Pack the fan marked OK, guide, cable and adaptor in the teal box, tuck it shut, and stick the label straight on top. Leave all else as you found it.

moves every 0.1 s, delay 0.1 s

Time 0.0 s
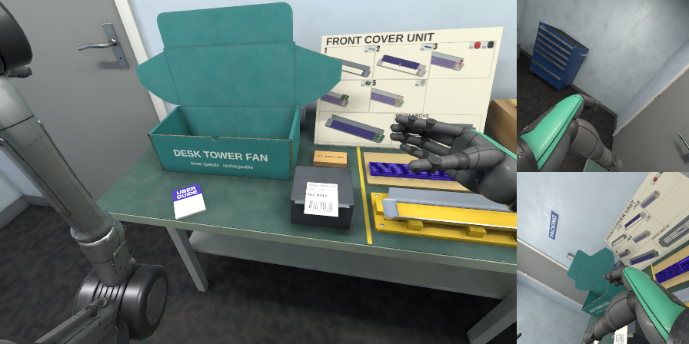C538 R549553330404489525525501597096t515488623i521606624m504606625r487607622l472604602e573600222 L408517327464536586592500539096t515512623i521394624m504394625r487393622l472396602e444585293 E521524

hold
R500497500 L500497499e504498499
R500491499e502492499 L499492498e512493497
R500484498501500500500e502483497 L499485498501500500500e517487493
R500479498e501476496 L500480498e518481488
R499475499e500471497 L500475498e517476487
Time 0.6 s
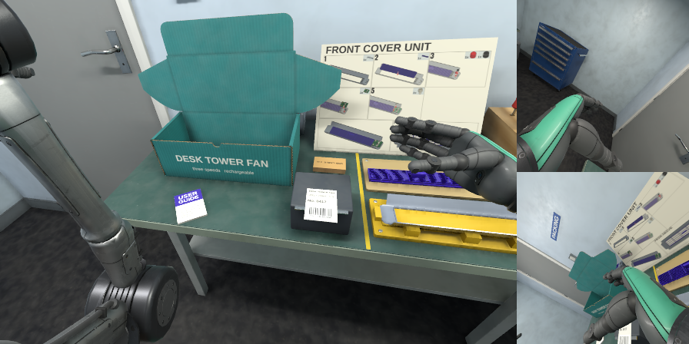C537 R550552331404489525525500597096t515488623i521606624m504606625r487607622l472604602e574601224 L409517329464535587592499538096t515512623i521394624m504394625r487393622l472396602e449586294 E521524

R499471499e501469498 L500472498e517471490
R500473499e501471498 L500473499e514472490
R500476500e499472498 L501477501e510475489
R500479500e498473498 L500479501e508478488
R500480500e497474498 L500480500e507479487
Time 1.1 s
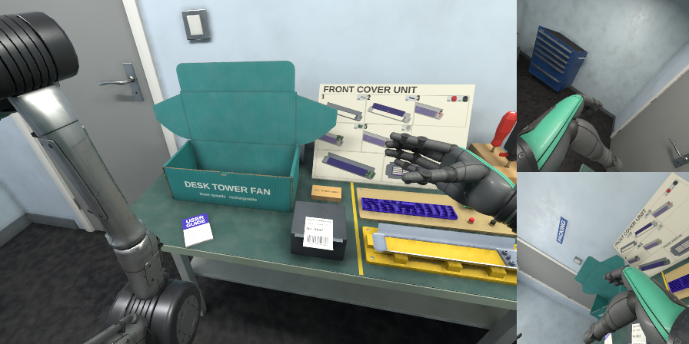C533 R553554338404489525525500597096t515488623i521606624m504606625r487607622l472604602e577601229 L412518336465535587592500538096t515512623i521394624m504394625r487393622l472396602e459588296 E521524

R500480500e498474498 L500479499e507478488
R500479500e498474498 L500479500e507477489
R500480500e498474498 L500480500e506478489
R499480500e497475498 L501480501e506478489
R500481500e498475498 L500480500e507477490
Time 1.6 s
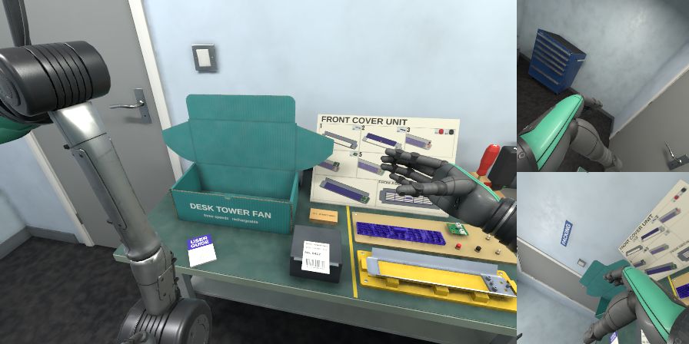C530 R555556343404489525525500597096t515488623i521606624m504606625r487607622l472604602e577602234 L414521342465535587593500538096t515512623i521394624m504394625r487393622l472396602e465589296 E521524

R500480500e498475498 L500479500e507477490
R500479500e498475499 L500478501e508476491
R500479500e498475499 L501479501e508476491
R500481500e498476499 L501480501e508477491
R500482500e497476499 L501481501e509477490
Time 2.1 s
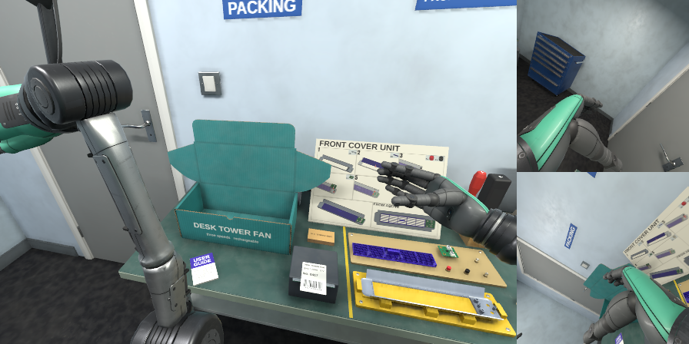C528 R557559348404489526526500597096t515488623i521606624m504606625r487607622l472604602e578601237 L416523347465535587593500538096t515512623i521394624m504394625r487393622l472396602e471590296 E521524

R500483500e496476499 L500483501e509478488
R500488501499500500500e496479498 L500488500e509482486
Re497488499 L500494500e509489490
Le507496496
L501500501
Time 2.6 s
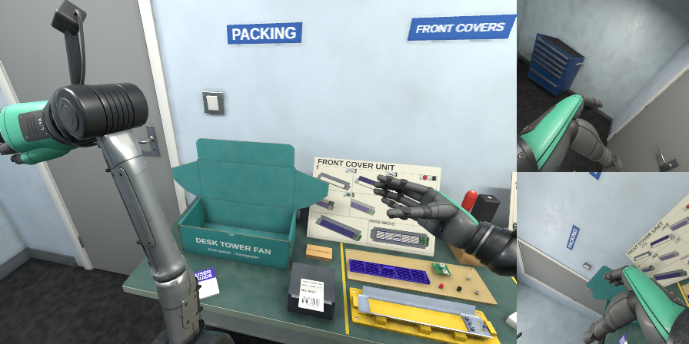C526 R558563351404489526526501597096t515488623i521606624m504606625r487607622l472604602e578601240 L417527350465535587593500538096t515512623i521394624m504394625r487393622l472396602e477590293 E521524

L501499501
hold
hold
hold
L500497500501500500500
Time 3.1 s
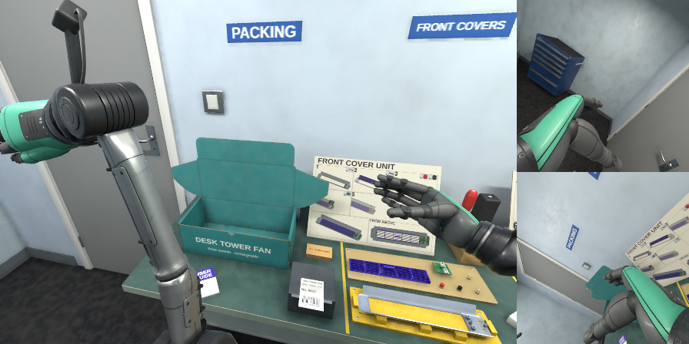C526 R558563351404489526526501597096t515488623i521606624m504606625r487607622l472604602e577601240 L417527350465535587593500538096t515512623i521394624m504394625r487393622l472396602e477590293 E521524

L500495500502500500500
L501493501504500500500e495500503
L502491501507499500500e492502503
L502489501508499500500e490502504
L503486501510499500500e489501505
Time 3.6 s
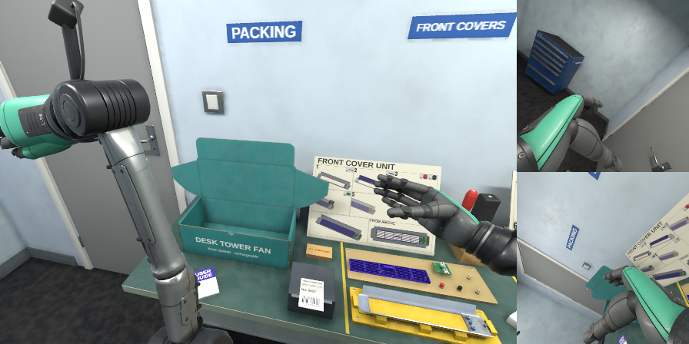C526 R558563351404489526526501597096t515488623i521606624m504606625r487607622l472604602e577600240 L418524351464529589592497538096t515512623i521394624m504394625r487393622l472396602e475590294 E521524

L504484502512499500500e488501506
L505483502513499500500e486501506
L506481502515499500500e483501506
L507480502517500500500e481501506
L509480502518500500500e480501506
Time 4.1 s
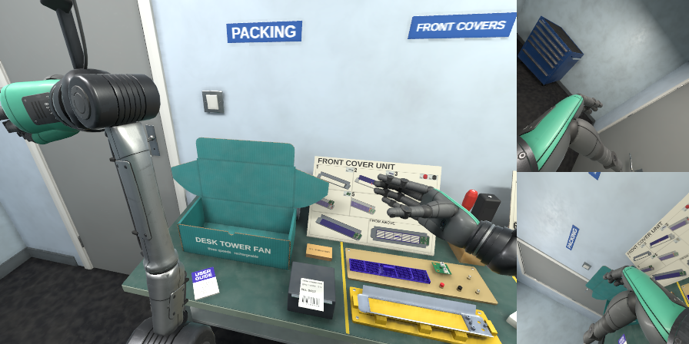C526 R558562351404489526526501597096t515488623i521606624m504606625r487607622l472604602e577601240 L420514352462508592592488538096t515512623i521394624m504394625r487393622l472396602e469590297 E521524

L510479501518501499500e478500507
L512478501520502499500e476499508
L514479501521503500500e474499507
L515481502521503500500e472499506
L517482502521504499500e470496506
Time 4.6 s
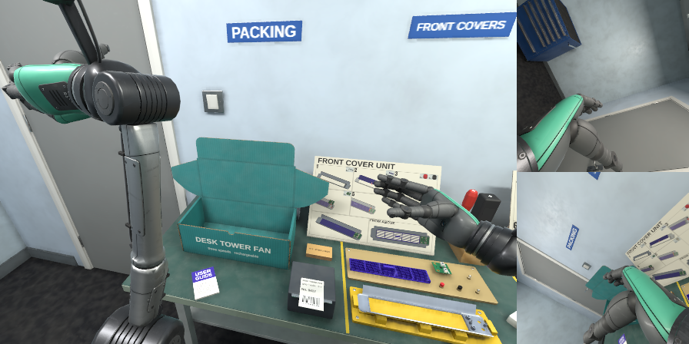C526 R558562351404489526526501597096t515488623i521606624m504606625r487607622l472604602e577601240 L427502353465476590592475530096t515512623i521394624m504394625r487393622l472396602e457590300 E521524

L518484503522506499500e468496505
L519487503522508499500e467495504
L519490504522508499500e465494503
L520494504521509499500e464492502
L520498506521511499500e463490501
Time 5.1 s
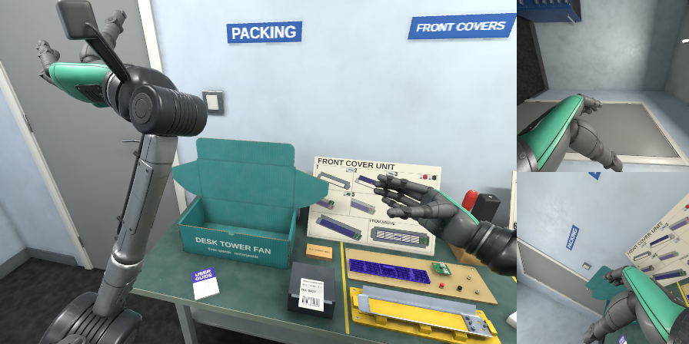C526 R558563351404489526526501597096t515488623i521606624m504606625r487607622l472604602e577601240 L437494354473443578594466507096t515512623i521394624m504394625r487393622l472396602e441588303 E521524

L518502507520512498500e462488500
L516506508519513497500e462486499
L513511509517513497500e461484497
L510515510516514497500e461482494
L508519511515515498500e461480492
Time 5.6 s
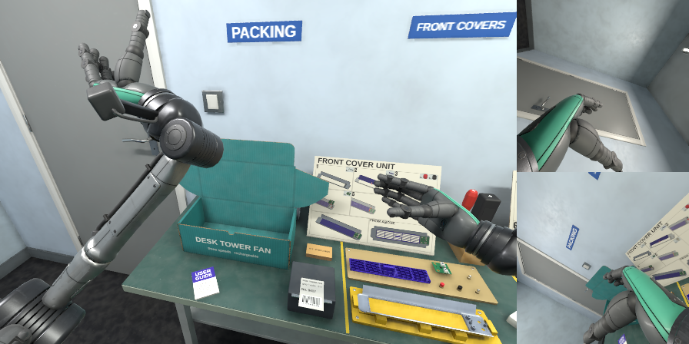C526 R558562351404489526526501597096t515488623i521606624m504606625r487607622l472604602e577600240 L446496357485420559590465475096t515512623i521394624m504394625r487393622l472396602e422581303 E521524

L516524513515519504500e460478488
L538532514513526517500e461481484
L564540510508531530500e468486482
L581551500502533538500e476492483
L587560488499534541500e481494485
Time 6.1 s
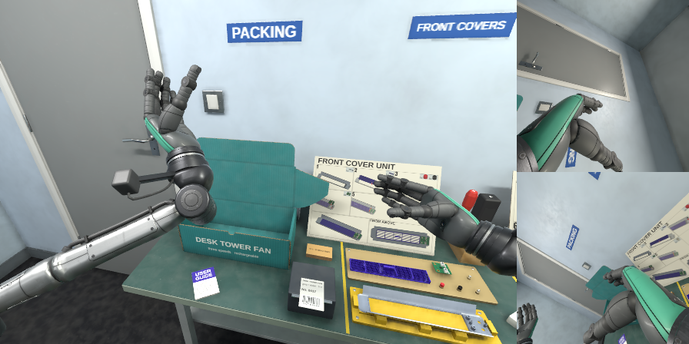C526 R558562351404489526526501597096t515488623i521606624m504606625r487607622l472604602e578601240 L468512363530413539575496434096t515512623i521394624m504394625r487393622l472396602e403573296 E521524

L586571475497535541500e483495486
L579578463496535541500e485494487
L570580451498534543500e486491489
L558576443506529546500e487490491
L542562444518521545500e490490494
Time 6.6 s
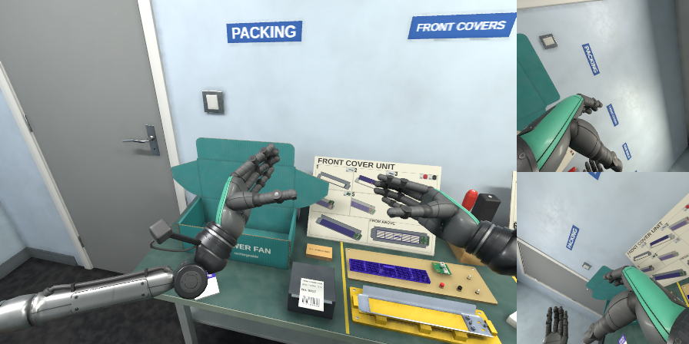C526 R558562351404489526526501597096t515488623i521606624m504606625r487607622l472604602e578600240 L510551345592461503514528405096t515512623i521394624m504394625r487393622l472396602e395570290 E521524

L528546453530514541500e493491496
L518536465538509536500e495492499
L511533477541506534500e496494499
L505534487543503533500e496494499
L499534497544501531500e497494500
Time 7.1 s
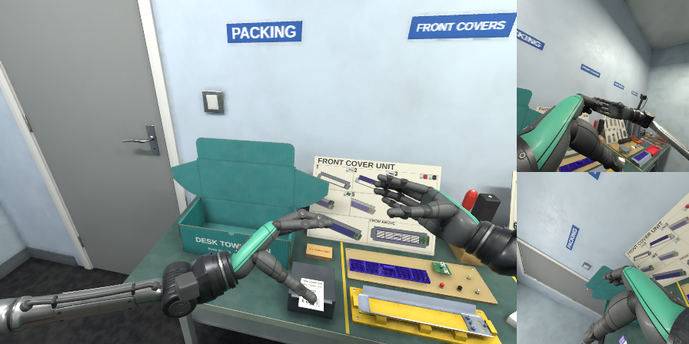C526 R558563351404489526526501597096t515488623i521606624m504606625r487607622l472604602e577601240 L521577325593533485466568435096t515512623i521394624m504394625r487393622l472396602e392567288 E521524

L494532506544499530500e497494500
L490530515543498529500e497495500
L486524522542496528500
L483517529542494527500
L480509533541493526500e497494499
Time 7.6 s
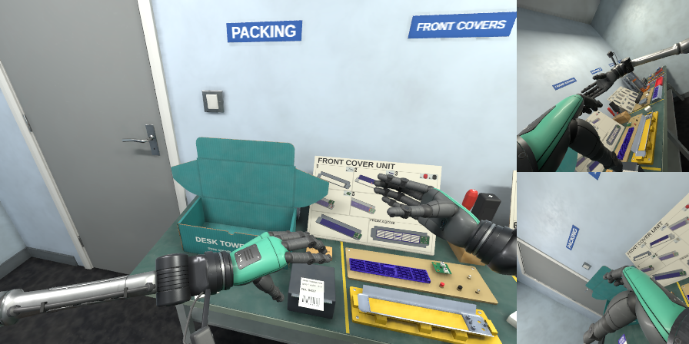C526 R558562351404489526526501597096t515488623i521606624m504606625r487607622l472604602e578600240 L516594333564570532429570489096t515512623i521394624m504394625r487393622l472396602e390564287 E521524

L478501536539492523500e498494500
L477493536534488519500e498497498
L479489532522481510500e500504497
L483488522503476496500e502509496
L489493510488476483500e503514495
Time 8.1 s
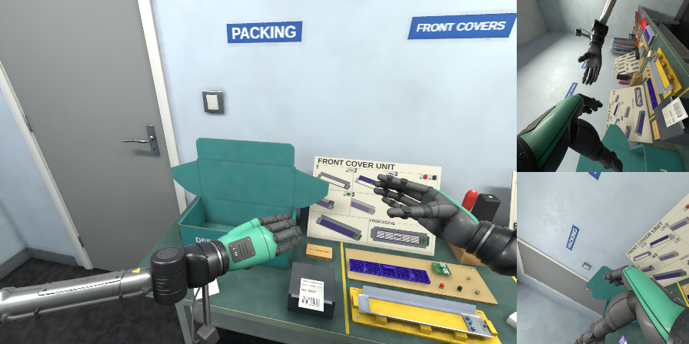C526 R558563351404489526526501597096t515488623i521606624m504606625r487607622l472604602e578601240 L503593353529555578411545501096t515512623i521394624m504394625r487393622l472396602e390563286 E521524

L492498502480478476500e503514495
L494500499479479473500e503515494
L493501499480480473500e503515493
L493500499481482474500e503514493
L491500499483483475500e502513492
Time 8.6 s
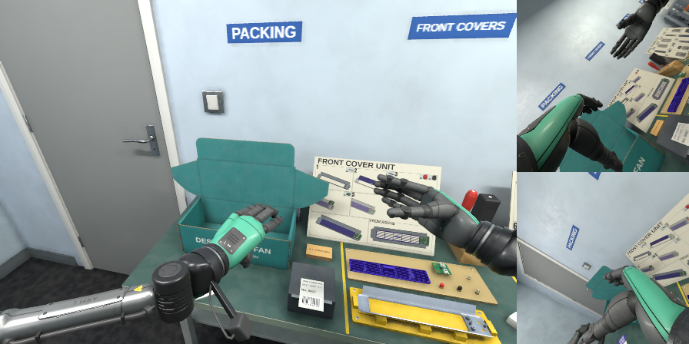C526 R558563351404489526526501597096t515488623i521606624m504606625r487607622l472604602e577600240 L499592354528569567445569452096t515512623i521394624m504394625r487393622l472396602e391570284 E521524

L490499499485483475500e502512492
L489499499486483476500e502511492
L489500500488484477500e503510493
L489499500490485479500e502509494
L489499500491485480500e502509494
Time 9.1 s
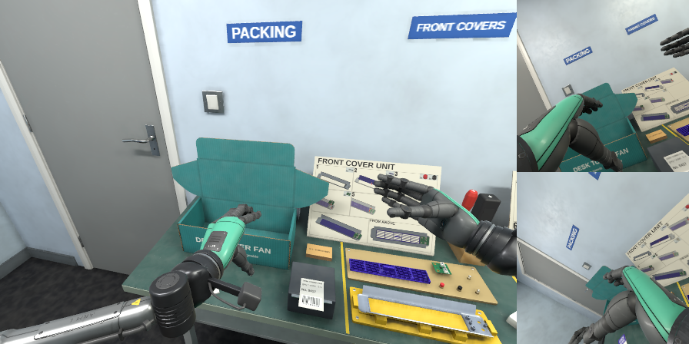C526 R558562351404489526526501597096t515488623i521606624m504606625r487607622l472604602e578601240 L494592353541570559494566426096t515512623i521394624m504394625r487393622l472396602e392575280 E521524

L488499500492486481500e502508494
L488499500494488483500e501506493
L489500499495489485500e501506494
L490499499495490487500e502506495
L491499499496491488500e502505495
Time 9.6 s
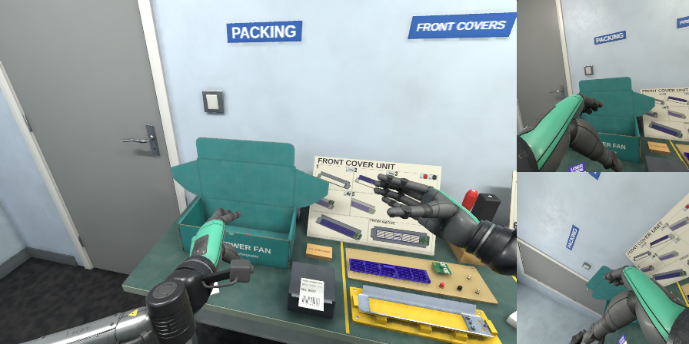C526 R558562351404489526526501597096t515488623i521606624m504606625r487607622l472604602e578600240 L488591353549563560530553421096t515512623i521394624m504394625r487393622l472396602e392578276 E521524

L492499500497492490500e501504496
L493500500498493491500e501503497
L494500500498494493500
L495499499499496495500
L497499499499498497500
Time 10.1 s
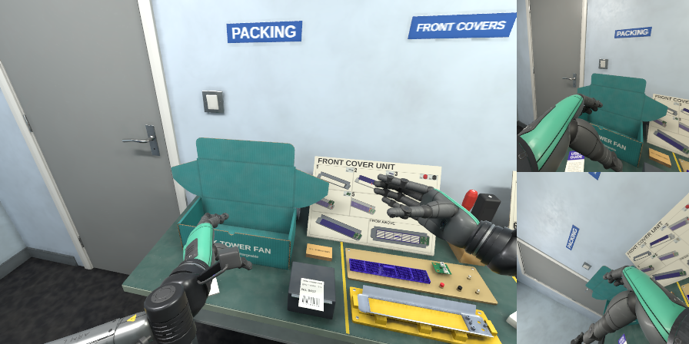C526 R558562351404489526526501597096t515488623i521606624m504606625r487607622l472604602e578600240 L485590353551558564548542423096t515512623i521394624m504394625r487393622l472396602e393581274 E521524

hold
hold
hold
Le504506496
L501500500e509518486
Le514527477
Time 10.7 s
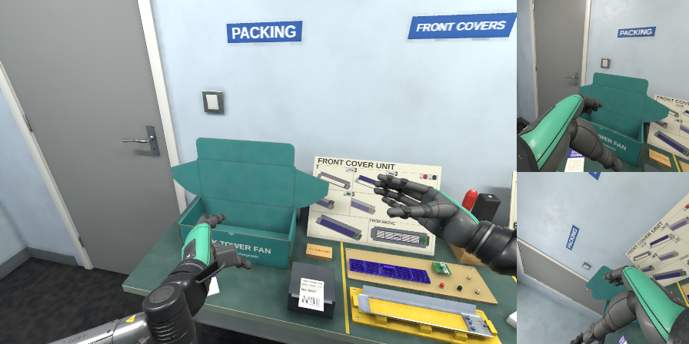C526 R558562351404489526526501597096t515488623i521606624m504606625r487607622l472604602e577600240 L484590353551557564549541423096t515512623i521394624m504394625r487393622l472396602e393581273 E521524

Le518530473
Le521530471
Le524529471
Le527526471
Le530524471
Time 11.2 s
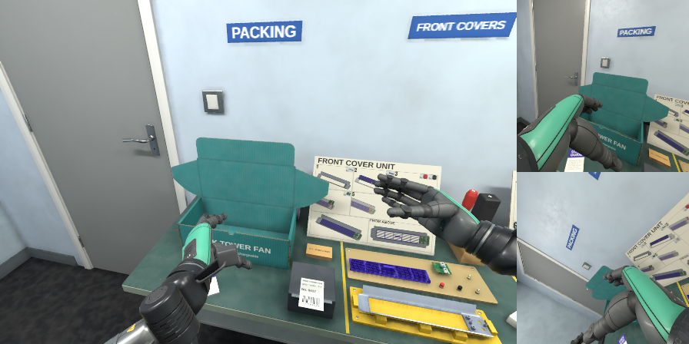C526 R558562351404489526526501597096t515488623i521606624m504606625r487607622l472604602e578600240 L484590353551557564549541423096t515512623i521394624m504394625r487393622l472396602e402596260 E521524

L501500499e532522472
Le524515480
L500500500
hold
hold
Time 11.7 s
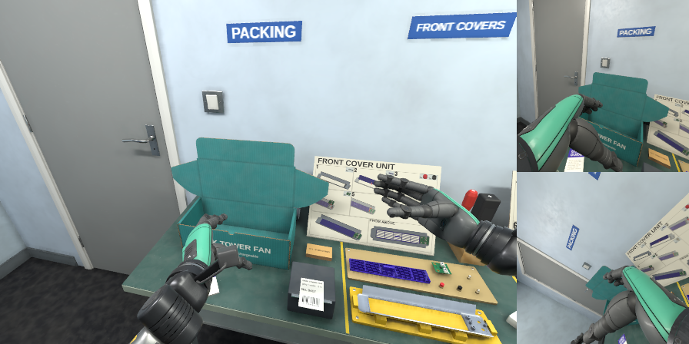C526 R558562351404489526526501597096t515488623i521606624m504606625r487607622l472604602e577600240 L484590353551557564549541424096t515512623i521394624m504394625r487393622l472396602e414605249 E521524

R500500500
hold
B500502499
B499506496
B498510493
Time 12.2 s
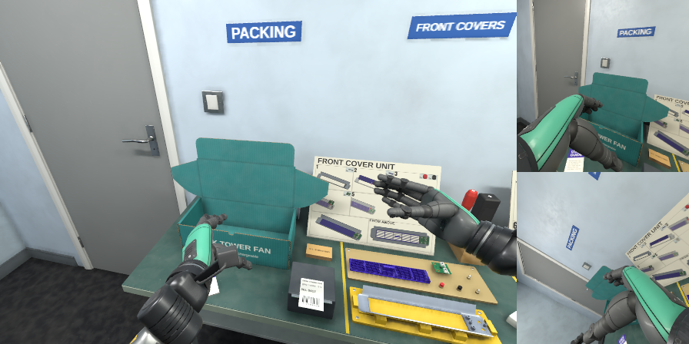C526 R558562351404489526526501597096t515488623i521606624m504606625r487607622l472604602e577600240 L484590353551557564550541424096t515512623i521394624m504394625r487393622l472396602e413605249 E521524

B497515490
B497520487
B497524484
B496528481
B495533478
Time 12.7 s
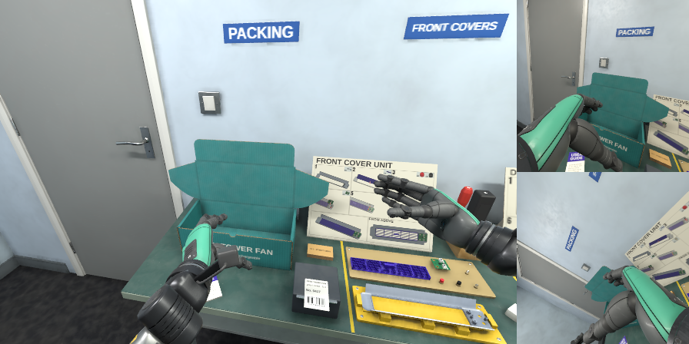C526 R559562351404489526526501597096t515488623i521606624m504606625r487607622l472604602e579600240 L484590353551557564550541424096t515512623i521394624m504394625r487393622l472396602e415605248 E521524

B495537476
B495540474
B494543471
B493547469
B493550467
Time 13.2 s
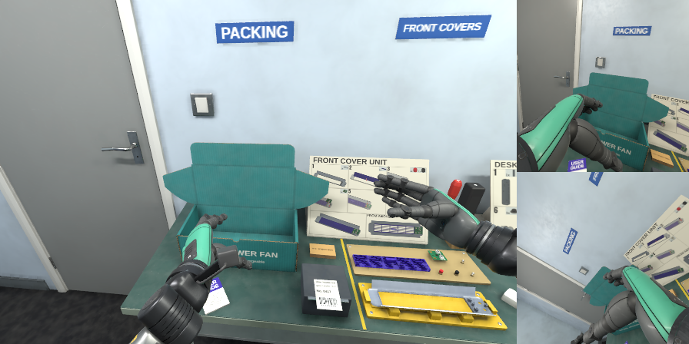C526 R559562351404489526526501597096t515488623i521606624m504606625r487607622l472604602e580600240 L484590353551557564550541424096t515512623i521394624m504394625r487393622l472396602e416605248 E521524

B493552465
B493554464
B493556463
B492558462
B492559461
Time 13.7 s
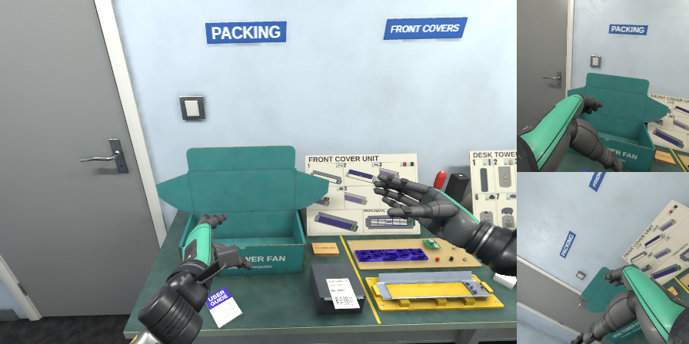C526 R559562351404489526526501597096t515488623i521606624m504606625r487607622l472604602e580600240 L484590353551557564550541424096t515512623i521394624m504394625r487393622l472396602e416605247 E521524

B492560460
B493560460
B492560460
B492560461
B492559461
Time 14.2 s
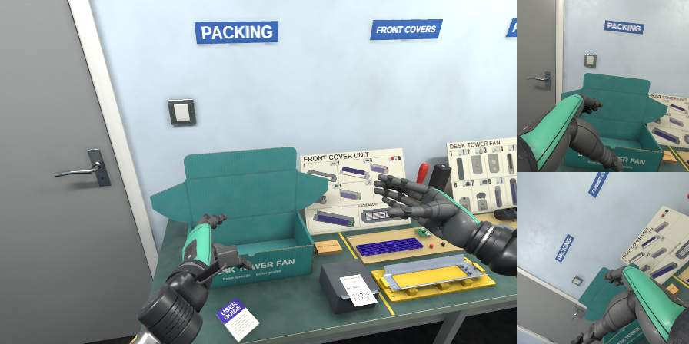C526 R559562351404489526526501597096t515488623i521606624m504606625r487607622l472604602e580600240 L484590353551557564550541424096t515512623i521394624m504394625r487393622l472396602e416604247 E521524

B493558462
B493557462
B493555464
B493552465
B493550467
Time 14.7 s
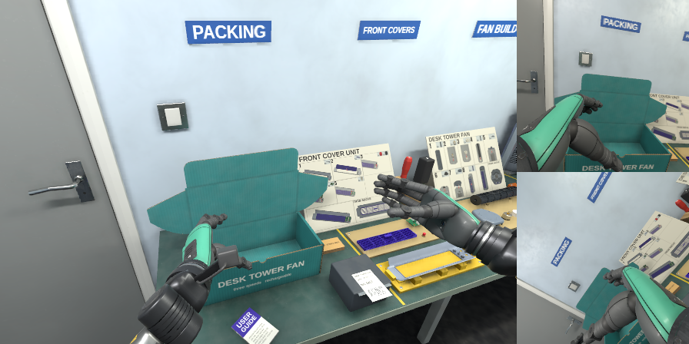C526 R559562351404489526526501597096t515488623i521606624m504606625r487607622l472604602e580600240 L484590353551557564550541424096t515512623i521394624m504394625r487393622l472396602e416604247 E521524

B493548468
B494544471
B494540473
B495537476
B495534478
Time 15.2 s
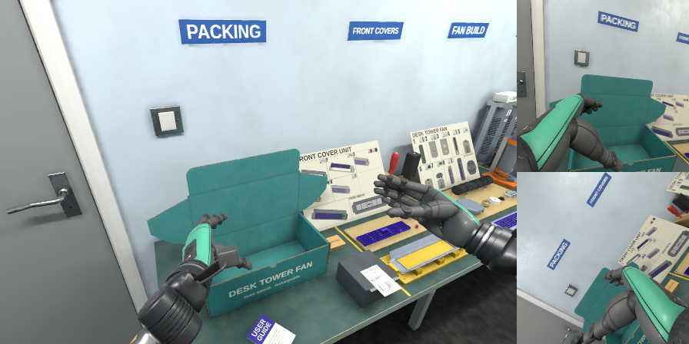C526 R559562351404489526526501597096t515488623i521606624m504606625r487607622l472604602e580600240 L484590353551557564550541424096t515512623i521394624m504394625r487393622l472396602e416604248 E521524

B496529481
B496525483
B497520486
B497516489
B498511493
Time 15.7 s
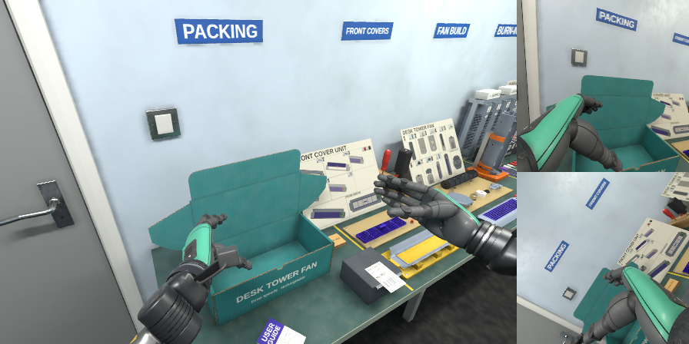C526 R559562351404490526526501597096t515488623i521606624m504606625r487607622l472604602e579600240 L484590353551557564550541424096t515512623i521394624m504394625r487393622l472396602e415604248 E521524

B499507496
hold
B499502498
B496504497
B494508495
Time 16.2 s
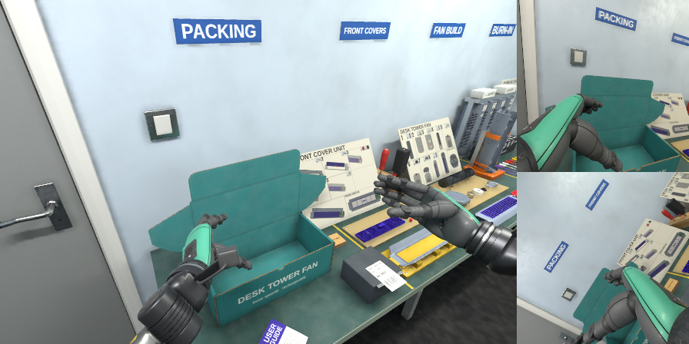C526 R558563351404489526526501597096t515488623i521606624m504606625r487607622l472604602e577600240 L484590353551557564550541424096t515512623i521394624m504394625r487393622l472396602e413604249 E521524

B492511494
B490514491
B487516489
B486519488
B484522486
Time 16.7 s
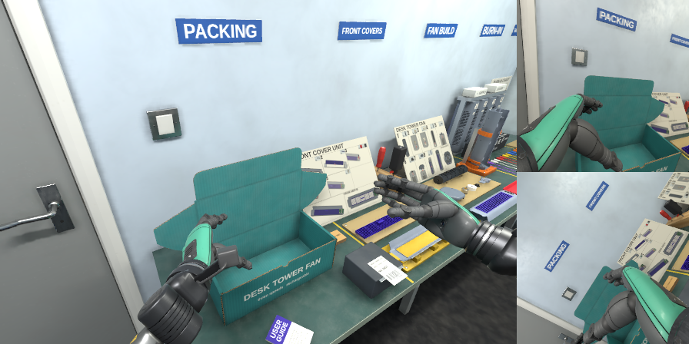C526 R559563351404489526526501597096t515488623i521606624m504606625r487607622l472604602e578600240 L484590353551557564550541424096t515512623i521394624m504394625r487393622l472396602e415604249 E521524

B482525484
B479527482
B478530481
B477532480
B475534479
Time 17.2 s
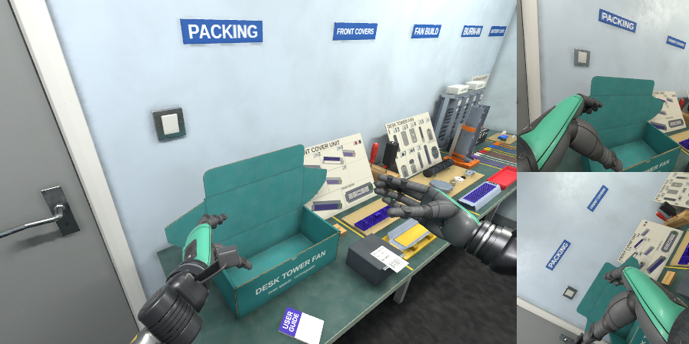C526 R559562351404489526526501597096t515488623i521606624m504606625r487607622l472604602e579600241 L484590353551557564550541424096t515512623i521394624m504394625r487393622l472396602e415605249 E521524

B473536477
B472538475
B471540474
B470542474
B469543473
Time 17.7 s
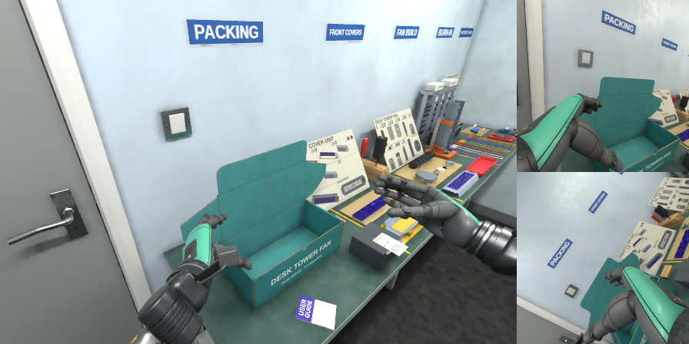C526 R559562351404489526526501597096t515488623i521606624m504606625r487607622l472604602e580600241 L484590353551557564550541424096t515512623i521394624m504394625r487393622l472396602e416605249 E521524

B469544472
B468545471
B467546471
B466546471
B466547471
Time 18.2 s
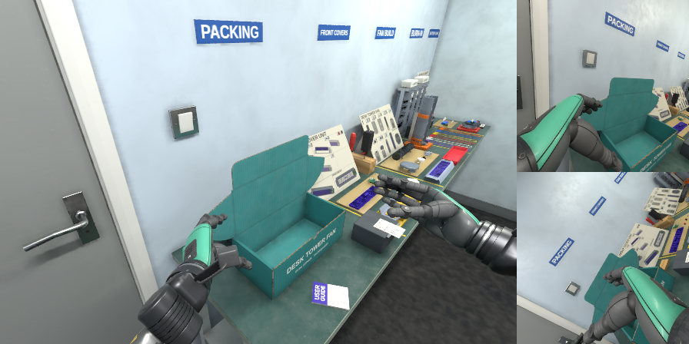C526 R559562351404489526526501597096t515488623i521606624m504606625r487607622l472604602e580600241 L484590353551557564550541424096t515512623i521394624m504394625r487393622l472396602e416605249 E521524

B466547470
B466547470
B466547470
B467547470
B467546471
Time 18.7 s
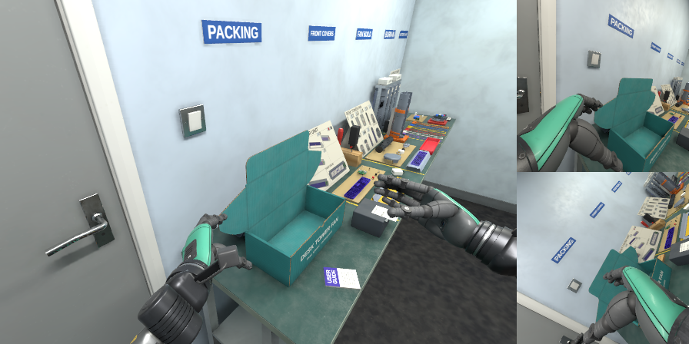C526 R559562351404489526526501597096t515488623i521606624m504606625r487607622l472604602e580600241 L484590353551557564550541424096t515512623i521394624m504394625r487393622l472396602e416605249 E521524

B467545472
B468544472
B469543472
B470542473
B471541475
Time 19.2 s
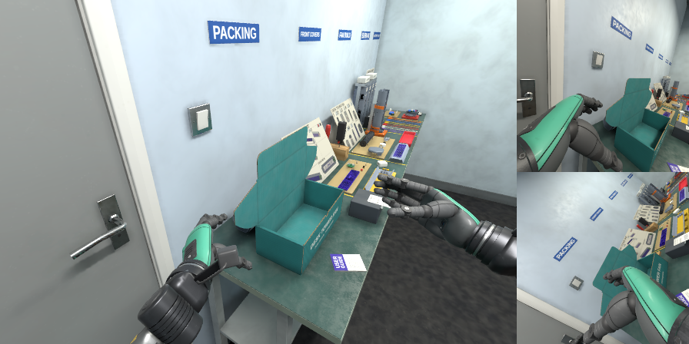C526 R559562351404489526526501597096t515488623i521606624m504606625r487607622l472604602e580600241 L484590353551557564550541424096t515512623i521394624m504394625r487393622l472396602e416605249 E521524

B472539476
B473537477
B474535477
B476532479
B478530481
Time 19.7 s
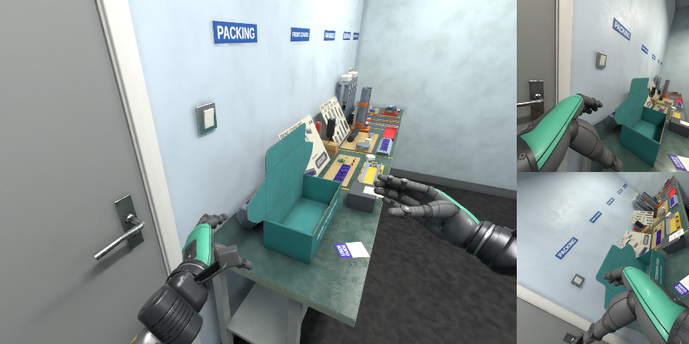C526 R559562351404489526526501597096t515488623i521606624m504606625r487607622l472604602e580600241 L484590353551557564550541424096t515512623i521394624m504394625r487393622l472396602e416605249 E521524

B480528482
B481526483
B483523485
B485520488
B487517489
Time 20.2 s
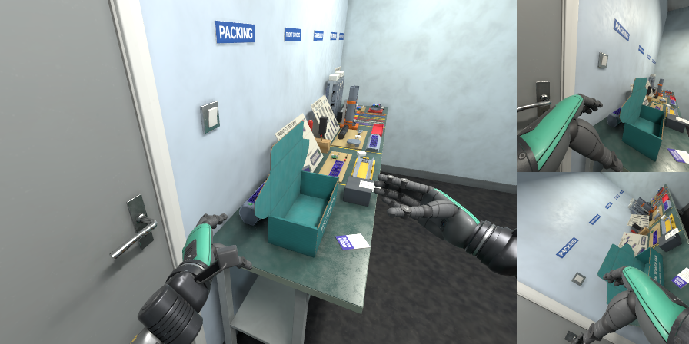C526 R559562351404489526526501597096t515488623i521606624m504606625r487607622l472604602e579601240 L484590353551557564550541424096t515512623i521394624m504394625r487393622l472396602e415605249 E521524

B489514491
B491512492
B494509495
B496506496
hold
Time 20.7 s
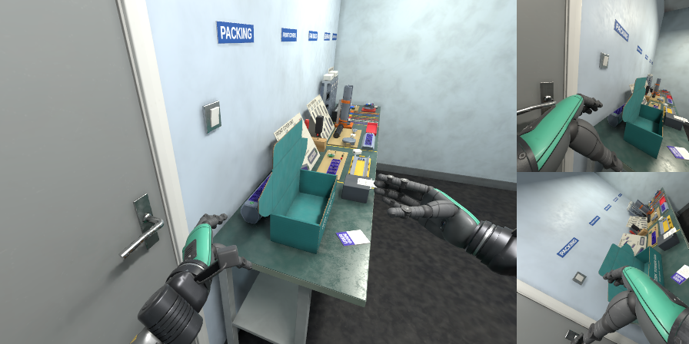C526 R559562351404489526526501597096t515488623i521606624m504606625r487607622l472604602e578601240 L484590353551557564550541424096t515512623i521394624m504394625r487393622l472396602e414605249 E521524

hold
hold
hold
hold
R504504495499505496500 L495507508494498499500
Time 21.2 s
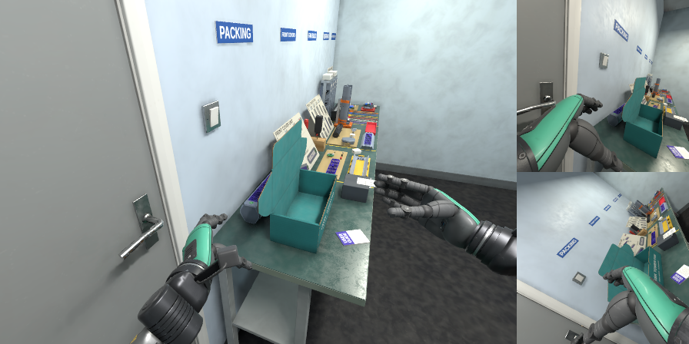C526 R559562351404489526526501597096t515488623i521606624m504606625r487607622l472604602e577600240 L484590353551557564550541424096t515512623i521394624m504394625r487393622l472396602e413604249 E521524

R511510489497510492500 L491516518488496497500
R520517481496516487500 L488526527481494495500
R525522475495519484500 L487532531476493494500
R529525469494521482500 L486533533474492494500e516501537
R530525467494522482500e501508451 L487531532473491495500e519499540
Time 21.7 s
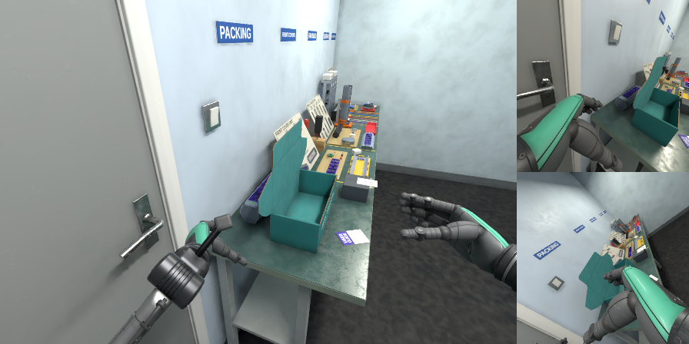C526 R567571344413510548548499588096t515488623i521606624m504606625r487607622l472604602e582604226 L479602365551570550559514420096t515512623i521394624m504394625r487393622l472396602e418606258 E521524

R530523465495522481500e492508453 L487528530473490496500e523497543
R531523463495522481500e484508455 L489524529473489496500e526494544
R532522460495522481500e477507456 L488521529473487497500e527489546
R532522458494522482500 L488518531474487498500
R532521456494523482500 L485515533475486498500
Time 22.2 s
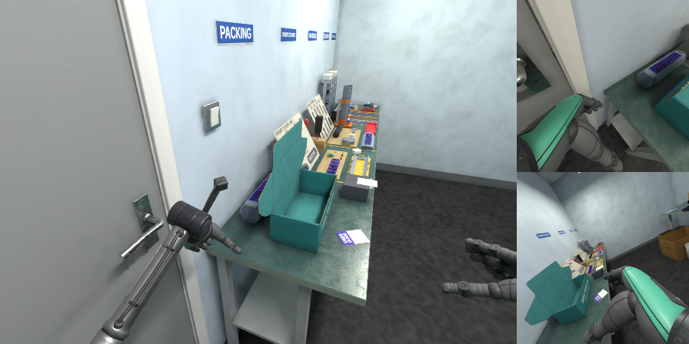C526 R585584325447540575577485563096t515488623i521606624m504606625r487607622l472604602e577608202 L472617380550584522573473437096t515512623i521394624m504394625r487393622l472396602e430603279 E521524

R533521454495523482500 L484512533477487498500
R532520453495523483500e457497462 L485508529481489499500
R529519455495521484500e465492464 L488505524487492499500
R522514465496517487500e475492473 L493502514493496500500
R515511476497513490500e482495484
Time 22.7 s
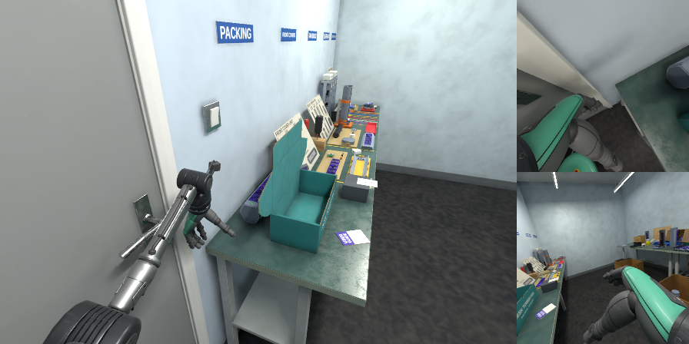C526 R602594303493556583588464532096t515488623i521606624m504606625r487607622l472604602e558607182 L466622394552586503581453464096t515512623i521394624m504394625r487393622l472396602e441590301 E521524

R508506488498508495500e489498493
Re495499499
hold
hold
R500501500
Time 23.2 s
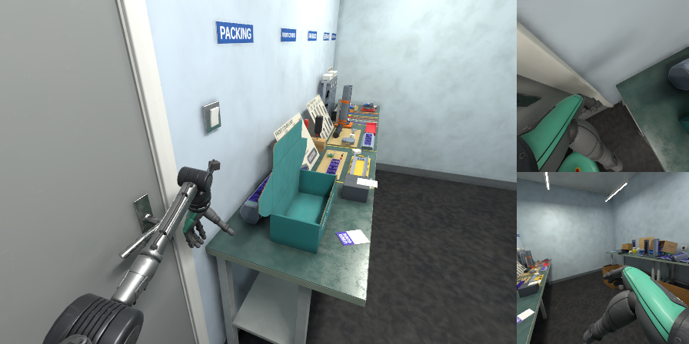C526 R605596298504557582588459525096t515488623i521606624m504606625r487607622l472604602e553606177 L465622394551586502581453465096t515512623i521394624m504394625r487393622l472396602e442588303 E521524

B502500500
B506500500
B511500500
B516499499
B521499499
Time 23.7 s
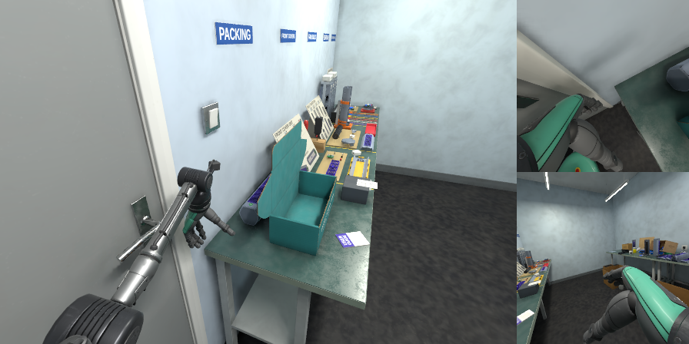C526 R605596299504557582588459525096t515488623i521606624m504606625r487607622l472604602e552606177 L465622394551586503581453465096t515512623i521394624m504394625r487393622l472396602e442588303 E521524

B525499499
B529499499
B532499499
B536499499
B539499499
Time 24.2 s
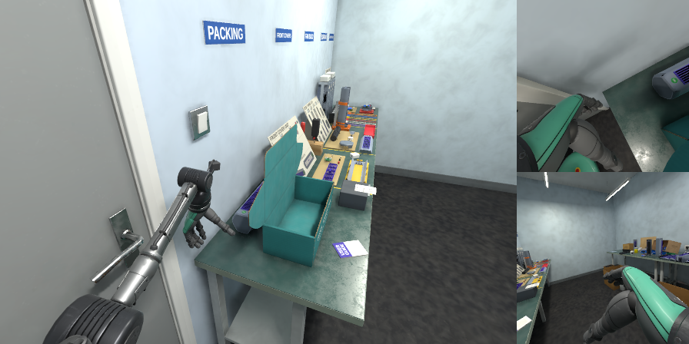C526 R605596299504557582588459525096t515488623i521606624m504606625r487607622l472604602e552606176 L465622394551586502581453465096t515512623i521394624m504394625r487393622l472396602e441588301 E521524

B542499498
B544499498
B546498498
B547498499
B548498499
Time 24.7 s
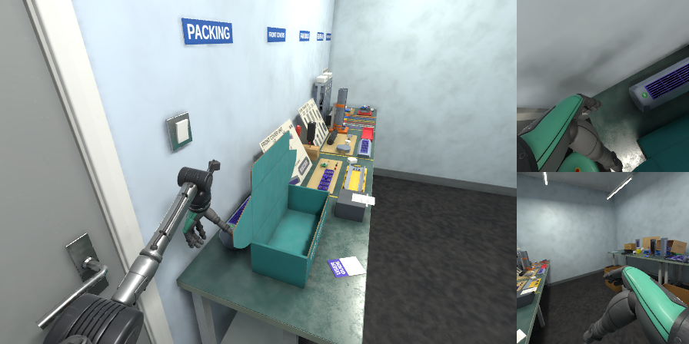C526 R605596298504558582588459525096t515488623i521606624m504606625r487607622l472604602e552606175 L465622394551586502581453465096t515512623i521394624m504394625r487393622l472396602e441588300 E521524

B548499499
B548499498
B547499498
B547498498
B545498499
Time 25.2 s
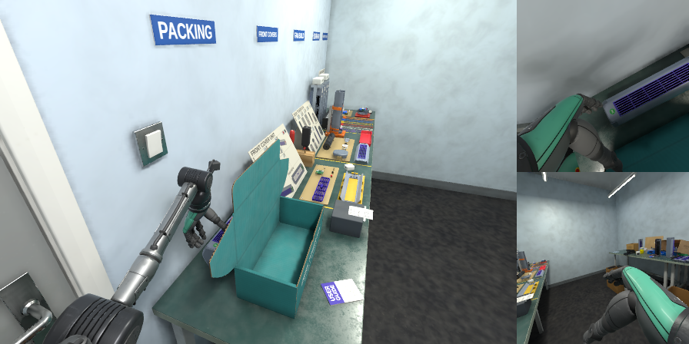C526 R605596298504558582588459525096t515488623i521606624m504606625r487607622l472604602e552606175 L465622394551586502581453465096t515512623i521394624m504394625r487393622l472396602e441588300 E521524

B543498499
B540499499
B537499498
B534499499
B531499499
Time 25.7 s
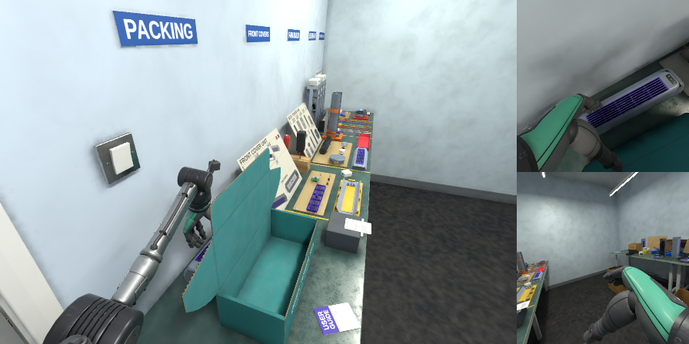C526 R605596298504558582588459525096t515488623i521606624m504606625r487607622l472604602e552606176 L465622394551586502581453465096t515512623i521394624m504394625r487393622l472396602e441588301 E521524

B527499499
B522499499
B518499499
B514500500
B509500500
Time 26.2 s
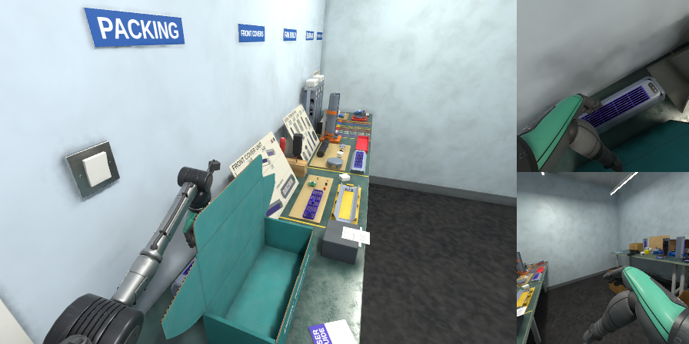C526 R605596298504558582588459525096t515488623i521606624m504606625r487607622l472604602e552606177 L465622394551586502581453465096t515512623i521394624m504394625r487393622l472396602e441588302 E521524

hold
hold
L500498498
hold
hold
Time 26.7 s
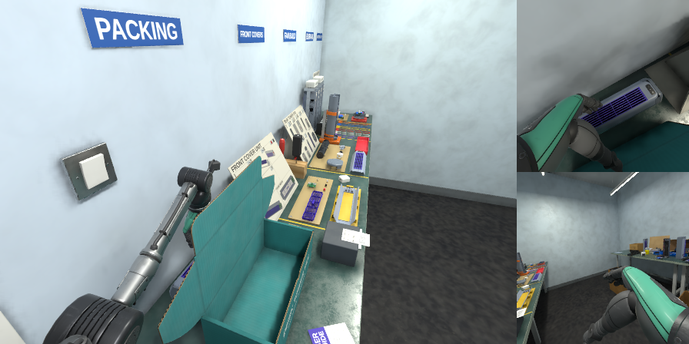C526 R605596299504557582588459525096t515488623i521606624m504606625r487607622l472604602e553606178 L465622394551586502581453465096t515512623i521394624m504394625r487393622l472396602e442588303 E521524

hold
L493511501
L486523502500499500500
L482531503
L484533503500499500500
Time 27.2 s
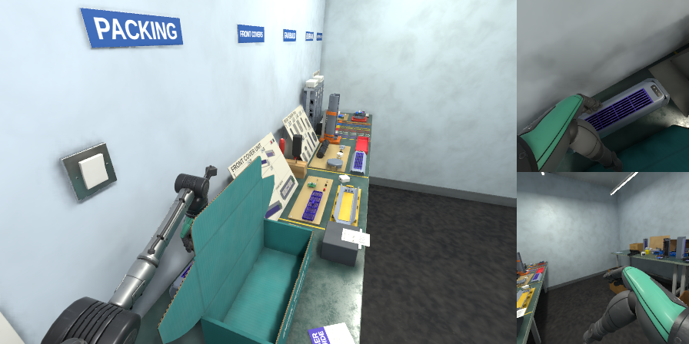C526 R605596299504558582588459525096t515488623i521606624m504606625r487607622l472604602e552606178 L462628395551586502581453465096t515512623i521394624m504394625r487393622l472396602e441589302 E521524

L488534502500499500500
L493534501
L498530500
L502527498
L503522498
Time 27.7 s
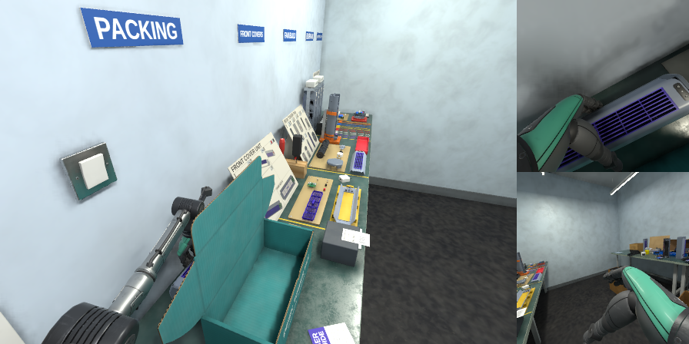C526 R605596298504558582588459525096t515488623i521606624m504606625r487607622l472604602e553606178 L458645396551586503581453466096t515512623i521394624m504393625r487393622l472396602e440590301 E521524

L504517498
L503509499
hold
hold
hold
L501497500i500505501m500505500r500505500
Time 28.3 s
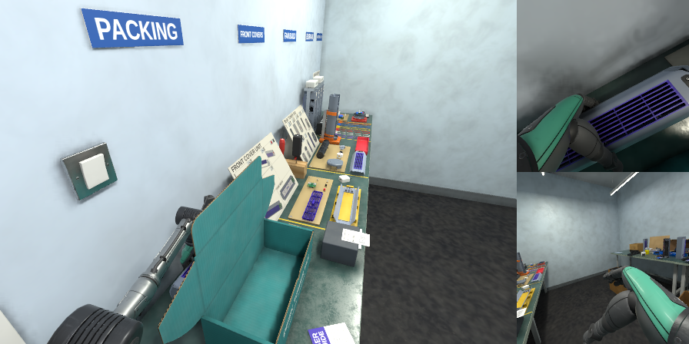C526 R605596299504557582588459525096t515488623i521606624m504606625r487607622l472604602e553606178 L458650396550586503582453466096t515514623i521394624m504394625r488393622l472395602e442591301 E521524

L501492499
Li500505500m500505500r500505500
L500496500i500506500m500505500r500505500
Li500506500m500505500r500505500
Li500501500m500505500r500505500
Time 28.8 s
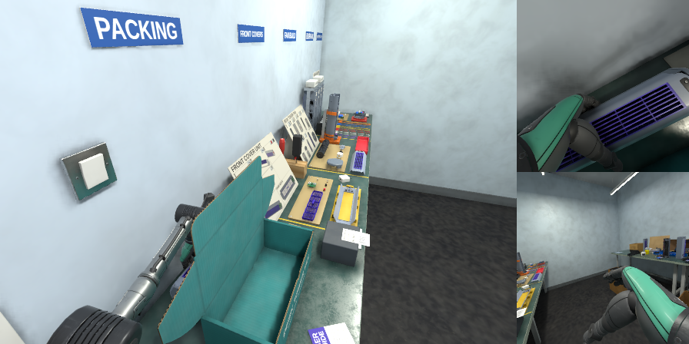C526 R605596298504558582588459525096t515488623i521606624m504606625r487607622l472604602e553606178 L459648395551586503582453466096t515513623i521402625m504401625r488401622l472395602e442591300 E521524

Lm500505500r500505500
Lt500499500i500502500m500501500r500506500
Lt500486503i500510501m500503500r500502500
Lt500470505i500519501m500509500r500504500l500501501
Lt501461503i500522500m500512500r500506501
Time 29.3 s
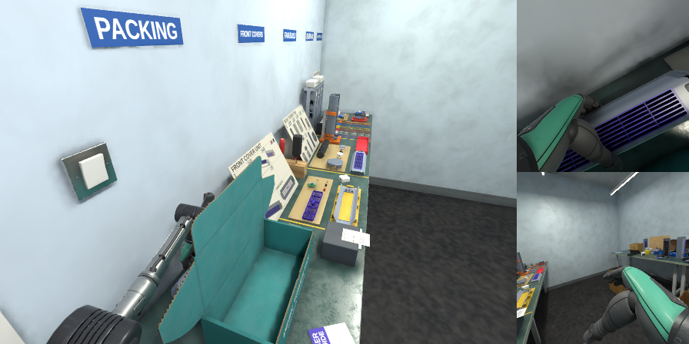C526 R605596298504558582588459525096t515488623i521606624m504606625r487607622l472604602e553606178 L459648395551586503582453466087t515508624i521407625m504405625r488405621l472395602e442591300 E521524

Ll500501501
L500499499i499522499m500512499
L502491498
L504483496m500513499l500502501
L508477492
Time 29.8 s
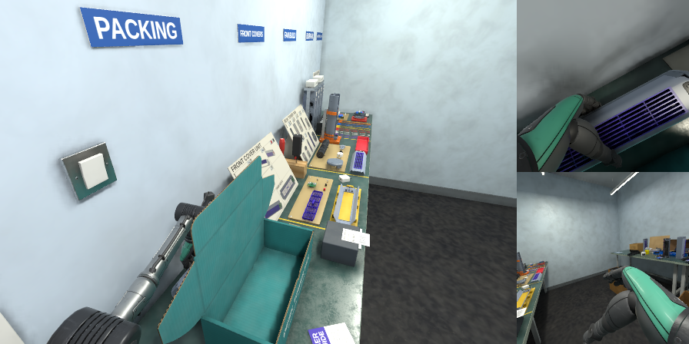C526 R605596298504558582588459525096t515488623i521606624m504606625r487607622l472604602e553606177 L459646394551586503582453466085t516506625i521407625m504406625r487405622l472398604e441591299 E521524

L509478488t499465502l500502501
L507485491i500523500l500503501
hold
L500498500l499502501
Lt498464502l499502501
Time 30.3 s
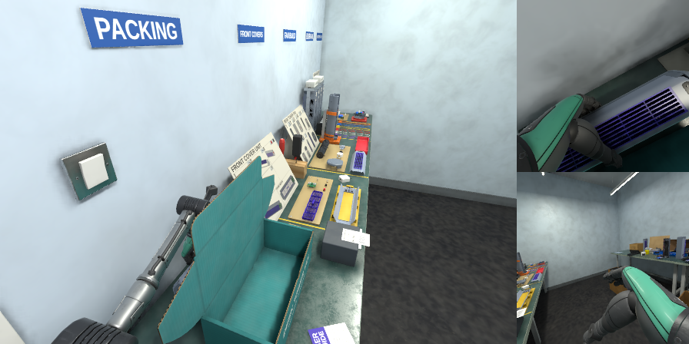C526 R605596298504558582588459525096t515488623i521606624m504606625r487607622l472604602e553606178 L462639391550586503582453466085t517507625i521407625m504406625r487406622l473404606e441594297 E521524

hold
B495500500
Lt496464502l500501500 B486500500
B476500500
B466500500
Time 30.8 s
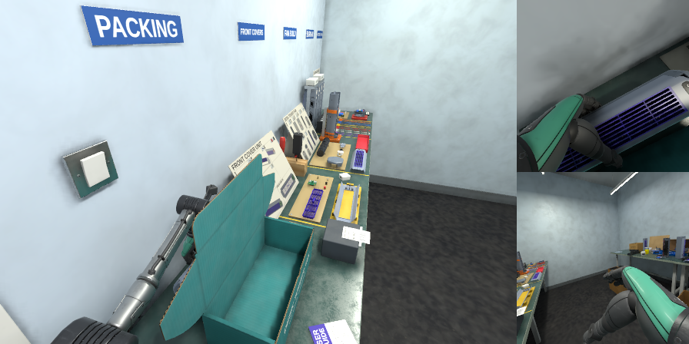C527 R605596298504558581588459525096t515488623i521606624m504606625r487607622l472604602e552606177 L462640390550586502582453466085t517507625i520407625m504406625r487406622l472405607e441593297 E521524

Lt495464502r501505500l500502501 B457500501
B448500501
B442500501
Ll500499500 B436500500
B432500501
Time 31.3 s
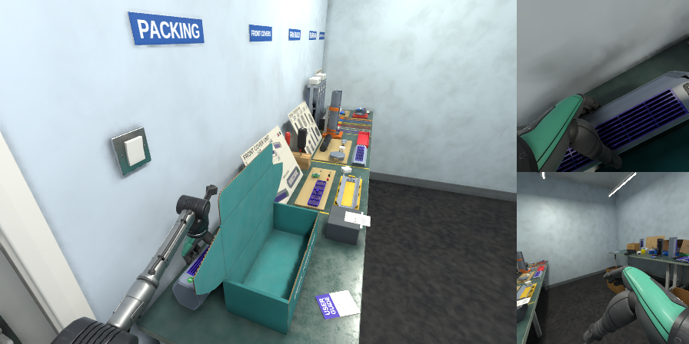C526 R605596298504558582588459525096t515488623i521606624m504606625r487607622l472604602e554606180 L462640391551586503582453466085t515507624i521407625m504406625r487406622l473405607e442594300 E521524

B428501501
B427501501
B428500500
B430500501
B434500501
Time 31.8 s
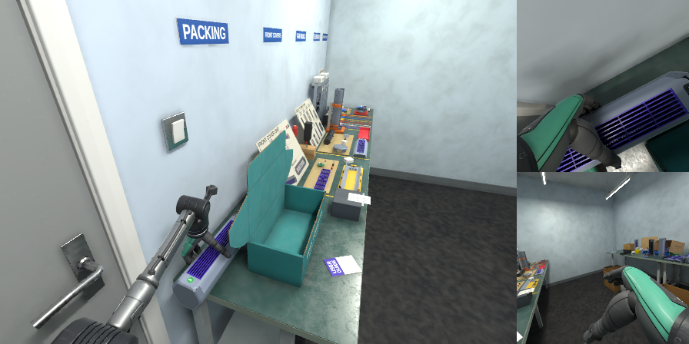C526 R605596299504557582588459525096t515488623i521606624m504606625r487607622l472604602e554606181 L462639391551586503582453466085t515507624i521407625m504406625r487406622l473404607e443594301 E521524

B439500501
B445500500
B452500500
B461500500
B471500501
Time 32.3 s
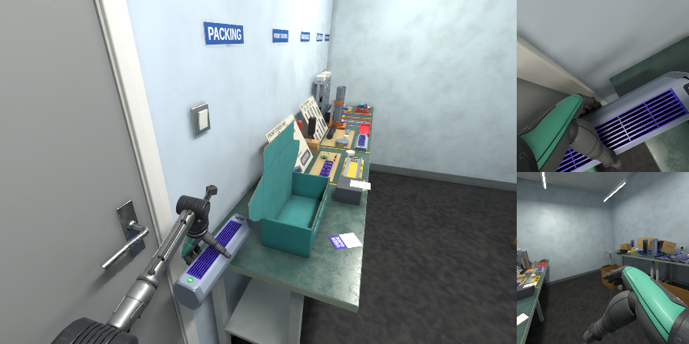C526 R605596299504557582588459525096t515488623i521606624m504606625r487607622l472604602e554606180 L462639391551586503582453466085t515507624i521407625m504406625r487406622l473404607e442594300 E521524

B481500501
hold
hold
hold
hold
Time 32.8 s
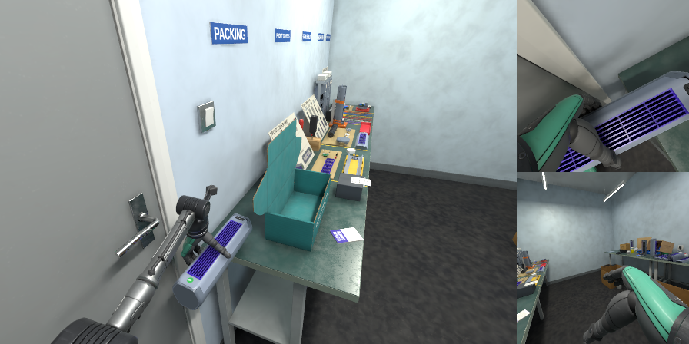C526 R605596298504558582588459525096t515488623i521606624m504606625r487607622l472604602e553606177 L462639391551586503582453466085t515507624i521407625m504406625r487406622l473404607e441594297 E521524

hold
Lm501512499r501506500l499500500
hold
L500499500
hold
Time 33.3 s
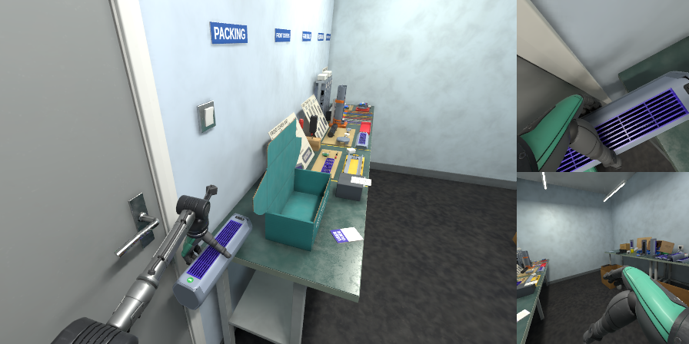C526 R605596298504558582588459525096t515488623i521606624m504606625r487607622l472604602e553606178 L462639391551586503582453466085t515507624i521407625m504406625r488406622l473404607e441594297 E521524

hold
hold
L503493487500505500500
L507487473500512500500
L510483458501519499500
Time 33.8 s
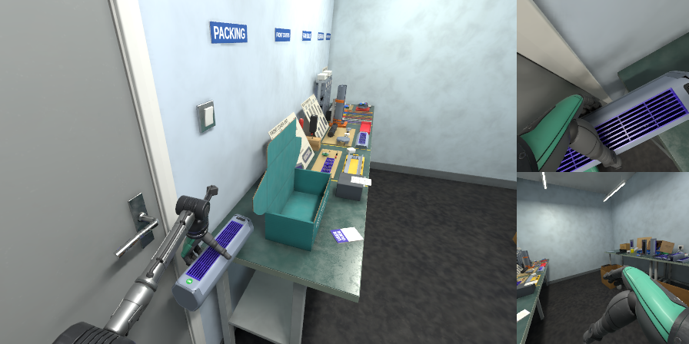C526 R605596298504558582588459525096t515488623i521606624m504606625r487607622l472604602e553606177 L463638388551586500580453463085t515507624i521407625m504406625r488406622l473404606e440595296 E521524

L511481450501525499500
L512480446500529499500
L514480449499531499500
L517480453499531499500
L520480458500531499500
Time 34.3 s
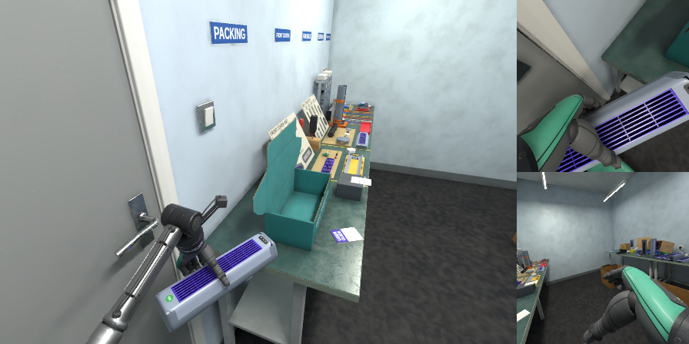C526 R605596299504558582588459525096t515488623i521606624m504606625r487607622l472604602e553606178 L470629362546586478555454431085t515507624i521407625m504406625r488406622l473404606e430603281 E521524

L523479463500532499500t498464502l499499500
L527477466499532499500
L532473470499531500500e498493512
L537468474500531499500t499465502l499498499e494485523
L539463476500530499500e489475534
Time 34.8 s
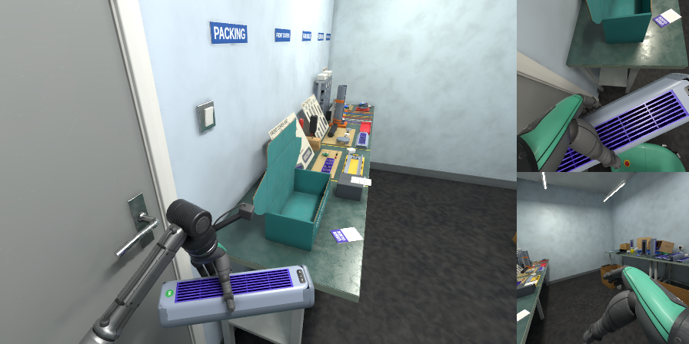C526 R605596299504558582588459525096t515488623i521606624m504606625r487607622l472604602e553606178 L483618343527587458511454412085t514507624i521407625m504406625r488405621l472402606e426602280 E521524

L537461476500527499500l501500500e489469539
L528466476499521499500t500466502r500507501l501499500e490471533
L518476479499514499500e491477522
L508487487499508499500l500502501e494487511
L503494495
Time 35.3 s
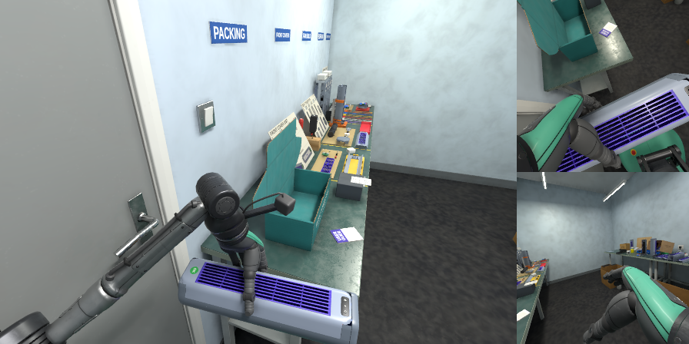C526 R605596298504558582588459525096t515488623i521606624m504606625r487607622l472604602e552606177 L496603331510587451478454414085t514507624i521407625m504406625r488405622l473401605e421589295 E521524

hold
hold
L500498500
B502497502
Lt501466502l500501501 B506493505
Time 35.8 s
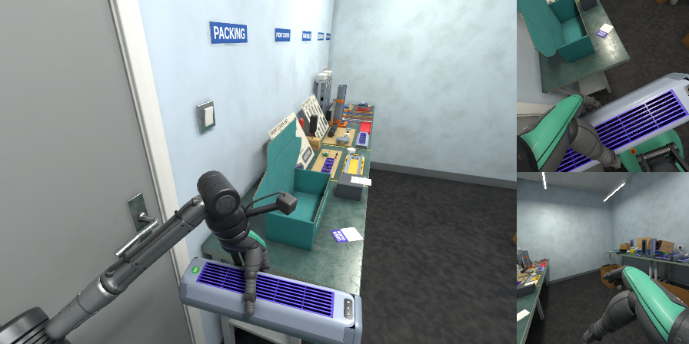C526 R605596298504558582588459525096t515488623i521606624m504606625r487607622l472604602e553606177 L497603331509586450476453415085t514507625i521407625m504406625r488405622l472402606e421588296 E521524

B512487509
B517482513
Ll499499500 B521476517
B525472520
B530468524
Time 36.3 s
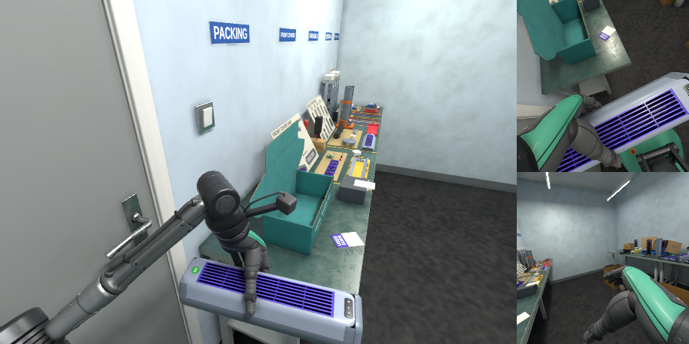C526 R605596298504558582588459525096t515488623i521606624m504606625r487607622l472604602e551606176 L497603331510586450476453415085t515506625i521407625m504406625r488406622l472402606e419588296 E521524

Lr500506500l501503501 B535464527
B538459530
B541455532
Lt496466502r501506500l500503501 B544453534
B547451536
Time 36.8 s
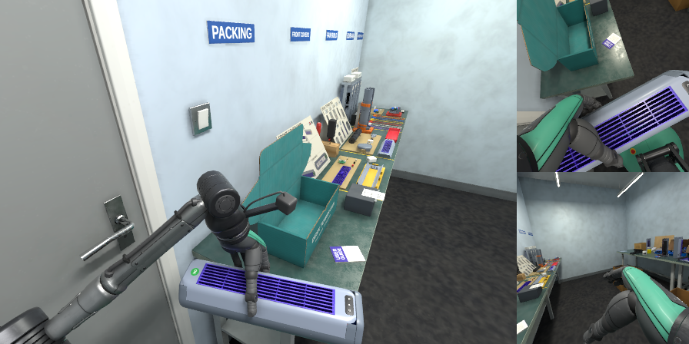C526 R605596299504558582588459525096t515488623i521606624m504606625r487607622l472604602e549606176 L497603331510586450476453415085t518507625i521407625m504407625r487407622l472405607e418588296 E521524

B549449538
B550447539
Lt494465502m501511500r500506500l501502501 B551446540
B552445540
B552445540
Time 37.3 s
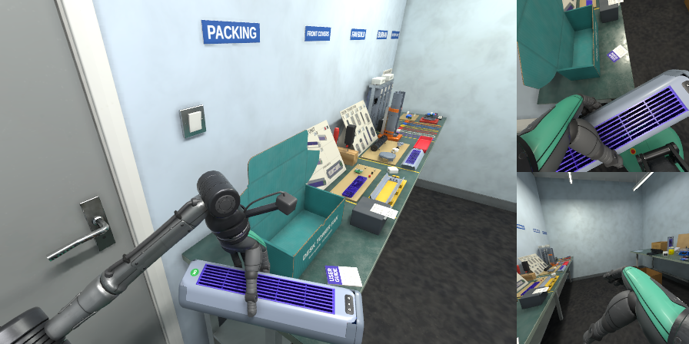C526 R605596299504558582588459525096t515488623i521606624m504606625r487607622l472604602e548606175 L497603331509586450476453415085t517507625i521408626m504407626r487407622l472406608e418588296 E521524

Lt494465502l501500500 B551446539
B550448538
B548449537
B546451536
Lr501507501l500501500 B543454534
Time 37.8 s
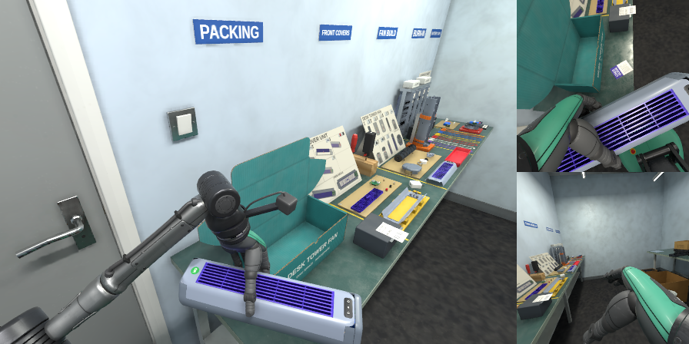C526 R605596298504558582588459525096t515488623i521606624m504606625r487607622l472604602e548606175 L497603331509586450476453415085t514507624i521408626m504407626r487406621l473404607e418588296 E521524

B540457532
B537460529
B533464526
Lt497465502i500521499r501505500l499502501 B529469522
B524474519
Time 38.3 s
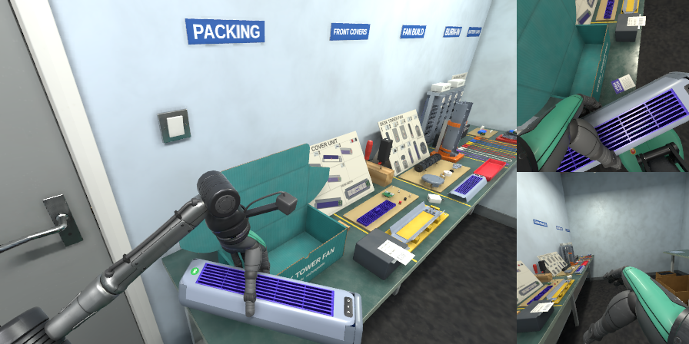C526 R605596298504558582588459525096t515488623i521606624m504606625r487607622l472604602e549606176 L497603331509586450476453415085t514508624i521408626m504407626r488407622l473404607e418588296 E521524

B520479515
B515484512
B510489508
B505494504
Lt499465502r500506500l500501500 B503496503
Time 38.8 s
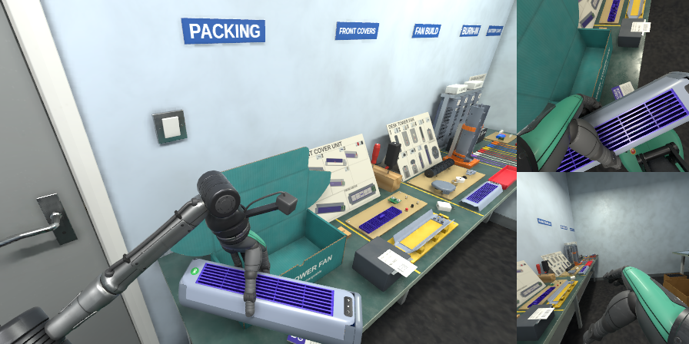C526 R605596298504558582588459525096t515488623i521606624m504606625r487607622l472604602e552606177 L497603331509586450476453415085t514508624i521408626m504407626r488407622l472405607e420588296 E521524

B504493508
B509487515
Lm500510499l500502501 B514480522
B519473529
B523467536
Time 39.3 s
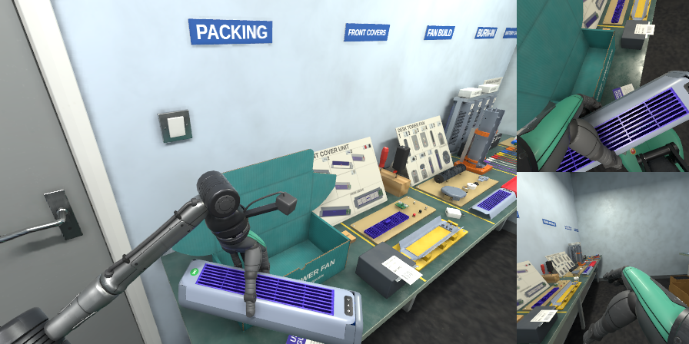C526 R606596299504557582588459525096t515488623i521606624m504606625r487607622l472604602e551606177 L497603331510586450476453415085t516508624i521408626m504407626r488407622l472406607e420588297 E521524

Ll499500500 B528462542
B531457547
B535452553
B538448557
B541445561
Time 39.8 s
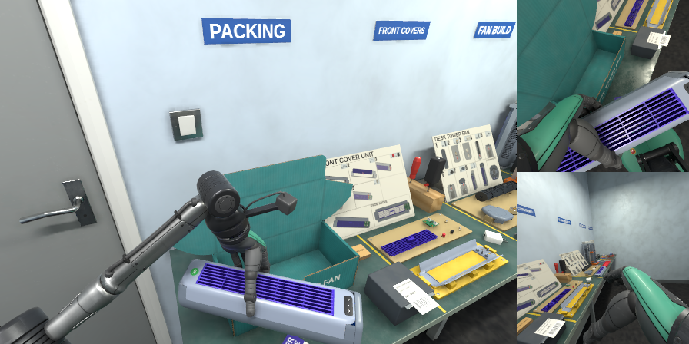C526 R605596299504557582588459525096t515488623i521606624m504606625r487607622l472604602e549606176 L497602331510586450476453415085t516508624i521408625m504407626r488407622l472405607e419588297 E521524

B543443563
Lt496465502l500501500 B544441566
B545440567
B546440568
B546441567
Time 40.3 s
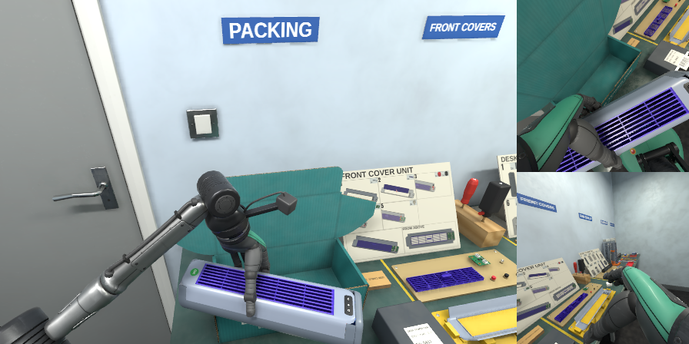C526 R605596299504557582588459525096t515488623i521606624m504606625r487607622l472604602e548606176 L497603331510586450476453415085t516508624i521408626m504407626r488407622l472405607e418588297 E521524

B544441565
B542443563
B540446560
B538449557
B535453552
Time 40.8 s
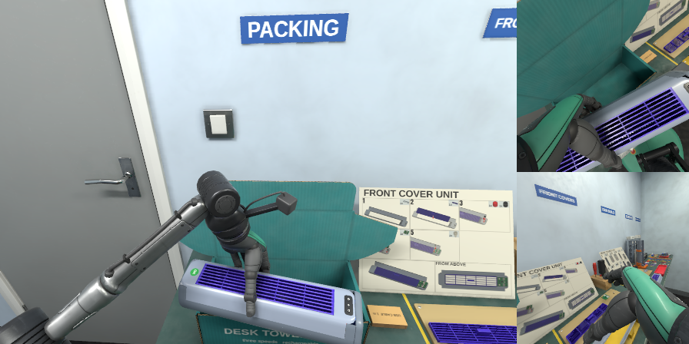C526 R605596299504558582588459525096t515488623i521606624m504606625r487607622l472604602e548606176 L497603331509586450476453415085t516508624i521408626m504407626r488407622l472405607e418588297 E521524

B531457547
B527462541
B523468536
B519474529
B514480521
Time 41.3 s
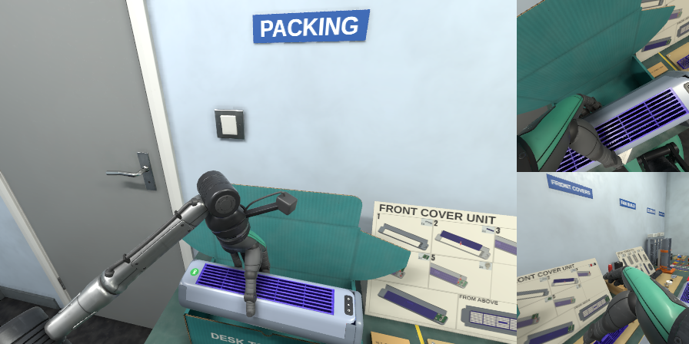C526 R605596298504558582588459525096t515488623i521606624m504606625r487607622l472604602e550606177 L496603331509586450476453415085t516508624i521408626m504407626r488407622l472405607e419588297 E521524

B509487514
B504494507
hold
Lt495465502m501510499r501506501l501501500
hold
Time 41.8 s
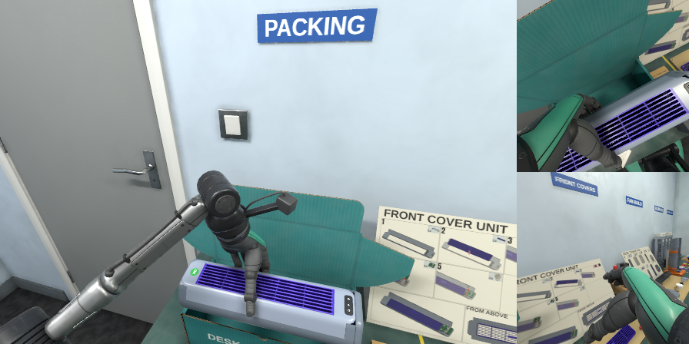C526 R605596298504558582588459525096t515488623i521606624m504606625r487607622l472604602e553606177 L497603331509586450476453415085t516508624i521408626m504407626r488407622l472405607e421588296 E521524

hold
hold
Lr500505500l500501500 E496505
E482526
E460557
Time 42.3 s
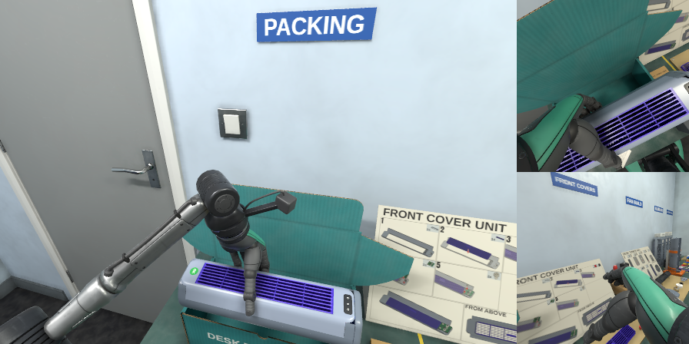C527 R605596299503558582588459525096t515488623i521606624m504606625r487607622l472604602e553605178 L496602331510586450477453415085t515508624i521408626m504407626r488407622l473405607e420588295 E520525

E439587
E429601
E435594
E455566
hold
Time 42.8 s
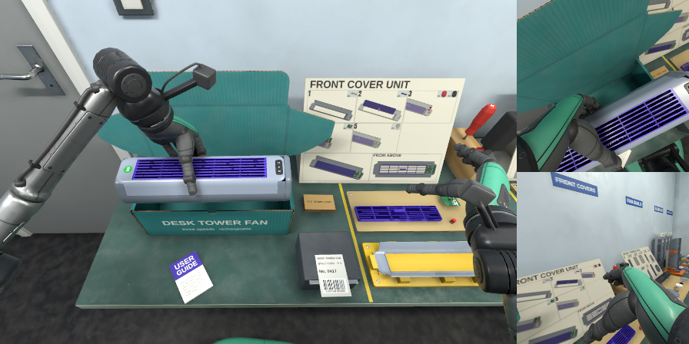C551 R579588332479558579576459550096t515488623i521606624m504606625r487607622l472604602e565597200 L466594330524586455503453412085t515508624i521408626m504407626r488407622l473405607e404580274 E503549

hold
hold
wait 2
Lt495465502l499500500
hold
L498502509e496493504
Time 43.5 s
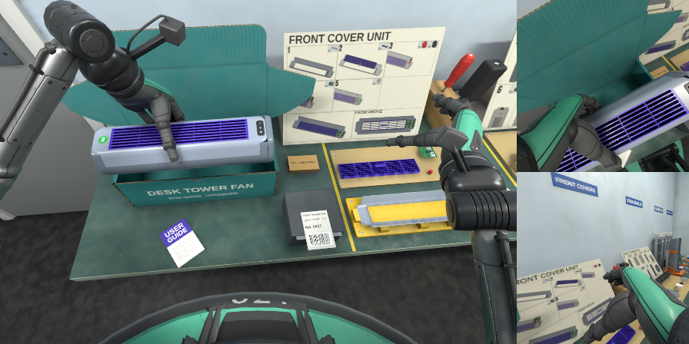C556 R574586337475558578574459554096t515488623i521606624m504606625r487607622l472604602e567596206 L461593329526586457508453412085t515508624i521408626m504407626r488407622l472405607e402578270 E500554

L496508520e495489509
L494514528e500492511
L494519531
L495524524
L497530514
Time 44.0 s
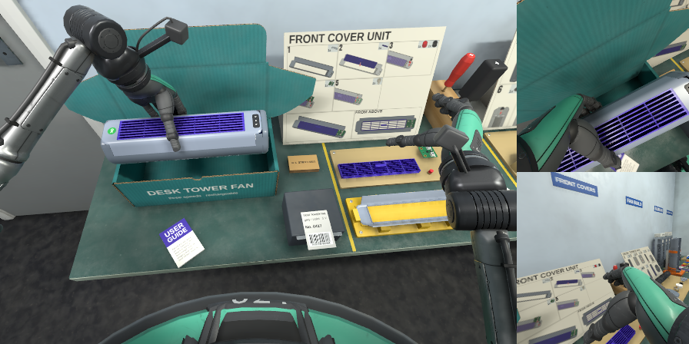C556 R574586337475558578574459554096t515488623i521606624m504606625r487607622l472604602e567596205 L459600341526586456508453412085t514508624i521408625m504407626r488407622l472405607e402575274 E500554

L499536505
L500537501
L500537499
L500537499t497465502l500499500
L500536500
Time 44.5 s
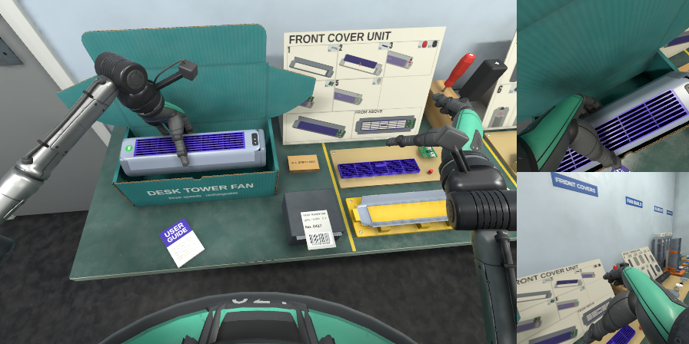C556 R574586337475558578574459554096t515488623i521606624m504606625r487607622l472604602e567596206 L458619343526586456508453412085t514508624i521408625m504407626r488407622l472405607e404579271 E500554

L500535500
L500528500t499466502l499498499
L500520499500500500500
L500514500t501466503l499497499
L500512499l501499499
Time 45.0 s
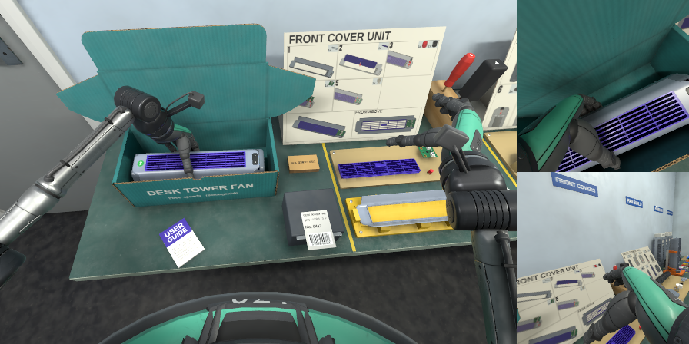C556 R574586337475558578574459554096t515488623i521606624m504606625r487607622l472604602e567596206 L458634343526586456508453412085t513507624i521408625m504406626r488406622l471402605e406583268 E500554

L500507499
L500502500t501466503l500502501
Ll499502501
hold
hold
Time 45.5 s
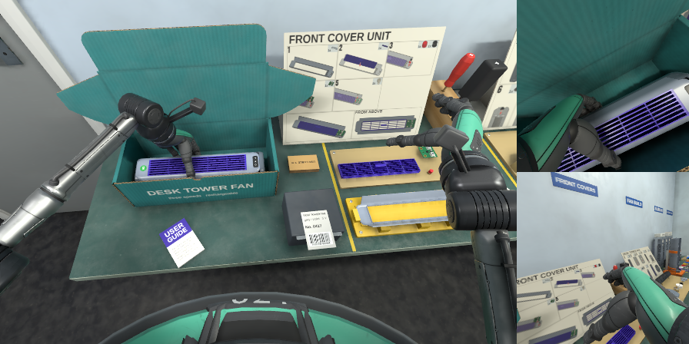C556 R574586337475558578574459554096t515488623i521606624m504606625r487607622l472604602e567596206 L458637343526586456508453412085t515508624i521408625m504407626r488406622l472403606e407584268 E500554

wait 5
L500500499
L500502499
L500504500
L500498500
hold
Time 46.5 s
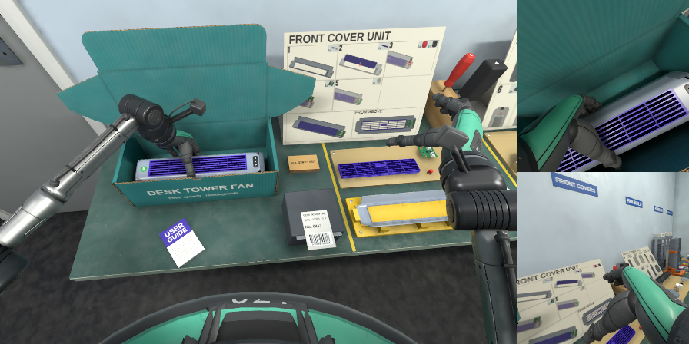C556 R574586337475558578574459554096t515488623i521606624m504606625r487607622l472604602e567596206 L458638343526586456508453412086t515508624i521408625m504407626r488407622l472404607e407584268 E500554

Lt500465503
hold
hold
hold
L500500500t500470503i500518500m500509500
Lt500488503i500508501m500504500r500502500
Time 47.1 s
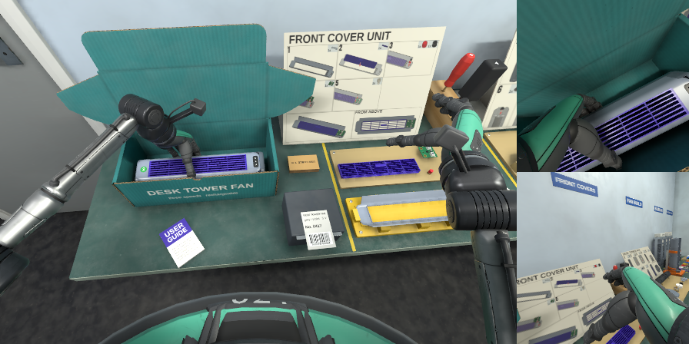C556 R574586337475558578574459554096t515488623i521606624m504606625r487607622l472604602e567596206 L458637343526586456508453412085t516508624i521408625m504407626r488407622l472404607e407584267 E500554

L500499501t500501500i500499500m500499500r500499500
Li500499500m500499500l500499499
L500499500t499500500i500498500m500498500r500498500l500498499
Lt500501500i500498500m500498500r500497500l500497499
Li500495500m500495500r500494500
Li500492500m500489500r500490500l500491495
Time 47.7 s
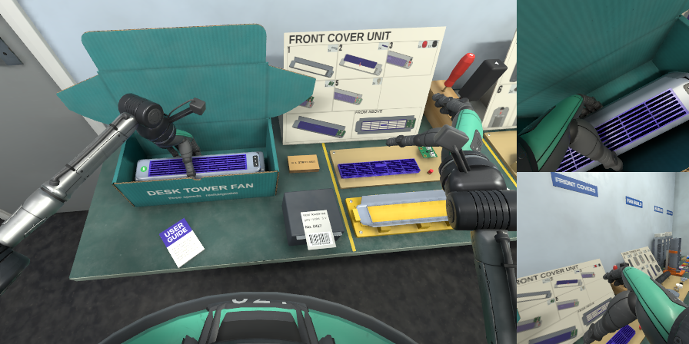C556 R574586337475558578574459554096t515488623i521606624m504606625r487607622l472604602e567596206 L458637344526586456507453412091t516511623i521405626m504405626r488405622l472404607e407584268 E500554

Lt500501500i500493500r500491500
Li500494499l500494496
Lt499500500l500498499
Ll500501501
hold
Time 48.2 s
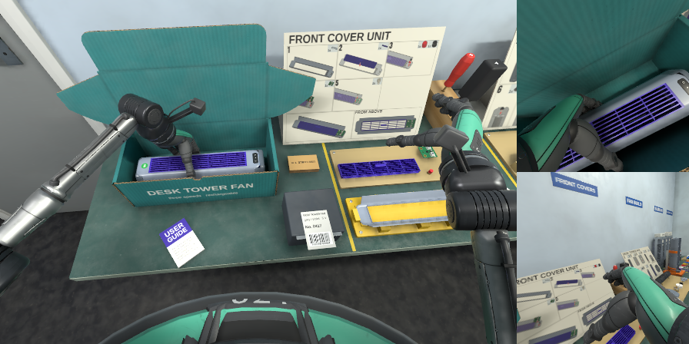C556 R574586337475558578574459554096t515488623i521606624m504606625r487607622l472604602e567596206 L458637343526586456508453412096t516512623i521395625m504394626r488394622l472394601e407584268 E500554

Ll500501501
Li500498499
L500499501
hold
L500498502i500497499
L500498502i500496499
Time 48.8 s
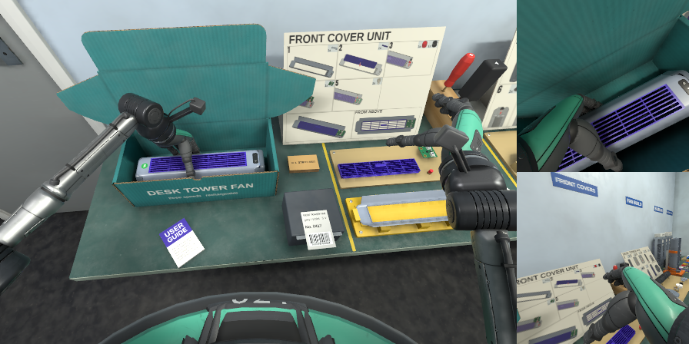C556 R574586337475558578574459554096t515488623i521606624m504606625r487607622l472604602e567596206 L458637344526586456508453412096t515512623i521397625m504394626r488394622l472397603e407584268 E500554

L500498502
Li500499500
Li500501500
hold
hold
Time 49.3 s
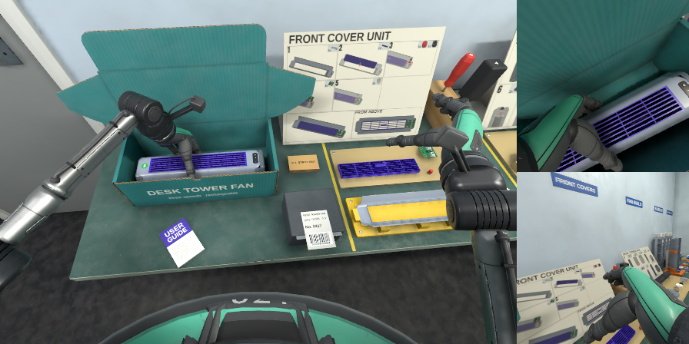C556 R574586337475558578574459554096t515488623i521606624m504606625r487607622l472604602e567596206 L458637344526586456508453412096t515512623i521395624m504394626r488394622l472397603e407584268 E500554

L500487500
L500473501
L500461500i500495499
L500456498
L500453496i500497499
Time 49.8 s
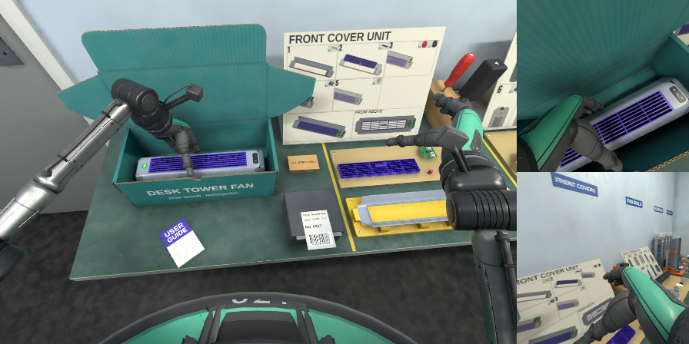C556 R574586337475558578574459554096t515488623i521606624m504606625r487607622l472604602e567596206 L458627344526586456508453412096t515512623i521397625m504394626r488394622l472397603e406582269 E500554

L501452494500501500500
L502457488501507497500
L503465478502513493500
L502475463503519490500
L502483451503523488500
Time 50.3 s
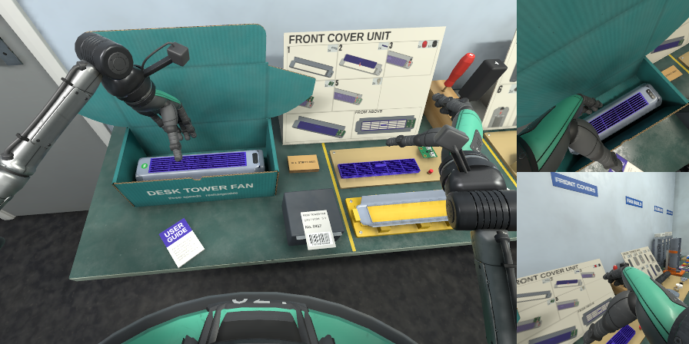C556 R574586337475558578574459554096t515488623i521606624m504606625r487607622l472604602e567596206 L459605339526586456498455411096t515512623i521394624m504394626r488394622l472397603e401578270 E500554

L500492444504525486500
L497499442504525485500
L494508441505524485500
L491517443506523485500
L490531451507520485500
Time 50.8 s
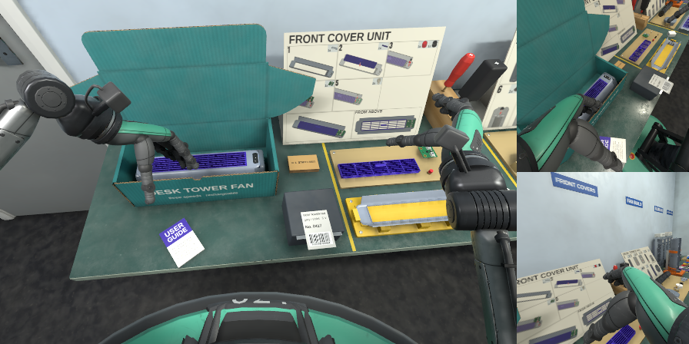C556 R574586337475557578574459554096t515488623i521606624m504606625r487607622l472604602e567596206 L458602311526584453452468418096t515512623i521394624m504394626r488394622l472397603e388575247 E500554

L490543462508517485500e501500447
L492552478509514487500
L495553492509511490500
L499545500507509493500
L501533503505507496500
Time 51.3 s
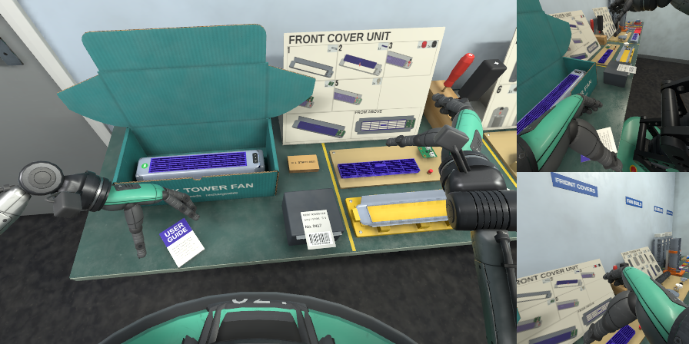C556 R574586337475558578574459554096t515488623i521606624m504606625r487607622l472604602e567596206 L454624295532584457426494433096t515512623i521394624m504394626r488394622l472397603e388576225 E500554

L501517503503504498500
hold
L500500500500500500500
hold
hold
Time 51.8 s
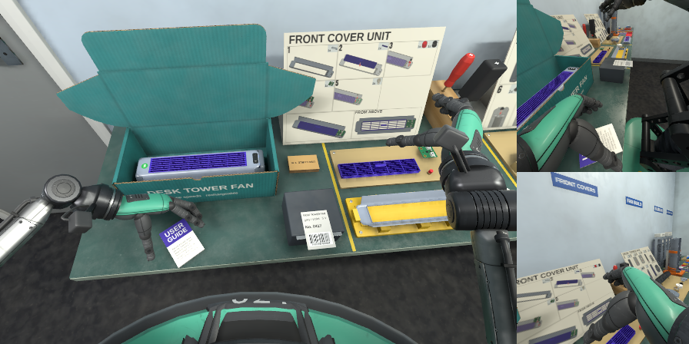C556 R574586337475558578574459554096t515488623i521606624m504606625r487607622l472604602e567596206 L454632296533585458421500438096t515512623i521394624m504394626r488394622l472397603e391580226 E500554

Li499500500m500507500r500501500
Li497500500m500531495r500521500l500507503
Li495500500m501554474r501553486l503534505
Lm502550456r502561456l506559486
Lm499528460r502539448l506553457
Li498498499m500509479r501513466l501526455
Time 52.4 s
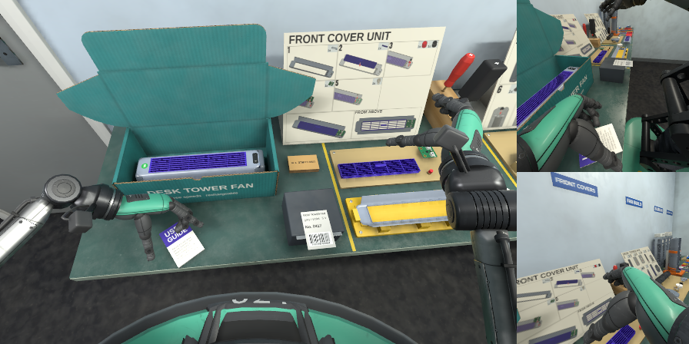C556 R574586337475558578574459554096t515488623i521606624m504606625r487607622l472604602e567596206 L454632296533585458421500438075t515512623i518396625m505448600r489448605l477435607e391580226 E500554

Lm501502493l501503472
Lm501500495r500500498l501499491
L500501499t500498501i499503501r500499495l501500497
L502506495499503499500t500492501i499508501m500500497
L505512492499505498500t500488501i499511501
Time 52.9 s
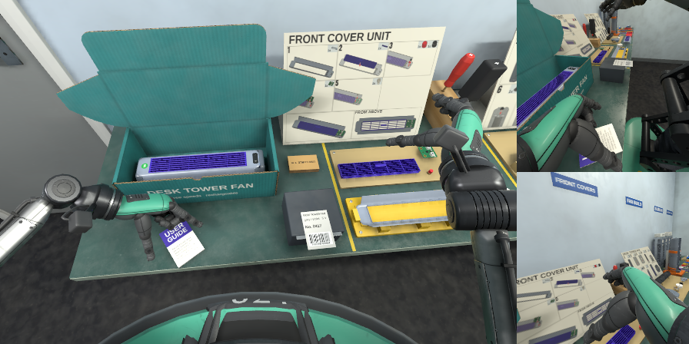C556 R574586337475558578574459554096t515488623i521606624m504606625r487607622l472604602e567596206 L454633296533585458421500438070t515512623i515397625m506456575r490460569l479461560e391580226 E500554

L504514496499504498500t500493502i500504501
L500512501t501487503i501510502m500500498r500500498l500499498
L497510505500498501500t500501499i500502499m501500500r501500500l500499500
L496508505501495502500t500499498i500499498m500500501
L497504504502496502500t500506498i500496498m500500501r500500501l500500501
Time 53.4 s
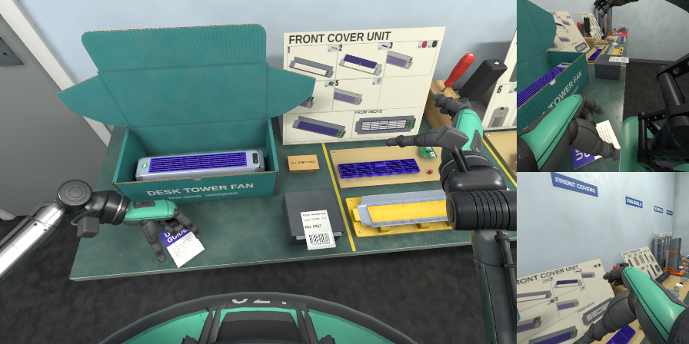C556 R574586337475558578574459554096t515488623i521606624m504606625r487607622l472604602e567596206 L455639295532584456419501441047t516497627i515412627m506456573r490460565l478461559e393582227 E500554

Lt500501500i500499500
L500500500t500499500
hold
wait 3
L501500500
hold
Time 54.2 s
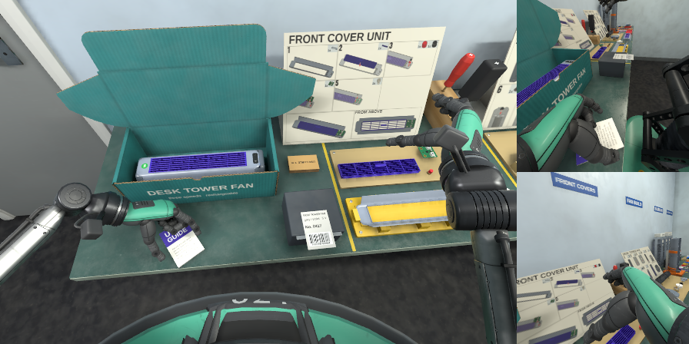C556 R574586337475558578574459554096t515488623i521606624m504606625r487607622l472604602e567596206 L454640296532585459421500439051t516499625i515408626m506456574r490460566l478461560e393582226 E500554

hold
L500500500
hold
L500501500
L499504500
L499505501
L499506501
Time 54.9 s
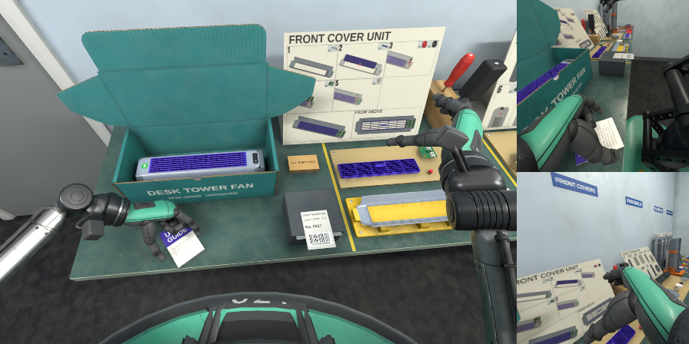C556 R574586337475558578574459554096t515488623i521606624m504606625r487607622l472604602e567596206 L454641296532585459421500439051t516499625i515408626m506456574r490460566l478461560e394582226 E500554

L499506501
L499506500
L500505501
L500505501
L499506501
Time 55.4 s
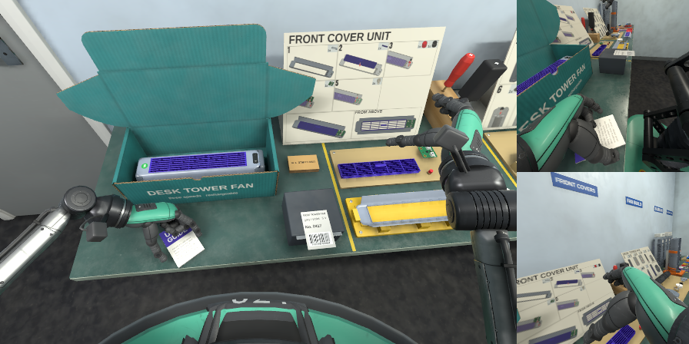C556 R574586337475558578574459554096t515488623i521606624m504606625r487607622l472604602e567596206 L454644297532585459421500439051t516499625i515408626m506456574r490460566l478461560e395583227 E500554

L499506501500501500500
L500505501
L500505500
L500506499
L500506500
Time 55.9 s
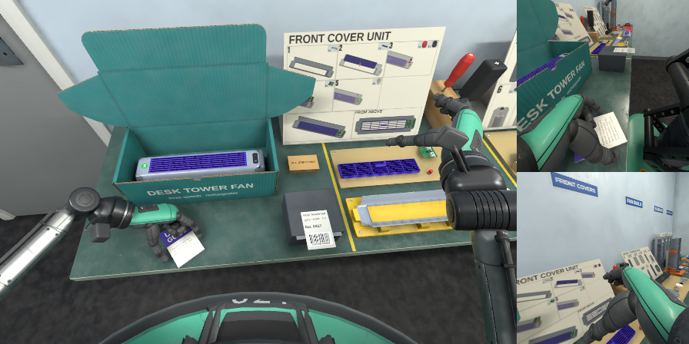C556 R574586337475558578574459554096t515488623i521606624m504606625r487607622l472604602e567596206 L454647297532585458420500439051t516499625i515408626m506456574r490460566l478461560e396585228 E500554

L500506500
L500506500
L500499500t499498500i500501500
L500499499t498493500i499505500m500500498r500500498l501500498
Lt499489500i500510500m500500497r500500497
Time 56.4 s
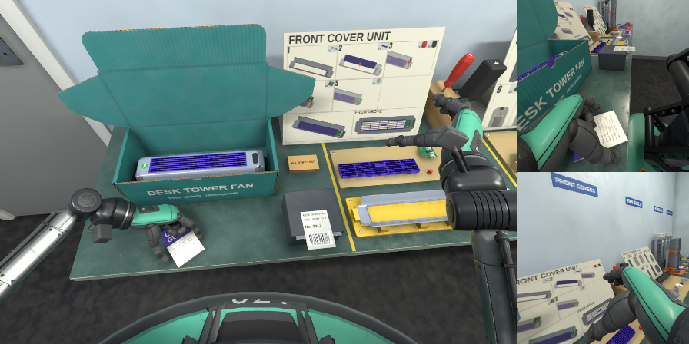C556 R574586337475558578574459554096t515488623i521606624m504606625r487607622l472604602e567596206 L454648297532585458420500439050t516498625i516409626m506456574r490460566l478461560e396585228 E500554

Lt500490500i500509500m500500497r500500497l501500497
Lt499491500i500508500m500500497r500500497
Lt499493500m500500497r500500497l500500498
Lm500500497r500500497l500500498
Lm500500497r500499498
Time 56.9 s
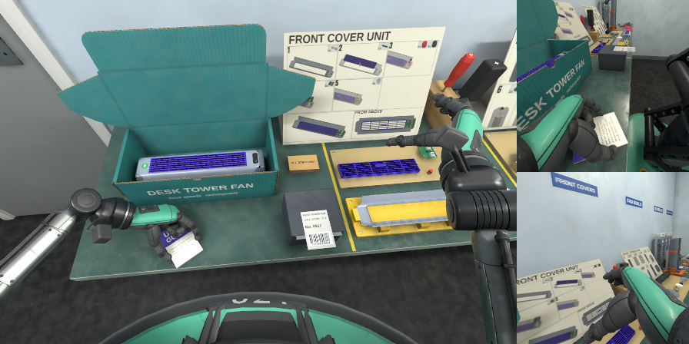C556 R574586337475558578574459554096t515488623i521606624m504606625r487607622l472604602e567596206 L454648297532585458420500439041t516492625i515415626m506456569r490460561l479460556e396585228 E500554

Lm500500499l500499499
hold
Lt499494500m500500501
Lt499493500i500506500r500499501l500500501
hold
Li500507499
Lt499492499i500508499l501500500
Lt499490499i500510499m500500499r500500499l501500499
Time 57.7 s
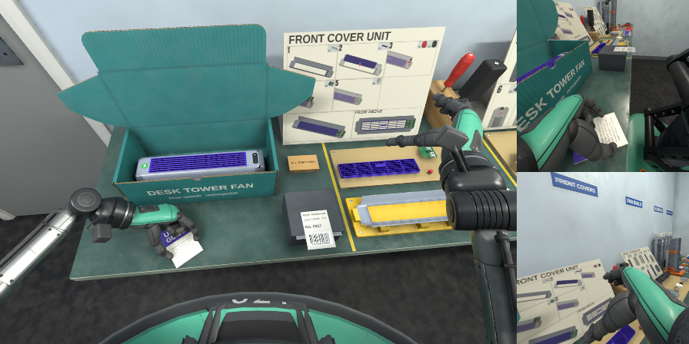C556 R574586337475558578574459554096t515488623i521606624m504606625r487607622l472604602e567596206 L454648297532585458421500439034t517487625i516420625m506456568r490459561l478460555e396585228 E500554

Lt499489499i500511499
Lt499487499i500512499m500500498r499500498l500500498
Lt499486498i500513498
Lt500485498i501514498m500499498r500499498l500499498
L499498499t500484498i501515498m500499498r500499498
L499488500t500483497i501516497m500499498
L500474500500497500500
L499460500500491500500t500482497i501517497m500500498r500499499l500500499
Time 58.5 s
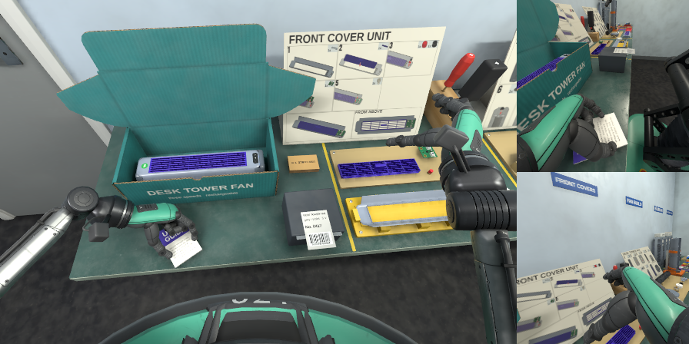C556 R574586337475558578574459554096t515488623i521606624m504606625r487607622l472604602e567596206 L454644297532585458421500439033t516486625i515421625m506455564r490458557l478459552e395584227 E500554

L499451500500485500500
L499445502499480500500
L499444508499477500500e492484477
L498447519499475500500
L498455531500473500500
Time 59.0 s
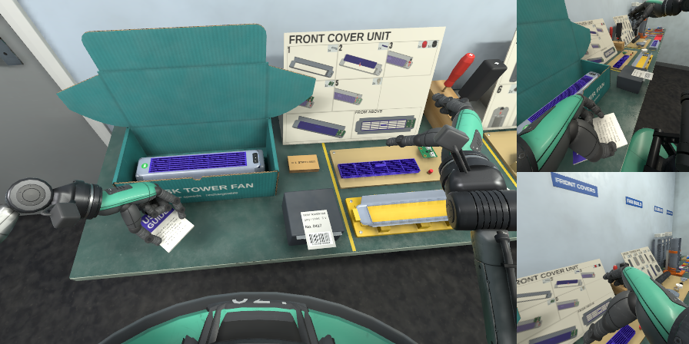C556 R574586337475558578574459554096t515488623i521606624m504606625r487607622l472604602e567596206 L454618300543585470444500417033t516486625i515421625m506455563r490457557l478459551e389575217 E500554

L498468544500473500500
L499481552500474500500
L499492557500477500500
L500501558500479500500
L500510555500481500500e521524535
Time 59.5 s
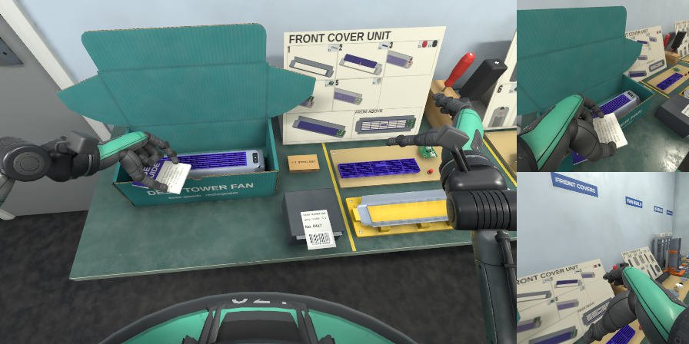C556 R574586337475558578574459554096t515488623i521606624m504606625r487607622l472604602e567596206 L453606325552585492485500401033t516486625i515421625m506455563r490457557l478459551e390578226 E500554

L501515547501484500500
L502517533501487501500
L502515520501490501500
L501509509
L500503502
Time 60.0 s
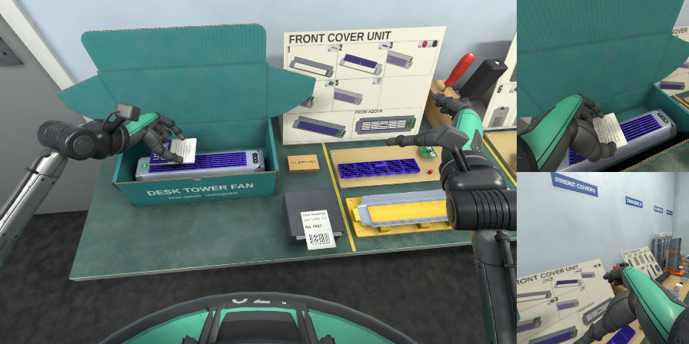C556 R574586337475558578574459554096t515488623i521606624m504606625r487607622l472604602e567596206 L453613343553585505508500400033t516486625i515421625m506455563r490457557l478459551e399588238 E500554

hold
hold
L507509503500497500500
L513517505500494500500
L511521504
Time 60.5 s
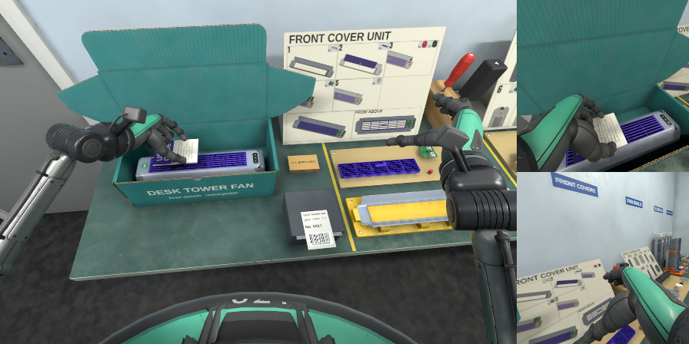C556 R574586337475558578574459554096t515488623i521606624m504606625r487607622l472604602e567596206 L455616344552585506511500401033t516486625i515421625m506455563r490457557l478459551e401589239 E500554

L505519501
L500517499
L499514499
L500508500
hold
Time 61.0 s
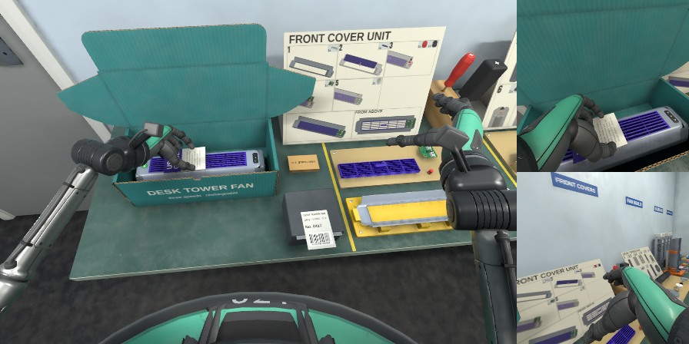C556 R574586337475558578574459554096t515488623i521606624m504606625r487607622l472604602e567596206 L457624345552585508514501401033t516486625i515421625m506455563r490457557l478459551e405592238 E500554

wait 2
Lt500484498i501515498m500500501
Lt500493499i501506500m500501505r500501502l500500502
Lt499503500i500496500m500501509r500501505l501503505
Lt499507500i500493500m500499508r500502508l500502504
Lt499508500i500492500m500500506
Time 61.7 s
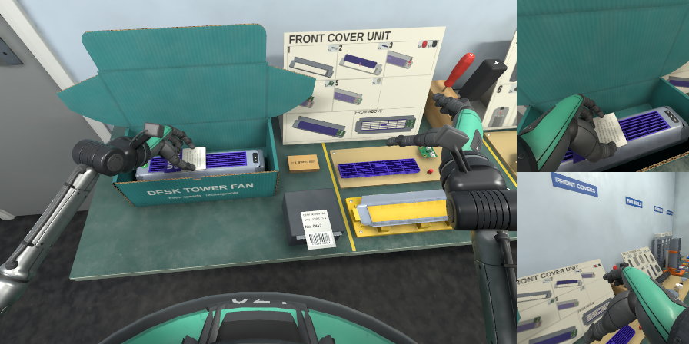C556 R574586337475558578574459554096t515488623i521606624m504606625r487607622l472604602e567596206 L457624345552585508514501401033t516487624i515420625m506456570r490458560l478461555e405592238 E500554

Lt499508500i500492500r500502503l500500502
Li500497500m500501502r500500502
Li500501500r500500501
Ll501500502
Lt500499499
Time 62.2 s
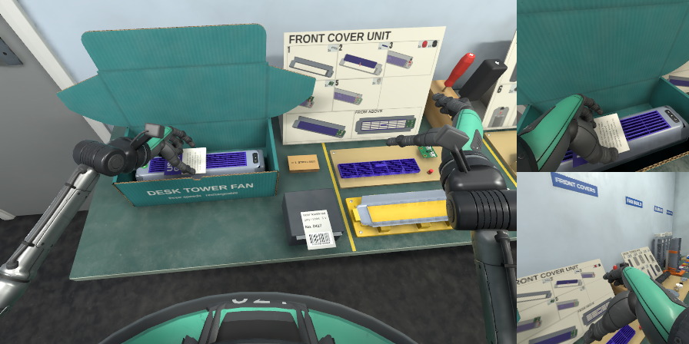C556 R574586337475558578574459554096t515488623i521606624m504606625r487607622l472604602e567596206 L457625345552585508514501401046t515496625i515413625m506457574r490460566l478461557e406592238 E500554

L500500500t500498500
Lt500498500l500500501
Lt500498500
Lt500498500
hold
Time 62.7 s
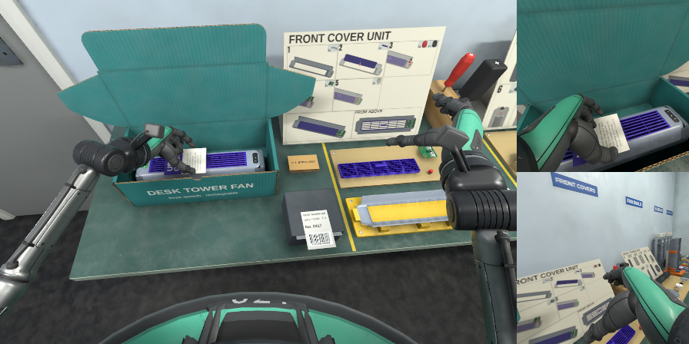C556 R574586337475558578574459554096t515488623i521606624m504606625r487607622l472604602e567596206 L457625345552585508514501401044t515494624i515413625m506457574r490460566l479461559e406592238 E500554

Rm500499500 Lt499498500
Ri498500500m500485500r500492501l500498501
Ri496500500m500453485r500462496l502480507
Ri495500500m501445465r502437471l505449498
Rm502460454r502448450l507439471
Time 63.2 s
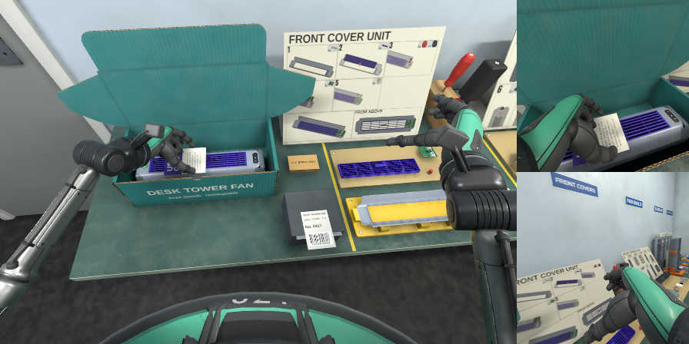C556 R574586337475558578574459554085t515488623i518605624m504571618r487579621l473591608e567596206 L457625345552585508514501401043t515493624i515413625m506457574r490460566l479461559e406592238 E500554

Ri498500500m502484465r502475452l505460452
Rr501496474l502487463
Rl500501486
Rl501500497
R496504502499498499500t500505501i500495501r500500499l500501497e507499501 L500493500
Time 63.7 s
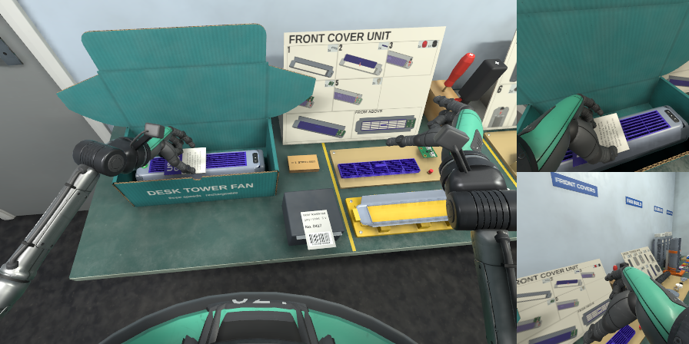C556 R574586337475558578574459554072t515488623i515606624m506544575r490540567l479539563e567596206 L457625345552585508514501401043t515493624i515413625m506457574r490460566l479461559e406592238 E500554

R490512505496495497500t500511502i500489502e516497504 L500481500
R482522510493491495500t500512501i500488501e525497510 L499472500501499500500t500500501
R474530515490486493500t500510500i500491500 L499468500502497500500t500501500
R467537518488483492500t500508501i500492501m500500499r500501499l501500499 L494470499505492500500
R464538519486481490500t499500500i500499500m500499500l501500500 L486472498510485499500
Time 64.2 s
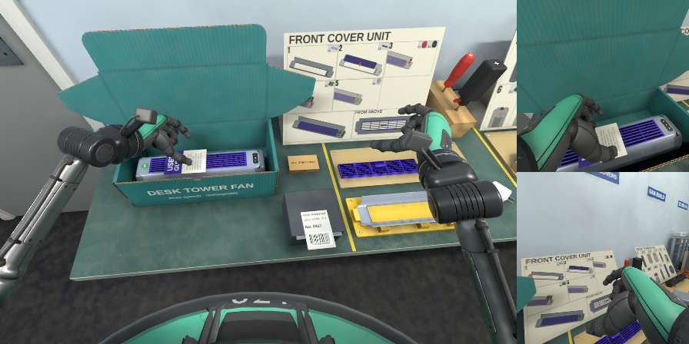C556 R565597342469568567561460569050t515502625i515591625m506544574r490540566l478539560e576595210 L457613345552585512517503402042t515493625i515413625m506457574r490460566l479461559e404591238 E500554

R463539519485479490500t500501500i500499500 L477475497513481499500
R464539519485479489500t500513500i500488500m500500499r500500499l500500499 L470475498515478499500
R464540520485479489500t500499500i499499500m500501500r500500501l500499500 L464475501516477499500
R464541520485479490500t500501500i500498500 L461477503517478498500
R467541518485480490500t500496499i500506499m500500501r500500501 L461480504517479498500
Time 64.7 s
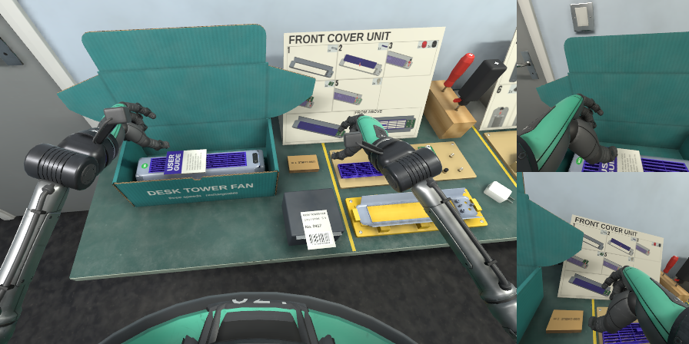C556 R545619351466587534525473593042t515507625i515584626m506544574r490540566l479539559e591593232 L442599346543576549550525417043t515493624i515414625m506457574r490460566l479461559e412595225 E500554

R470541516486481490500t500499499 L462484503517479498500
R477537513488483492500 L467487501515482498500e532507487
R485530508491487494500 L476491500511486498500e518503492
R492520504495492497500 L485494500507492499500e509501496
R496509501498497499500 L493497500504496500500e506500498
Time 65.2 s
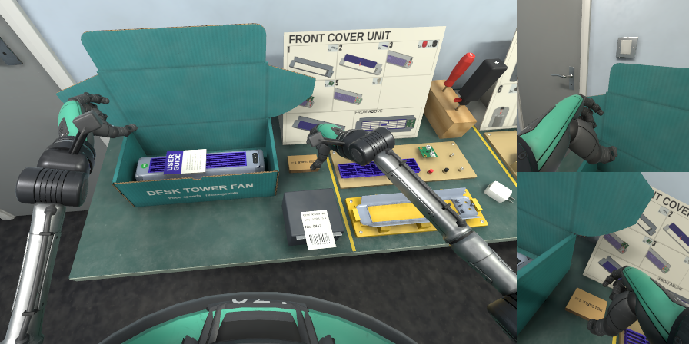C556 R534638356473596506495492600046t515505624i515588625m506544575r490540566l479539560e590591254 L425591348527559576572540443043t515493624i515414625m506457574r490460566l479461559e427598216 E500554

hold
hold
hold
R500501500
R500503500
R500505499
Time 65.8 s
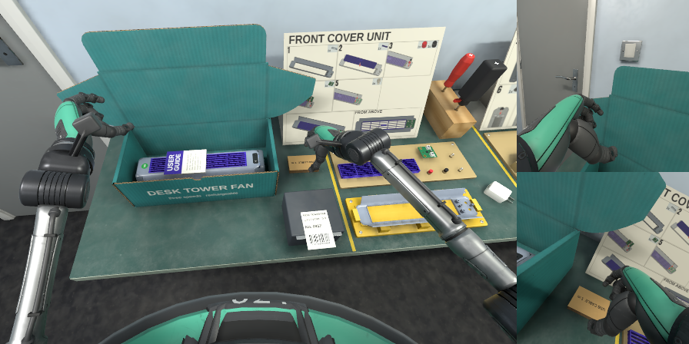C556 R534639356474596505494493600046t515505624i515588625m506544575r490540566l479539560e589591255 L424591348525558578573541446043t515493624i515414625m506457574r490460566l479461559e428599215 E500554

R500506499
R501506499
R501506499
R501506500
R500505500
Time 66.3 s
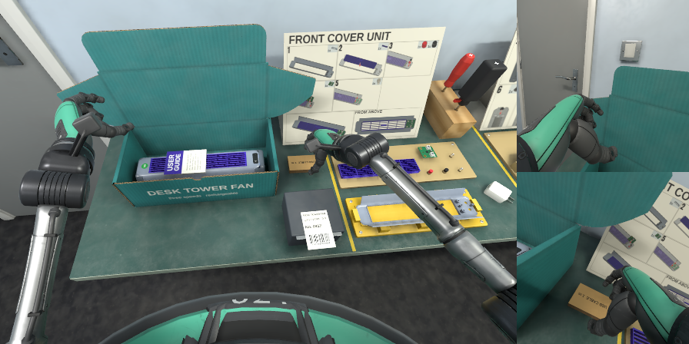C556 R534643356474596505494493600046t515505624i515588625m506544575r490540566l479539560e589591255 L424591348525558578573541446043t515493624i515414625m506457574r490460566l479461559e428599216 E500554

R500505500
R501506499
R501506499500499500500
R500505499
R500505500
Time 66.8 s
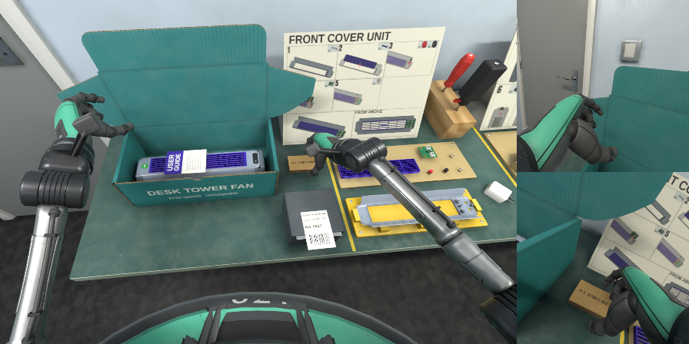C556 R534646356474596505493493600046t515505624i515588625m506544575r490540566l479539560e588592254 L424591348525558578573541446043t515493624i515414625m506457574r490460566l479461559e428599216 E500554

R500506500
R500506500
R500500500
hold
hold
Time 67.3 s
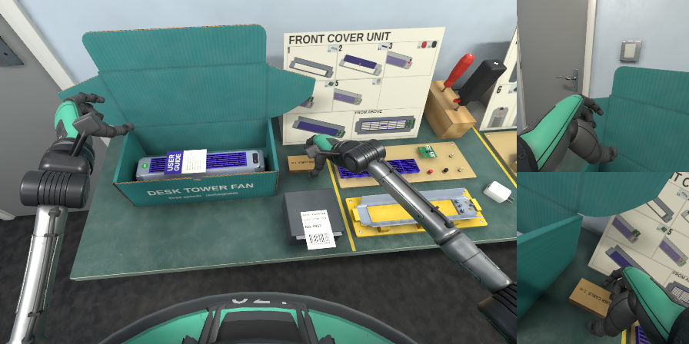C556 R534647356473596504493494600046t515505624i515588625m506544575r490540566l479539560e588592255 L424591348525557578573541446043t515493624i515414625m506457574r490460566l479461559e428599216 E500554

hold
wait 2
Rt500504500i500495500
Rt500506500i500494500
Ri500494500
Rt500505500i500494500
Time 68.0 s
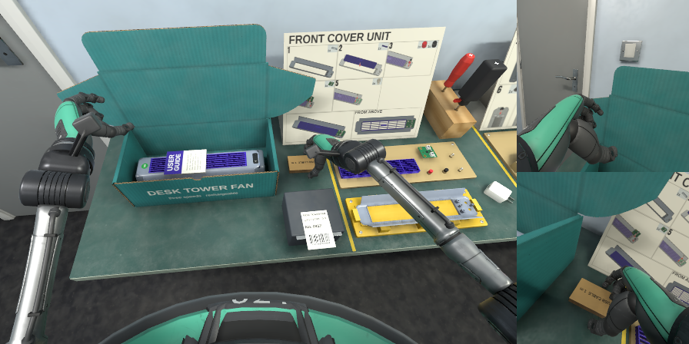C556 R534647356474596505493493600042t515507624i515584625m506544575r490540566l479539560e588592255 L424591348525558578573541446043t515493624i515414625m506457574r490460566l479461559e428599216 E500554

Rt500505500i500494500
Ri500495500
Rt500504500i500495500
Rt500504500i500496500
Rt500499500i500501500
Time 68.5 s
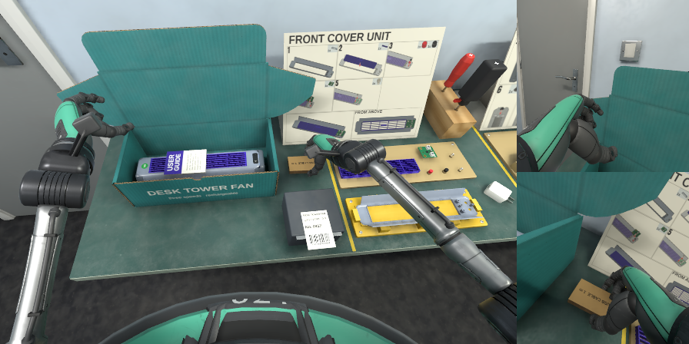C556 R534647356474596505493493600032t515513624i515577625m506544575r490540566l479539560e588592255 L424591348525558578573541446043t515493624i515414625m506457574r490460566l479461559e428599216 E500554

Rt500506500i500494500m500500499r500500499l500501499
Rt500513499i501488498m500500497r500500497l501500498
Rt501518498i502483497l501500497
Rm500500497r500500497l501500497
Rt501519497i502482497m500500497r500500497
Ri502482496m500500497r500500497l500500497
Rm500500497r500500497
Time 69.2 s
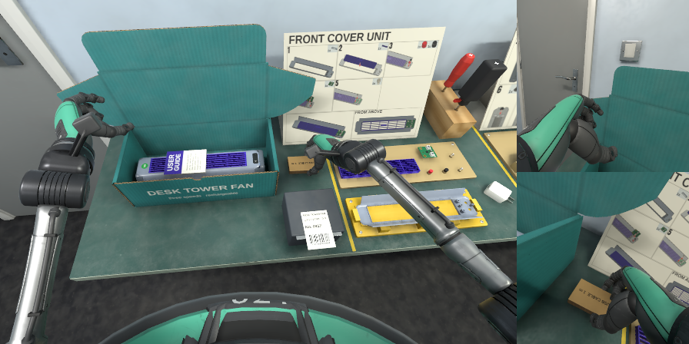C556 R534647356474596505493493600029t515515624i515575625m506544570r490540562l479539556e588592255 L424591348525558578573541446043t515493624i515414625m506457574r490460566l479461559e428599216 E500554

hold
R500497500m500500497r500501497l500501498 L500501498
R500487499 L500506492e496496490
R500474499m500500497 L499511485e494492481
R500460499m500500497r499501498l500501499 L499516478e496489472
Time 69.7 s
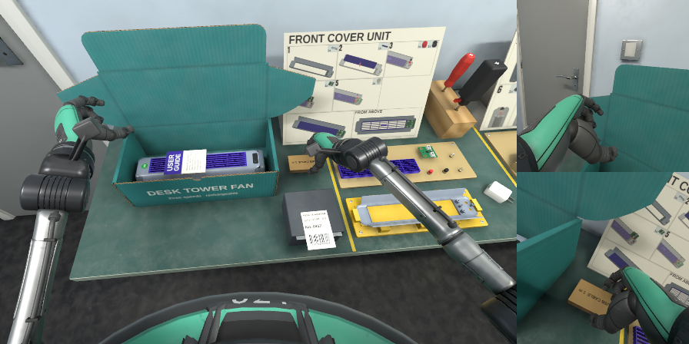C556 R534644356474596505493493600029t515515625i516574625m506544566r490541558l479540552e588591254 L424593346525558578573541446043t515493624i515414625m506457574r490460566l479461559e428598214 E500554

R501450499500499500500 L499518474e499487470
R499443496500498500500 L500517477e502488473
R493442493500497500500m500501499r500502499l500501499 L501513483e501491481
R481448491500495500500 L500507492e500495491
R468459490499494500500 Le499499497
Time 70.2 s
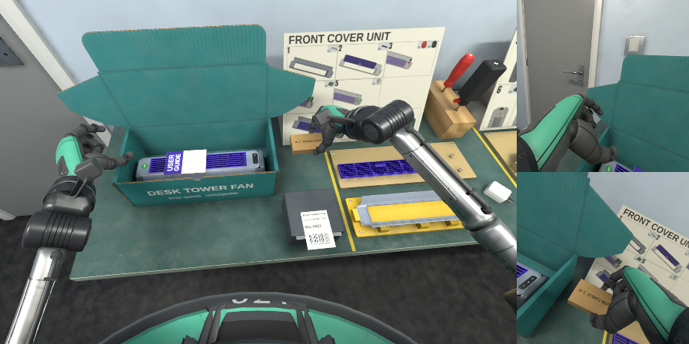C556 R533617353474596505490492599029t515515625i516574625m506545563r490543556l478541551e594587256 L424600336525558578573541446043t515493624i515414625m506457574r490460566l479461559e427592201 E500554

R453472490499492500500
R443486491499492500500 L500500500
R439495492500492500500
R438500492500492500500
R438502493500492500500
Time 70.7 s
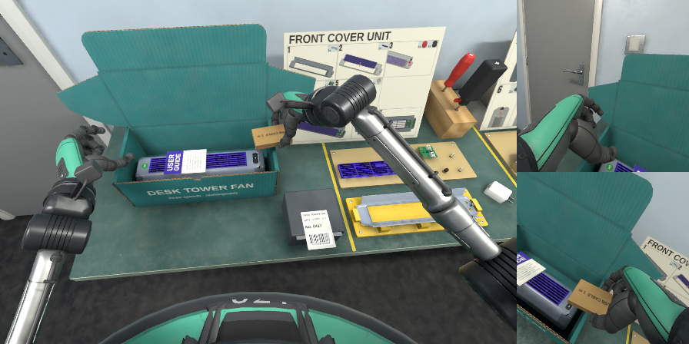C556 R507608348474596500477493597030t515515625i516574625m506545562r490543556l478542551e584589266 L424601335525558578573541446043t515493624i515414625m506457574r490460566l479461559e427592200 E500554

R438503494500493501500
R438505495500493501500
R439505495500493500500e466494521
R441504495501493500500e470489523
R446504496501493500500e470490518
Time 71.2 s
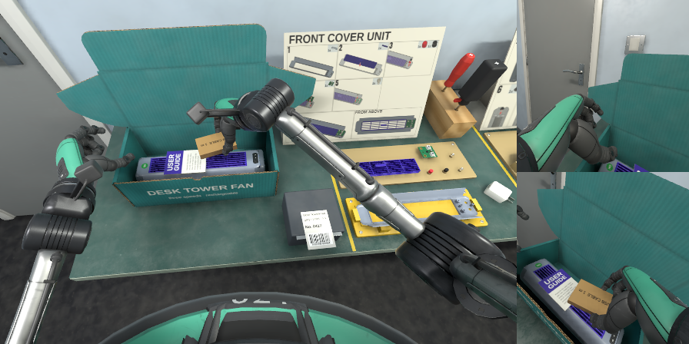C556 R475610345474597496464494593030t515515625i516574625m506545562r490543556l478542551e565590275 L424601335525558578573541446043t515493624i515414625m506457574r490460566l479461559e427592200 E500554

R457504497500494501500
R470503498500495501500
R486502499
R496500500
hold
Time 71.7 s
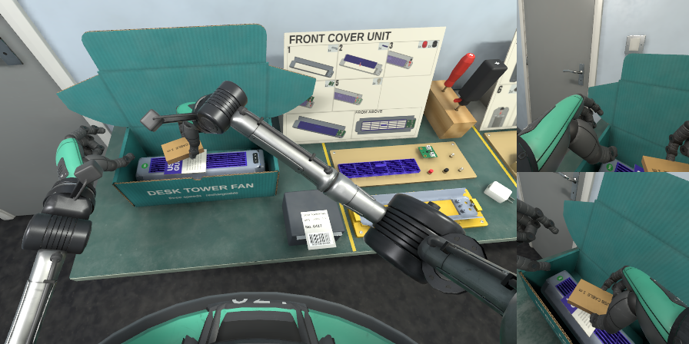C556 R458612344474596495457494590030t515515625i516574625m506545562r490543556l478542551e553586281 L424601335526558578573541446043t515493624i515414625m506457574r490460566l479461559e427592200 E500554

hold
R496510500t502519497
R493519499500501500500
R494522499
R498518499
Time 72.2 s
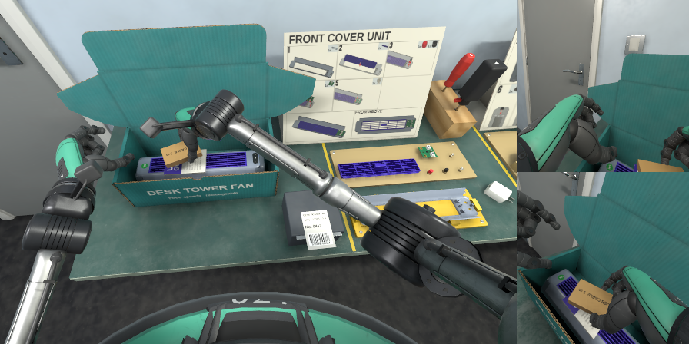C556 R457616344474596495458493590030t516515625i516574625m506545562r490543556l478542551e551587280 L424601335526558578573541446043t515493624i515414625m506457574r490460566l479461559e427592200 E500554

R500515499
R501513500
R500507500
hold
R500500500
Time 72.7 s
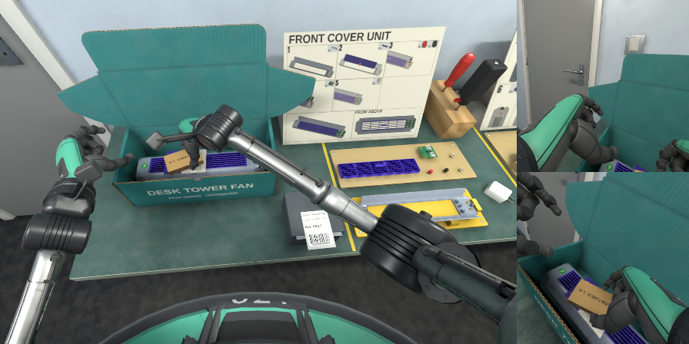C556 R456623344474596495458493590030t516515625i516574625m506545562r490543556l478542551e551588278 L424601335526558578573541446043t515493624i515414625m506457574r490460566l479461559e427592200 E500554

hold
Rt502514498i501487498
Rt500505500i500496500
Rt500499500i500501500
Ri500501500
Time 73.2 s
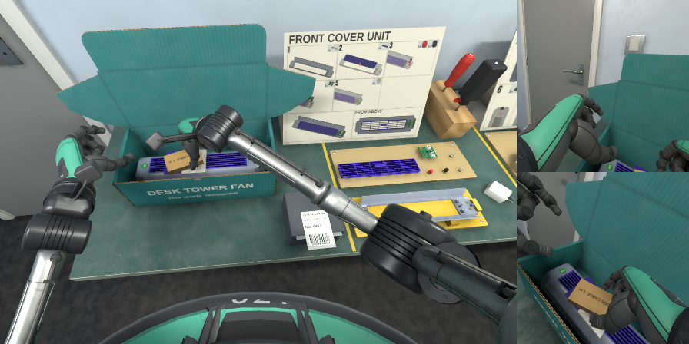C556 R456623344474596495458493590032t516513625i515576626m506545562r490543556l478542551e551588278 L424601335526558578573541446043t515493624i515414625m506457574r490460566l479461559e427592200 E500554

Rt500498500i501501500
Rt500498500i501502500
Rt499495500i500507500m500499502r500499501l500499501
Rt499494500i499508500m500499506r500499502
Rt499497500m500498507r500498506l501498505
Rm500499507r500499504l501499504
Rm500500506r500499506l501498504
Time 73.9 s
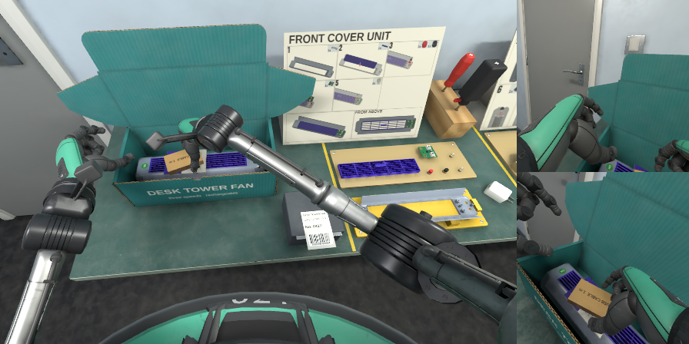C556 R456623344474596495458493590041t515508625i515585626m506543569r490541560l478540554e551588278 L424601335526558578573541446043t515493624i515414625m506457574r490460566l479461559e427592200 E500554

Rr500499505l501499503
Rr500499503
Rr500500502l500500502
hold
R500498500l500500501
R500486500l500501501
R500473500
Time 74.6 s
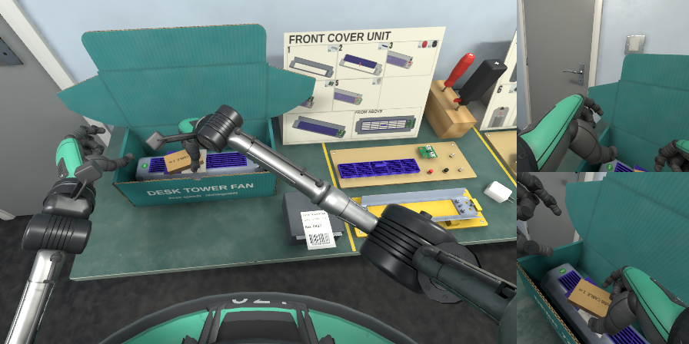C556 R456623344474596495458493590041t515508625i515585626m506543574r490540566l479539559e551588278 L424601335526558578573541446043t515493624i515414625m506457574r490460566l479461559e427592200 E500554

R502465499500501500500
R507466498500503501500
R521470495499506502500
R536475492498509503500e529502496
R550481490497510503500e542503492
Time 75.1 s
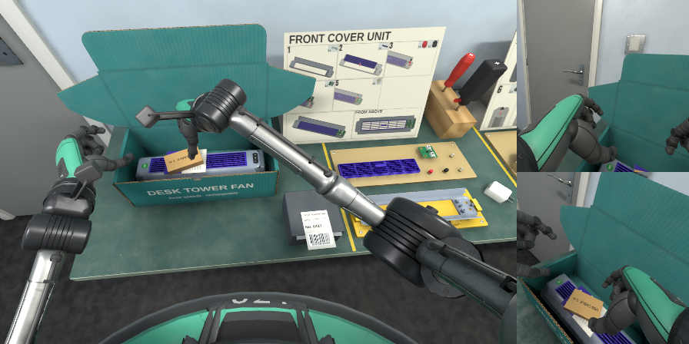C556 R460607343472596496462493592041t515508625i515585626m506543574r490540566l478539559e553587280 L424601335526558578573541446043t515493624i515414625m506457574r490460566l479461559e427592200 E500554

R559485490496511503500e547504486
R563491489496512504500e547505478
R563493489496512504500
R564496490496512503500
R565498491496513503500
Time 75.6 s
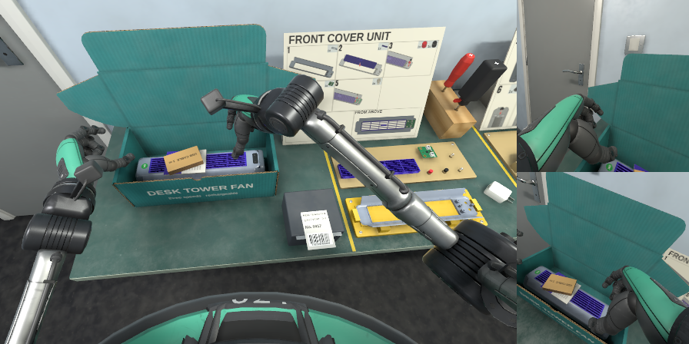C556 R489600338465593498482496598041t515508625i515585626m506543574r490540566l478539559e576590271 L424601335526558578573541445043t515493624i515414625m506457574r490460566l479461559e427592200 E500554

R565500492496513503500
R564502493496512503500
R565503494496512503500
R565504494496512503500
R565505495497512502500
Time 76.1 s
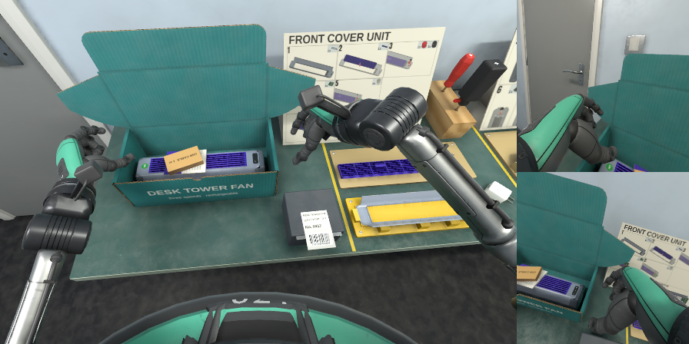C556 R521600334459591500504501600041t515508625i515585626m506543574r490540566l478539559e598586253 L424601335526557578573541445043t515493624i515414625m506457574r490460566l479461559e427592200 E500554

R564507496498512502500
R563508496498512502500
R563509496498511501500
R563509497498511501500
R563510498499511501500
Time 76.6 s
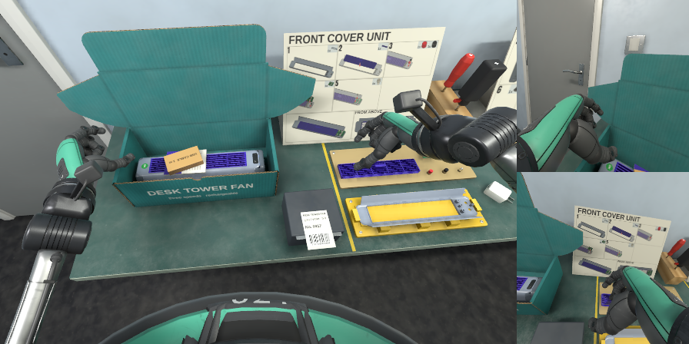C556 R554603332455589506524506597041t515508625i515585626m506543574r490540566l478539559e613574233 L424601335526557578573541445043t515493624i515414625m506457574r490460566l479461559e427592200 E500554

R563512498499511501500
R563513498500510500500
R562514499500510500500
R561515499501510500500
R561516499501510500500
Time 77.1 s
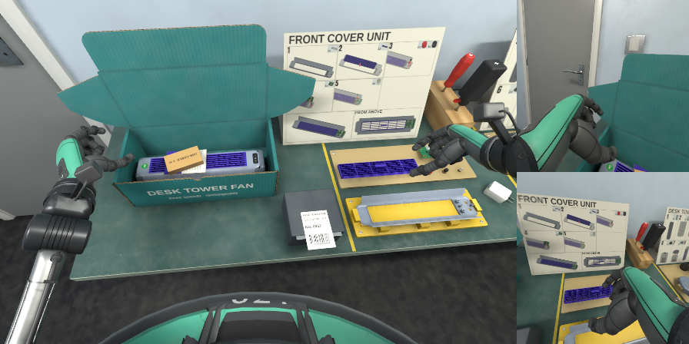C556 R586609332455589513542508591041t515508625i515585626m506543574r490540566l478539559e614570219 L424601335526557578573541445043t515493624i515414625m506457574r490460566l479461559e427592200 E500554

R561516499502509499500e499499493
R560517499502509499500e501498497
R560518500503509499500
R560519500503508500500
R559520499503508500500
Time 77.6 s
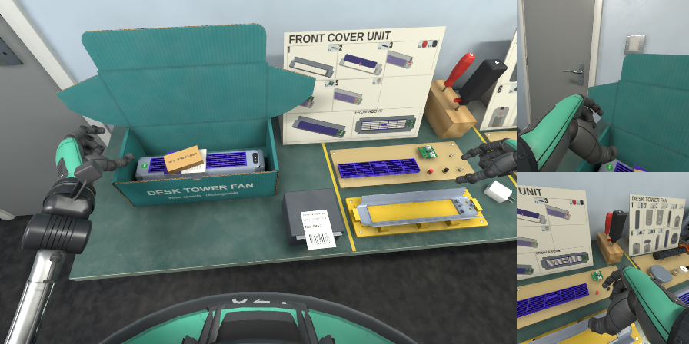C556 R618618332458588523556505583041t515508625i515585626m506543574r490540566l478539559e613570216 L424600335526558578573541445043t515493624i515414625m506457574r490460566l479461559e427592200 E500554

R558522498503508499500
R557524498504509499500
R554527498504509500500
R549529498503509501500
R536528498502509501500
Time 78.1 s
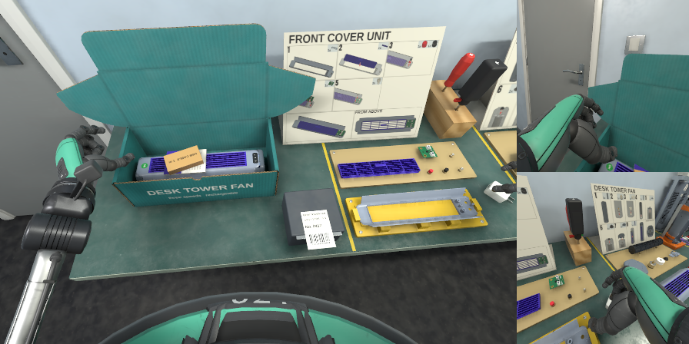C556 R648630332462586534567500574041t515508625i515585626m506543574r490540566l478539559e613573223 L424600335526558578573541445043t515493624i515414625m506457574r490460566l479461559e427592200 E500554

R521525499501508500500
R509516500
R502506500500502500500
hold
hold
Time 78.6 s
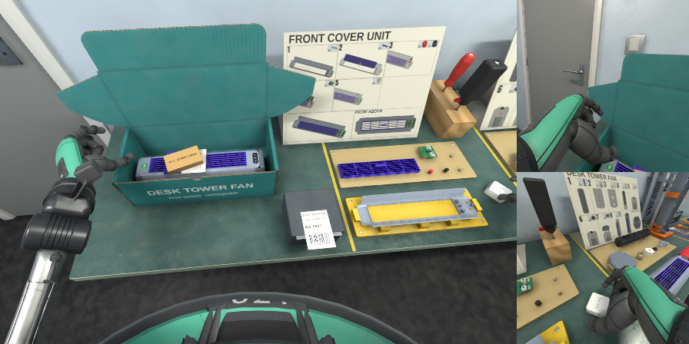C556 R659639331465585540574500567041t515508625i515585626m506543574r490540566l478539559e611576230 L424600335526558578573541446043t515493624i515414625m506457574r490460566l479461559e427592200 E500554

hold
R500502500
R501504500
R500506500
R500506500
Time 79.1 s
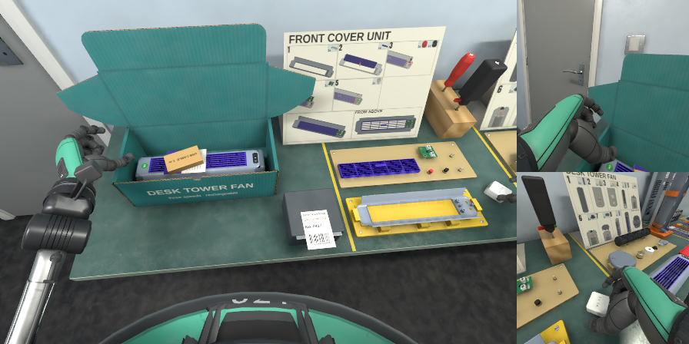C556 R660640331465585540575500567041t515508625i515585626m506543574r490540566l478539559e610577231 L424600335526558578573541446043t515493624i515414625m506457574r490460566l479461559e427592200 E500554

R501506499
R501505499
R500505499
R500506499
R501506499
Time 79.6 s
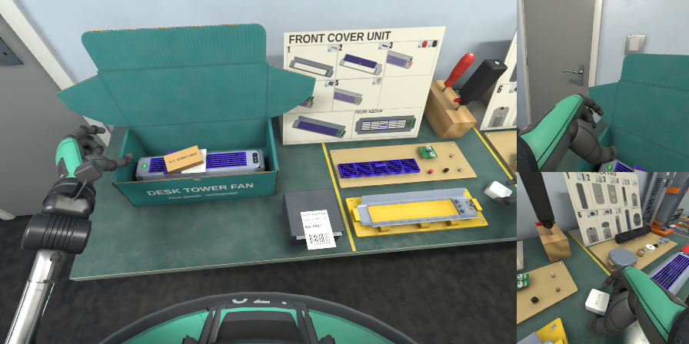C556 R660643331465585540575500567041t515508625i515585626m506543574r490540566l478539559e609578232 L424600335526558578573541446043t515493624i515414625m506457574r490460566l479461559e427592200 E500554

R501506499
R501506499
R500506500
R500505501
R500505500
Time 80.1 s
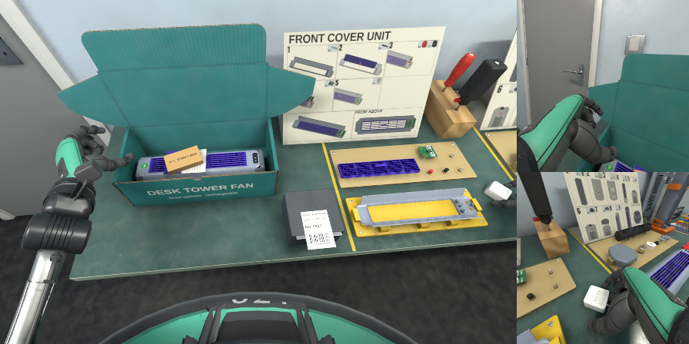C556 R660647331465585540575500567041t515508625i515585626m506543574r490540566l478539559e608579234 L424600335526558578573541446043t515493624i515414625m506457574r490460566l479461559e427592200 E500554

R500505500
R500500500t500502500i500499500
Rt500507500i500494500m500500499r500500498l501500499
Rt500509500i500491500m500500497r500500497l501500497
R499500500t500509499
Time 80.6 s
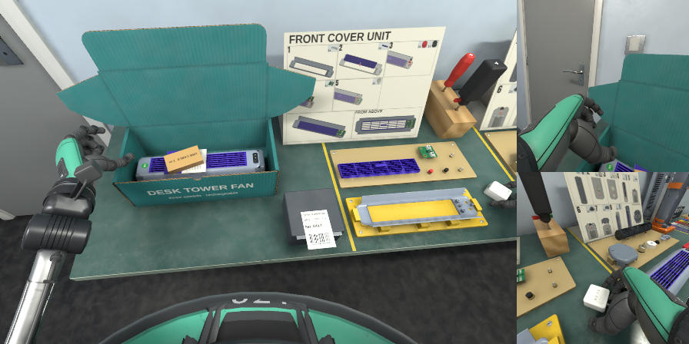C556 R660647331465585540575500567038t515510625i515583626m506543574r490540565l479539559e608580235 L424600335526558578573541446043t515493624i515414625m506457574r490460566l479461559e427592200 E500554

Rm500500497r500500497l501500497
Rm500500497r500500497
R500500500t500494500i500504499m500500504r500500502l500500502
Rt500489500i500510499r500500505
Ri500512499
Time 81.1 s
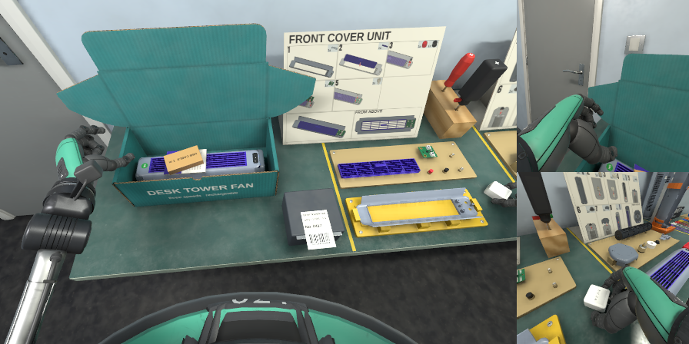C556 R660647331465585540575500566028t515517624i515577626m506543570r490540562l479539556e608580234 L424600335526558578573541446043t515493624i515414625m506457574r490460566l479461559e427592200 E500554

Rt500505500i500498500l500500502
Rt500507500i500494500
Rt500507500
Rt500504500i500495500
Ri500495500
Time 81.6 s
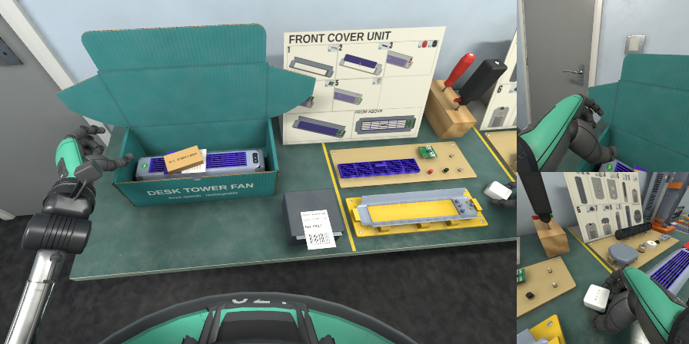C556 R660648331465585540575500567030t515516624i515580625m506543575r490540566l479539559e608580234 L424600335526558578573541446043t515493624i515414625m506457574r490460566l479461559e427592200 E500554

Rt500502500
Rt500503500i500496500
Rt500503500i500496500
Rt500503500i500496500
Rt500503500i500501500
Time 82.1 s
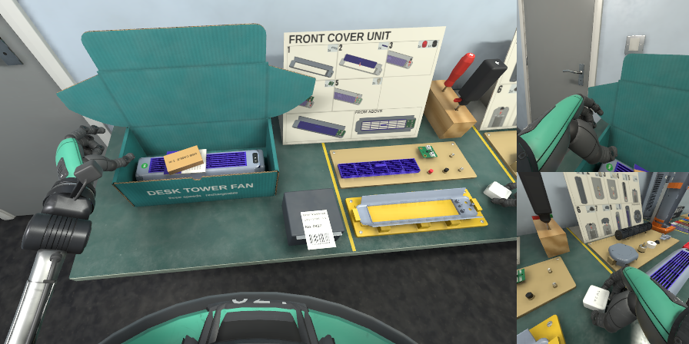C556 R660648331465585540575500566023t515520624i515574625m506543575r490540566l479539559e608580234 L424600335526558578573541446043t515493624i515414625m506457574r490460566l479461559e427592200 E500554

Rt500502500i500498500
Rt500508499i501491499m500500497r500500498l500500498
Rt501514497i502484497r500500497
Rt501516496i502484496m500500497l501500497
Rt501518496i502483496m500500497r500500497
Rt501517496m500500497r500500497l501501498
Rm500500497r500500497l500500498
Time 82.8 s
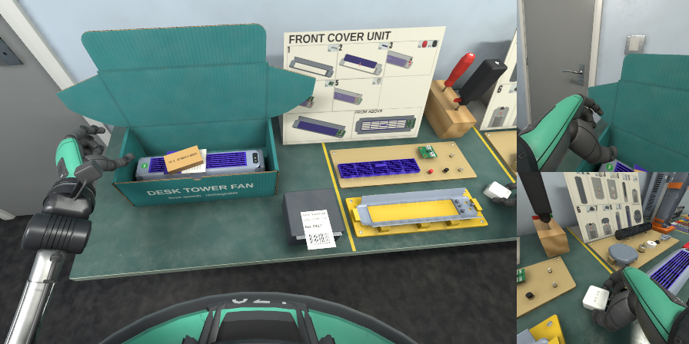C556 R660648331465585540575500567020t515522624i516572625m506544570r490540563l479539556e608580234 L424600335526558578573541446043t515493624i515414625m506457574r490460566l479461559e427592200 E500554

Rm500500497r500500497l500500498
hold
R500498500m500500497r500500497l500501498
R500487500500499500500
R498475500500498500500m500500497r500501498l500501498
R489467501500493500500
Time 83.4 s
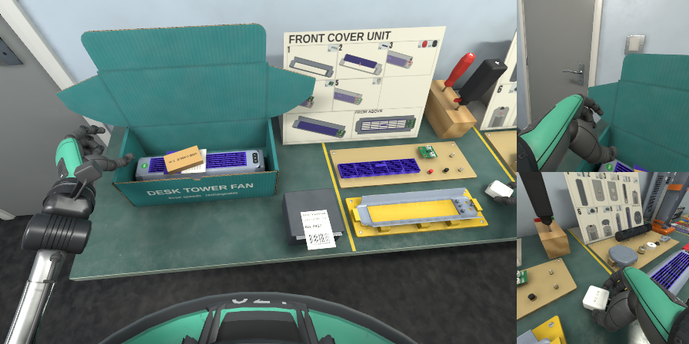C556 R660644331464585539574500567020t515522624i516572625m507544565r491540558l479541553e608579233 L424600335526558578573541445043t515493624i515414625m506457574r490460566l479461559e427592200 E500554

R476465502500489500500
R461466504500486500500m500501499r499501499l500501499
R449470505500485500500
R442474506500485501500
R440477506500486501500t502517496r500502499
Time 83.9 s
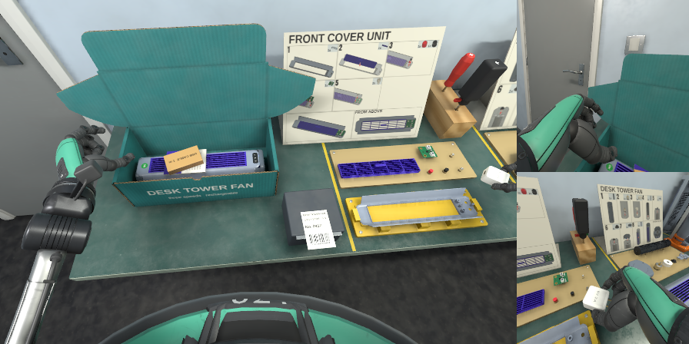C556 R642628332458585531559499581021t515522624i516572625m506545563r490542557l478542551e612574223 L424600335526558578573541446043t515493624i515414625m506457574r490460566l479461559e427592200 E500554

R438480506500487501500e501495490
R437483507500487501500e502495493
R437485507500487501500
R437487507500487501500
R436487507501487500500
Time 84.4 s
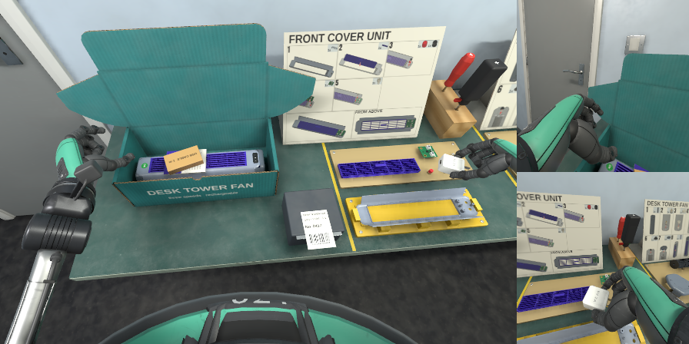C556 R610619334452585520539500592021t515522624i516572625m506545563r490543556l478542551e612572218 L424600335525558578573541446043t515493624i515414625m506457574r490460566l479461559e427592200 E500554

R436488507501487500500
R436490506500487501500
R436491506500487501500
R436491506500487500500
R436492506500487500500
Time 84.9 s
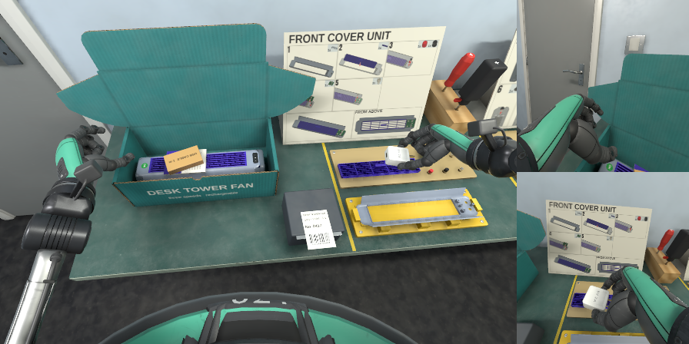C556 R576614337448585509517500599021t515522624i516572625m506545563r490543556l478542551e613573224 L424600335525558578573541446043t515493624i515414625m506457574r490460566l479461559e427592200 E500554

R436493507500487501500
R436494506500487501500
R435494506500487500500
R435494506500487500500
R435495506500487501500
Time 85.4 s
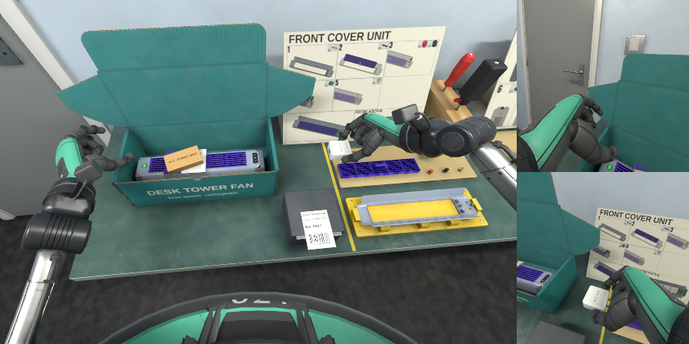C556 R543611339448585496493500600021t515522624i516572625m506545563r490543556l478542551e608579239 L424600335525558578573541446043t515493624i515414625m506457574r490460566l479461559e427592200 E500554

R435496506500486501500
R434497505501486500500
R434496505501486500500
R434498504500486501500
R435499504500486501500
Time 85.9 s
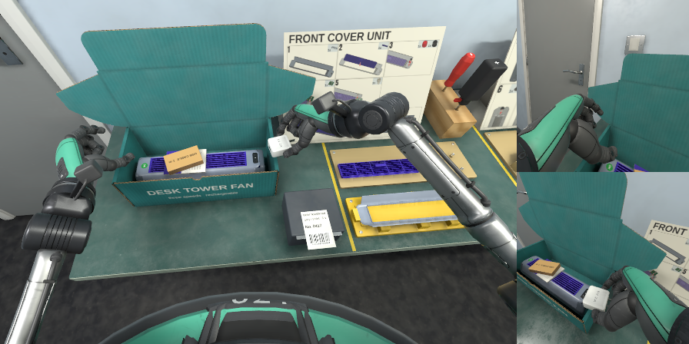C556 R510609342450585484469500595021t515522624i516572625m506545563r490543556l478542551e593587258 L424600335525558578573541446043t515493624i515414625m506457574r490460566l479461559e427592200 E500554

R437502504500485500500
R441505504500485500500
R454509503500486500500
R469512501501489501500
R486509501501494501500
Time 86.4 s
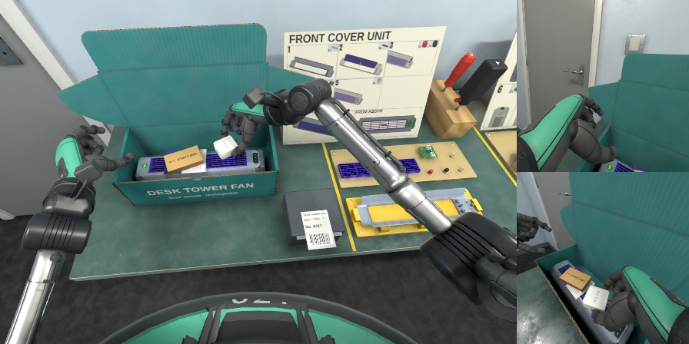C556 R481612343456585471445501584021t515522624i516572625m506545563r490543556l478542551e573588274 L424600335525558578573541446043t515493624i515414625m506457574r490460566l479461559e427592200 E500554

hold
R501500500
hold
hold
hold
R499509505t503517496i501484496
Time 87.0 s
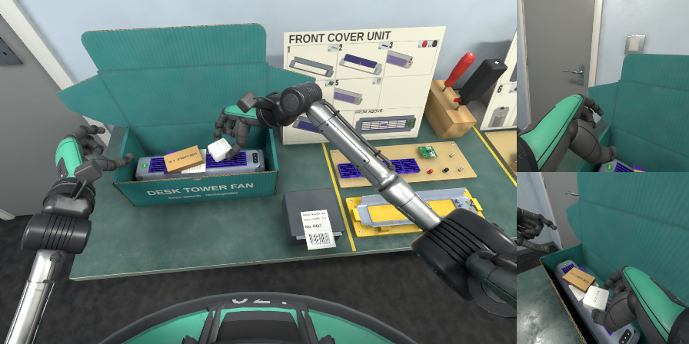C556 R479613343456585470443500582021t515522624i516572625m506545563r490543556l478542551e570588276 L424600335526558578573541446043t515493624i515414625m506457574r490460566l479461559e427592200 E500554

R498518509
R498521508499500500500
R499518503
R499515500
R500513499
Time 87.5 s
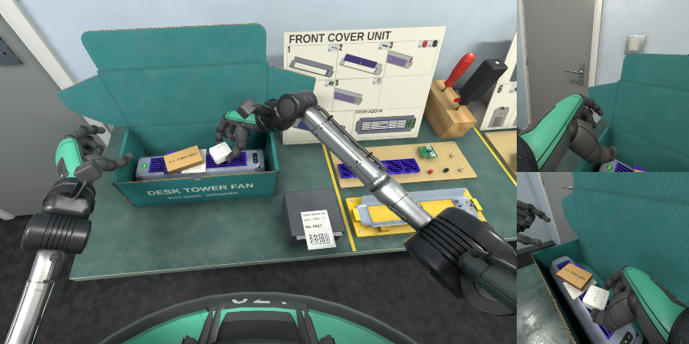C556 R478621346456584469443500582021t517522624i514572625m506545563r490543556l478542551e567588276 L424600335526558578573541445043t515493624i515414625m506457574r490460566l479461559e427592200 E500554

hold
R500502500t500517496
hold
hold
Rt500513498i502488498
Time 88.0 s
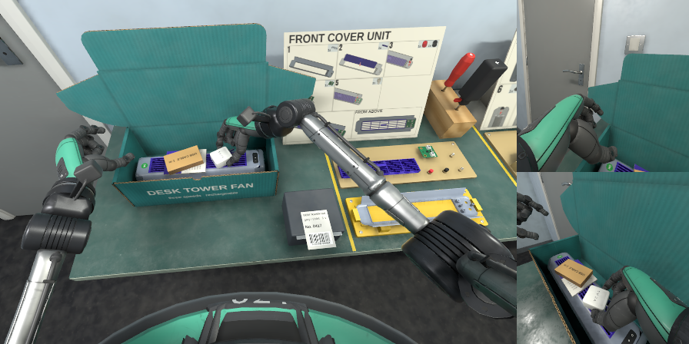C556 R478625346456585469443500582021t516522624i514572625m506545563r490543556l478542551e567589275 L424600335526558578573541446043t515493624i515414625m506457574r490460566l479461559e427592200 E500554

Rt500504499i500496499
Rt501500500i500501500
Rt501499500i500501500
Rt500498500i500501500
Rt500498500i500502500
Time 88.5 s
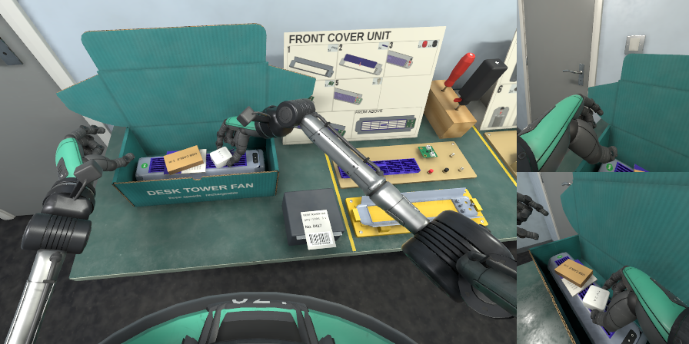C556 R478625346456585469443500582023t517521624i514574625m506545563r490543556l478542551e567589275 L424600335526558578573541446043t515493624i515414625m506457574r490460566l479461559e427592200 E500554

Rt500494500i500505500m500500502r500499501l500499501
Rt499492500i500507500m500499506r500499502
Ri501506500r500498506l501498505
Rm500500506r500499504l500499503
Rm500500506r500499506l501499506
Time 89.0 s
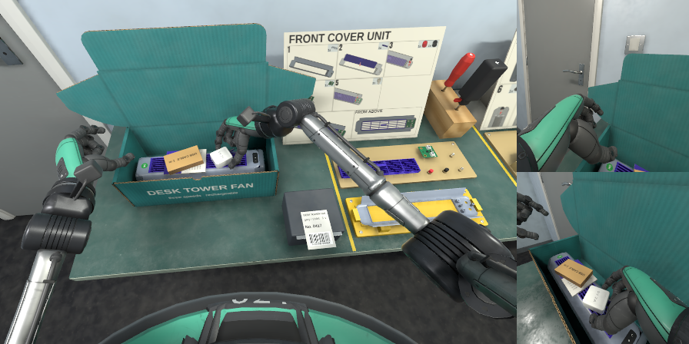C556 R478624346456585469443500582034t516513624i514581625m506544568r490542558l478540553e567589275 L424600335526558578573541446043t515493624i515414625m506457574r490460566l479461559e427592200 E500554

Rr500499505
Rl501499504
Rm500500501
Rl500500501
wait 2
Li500499500m500500501
Lt500505501i501494501m499499512r500500503l500500501
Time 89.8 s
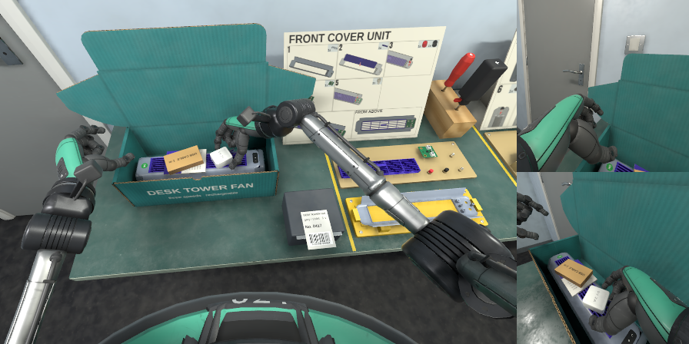C556 R478624346456585469443500582036t515511624i515582625m506543574r490540566l479539560e567589275 L424600335526558578573541446043t515493624i515414625m506457574r490460566l479461559e427592200 E500554

Lt500511501i503487501m498489532r499499525l501502514
Lt501516499i505487500m498460546r496474550l499490538
Lt501513498i505489498m499441536r497443550l494458546
Lm500450516r499442528l492436526
Lt500504499i501496499m500477501r501460505l495450504
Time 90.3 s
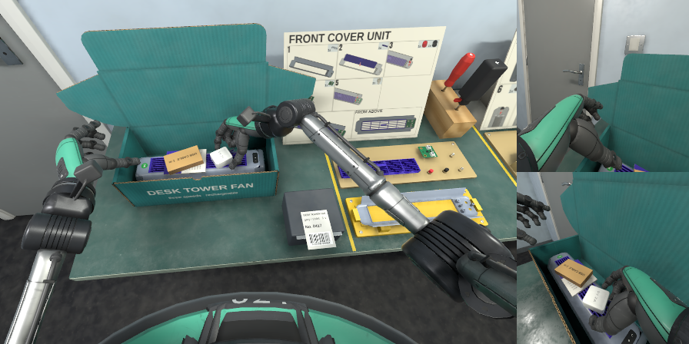C556 R478624346456585469443500582036t515511624i515582625m506544574r490540566l479539560e567589275 L424600335526558578573541445092t515510624i520397625m504409626r487421622l475436607e427592200 E500554

Lm500492499r501482498l500478495
Ll500493497
R500493500t500505500i500495500 L502494503t500495501i500505501m500506500r500505499l500517504
R500481500 L505484508t500489501i500511501m500513500r500511500l500506503
R501471501t500505500i500495500 L508470513500501502500t500487501i500510500m500512500r500511500
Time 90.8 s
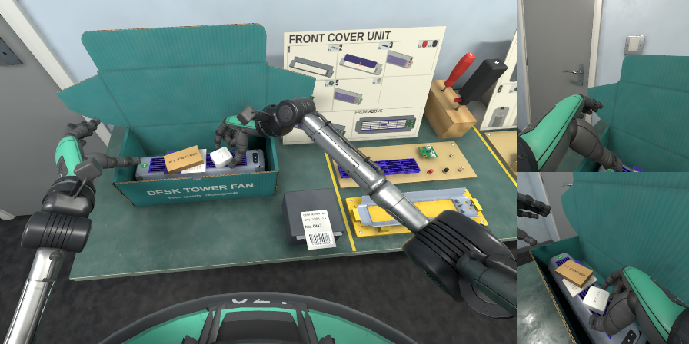C556 R478623345456585469443500582033t515514624i515579625m506544574r490540566l479539560e567589276 L425599336525558578573541446095t515509624i521400626m504399625r488398622l472409608e427592201 E500554

R503468500500501500500t500504500i500495500 L510457515500501504500t500487500i500507499m500512500r500511500l500500501
R511468499501502501500t500504500 L510448516500502506500t500488500i500508499m500512500r500511500l500510502e473504534
R523471498501504501500t499500500i500499500 L509443515500503508500t500487500i500511500m500512500r500511500l500513501e467501540
R537474498501507502500t500505499i501495499m500500499l500500499 L510441515499505511500t500488500i500511500m500510500r500511500l500505500e464498548
R548474497502510504500t500501500i500499500m500500501l501500500 L512442517498507513500t500496500i500505500m500505500r500505500l500504500e464494558
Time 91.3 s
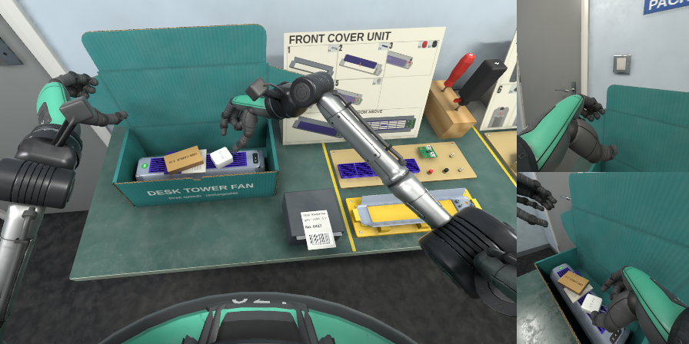C556 R485607345454585473447498585025t515518624i515574625m506544574r490540566l479539560e572587276 L429575344522560577567548443056t515488624i521416625m504419625r488416622l472418609e416595215 E500554

R554473498503511504500t500503500i500497500m499500500l500500499 L516445521496509514500t500497500i500505500m500503500r500505500e462485569
R556473500503512505500t500508499i500493499m500500498r500500498l500500498 L520448526492513514500t499500500i500501500m500501500e464474579
R556473503504513505500t500499500i500501500m500500501r500500501l500500501 L522455530488516514500t500494500i500504500m500502500
R555474507504514506500i499504501m500500501r500500501l500500501 L523464534486519512500t500499500i500501500m499500500
R553475513505514506500 L522476533485520510500t500494499i500505499m500502499
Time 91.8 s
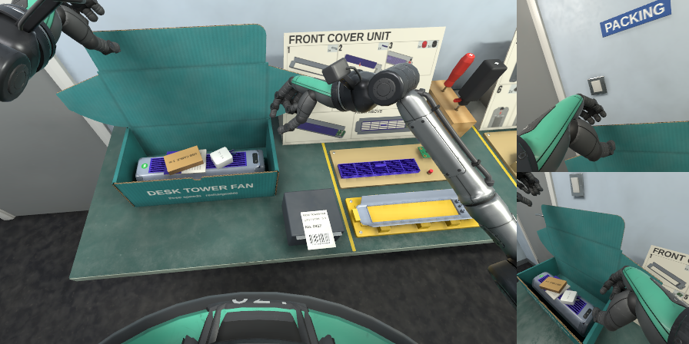C556 R512593346443582489467489594018t515523624i516570625m506543574r490540565l479539559e591586264 L439550356520575563540553425044t515482624i521423626m504424625r488423622l472421610e399585251 E500554

R551476521506513507500 L520487530485520508500t500501500i500501500m500499500
R546479530507512508500 L515500523488517507500
R540484539507510508500 L509512515492513505500m500499501
R532491547508507508500 L504516508496508503500
R525498553508505508500 L502510503
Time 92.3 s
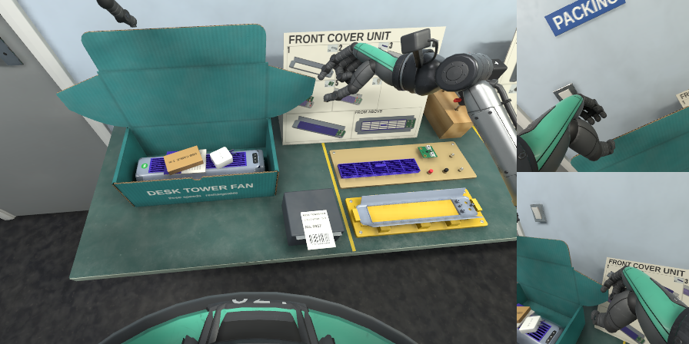C556 R535583361433573511489475596023t515520624i515574626m506543574r490540566l479539560e599583257 L446549367523589539510538408044t515482624i521424625m504423625r488423622l472421610e398571274 E500554

R516506555507504508500
R508512555507504508500
R498517548506504507500 L500500500500500500500
R486519535506505506500
R477518518504505505500
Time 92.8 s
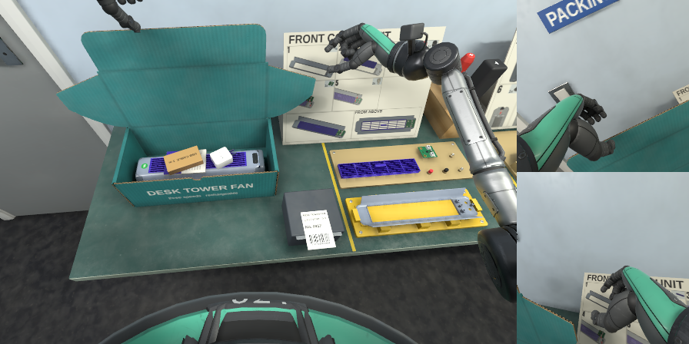C556 R540587388425561524500464593024t515520624i515574626m506543574r490540566l479539560e588583272 L446551367524589538508537408044t515482624i521424626m504423626r488423622l472421610e398572273 E500554

R471514503
R470511495501502501500
R472508493501501500500
R480506495
R489503498
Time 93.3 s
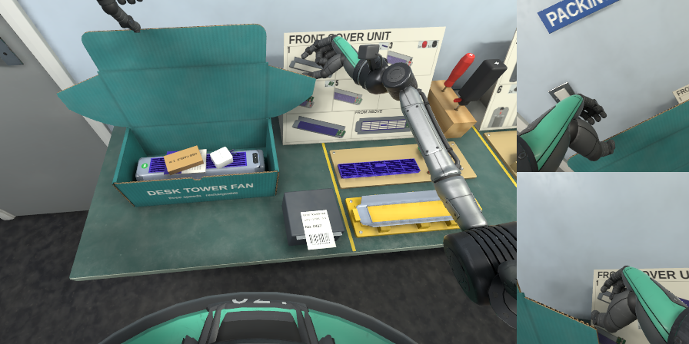C556 R527593390423558529505461592024t515520624i515574626m506543574r490540566l479539560e579587272 L446551367524589538508537408044t515482624i521424626m504423626r488423622l472421610e398572273 E500554

hold
hold
hold
R499500500 L498504498t500495500i500505500m500506500r500506500l500503500
R498500500 L495510497
R497500500 L495514498t500495500i500505500m500506500r500506500l500504500
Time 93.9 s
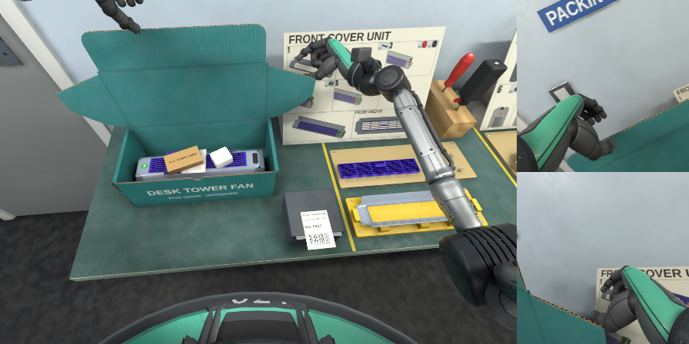C556 R525593389423558529505461592024t515520624i515574626m506543574r490540566l479539560e578588272 L446552367524589538508537408039t515480624i521427626m504427626r488426622l472422610e398572273 E500554

R497500500 L497517499t500496500i500506500m500506500r499506500l500504500
R497501500 L499521499t500496500i500505500m500506500r499506500l500504500
Rt500501501 L500524499t500496500i500506500m500506500r500506500l500504500
R499500500 L500521499t500496500i500506500m500506500r500506500l500504500
L500514499502500500500t500496500i500506500m500506500r500506500l500505500
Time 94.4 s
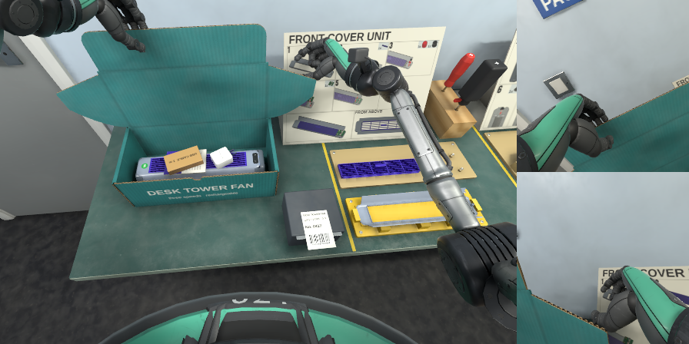C556 R524594389423558529505461592023t515520625i515574626m506543574r490540566l479539560e577588272 L445562366524589538508537408023t515474624i521435626m504436626r487436622l472428610e397576266 E500554

L500508496509500501500t500495500i500506500m500506500r500506500l500505500
L500504493517500501500t500495500i500506500m500506500r500506500l500506500
L500503490522499502500t500495500i500506500m500506500r500506499l500506500
R500499498 L501504488525499502500t500495500i500507500m500506500r500506499l500506500
R502499493 L502506486526500502500t500495500i500500499m500505500r500505500l501506500
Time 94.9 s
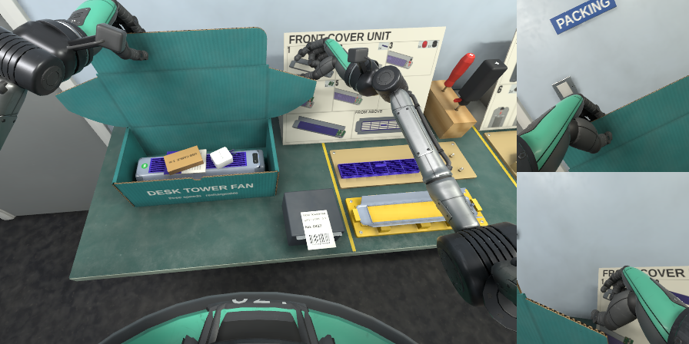C556 R524594390423558529505461592023t515521625i515574626m506543574r490540566l479539560e577588272 L445565364522578559507559420007t515467625i521444626m504445626r487445622l472437610e396582254 E500554

R505499487 L502508485525500502500t500496499i500505498m500501499r500506500l501509500
R506499482500499500500 L502511486524500502500t501488496i500510496m500502498r500504500l500510500
R504499478500498500500 L501514488523500502500t501482493i499514495m500503497l501503499
R500500477500497500500t500499499 L501518491521499502500t502479492l502505498
R498500477500497500500 L501521494519499501500t501479492
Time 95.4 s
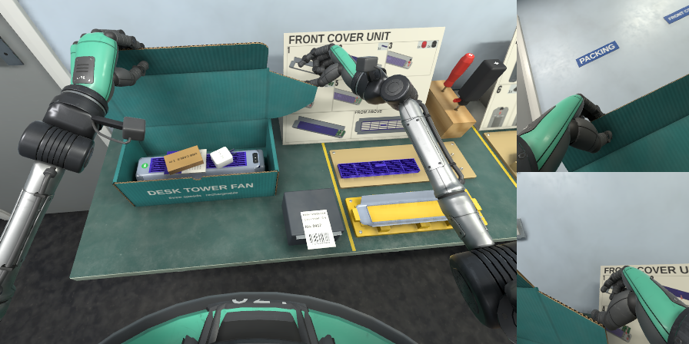C556 R526593381423558528503460592022t515521625i515574626m506543574r490540566l479539560e581590267 L446567358520547586503587451002t516465624i521446625m504450624r487452622l472444610e408594232 E500554

R495500478500496500500 L501523497517499500500t501482493l501502499
R492499479499496500500 L501524499516500500500t500485494m501504498r501504498
R487499480499496500500 L500526501515500500500t500487495m501506497r502506497l500501500
R482499482500496500500t500498500 L500527503513500500500t500490497i500511496r502508496l499501500
R480500485500495500500 L500527504510499500500t501488496m500505498r501505498l500501500
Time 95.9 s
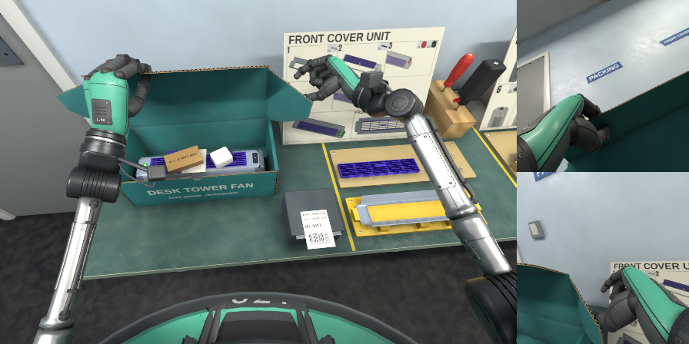C556 R521592370422558523498461592022t515521624i515574626m506543574r490540566l479539560e584592259 L446574355519520596500598480000t516459622i520446625m504447625r487448623l473445609e431601222 E500554

R480500490500496500500 L500525505507499499500
R481501493499497500500t501497501 L501521506505500499500i499509497l500501500
R482501495499497501500 L501517506503500499500
R489501498 L500512505e499501504
R496501500t502497501 Lt503484494i500507497l500501500e495500502
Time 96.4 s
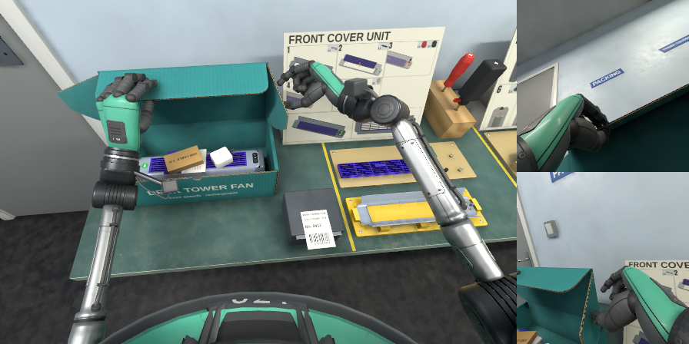C556 R512592364420557518492461592023t514520624i515574626m506543574r490540566l479539560e583594257 L446581355518507598499600493000t515461623i520448625m504446625r486446624l473446609e440602225 E500554

L500507504
hold
Rt502498500
hold
L501507503t502488495i500505498m501505498r501506497
L501511502t501496498i500502499m500502499r500502499
Rt502499500 L501515500t500501500i500499500m500499500r500499500l500499500e496500497
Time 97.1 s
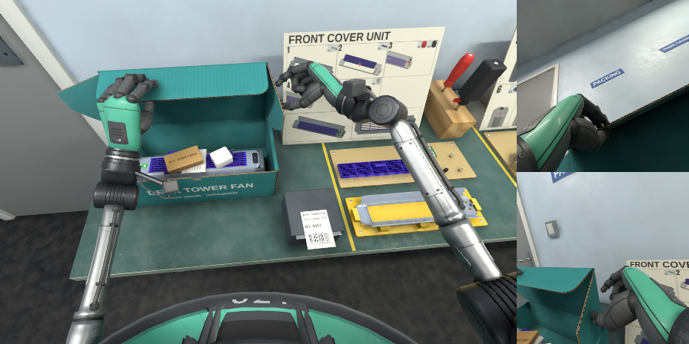C556 R512592364420557518492461592024t515519625i515574626m506543574r490540566l479539560e582594257 L446582356518507598499600493000t515461623i521447625m504446625r486445624l473447609e439602225 E500554

L501517500497501499500t500501500l500498500e493499497
L500517501496501499500t500502500i500500499m500500499r501501499l500498500e494499497
Rt502501500 L500517503495500498500t500502500i500500499m500502498r501502499l500498500e497499498
L500517504493500498500t500505500i500496499m500498498r501499498l500494500e498500498
L500517505492500499500t501512500i499489499m501495497r501493496l500484500e497500499
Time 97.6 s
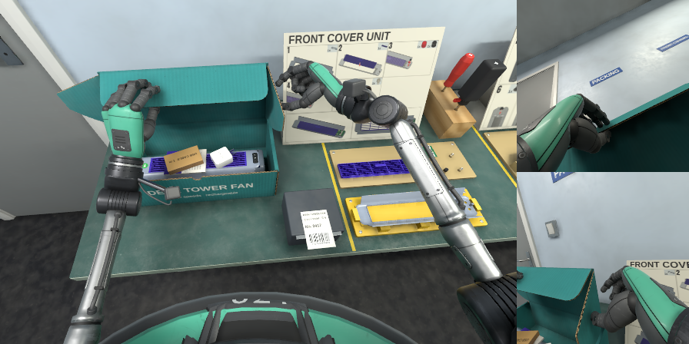C556 R512592364420557518492461592025t515518625i515574626m506543574r490540566l479539560e582594257 L446586355518509598500600491011t515465624i521442626m503436628r485435626l472443610e437602224 E500554

Rt502501500 L500516505492500499500t501519500i499484499m501492496r501491495l501482499
Rt502501500 L500514505493500498500t500512500i499484498m501494496r502494495l500488500
L499512505494500498500t500504501i499489499m501500497r503499496l500495500
Rt501500500 L499510504495500499500i500496500m501505498r503504498
L500507502i501503501m500509498r502504499
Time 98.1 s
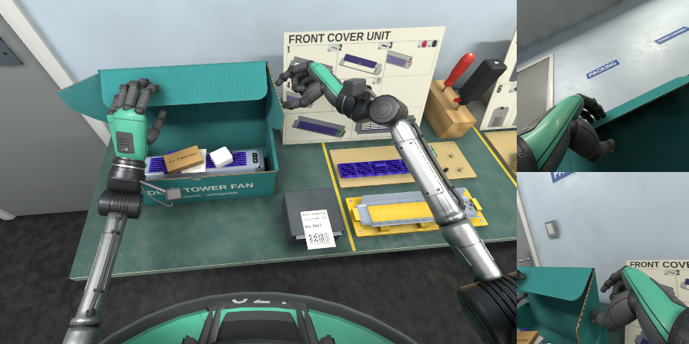C556 R512592364420557518492461592022t516521624i515574626m506543574r490540566l479539560e582594257 L446591356518517597501598483047t515482624i520422624m504417625r487418620l473425610e436602223 E500554

L501499493497500499500t500499500i501506501m500511499r500505499
Rt500498500 L501490484m500513499r500506500
L501483477m500513499r500506500
L501480474m499511499r499505502
L497480470m499509499r499502502
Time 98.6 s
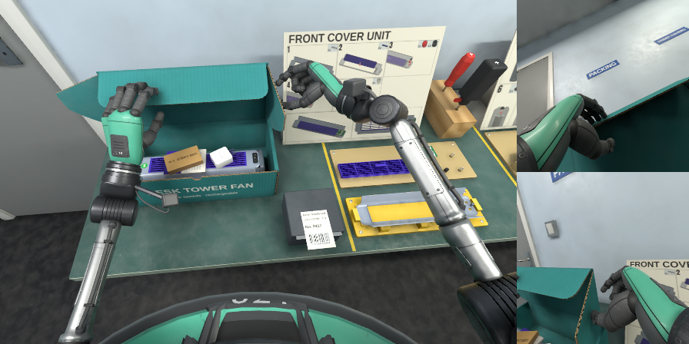C556 R512592364420557517492461592024t515520624i515574626m506543574r490540566l479539560e582594257 L446588350518520596501598480040t515480625i521426625m505425625r489424620l473424610e435600216 E500554

L492482468499500499500
L488485472495501495500
L485484479490502491500m500501500
L478473491486502486500m500498501
L471460501483501481500m500495501
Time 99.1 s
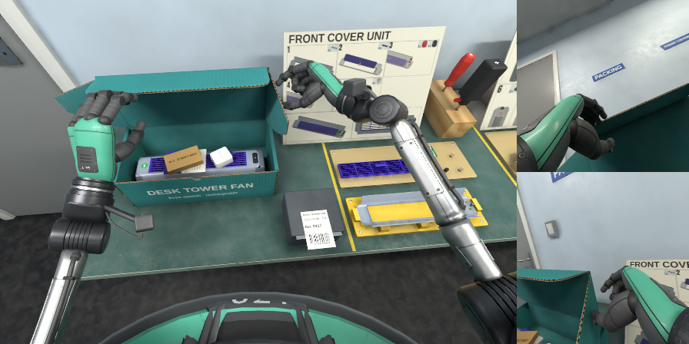C556 R512592364420557518492461592023t515520624i515574626m506543574r490540566l479539560e582594257 L442579335521526594506596472035t515480624i521426625m504433624r488426621l473424610e430593201 E500554

L467452512484500479500m500495501
L466449520486498479500m500496501
Rt501499501 L465450527488497479500
L463453532489496479500m500499500
L460460537489497479500e462490557
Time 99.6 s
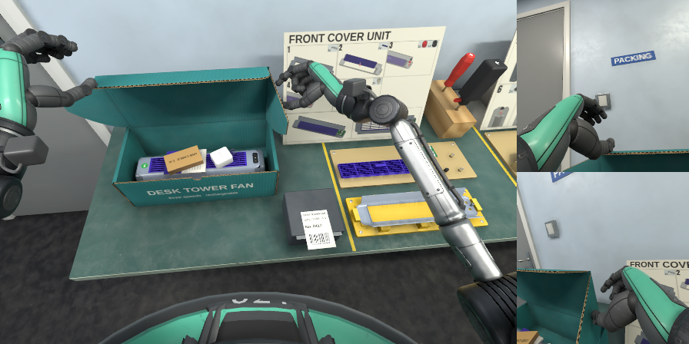C556 R512592364420557518492461592023t515521624i515574626m506543574r490540566l479539560e582594257 L427557342534540585537577449038t515480624i521426625m504427626r488426621l473424610e409589211 E500554

L457469541489498479500e461481553
Rt501499500 L453486543489501481500
L452503542490504484500
L455519535491507489500
Rt501498500 L461529528492509493500
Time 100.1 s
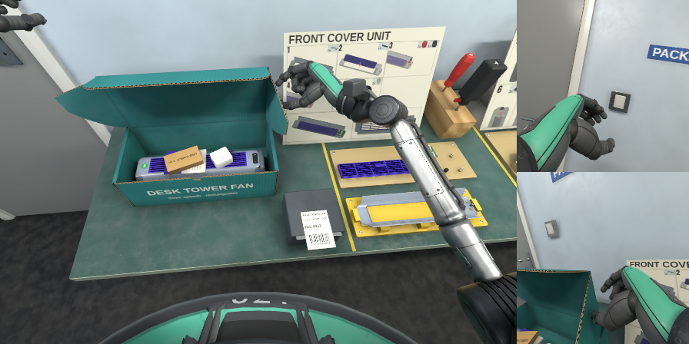C556 R512592364420557518492461592022t515521625i515574626m506543574r490540566l479539560e582594257 L407546362549543576558549435038t515480624i521426625m504427625r488426621l473424610e388578234 E500554

L465536522492509497500e474456509
L467539518493508500500e491483515
L470541515494508501500e507511522
L474548514493509501500
L476553513493511502500
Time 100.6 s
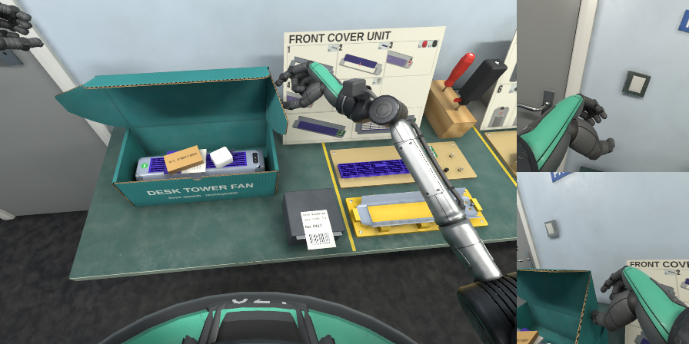C556 R512592364420557518492461592022t515521624i515574626m506543574r490540566l479539560e582594257 L390564372563550560549535420038t515480624i521426625m504427625r488426621l473424610e379564241 E500554

L482553510493510502500
L490546506493508502500
Rt501498500 L504532502495505501500
L517519500497502501500
L525511499
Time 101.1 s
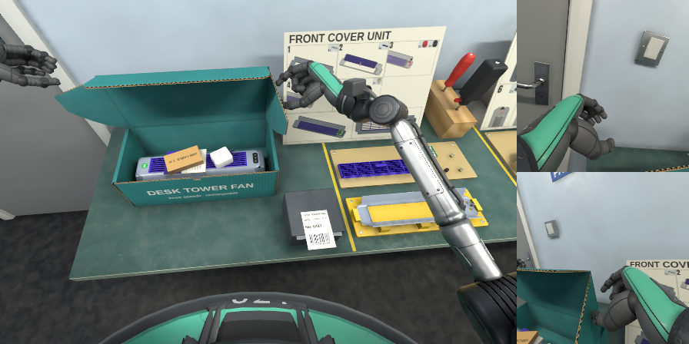C556 R512592364420557518492461592023t515520624i515574626m506543574r490540566l479539560e582594257 L384588376570557543534526410038t515480624i521426625m504427625r488426621l473424610e388572255 E500554

L526507498
L517505498
Rt502498501 L507502499
hold
hold
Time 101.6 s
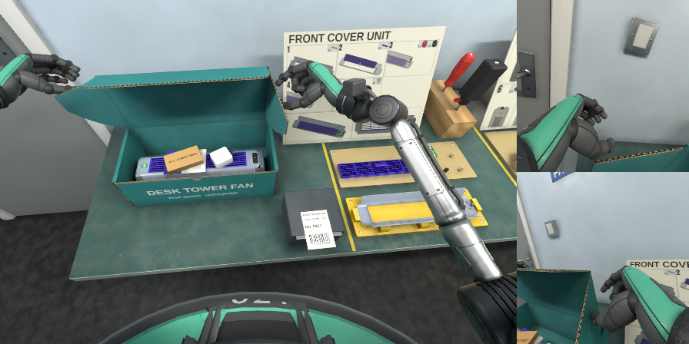C556 R512592364420557518492461592023t515520624i515574626m506543574r490540566l479539560e582594257 L393592376569558543534525410038t515480624i521426625m504427625r488426621l473424610e388574252 E500554

hold
hold
Rt501499500 L499499500
hold
L499500500
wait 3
R500500500t501494499i500504499 L497499493t500505500i500495500m500495500r499495500l500495500
R501500500t501488499i500509500 L495499486t500511500i500489500m500489500r499489500l501492500
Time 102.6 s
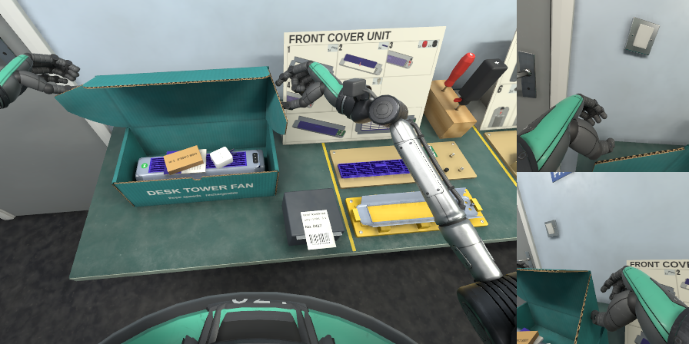C556 R512592364420557518492461592023t515520625i515574626m506543574r490540566l479539560e582594257 L393592376569558543534525410038t515480624i521426625m504427625r488426621l473424610e388574252 E500554

R502500500t501480499i500514500 L496499482t500515500i500485500m500485500r500486500l500488500e493497482
R502500501t501475498i500517500 L499498481t500513500r500489500l500491499e493497481
Rt501477498i500513500 L502498479500501499500t500510499i500494500m500494500e495498479
R500499502t501483498 L505499478t500507499l500497499
R500499502t502491499 L508499480r500499500
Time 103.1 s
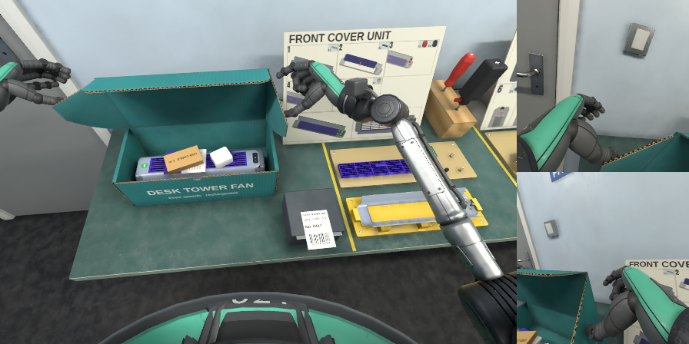C556 R513592364420557517492461592059t515494623i515593626m506543574r490540566l479539560e583593257 L392591367570558543534525410069t515495625i521411625m504411625r487411622l473413610e385573243 E500554

R499499503t501498500 L510499482500501500500t500504500
R499498503t501503501 L515498484
R499497503t500506501 L519499486
R497498502500498500500t501507501 L521499489500501500500t501502500
R493498501500495500500t501507501 L522499492500502500500
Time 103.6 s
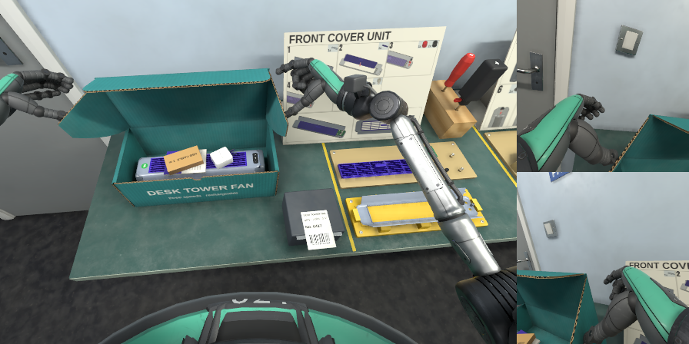C556 R513592366420557517492461592066t515489623i515596626m506543574r490540566l479539560e582593259 L398591359570558542533526409073t514498624i521410625m504410625r487410622l473408608e385573233 E500554

R487498502500491500500t501507501 L522499496t502501500
R483498503500489500500t501506501 L521500498
R483499503500490500500t502505501 L519500501t503500500e496494499
R485499502500492500500t502504501 L518501502
R488499502500495500500t502504501 L516500503t502499500
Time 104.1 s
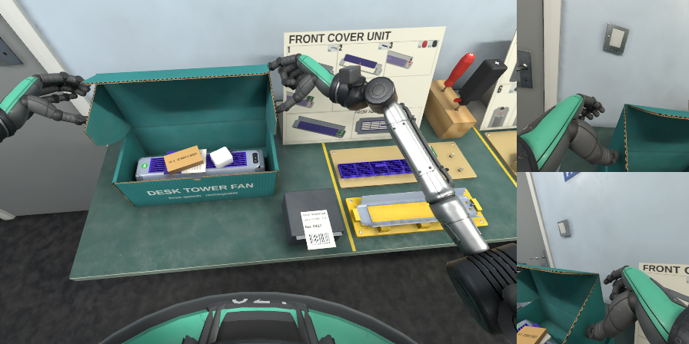C556 R506591367418558505478461589058t515496624i515596626m506543574r490540566l479539560e580591266 L409591356571558541531526409073t515499624i521410625m504410625r487410622l473408608e384572230 E500554

R489499502501497500500 L513500503500501500500
R493499502 L509499502t501499500
R496500501 L505500501t501499500
hold
hold
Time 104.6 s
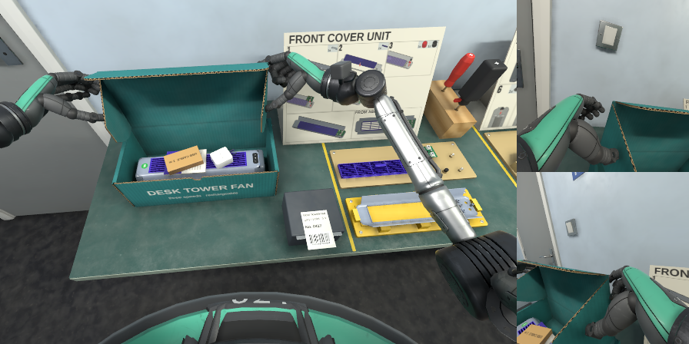C556 R502591367419558501473460588056t516498624i515596626m506543574r490540566l479539560e577590269 L415591358571558540530525408071t516497624i521410625m504410625r487410622l473408608e383570232 E500554

hold
R502502490t500503500 L500503496
R503504479 L501506491
R503506475t500501500 L501509487t500499500
R502507476 L501510486
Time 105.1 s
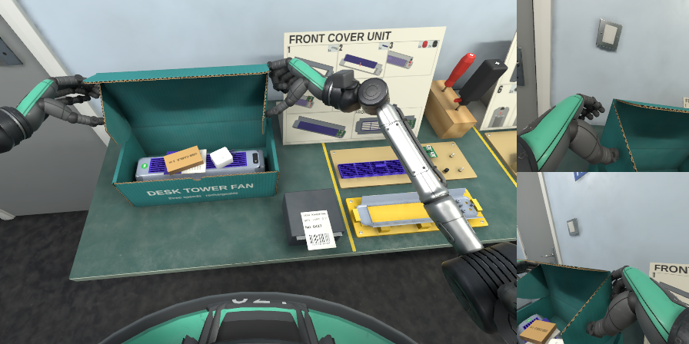C556 R503592362419558501473460588054t515501624i515596626m506543574r490540566l479539560e579591265 L415593355571558540530525408071t516497624i521410625m504410625r487410622l473408608e383571230 E500554

R502510479t501499500 L500512487
R502512481t501499500i500498500 L500513487t501500500
R501512482t501498500 L499512489
R501513482i500496500 L498508491
R501513481 L490498494
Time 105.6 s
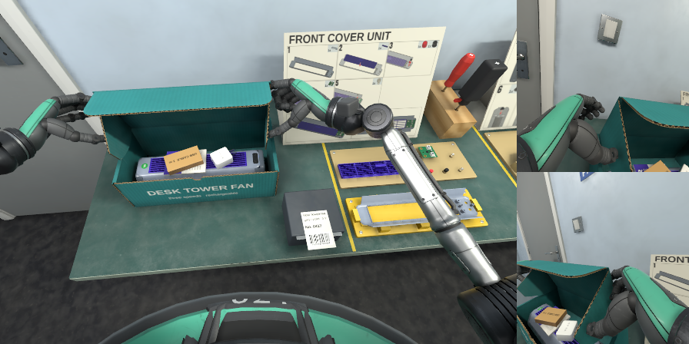C556 R504597352418558502474460588057t514499624i515599625m506543574r490540566l479539560e582594256 L415599349571558540530525408071t515496624i521410625m504410625r487410622l473408608e387574224 E500554

R502513481499499500500t502499500i500494501 L480488495
R501513482t502499500i500492502 L472481494
R501513485i500490502 L469477492501499500500
R501512487i499489502 L476471488504497503500
R500511489i499489502 L488469485508494506500e502493476
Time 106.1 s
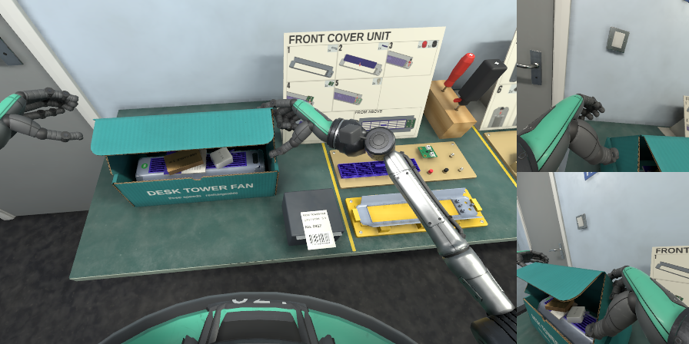C556 R504602344418557501473460588059t516497624i516599624m506543574r490540566l479539560e584595247 L403591346570558541531527409071t515496624i521410625m504410625r487410622l473408608e387574221 E500554

R500508493t499501500i499489502 L503470483512490510500e507494467
L516474482514488513500t499500500e511495464
L524481484512489514500e517504470
R500502499 L528489488508491514500e530523481
L530494491503493513500
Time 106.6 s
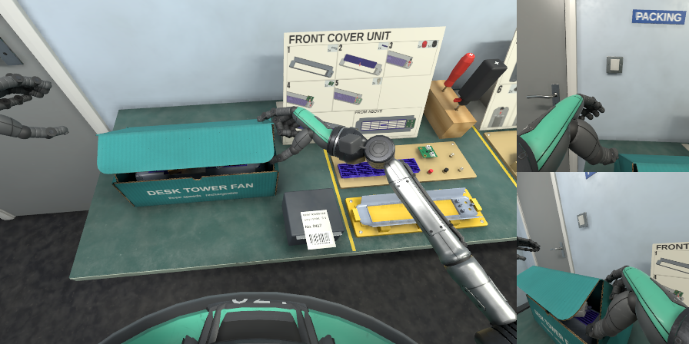C556 R504604342418557501473460588056t515498624i515595626m506543574r490540566l479539560e585596245 L407578338549560563538551423071t515496624i521410625m504410625r487410622l473408608e391572206 E500554

L534500494494498513500
L536507496484503512500
L533512498477507511500
L529513498476509510500
Ri500494501 L526513498477510509500
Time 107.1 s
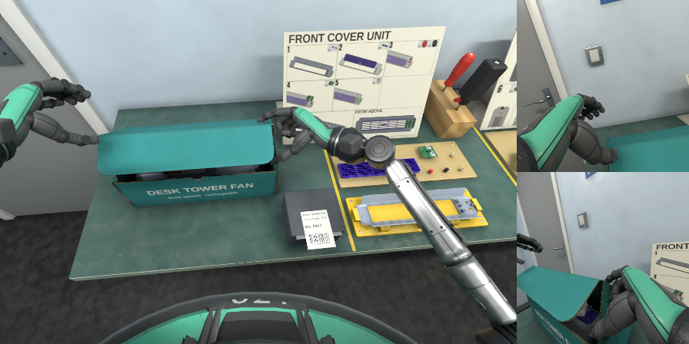C556 R504604342418557501473460588055t515498624i515594626m506543574r490540566l479539560e585596244 L423581335535580548526541412071t515496624i521410625m504410625r487410622l473408608e400583209 E500554

L524513498479510509500
L518511499484508509500
Ri499495501 L511508499489506508500
L505505499
L502501499498501502500
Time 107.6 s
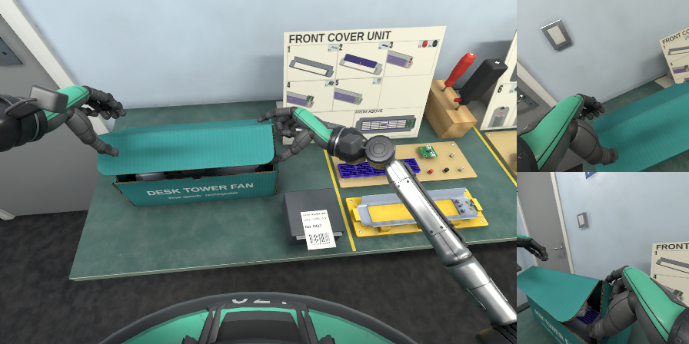C556 R504604342418557501473460588055t515498624i515594626m506543574r490540566l479539560e585596244 L432588333526595518509516402071t515496624i521410625m504410625r487410622l473408608e386574227 E500554

Ri500496500
Ri500496500 L500499500
Rt500497500i500499500 L500501501
Rt500495500i500502501 L500507500
Ri500503500 L500512500
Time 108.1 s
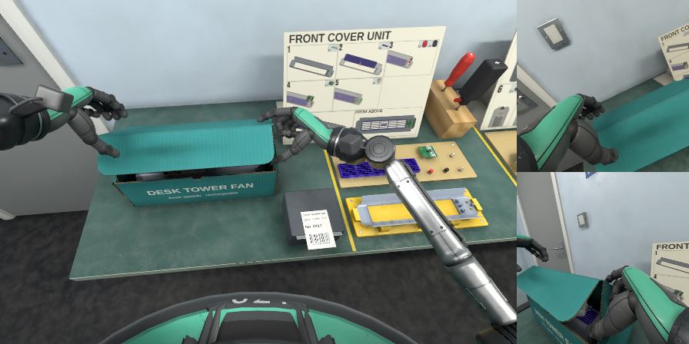C556 R504604341418557501473460588058t515497624i515596626m506543574r490540566l479539560e585596244 L433589333525595517509515402071t515496624i521410625m504410625r487410622l473408608e385573228 E500554

Ri500502500 L500514499
L500513500
L500511500502500500500
L500510500504500500500
L499508501505500500500
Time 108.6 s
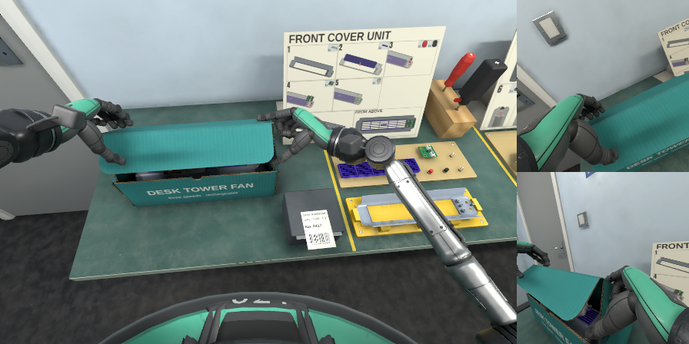C556 R504605341418558501473461588063t515493624i515599626m506543574r490540566l479539560e585596244 L433595333526595519509517402071t515496624i521410625m504410625r487410622l473408608e387575225 E500554

R502498501i499501499 L499507503506500501500
R510492502 L499509505
R521485503i499502499 L500510505
R529479503i500504499 L500511506t500500501
R532477503 L500512506
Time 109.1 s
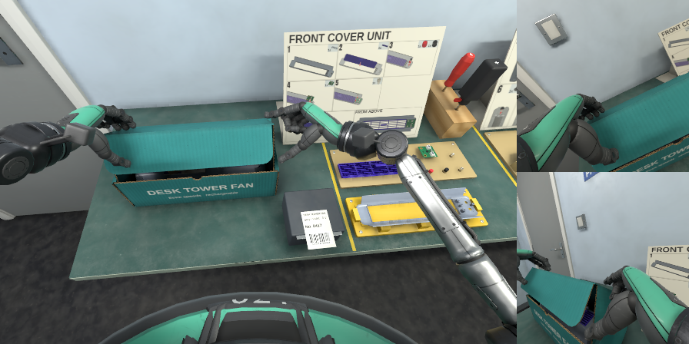C556 R510601342418558501473461588062t515493624i514596626m506543574r490540566l479539560e587594245 L432599335525594524509523403072t515497624i521410625m504410625r487410622l473408608e389577222 E500554

R530478503i501504499 L500512506
R525482503 L500513505t499498500
R514489502 L500513503502500500500t499497500
L500513500503500500500t499496500
R500499501 L500513498503500500500t500498500i500501500r500501500l500501500
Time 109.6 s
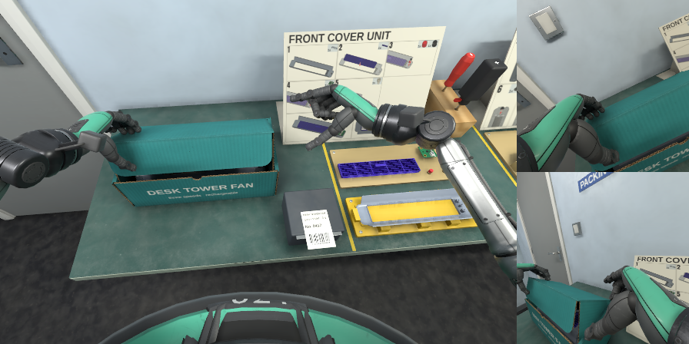C556 R522592343418558500473461588063t515493624i515599626m506543574r490540566l479539560e594590244 L432605337525594525509524403074t515499624i521410625m504410625r487410622l473408608e391579223 E500554

L500513498t500494501i500504501m500502500l500506501
L500512499500500500500t500492501i500505500m500503500
L500511500497500500500
L500511499496500499500
L500511499495499499500
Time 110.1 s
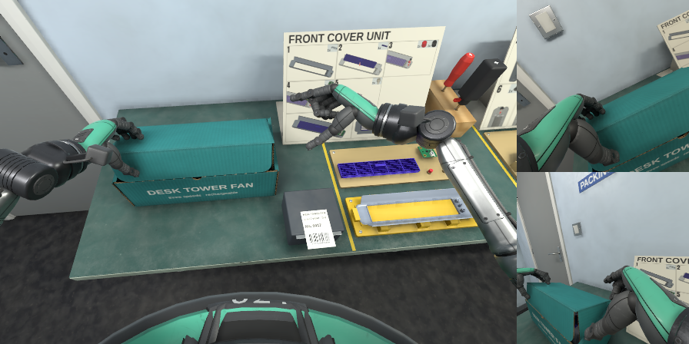C556 R522592343418558501473461588063t515493624i515599626m506543574r490540566l479539560e594590245 L432608336524593527508526404073t515500625i521414625m504409625r488409621l473414609e392580221 E500554

L500512498494499499500
L500513498494500499500
Lr500502501
hold
L500513499
Lr499502500
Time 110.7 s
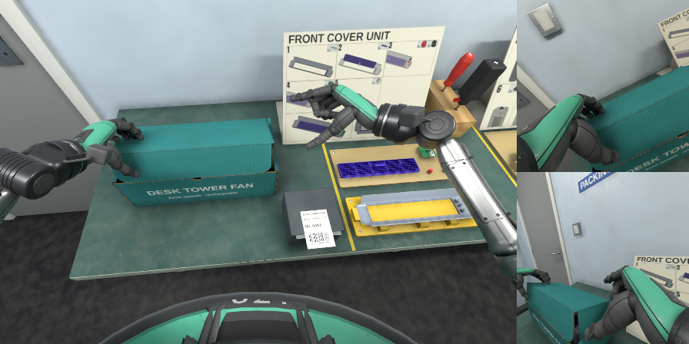C556 R522592343418558501473461588063t515493624i515599626m506543574r490540566l479539560e594590245 L432609336524594526508525403074t515499625i521413625m505406624r488407621l473414609e392580221 E500554

hold
L500513499494500498500
hold
R499501503
hold
R499501503
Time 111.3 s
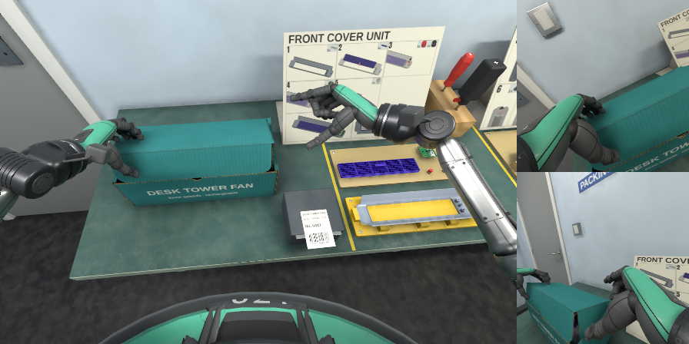C556 R522592344418558501473461588063t515493624i515599626m506543574r490540566l479539560e594590245 L432609336524594526508524403075t515499625i521412625m505406624r488406621l473414609e392580221 E500554

hold
hold
L500508500497499499500
R499500502 L499503501499499499500
L499500502500500499500
L499497503501500499500
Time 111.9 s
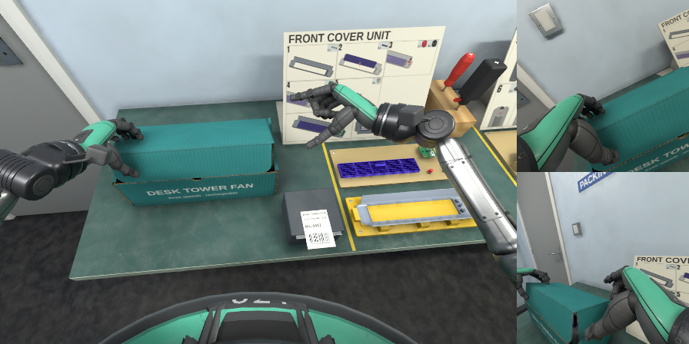C556 R522592344418558500473461588063t515493624i515599626m506543574r490540566l479539560e594590245 L432608336524593527509525404074t515499625i521413625m505407625r488407621l473414609e392580220 E500554

L499497503501500500500t500492500m500504500
L500498503
L500499503t500492501r500502500
L500500503
L499501503
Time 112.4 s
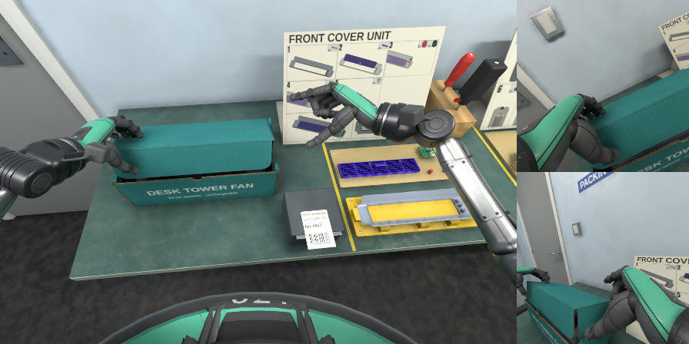C556 R522592344418558501473461588063t515493624i515599626m506543574r490540566l479539560e594590245 L432607337524593528508526404070t515498625i521415625m504410625r487409621l473414609e392580221 E500554

L500501503t500493500r500502500
hold
Lt499493500
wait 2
L500503501
L500506501499500499500
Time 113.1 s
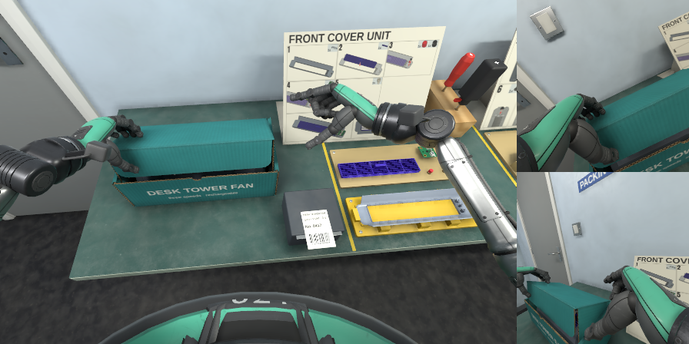C556 R522592344418558501473461588063t515493624i515599626m506543574r490540566l479539560e594590245 L432607337524593528508526404069t515497625i521415625m504411625r487411621l473414609e392580221 E500554

L500508500498500499500
L500509500
L500510499497500500500t500494500
L500510499495500499500r500502501
L500509499495500499500m499503500
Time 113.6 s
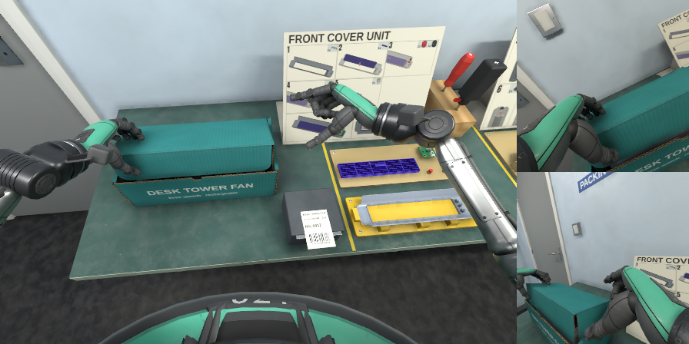C556 R522592344418558501473461588063t515493624i515599626m506543574r490540566l479539560e594590245 L432609337524593527508525404070t515498625i521415625m505409625r488410621l473414609e392580221 E500554

L500508498495500499500
hold
Lr500501500
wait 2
L500505496497499499500t501494501i500499501l500499500
L500505491t501497501i500496501m499502501r500500501l500496499
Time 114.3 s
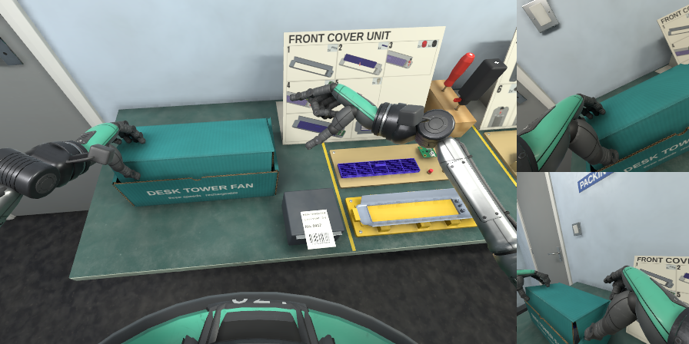C556 R522592344418558501473461588063t515493624i515599626m506543574r490540566l479539560e594590245 L432611336525594524508522403072t514498624i521415625m505408625r488408621l473414609e392580222 E500554

L500505487497500499500t501501500i500494500m499500501r500499501l500493498
L501504485497500499500t500504499i500494499l500495499
L502505483
L502508483497500500500l500499500
L502510484m500506500r499504500l500498499
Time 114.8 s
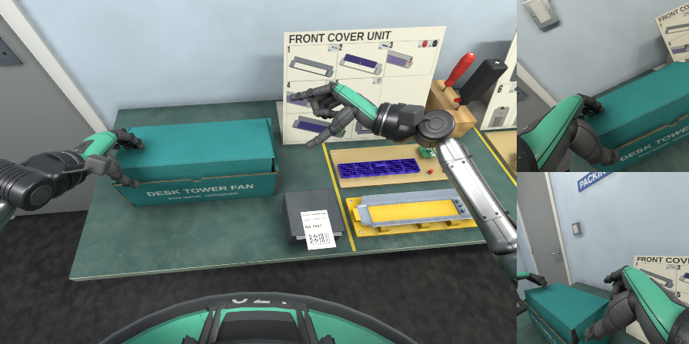C556 R522592344418558500473461588063t515493624i515599626m506543574r490540566l479539560e594590245 L433612330525594522509520402079t515499624i521408625m504403625r488404622l473407608e393579216 E500554

L501510487
L501510490498499499500m500506500r499504500
L501509493m500505500r500504500
L501507495
L500506497
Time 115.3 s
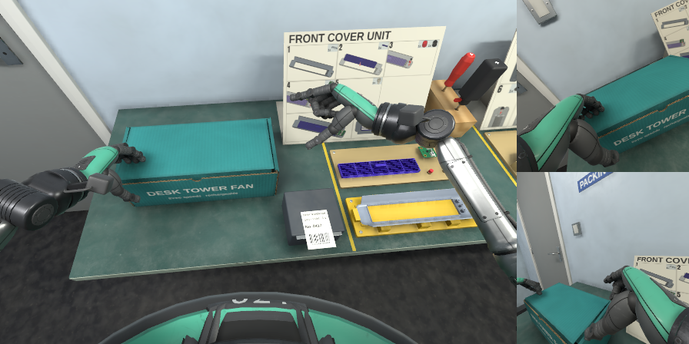C556 R522592344418558500473461588063t515493624i515599626m506543574r490540566l479539560e594590245 L433616324525595521509519402077t515500624i521407625m504407625r487406621l473408608e394578210 E500554

L500505498m499503500
L500504499m499502500
L500503499r500501500
L500502499m500501500
hold
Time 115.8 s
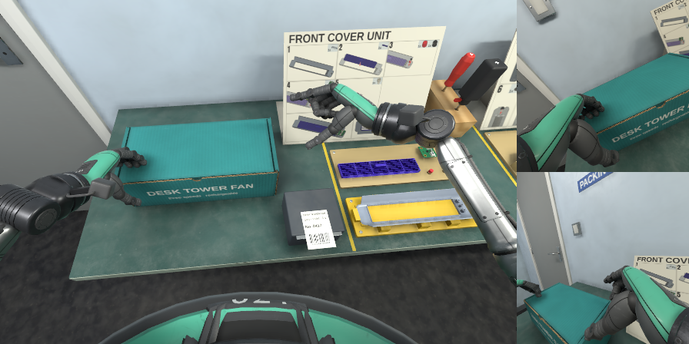C556 R522592344418558500473461588063t515493624i515599626m506543574r490540566l479539560e594590245 L433618323525595520509518402077t515500624i521407625m504409625r487408621l473408608e395578209 E500554

Lm499500500r500500501
hold
R499501498501501500500t500504500i500500499 L500499500
R498505487504502500500t500509500i500495499 L500489500m501499500
R498510473508502500500t500512500i500492499 L500478501499501499500
R504516456513502501500t500512500i500493499 L498473502501505497500r500499500e482483506
R513520446516502502500t500512500i500491500 L496475504503510495500m500499500
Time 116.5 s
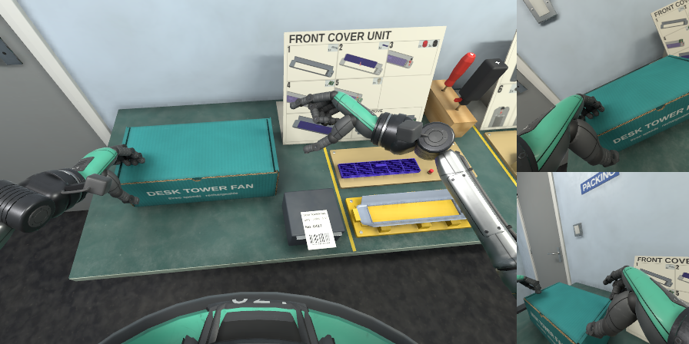C556 R521594339419558505475456586051t515502624i515593626m506543574r490540566l479539560e594591237 L433614323526595519509518402077t515500624i521407625m504408625r487407622l473407608e394577210 E500554

R523522445517504501500t500512500i500488500 L494479506505515491500
R529522450517507499500t500511500i500488500 L493482509506518489500
R530523453516511497500t500509500i500489500 L491486513508519488500e480474514
R529525454515514495500t500501500i500496500e449483436 L491489514509519489500e495499513
R522527452514518493500t500504499i500493499m500500499r500500499l500500499e450474441 L492490514510519489500e507520515
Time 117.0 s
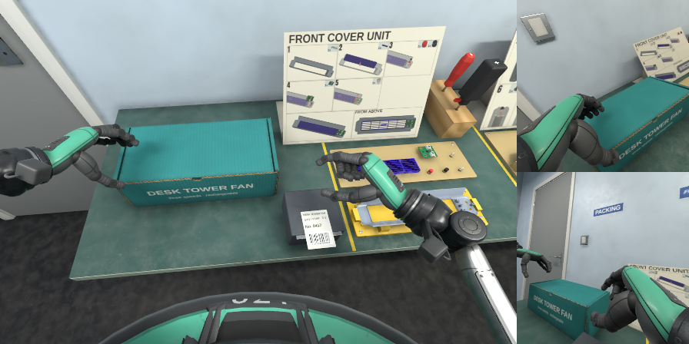C556 R533605314422554531483433572026t515519624i515577626m506543574r490540566l479539560e580589201 L432604327544588518486526405077t515500624i521407625m504407625r487407622l473407608e381562215 E500554

R511531450514521491500t500501500i500496500m500501500r499500500l501500500e447467447 L494491514512521490500
R500534448514522489500t500503500i500495500m500500501r499500500e446464457 L495492516513523491500
R490535448513520489500t500499500i499500500m500500501r500500501e451466469 L495493518514523492500
R488532453510515492500t501508498i501492498m500500499r500500499l500500499e468473480 L495494520514522494500
R492525463507510495500t500501500i500499500m500501500r501500500l499500500e488483489 L496494521513521495500
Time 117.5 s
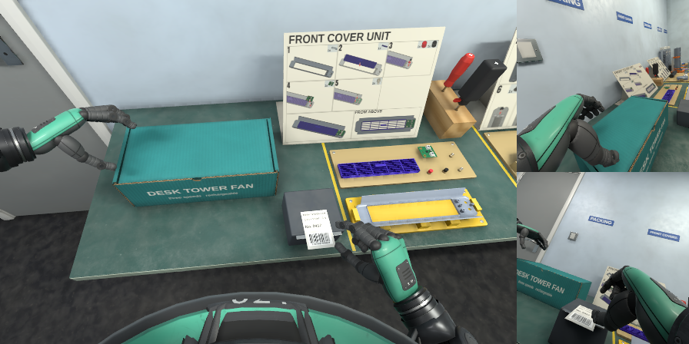C556 R539621290449553568493419558020t515522624i515570625m506543574r490540566l479539560e553573176 L428599335563576514459548423077t515500624i521407625m504407625r487407622l473407608e386574228 E500554

R497516476504505497500t500503500i500497500m500500499l500500499e501491494 L498492520511519496500
R499508489t500508499i500491498m500500498r500501498l500500498 L499492517509515497500
R500502497t500500501i499500500m500500501r499500500l501500500 L498494511505509498500
Ri499504501l500500501
Rm500500502
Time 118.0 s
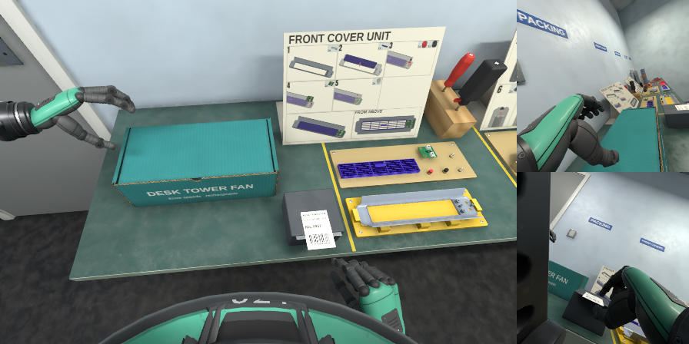C556 R537628279459550576494415553009t516529623i516563624m506544573r490540565l479539558e550568172 L427596343571570507443563447077t515500624i521407625m504407625r487407622l473407608e391578248 E500554

Rr500500501
Ri500501500
hold
L500500501
R501500499 L501500501
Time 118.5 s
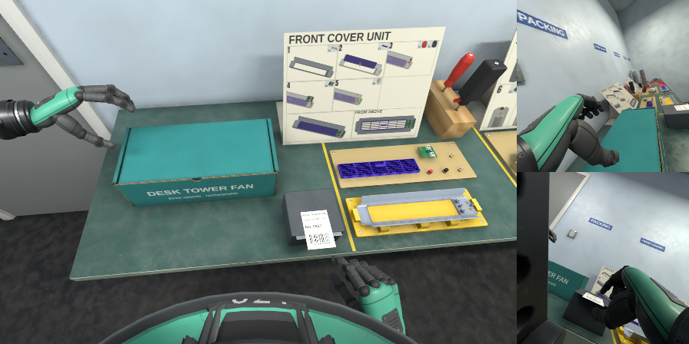C556 R537628279458550576494415553017t515525625i515569625m506544575r490540566l478539559e550568172 L426596343572570506443563447077t515500624i521407625m504407625r487407622l473407608e391578249 E500554

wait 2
L500500500
hold
R500500502 Lt500495500i500504500m500503500r500501499l499504501
R497503511e507508505 Lt500489500i500510500m500509500r500507499l499509501
R494507520e513515509 Lt500486500i500514500m500512500r500511500l499512501
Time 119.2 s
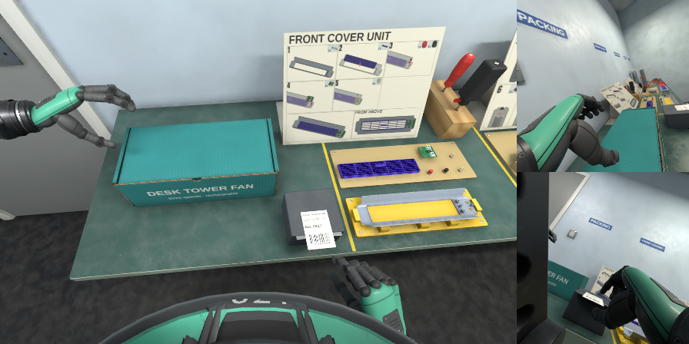C556 R537628279458550576494415553017t515525625i515569625m506544575r490540566l478539559e550569172 L427596344571570506443563447076t515499624i521408625m504408625r487407622l473409608e391578249 E500554

R492507524e510518512 Lt500487500i500513500m500512500r500512500l500509499
R493506524e504516512 Lt500489500i500512500m500512500r500512500l500509499
R493502522e501514511 Lt500490500i500512500m500512500r500512500l500511500
R494501519e500511509 Lt500491500i500510500m500512500r500512500l500505500
R496500511 Lt500492500i500504500m500505500r500505500l500505500
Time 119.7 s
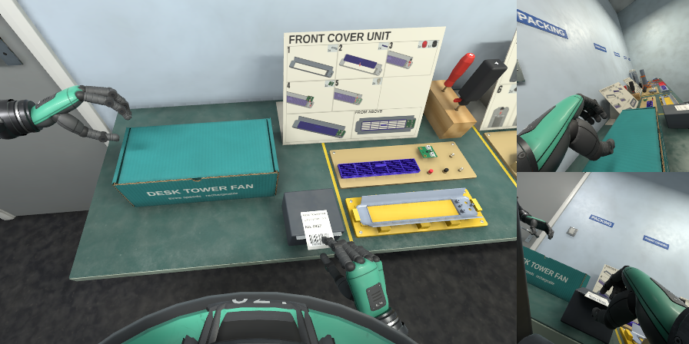C556 R534631290458550576494415553017t515525625i515569625m506544575r490540566l478539559e554576178 L427596344571570506443563447037t515480624i521429625m504427625r487425622l473427609e391578249 E500554

Lt500498500i500503500m500504500r500505500l500503500
R500500500 Lt500498500i500501500
Li500502500m500501500
Rt500504500i500497500 Lt500499500i500501500m500501500
R501499500t500507500i500495500 Lt500497500i500501500
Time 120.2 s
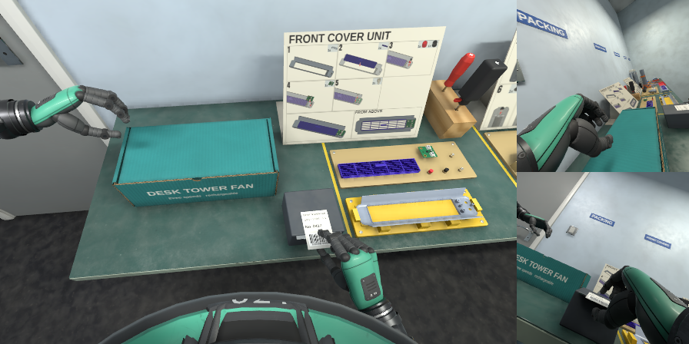C556 R533631293458550576494415553017t515525625i515569625m506544575r490540566l478539559e554578179 L427596344571570506443563447023t515473624i521435625m504434625r487434622l473432609e391578249 E500554

Ri500495500 Lt501492498i500504499m500503499
R502499500t499506500i500495500 Lt500499500i500499500m500499500
Rt500505500i501495500 Lm500499500
R501498500t500505500i501495500
R501498500t500506500i500495500
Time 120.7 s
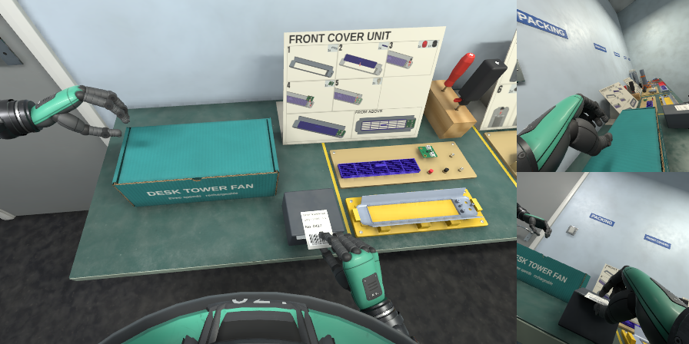C556 R534630293458550576494415553003t515534625i516561626m506544574r490540566l478539559e554578179 L427596344571570506443563447021t515471624i521435625m504435625r487434622l473432609e391578249 E500554

R501498500t500506500i500495500
R501499500t500506500i500495500
R501499500t500505500i501494500
R502498500t500502499
Rt500506498i501494498m500500499r500500499
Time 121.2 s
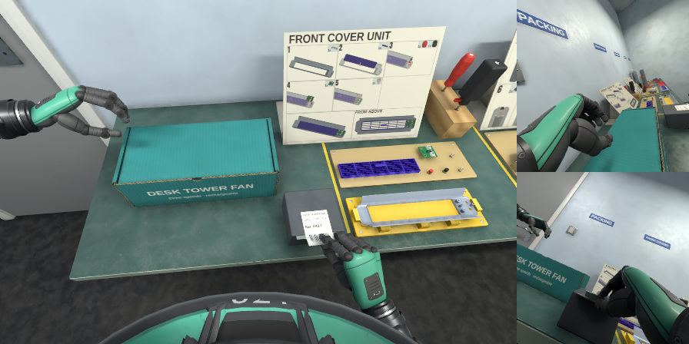C556 R534630293458550576494415553000t515541625i516555626m506544574r490540566l478539559e554578179 L427596344572570506443563447022t515471624i521434625m504435625r487434622l473432609e391578249 E500554

Rt501512495i502490495m500500497r500500497l501501498
R501499500t501515494i502488494
Rm500500497r500500497l501501497
Rt500512496i502487495m500500497r500500497
Rt501511496m500500497l500500498
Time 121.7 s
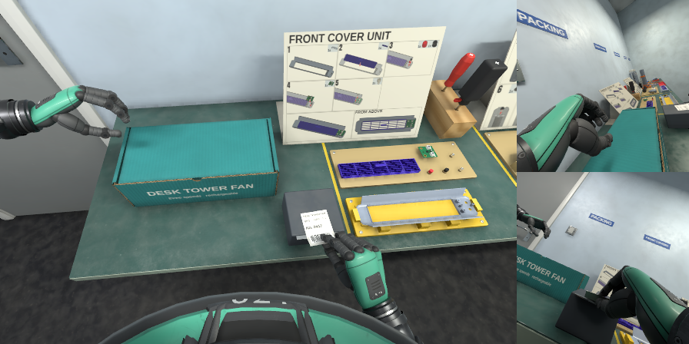C556 R534629293458550576494415553000t516543624i516554625m506544571r490540563l479540556e555577179 L427596344571570506443563447022t515471624i521434625m504435625r487434622l473432609e391578249 E500554

R500499500m500500497r500500497l500500498 L502501501
R500492501m500500497l500500498 L511504505
R500483503m500500497r500501497l500501498 L523509509
R500479503 L536514514
R500477503m500500497r500501498l500501498e506491493 L542517518
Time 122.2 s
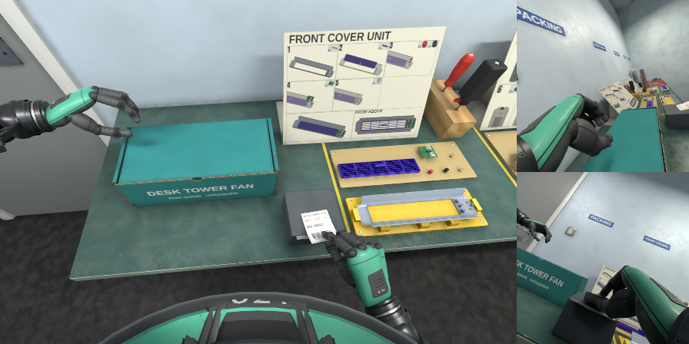C556 R534625294458550576494415553000t515543624i516554625m506544566r490541559l478541553e555576178 L433598346572570506443563447022t515471624i521434625m504435625r487434622l473432609e393580251 E500554

R500473502e507489492 L538516516
R500469503e508487491 L528512512
R502466504m500501498r500501499l500500499e511488493 L515506506501500500500
R506465509501498500500
R515466522500492500500 L501500500
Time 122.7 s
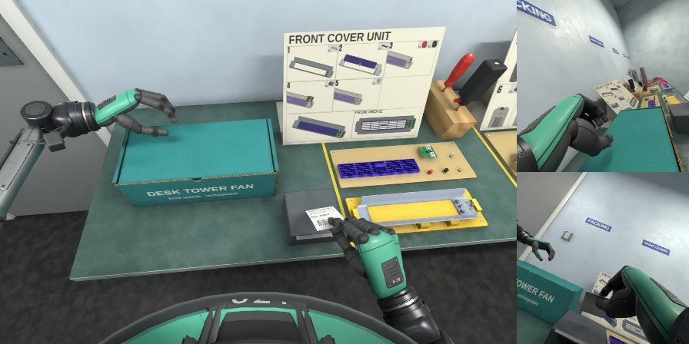C556 R535610296458550575494416553000t515543624i516554625m506545563r490542557l478542551e559570174 L447604352572569506443563448022t515471624i521434625m504434625r487434622l473432609e400584257 E500554

R522468538500487501500r500501499e561520530
R523472552500482501500e570529552
R517474559499479500500e569527570
R503475562499479500500e563520582
R489476560498481500500e552510587
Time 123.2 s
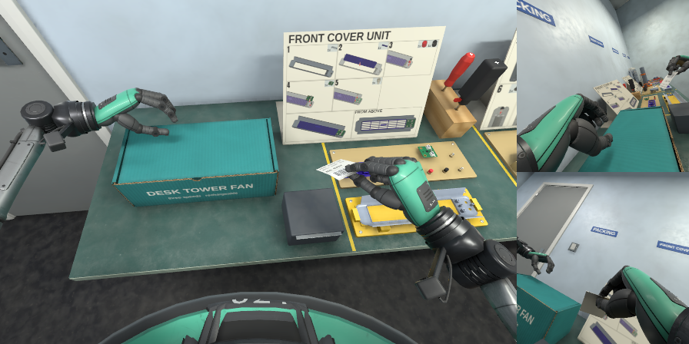C556 R542595318438551559479416550000t515543624i516554625m506545562r490543556l478541551e589579193 L447604352572570507443563448022t515471624i521434625m504434625r487434622l473432609e400585257 E500554

R473479554498486499500e537504582
R461481547498491499500e522500574
R450485538498497499500
R444489530497501499500
R443493521497505499500
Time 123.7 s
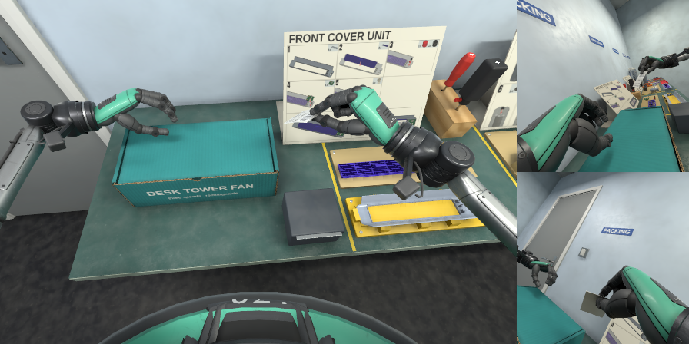C556 R524585341428553545470418549000t515543624i516554625m506545562r490543556l478541551e606582233 L447604352572570506443563448022t515471624i521434625m504434625r487434622l473432609e400584256 E500554

R445496515498508499500
R446498510498511500500e499480556
R445502507498513500500e486489553
R441508504497514499500e467506546
R436513501496517498500e448523536
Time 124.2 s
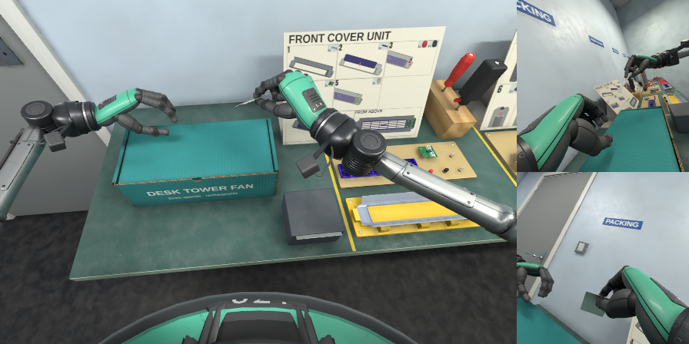C556 R497584349436555554479420557000t515543624i516554625m506545562r490543556l478541551e605575261 L447604352572570506443563448022t515471624i521434625m504434625r487434622l473432609e400584257 E500554

R433516498495519499500e432534525
R434521495495519499500
R442524493495518499500
R456524492496514500500
R472520493497509500500
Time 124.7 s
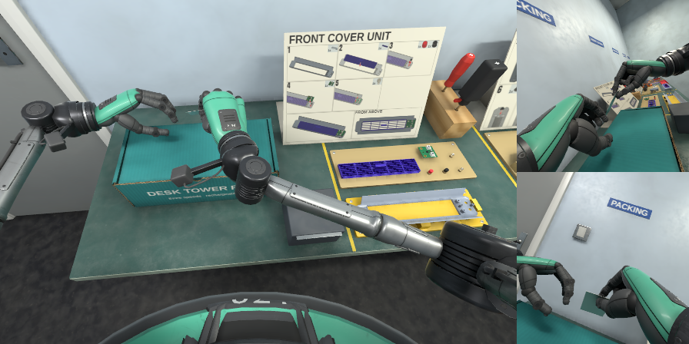C556 R468594350456561566498426567000t515543624i516554625m506545562r490543556l478541551e573589272 L447605352572569506443564448022t515471624i521434625m504434625r487434622l473432609e401585257 E500554

R486511496498504500500
R495503498
hold
hold
hold
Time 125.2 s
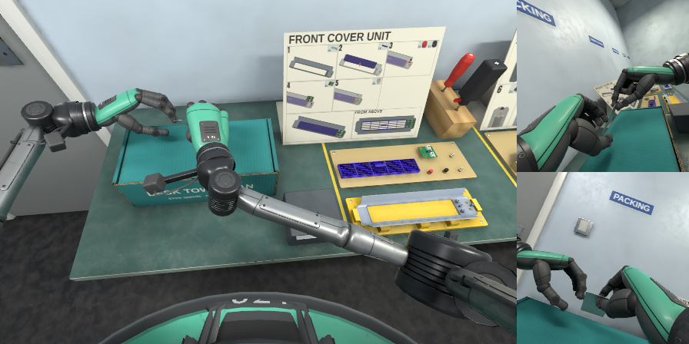C556 R463598349460562567502427569000t515543624i516554625m506545562r490543556l478541551e563593271 L447604352572570506443564448022t515471624i521435625m504434625r487434622l473432609e400584257 E500554

hold
R499500499
hold
hold
R502509496497502501500
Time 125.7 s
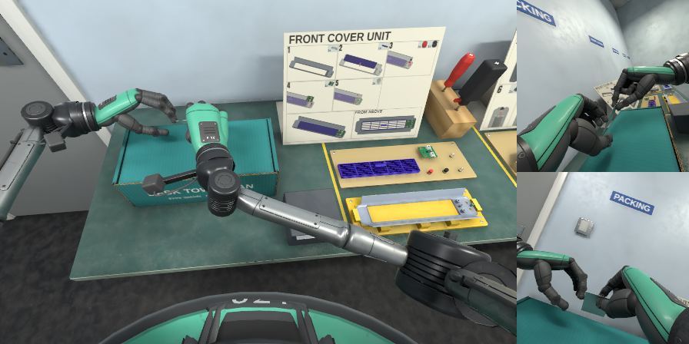C556 R463598348460562567502427569000t515543624i516554625m506545562r490543556l478541551e563593271 L447604352572569506443564448021t515471624i521435625m504434625r487434622l473432609e400585257 E500554

R503518493495503501500
R503522490495503501500
R503520489496502501500
R502518488
R502515489
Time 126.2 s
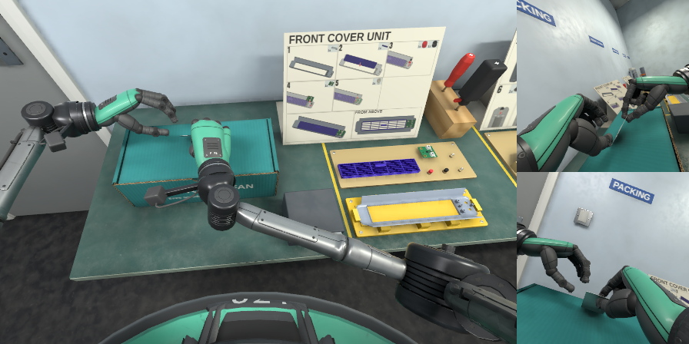C556 R464607344461566564506433574000t515543624i516554625m506545562r490543556l478541551e562595267 L447604352572569506443564448022t515471624i521434625m504434625r487434622l473432609e400585257 E500554

R501514490
R501513492
R500509495
R500503498
hold
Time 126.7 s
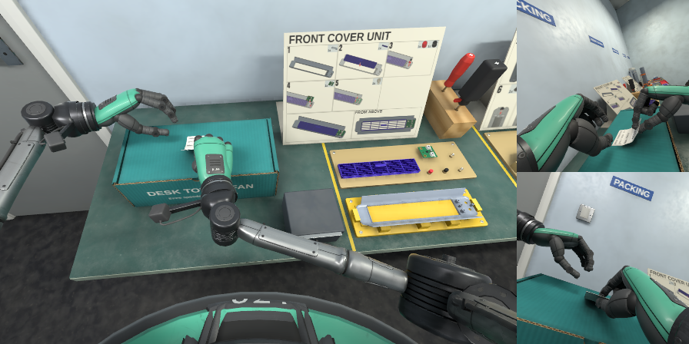C556 R465613340461566564506433574000t515543624i516554625m506545562r490543556l478541551e563597263 L447604352572569506443564448022t515471624i521434625m504434625r487434622l473432609e400585257 E500554

hold
hold
hold
R501499500
hold
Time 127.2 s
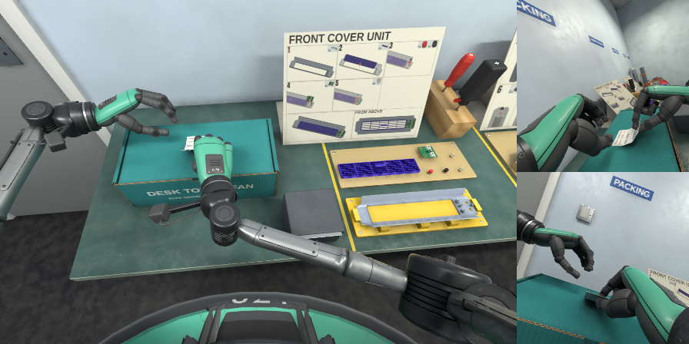C556 R464613340461566564506433574000t515543624i516554625m506545562r490543556l478541551e563597263 L447604352572569506443564448022t515471624i521434625m504434625r487434622l473432609e400585257 E500554

hold
hold
R500503500 L511503498
R500506499 L523507497
R500507498 L531510495500501500500
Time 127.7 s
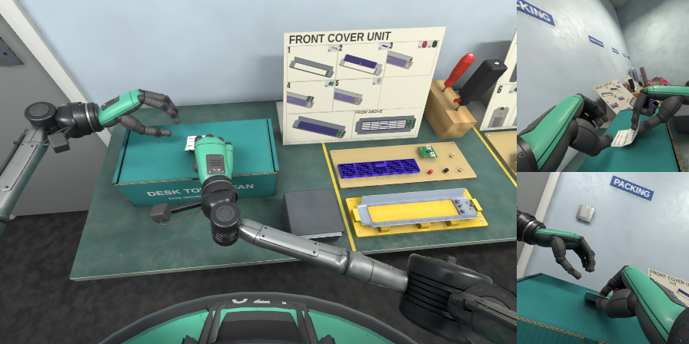C556 R465614340461566564506433574000t515543624i516554625m506545562r490543556l478541551e563597263 L450605352572569506443564448022t515471624i521434625m504434625r487434622l473432609e401585256 E500554

R501507498t502511496 L531510495
R501507498 L527509496e506505498
R500507498 L521510497
R500504499 L513510498
L507511498
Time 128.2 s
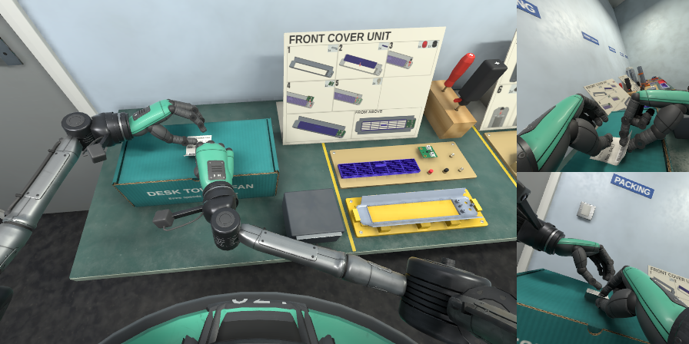C556 R465617339461566564507433574000t516544624i516554625m506545562r490543556l478541551e563597262 L463611350572569506443564448022t515471624i521434625m504434625r487434622l473432609e405588255 E500554

L503511499
R500501501 L502510499
L501508500
R500501502 L501505500
hold
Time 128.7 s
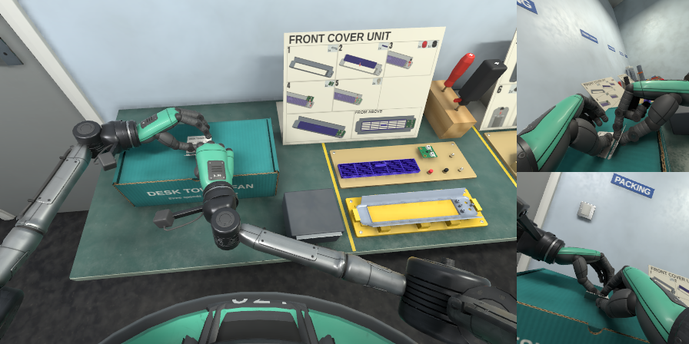C556 R465618340461566564506433574000t516544624i516554625m506545562r490543556l478541551e563597263 L465615350572569506443564448020t516470624i521434625m504434625r487434622l473432609e407590255 E500554

L500502500t499503501
hold
Lt499505501
Rt502508497i502490496
Rt501503499i501497499 Lt498506501
Rt500499500i500501500 Lt498507501
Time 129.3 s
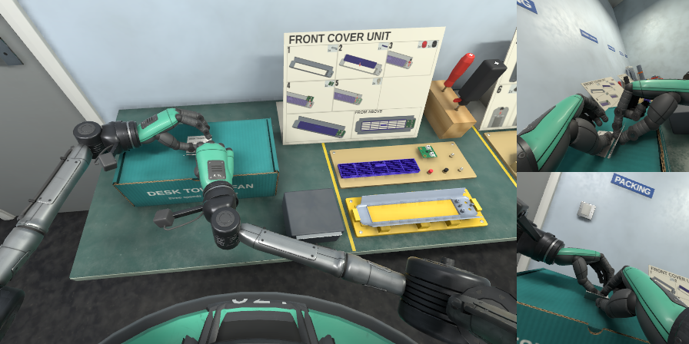C556 R465618340461566564506433574000t516543624i516554625m506545562r490543556l478541551e562597263 L465616350572569506443564448019t516469624i521434625m504434625r487434622l473432609e407590255 E500554

Rt500499500
Rt499498500i499502500 Lt498507501
Rt500497500i500502500 Lt498508501
Rt499491500i499506499m500500502r500499501l500499501
Rt499487501i499506500r500497503 Lt497509502
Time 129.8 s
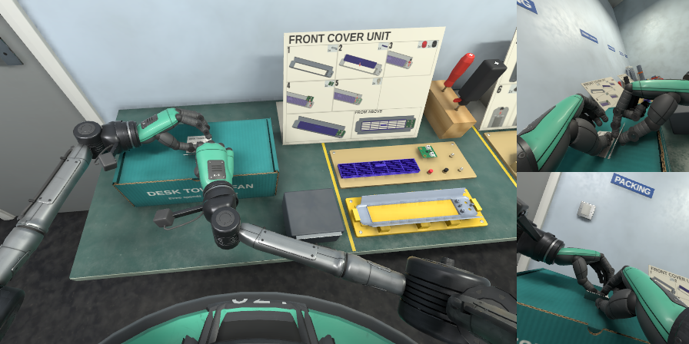C556 R465618340461566564506433574000t516543624i516556625m506545562r490543556l478541551e562597263 L465616350572569506443564448020t516469624i521434625m504434625r487434622l473432609e407590255 E500554

R500500500t499486501m500499507r500498506l501498505
Rt498485502i499504501m500497506l501499504 L500502500500501501500
Rt498485502i499504501m500499507r500500503l501498504 Lt496509501
R500501499t498484502i499505501m500500505r500500502l501499503 Lt496510501
R500501499t497484503r500500502
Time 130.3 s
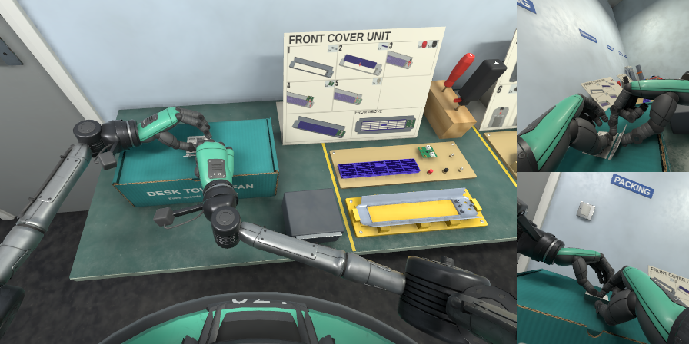C556 R465617340461566564507432573000t516537622i516561625m507543570r490540562l478539556e562597263 L465615350571570505442563449020t516470624i521434625m504434625r487434622l473432609e407590256 E500554

R500500499t498484503r500500502
R500500500t497484504i500498500m500500501r500500502l500500501 Lt496511501
R500500500t497484503r500500502
R500499500l500501501 Lt495511502
R500500501
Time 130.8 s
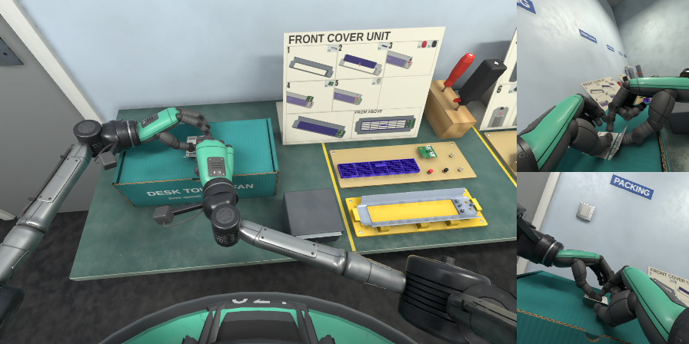C556 R465616341461566564507432573006t515532624i515563626m507543574r490540565l479538558e562597263 L465615350571570506442563449021t516471624i521434625m504434625r487434622l473432609e407590256 E500554

R500500501t498487502 Lt495511502
R500501500t498489502 Lt495512501
hold
Rt498491502
Rt499492502
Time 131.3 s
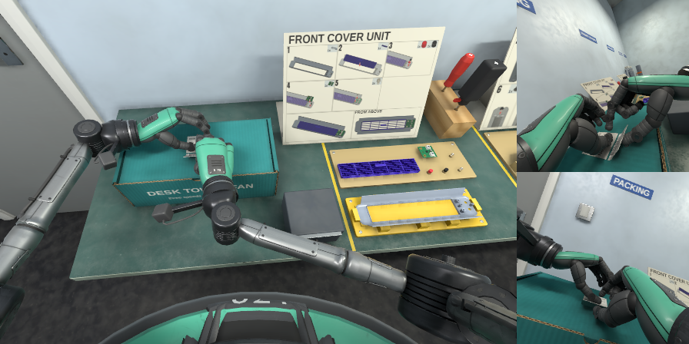C556 R465615341461566564507432573010t515528625i515562626m507543574r490540566l479539559e562597264 L465615350572570506442564449021t515471624i521434625m504434625r487434622l473432609e407590256 E500554

R500503499t499493501 Lt495513501
R500503496t499493501
R500502493t499494501
R500501490t498493501e504500498
R500500489t498494501e504501498
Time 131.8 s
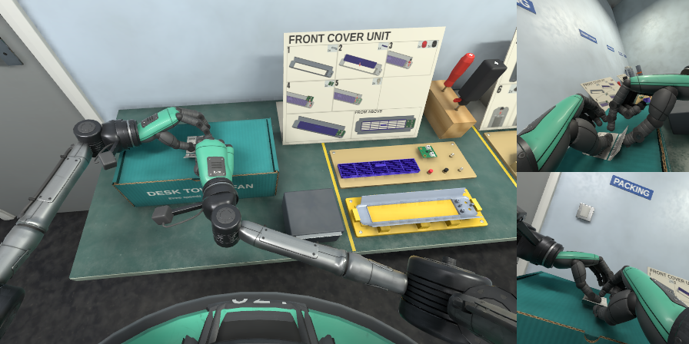C556 R465615340461566564506432573008t515529625i515562626m507543574r490540566l479539559e563597263 L465615350572570505442564449021t515471624i521434625m504434625r487434622l473432609e407590256 E500554

R500498486t498495500e505502496
R500494481t499497500 Lt495513501
R502487472t500499499
R502480465t501504499
R501480466t501506499 Lt495514501
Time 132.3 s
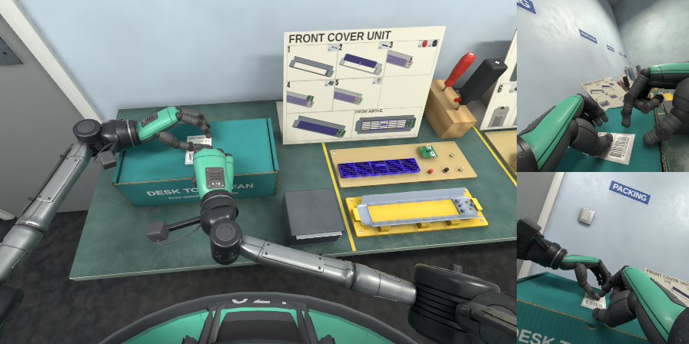C556 R466612330461566564506433574012t514525626i515562626m507543574r490540566l479539559e566598260 L465615350572570505442564449021t515471624i521434625m504434625r487434622l473432609e407590256 E500554

R501483472
R501490484
Lt495514502
R499500500
hold
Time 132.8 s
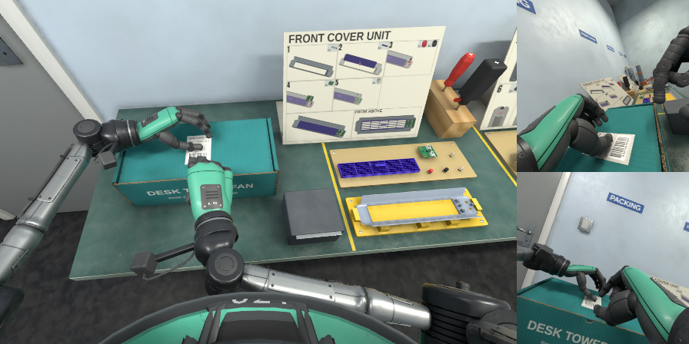C556 R466605319461566564506433574007t515531625i515562626m507543574r490540566l479539559e568599255 L465615350572570506442564449022t515472624i521434625m504434625r487434622l473432609e407590256 E500554

hold
hold
R499501501
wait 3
L499504503t495514501
L498503510
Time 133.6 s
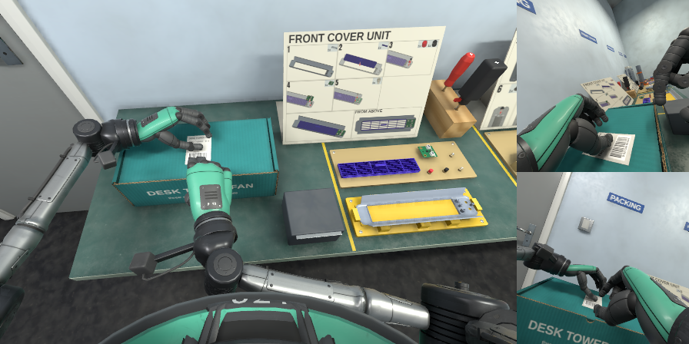C556 R466605319461566564506433574007t515531625i515562626m507543574r490540566l479539559e567599255 L465615350572570506442564449022t515471625i521434625m504434625r487434622l473432609e407590256 E500554

L498502515
L498503516
L499503508t492511500
L500503495t491509500
L501503485t491508500
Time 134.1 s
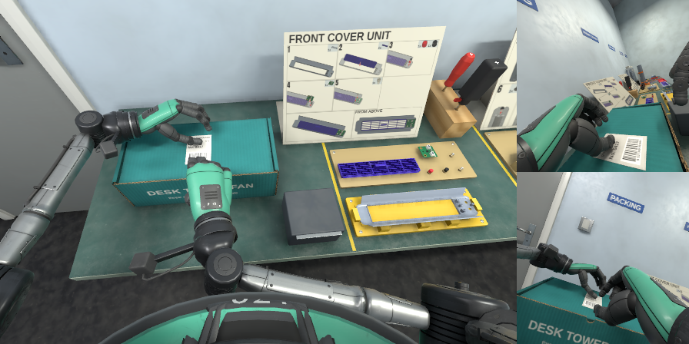C556 R466605319461566564506433574007t515531625i515562626m507543574r490540566l479539559e567599254 L464614355572570505442563449025t517475625i521434625m504434625r487434622l473432609e409589261 E500554

L501502481t493509500
L501502479t497509501
L501502479t500509501
L501502480t502508501
L502502480t503507501
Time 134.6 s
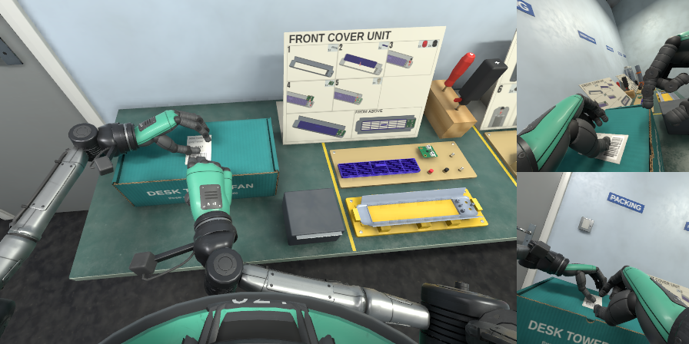C556 R466605319461566564506433574007t515531625i515562626m507543574r490540566l479539559e567599254 L465614345571570506442563449025t509474624i521434625m504434625r487434622l473432609e406590252 E500554

L501502484t504506501
L501502491t504505501
L500501497t503504501
Lt503503501
Lt502502501
R506497502t501495500i500505500 L500494500t502510501i500492500m500492500r500493500l500492500
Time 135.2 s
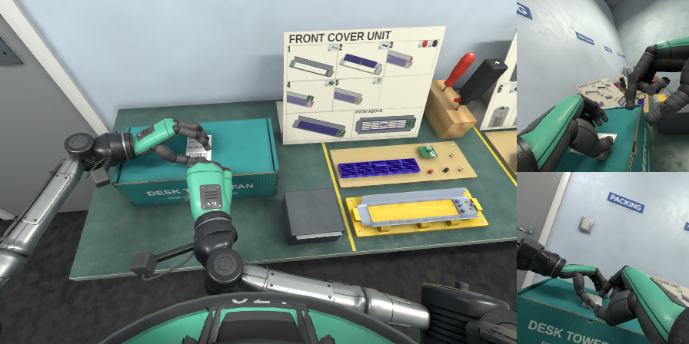C556 R466605319461566564506433574007t515531625i515562626m507543574r490540566l479539559e567599254 L465614340571570506442563449026t515475624i521434625m504434625r487434622l473432609e404590246 E500554

R517493506t501490500i500511500 L500483500t501517500i500487500m500487500r500489500l500487500
R530486512499502499500t500485500i500515500 L497471500498496499500t500518499i500483500m500485500r500483500l500484500
R540479519497504498500t500483500i500517500e527489507 L491463500496489499500t499514499i500483500m500483500r500483500l500486500
R543473526494507496500t500482500i500517500e522488512 L482461499493482499500t499512499i500483500m500482500r500483500l500487498
R541468531491510494500t500482500i500518500e510490516 L472462498491477499500t499513500i500483500m500482500r500485499l500488496
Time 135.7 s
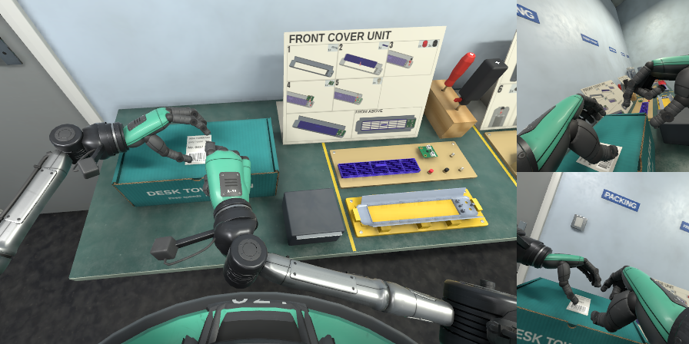C556 R477600323464568564507434575029t515516625i515578626m507543574r490540566l479539559e576597255 L464604340571570508446562443063t516494624i521416625m504417625r487416622l472414610e400588243 E500554

R539468535489514492500t500482500i500515500e496494520 L464467497490475499500t500515499i500487500m500483500r500482500l501490496
R539470537488518491500t500483498i500516498e486495525 L461473496491473498500l500492496
R543478533490518494500 L461479494493472498500i500495499r500494500l499493496
R549487523494516499500 L461484493495472497500r500499500
R557497509502511507500 L463487492497473496500
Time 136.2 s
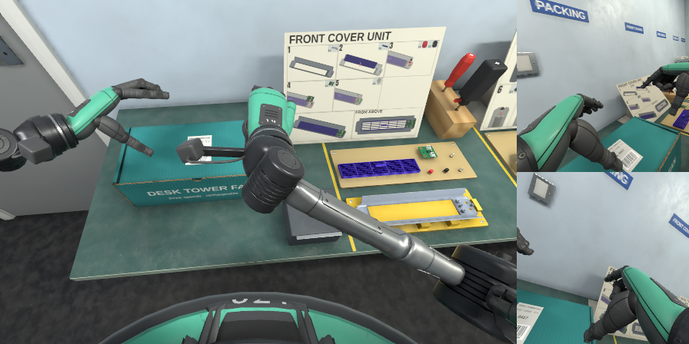C556 R499587340487582556520447582069t515489623i515604624m507543574r490540566l479539559e576593265 L447588339565571529480552417096t515512623i521396625m504394625r487393622l473398604e385572226 E500554

R561503494511505514500 L465490492498473495500l500500501
R562503483516499518500 L466493491499473494500
R560498480515497519500 L463497492500472493500l500499500
R550494484511497515500 L462500492500472492500l500499499
R537492493506499509500 L462503493500472491500
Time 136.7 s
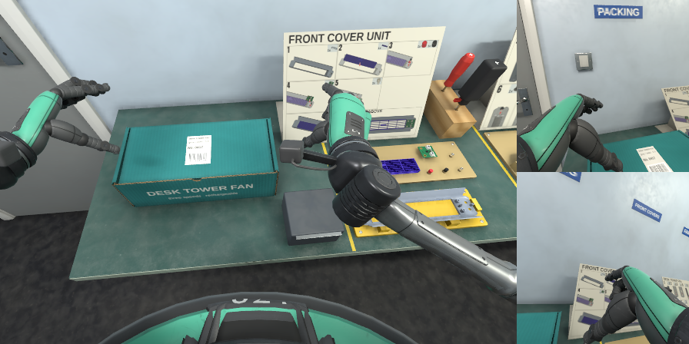C556 R529585338473568568539443572071t515488623i515605624m507543574r490540566l479539559e605582245 L428583336552565555525550417096t515512623i521396625m504394625r487393622l472397603e394576207 E500554

R523494500503500504500 L463505494500473491500
R511497502 L464506495500474491500
L469505495499477492500e550521506
L476502496499482493500e530513507
L484501498499489496500e515507506
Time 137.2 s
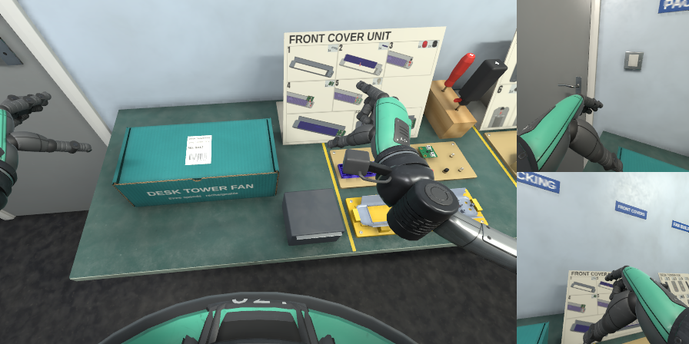C556 R540583337467561572543442569071t515488623i515605624m507543574r490540566l479539559e616569238 L409583333531558575566544439096t515512623i521396625m504394625r487393622l472396602e426593203 E500554

L492502499499495498500e507504504
L498501500e503501502
Le501500501
hold
hold
hold
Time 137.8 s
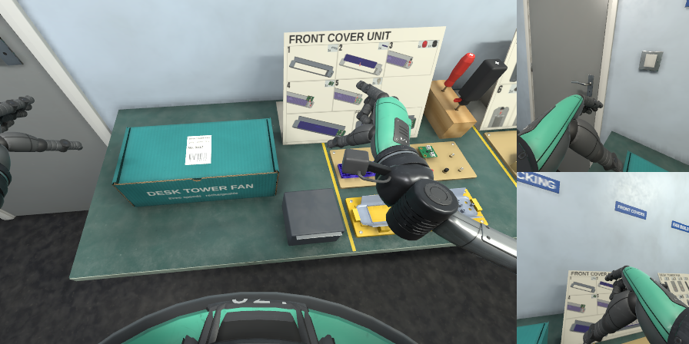C556 R540583337467561572543442569071t515488623i515605624m507543574r490540566l479539559e616569238 L404583333526558578574540446096t515512623i521396625m504394625r487393622l472396602e429595204 E500554

R500500499
hold
hold
hold
hold
hold
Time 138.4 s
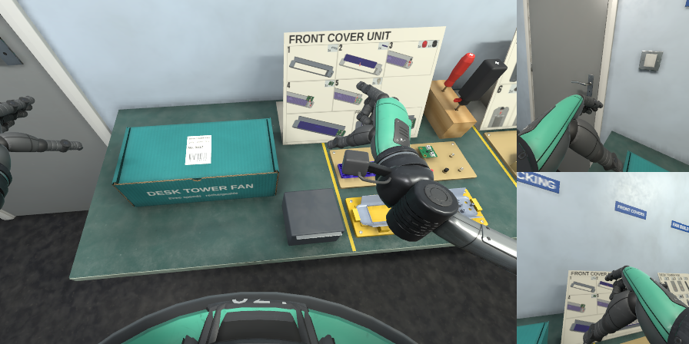C556 R540583336467561572543442569071t515488623i515605624m507543574r490540566l479539559e616569238 L404583333526558578574540446096t515512623i521396625m504394625r487393622l472396602e429595204 E500554

hold
hold
hold
hold
hold
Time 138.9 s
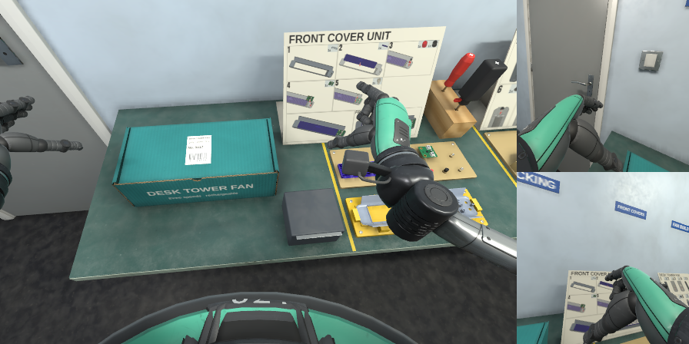C556 R540583336467561572543442569071t515488623i515605624m507543574r490540566l479539559e616569238 L404583333526558578574540445096t515512623i521396625m504394625r487393622l472396602e429595204 E500554

done
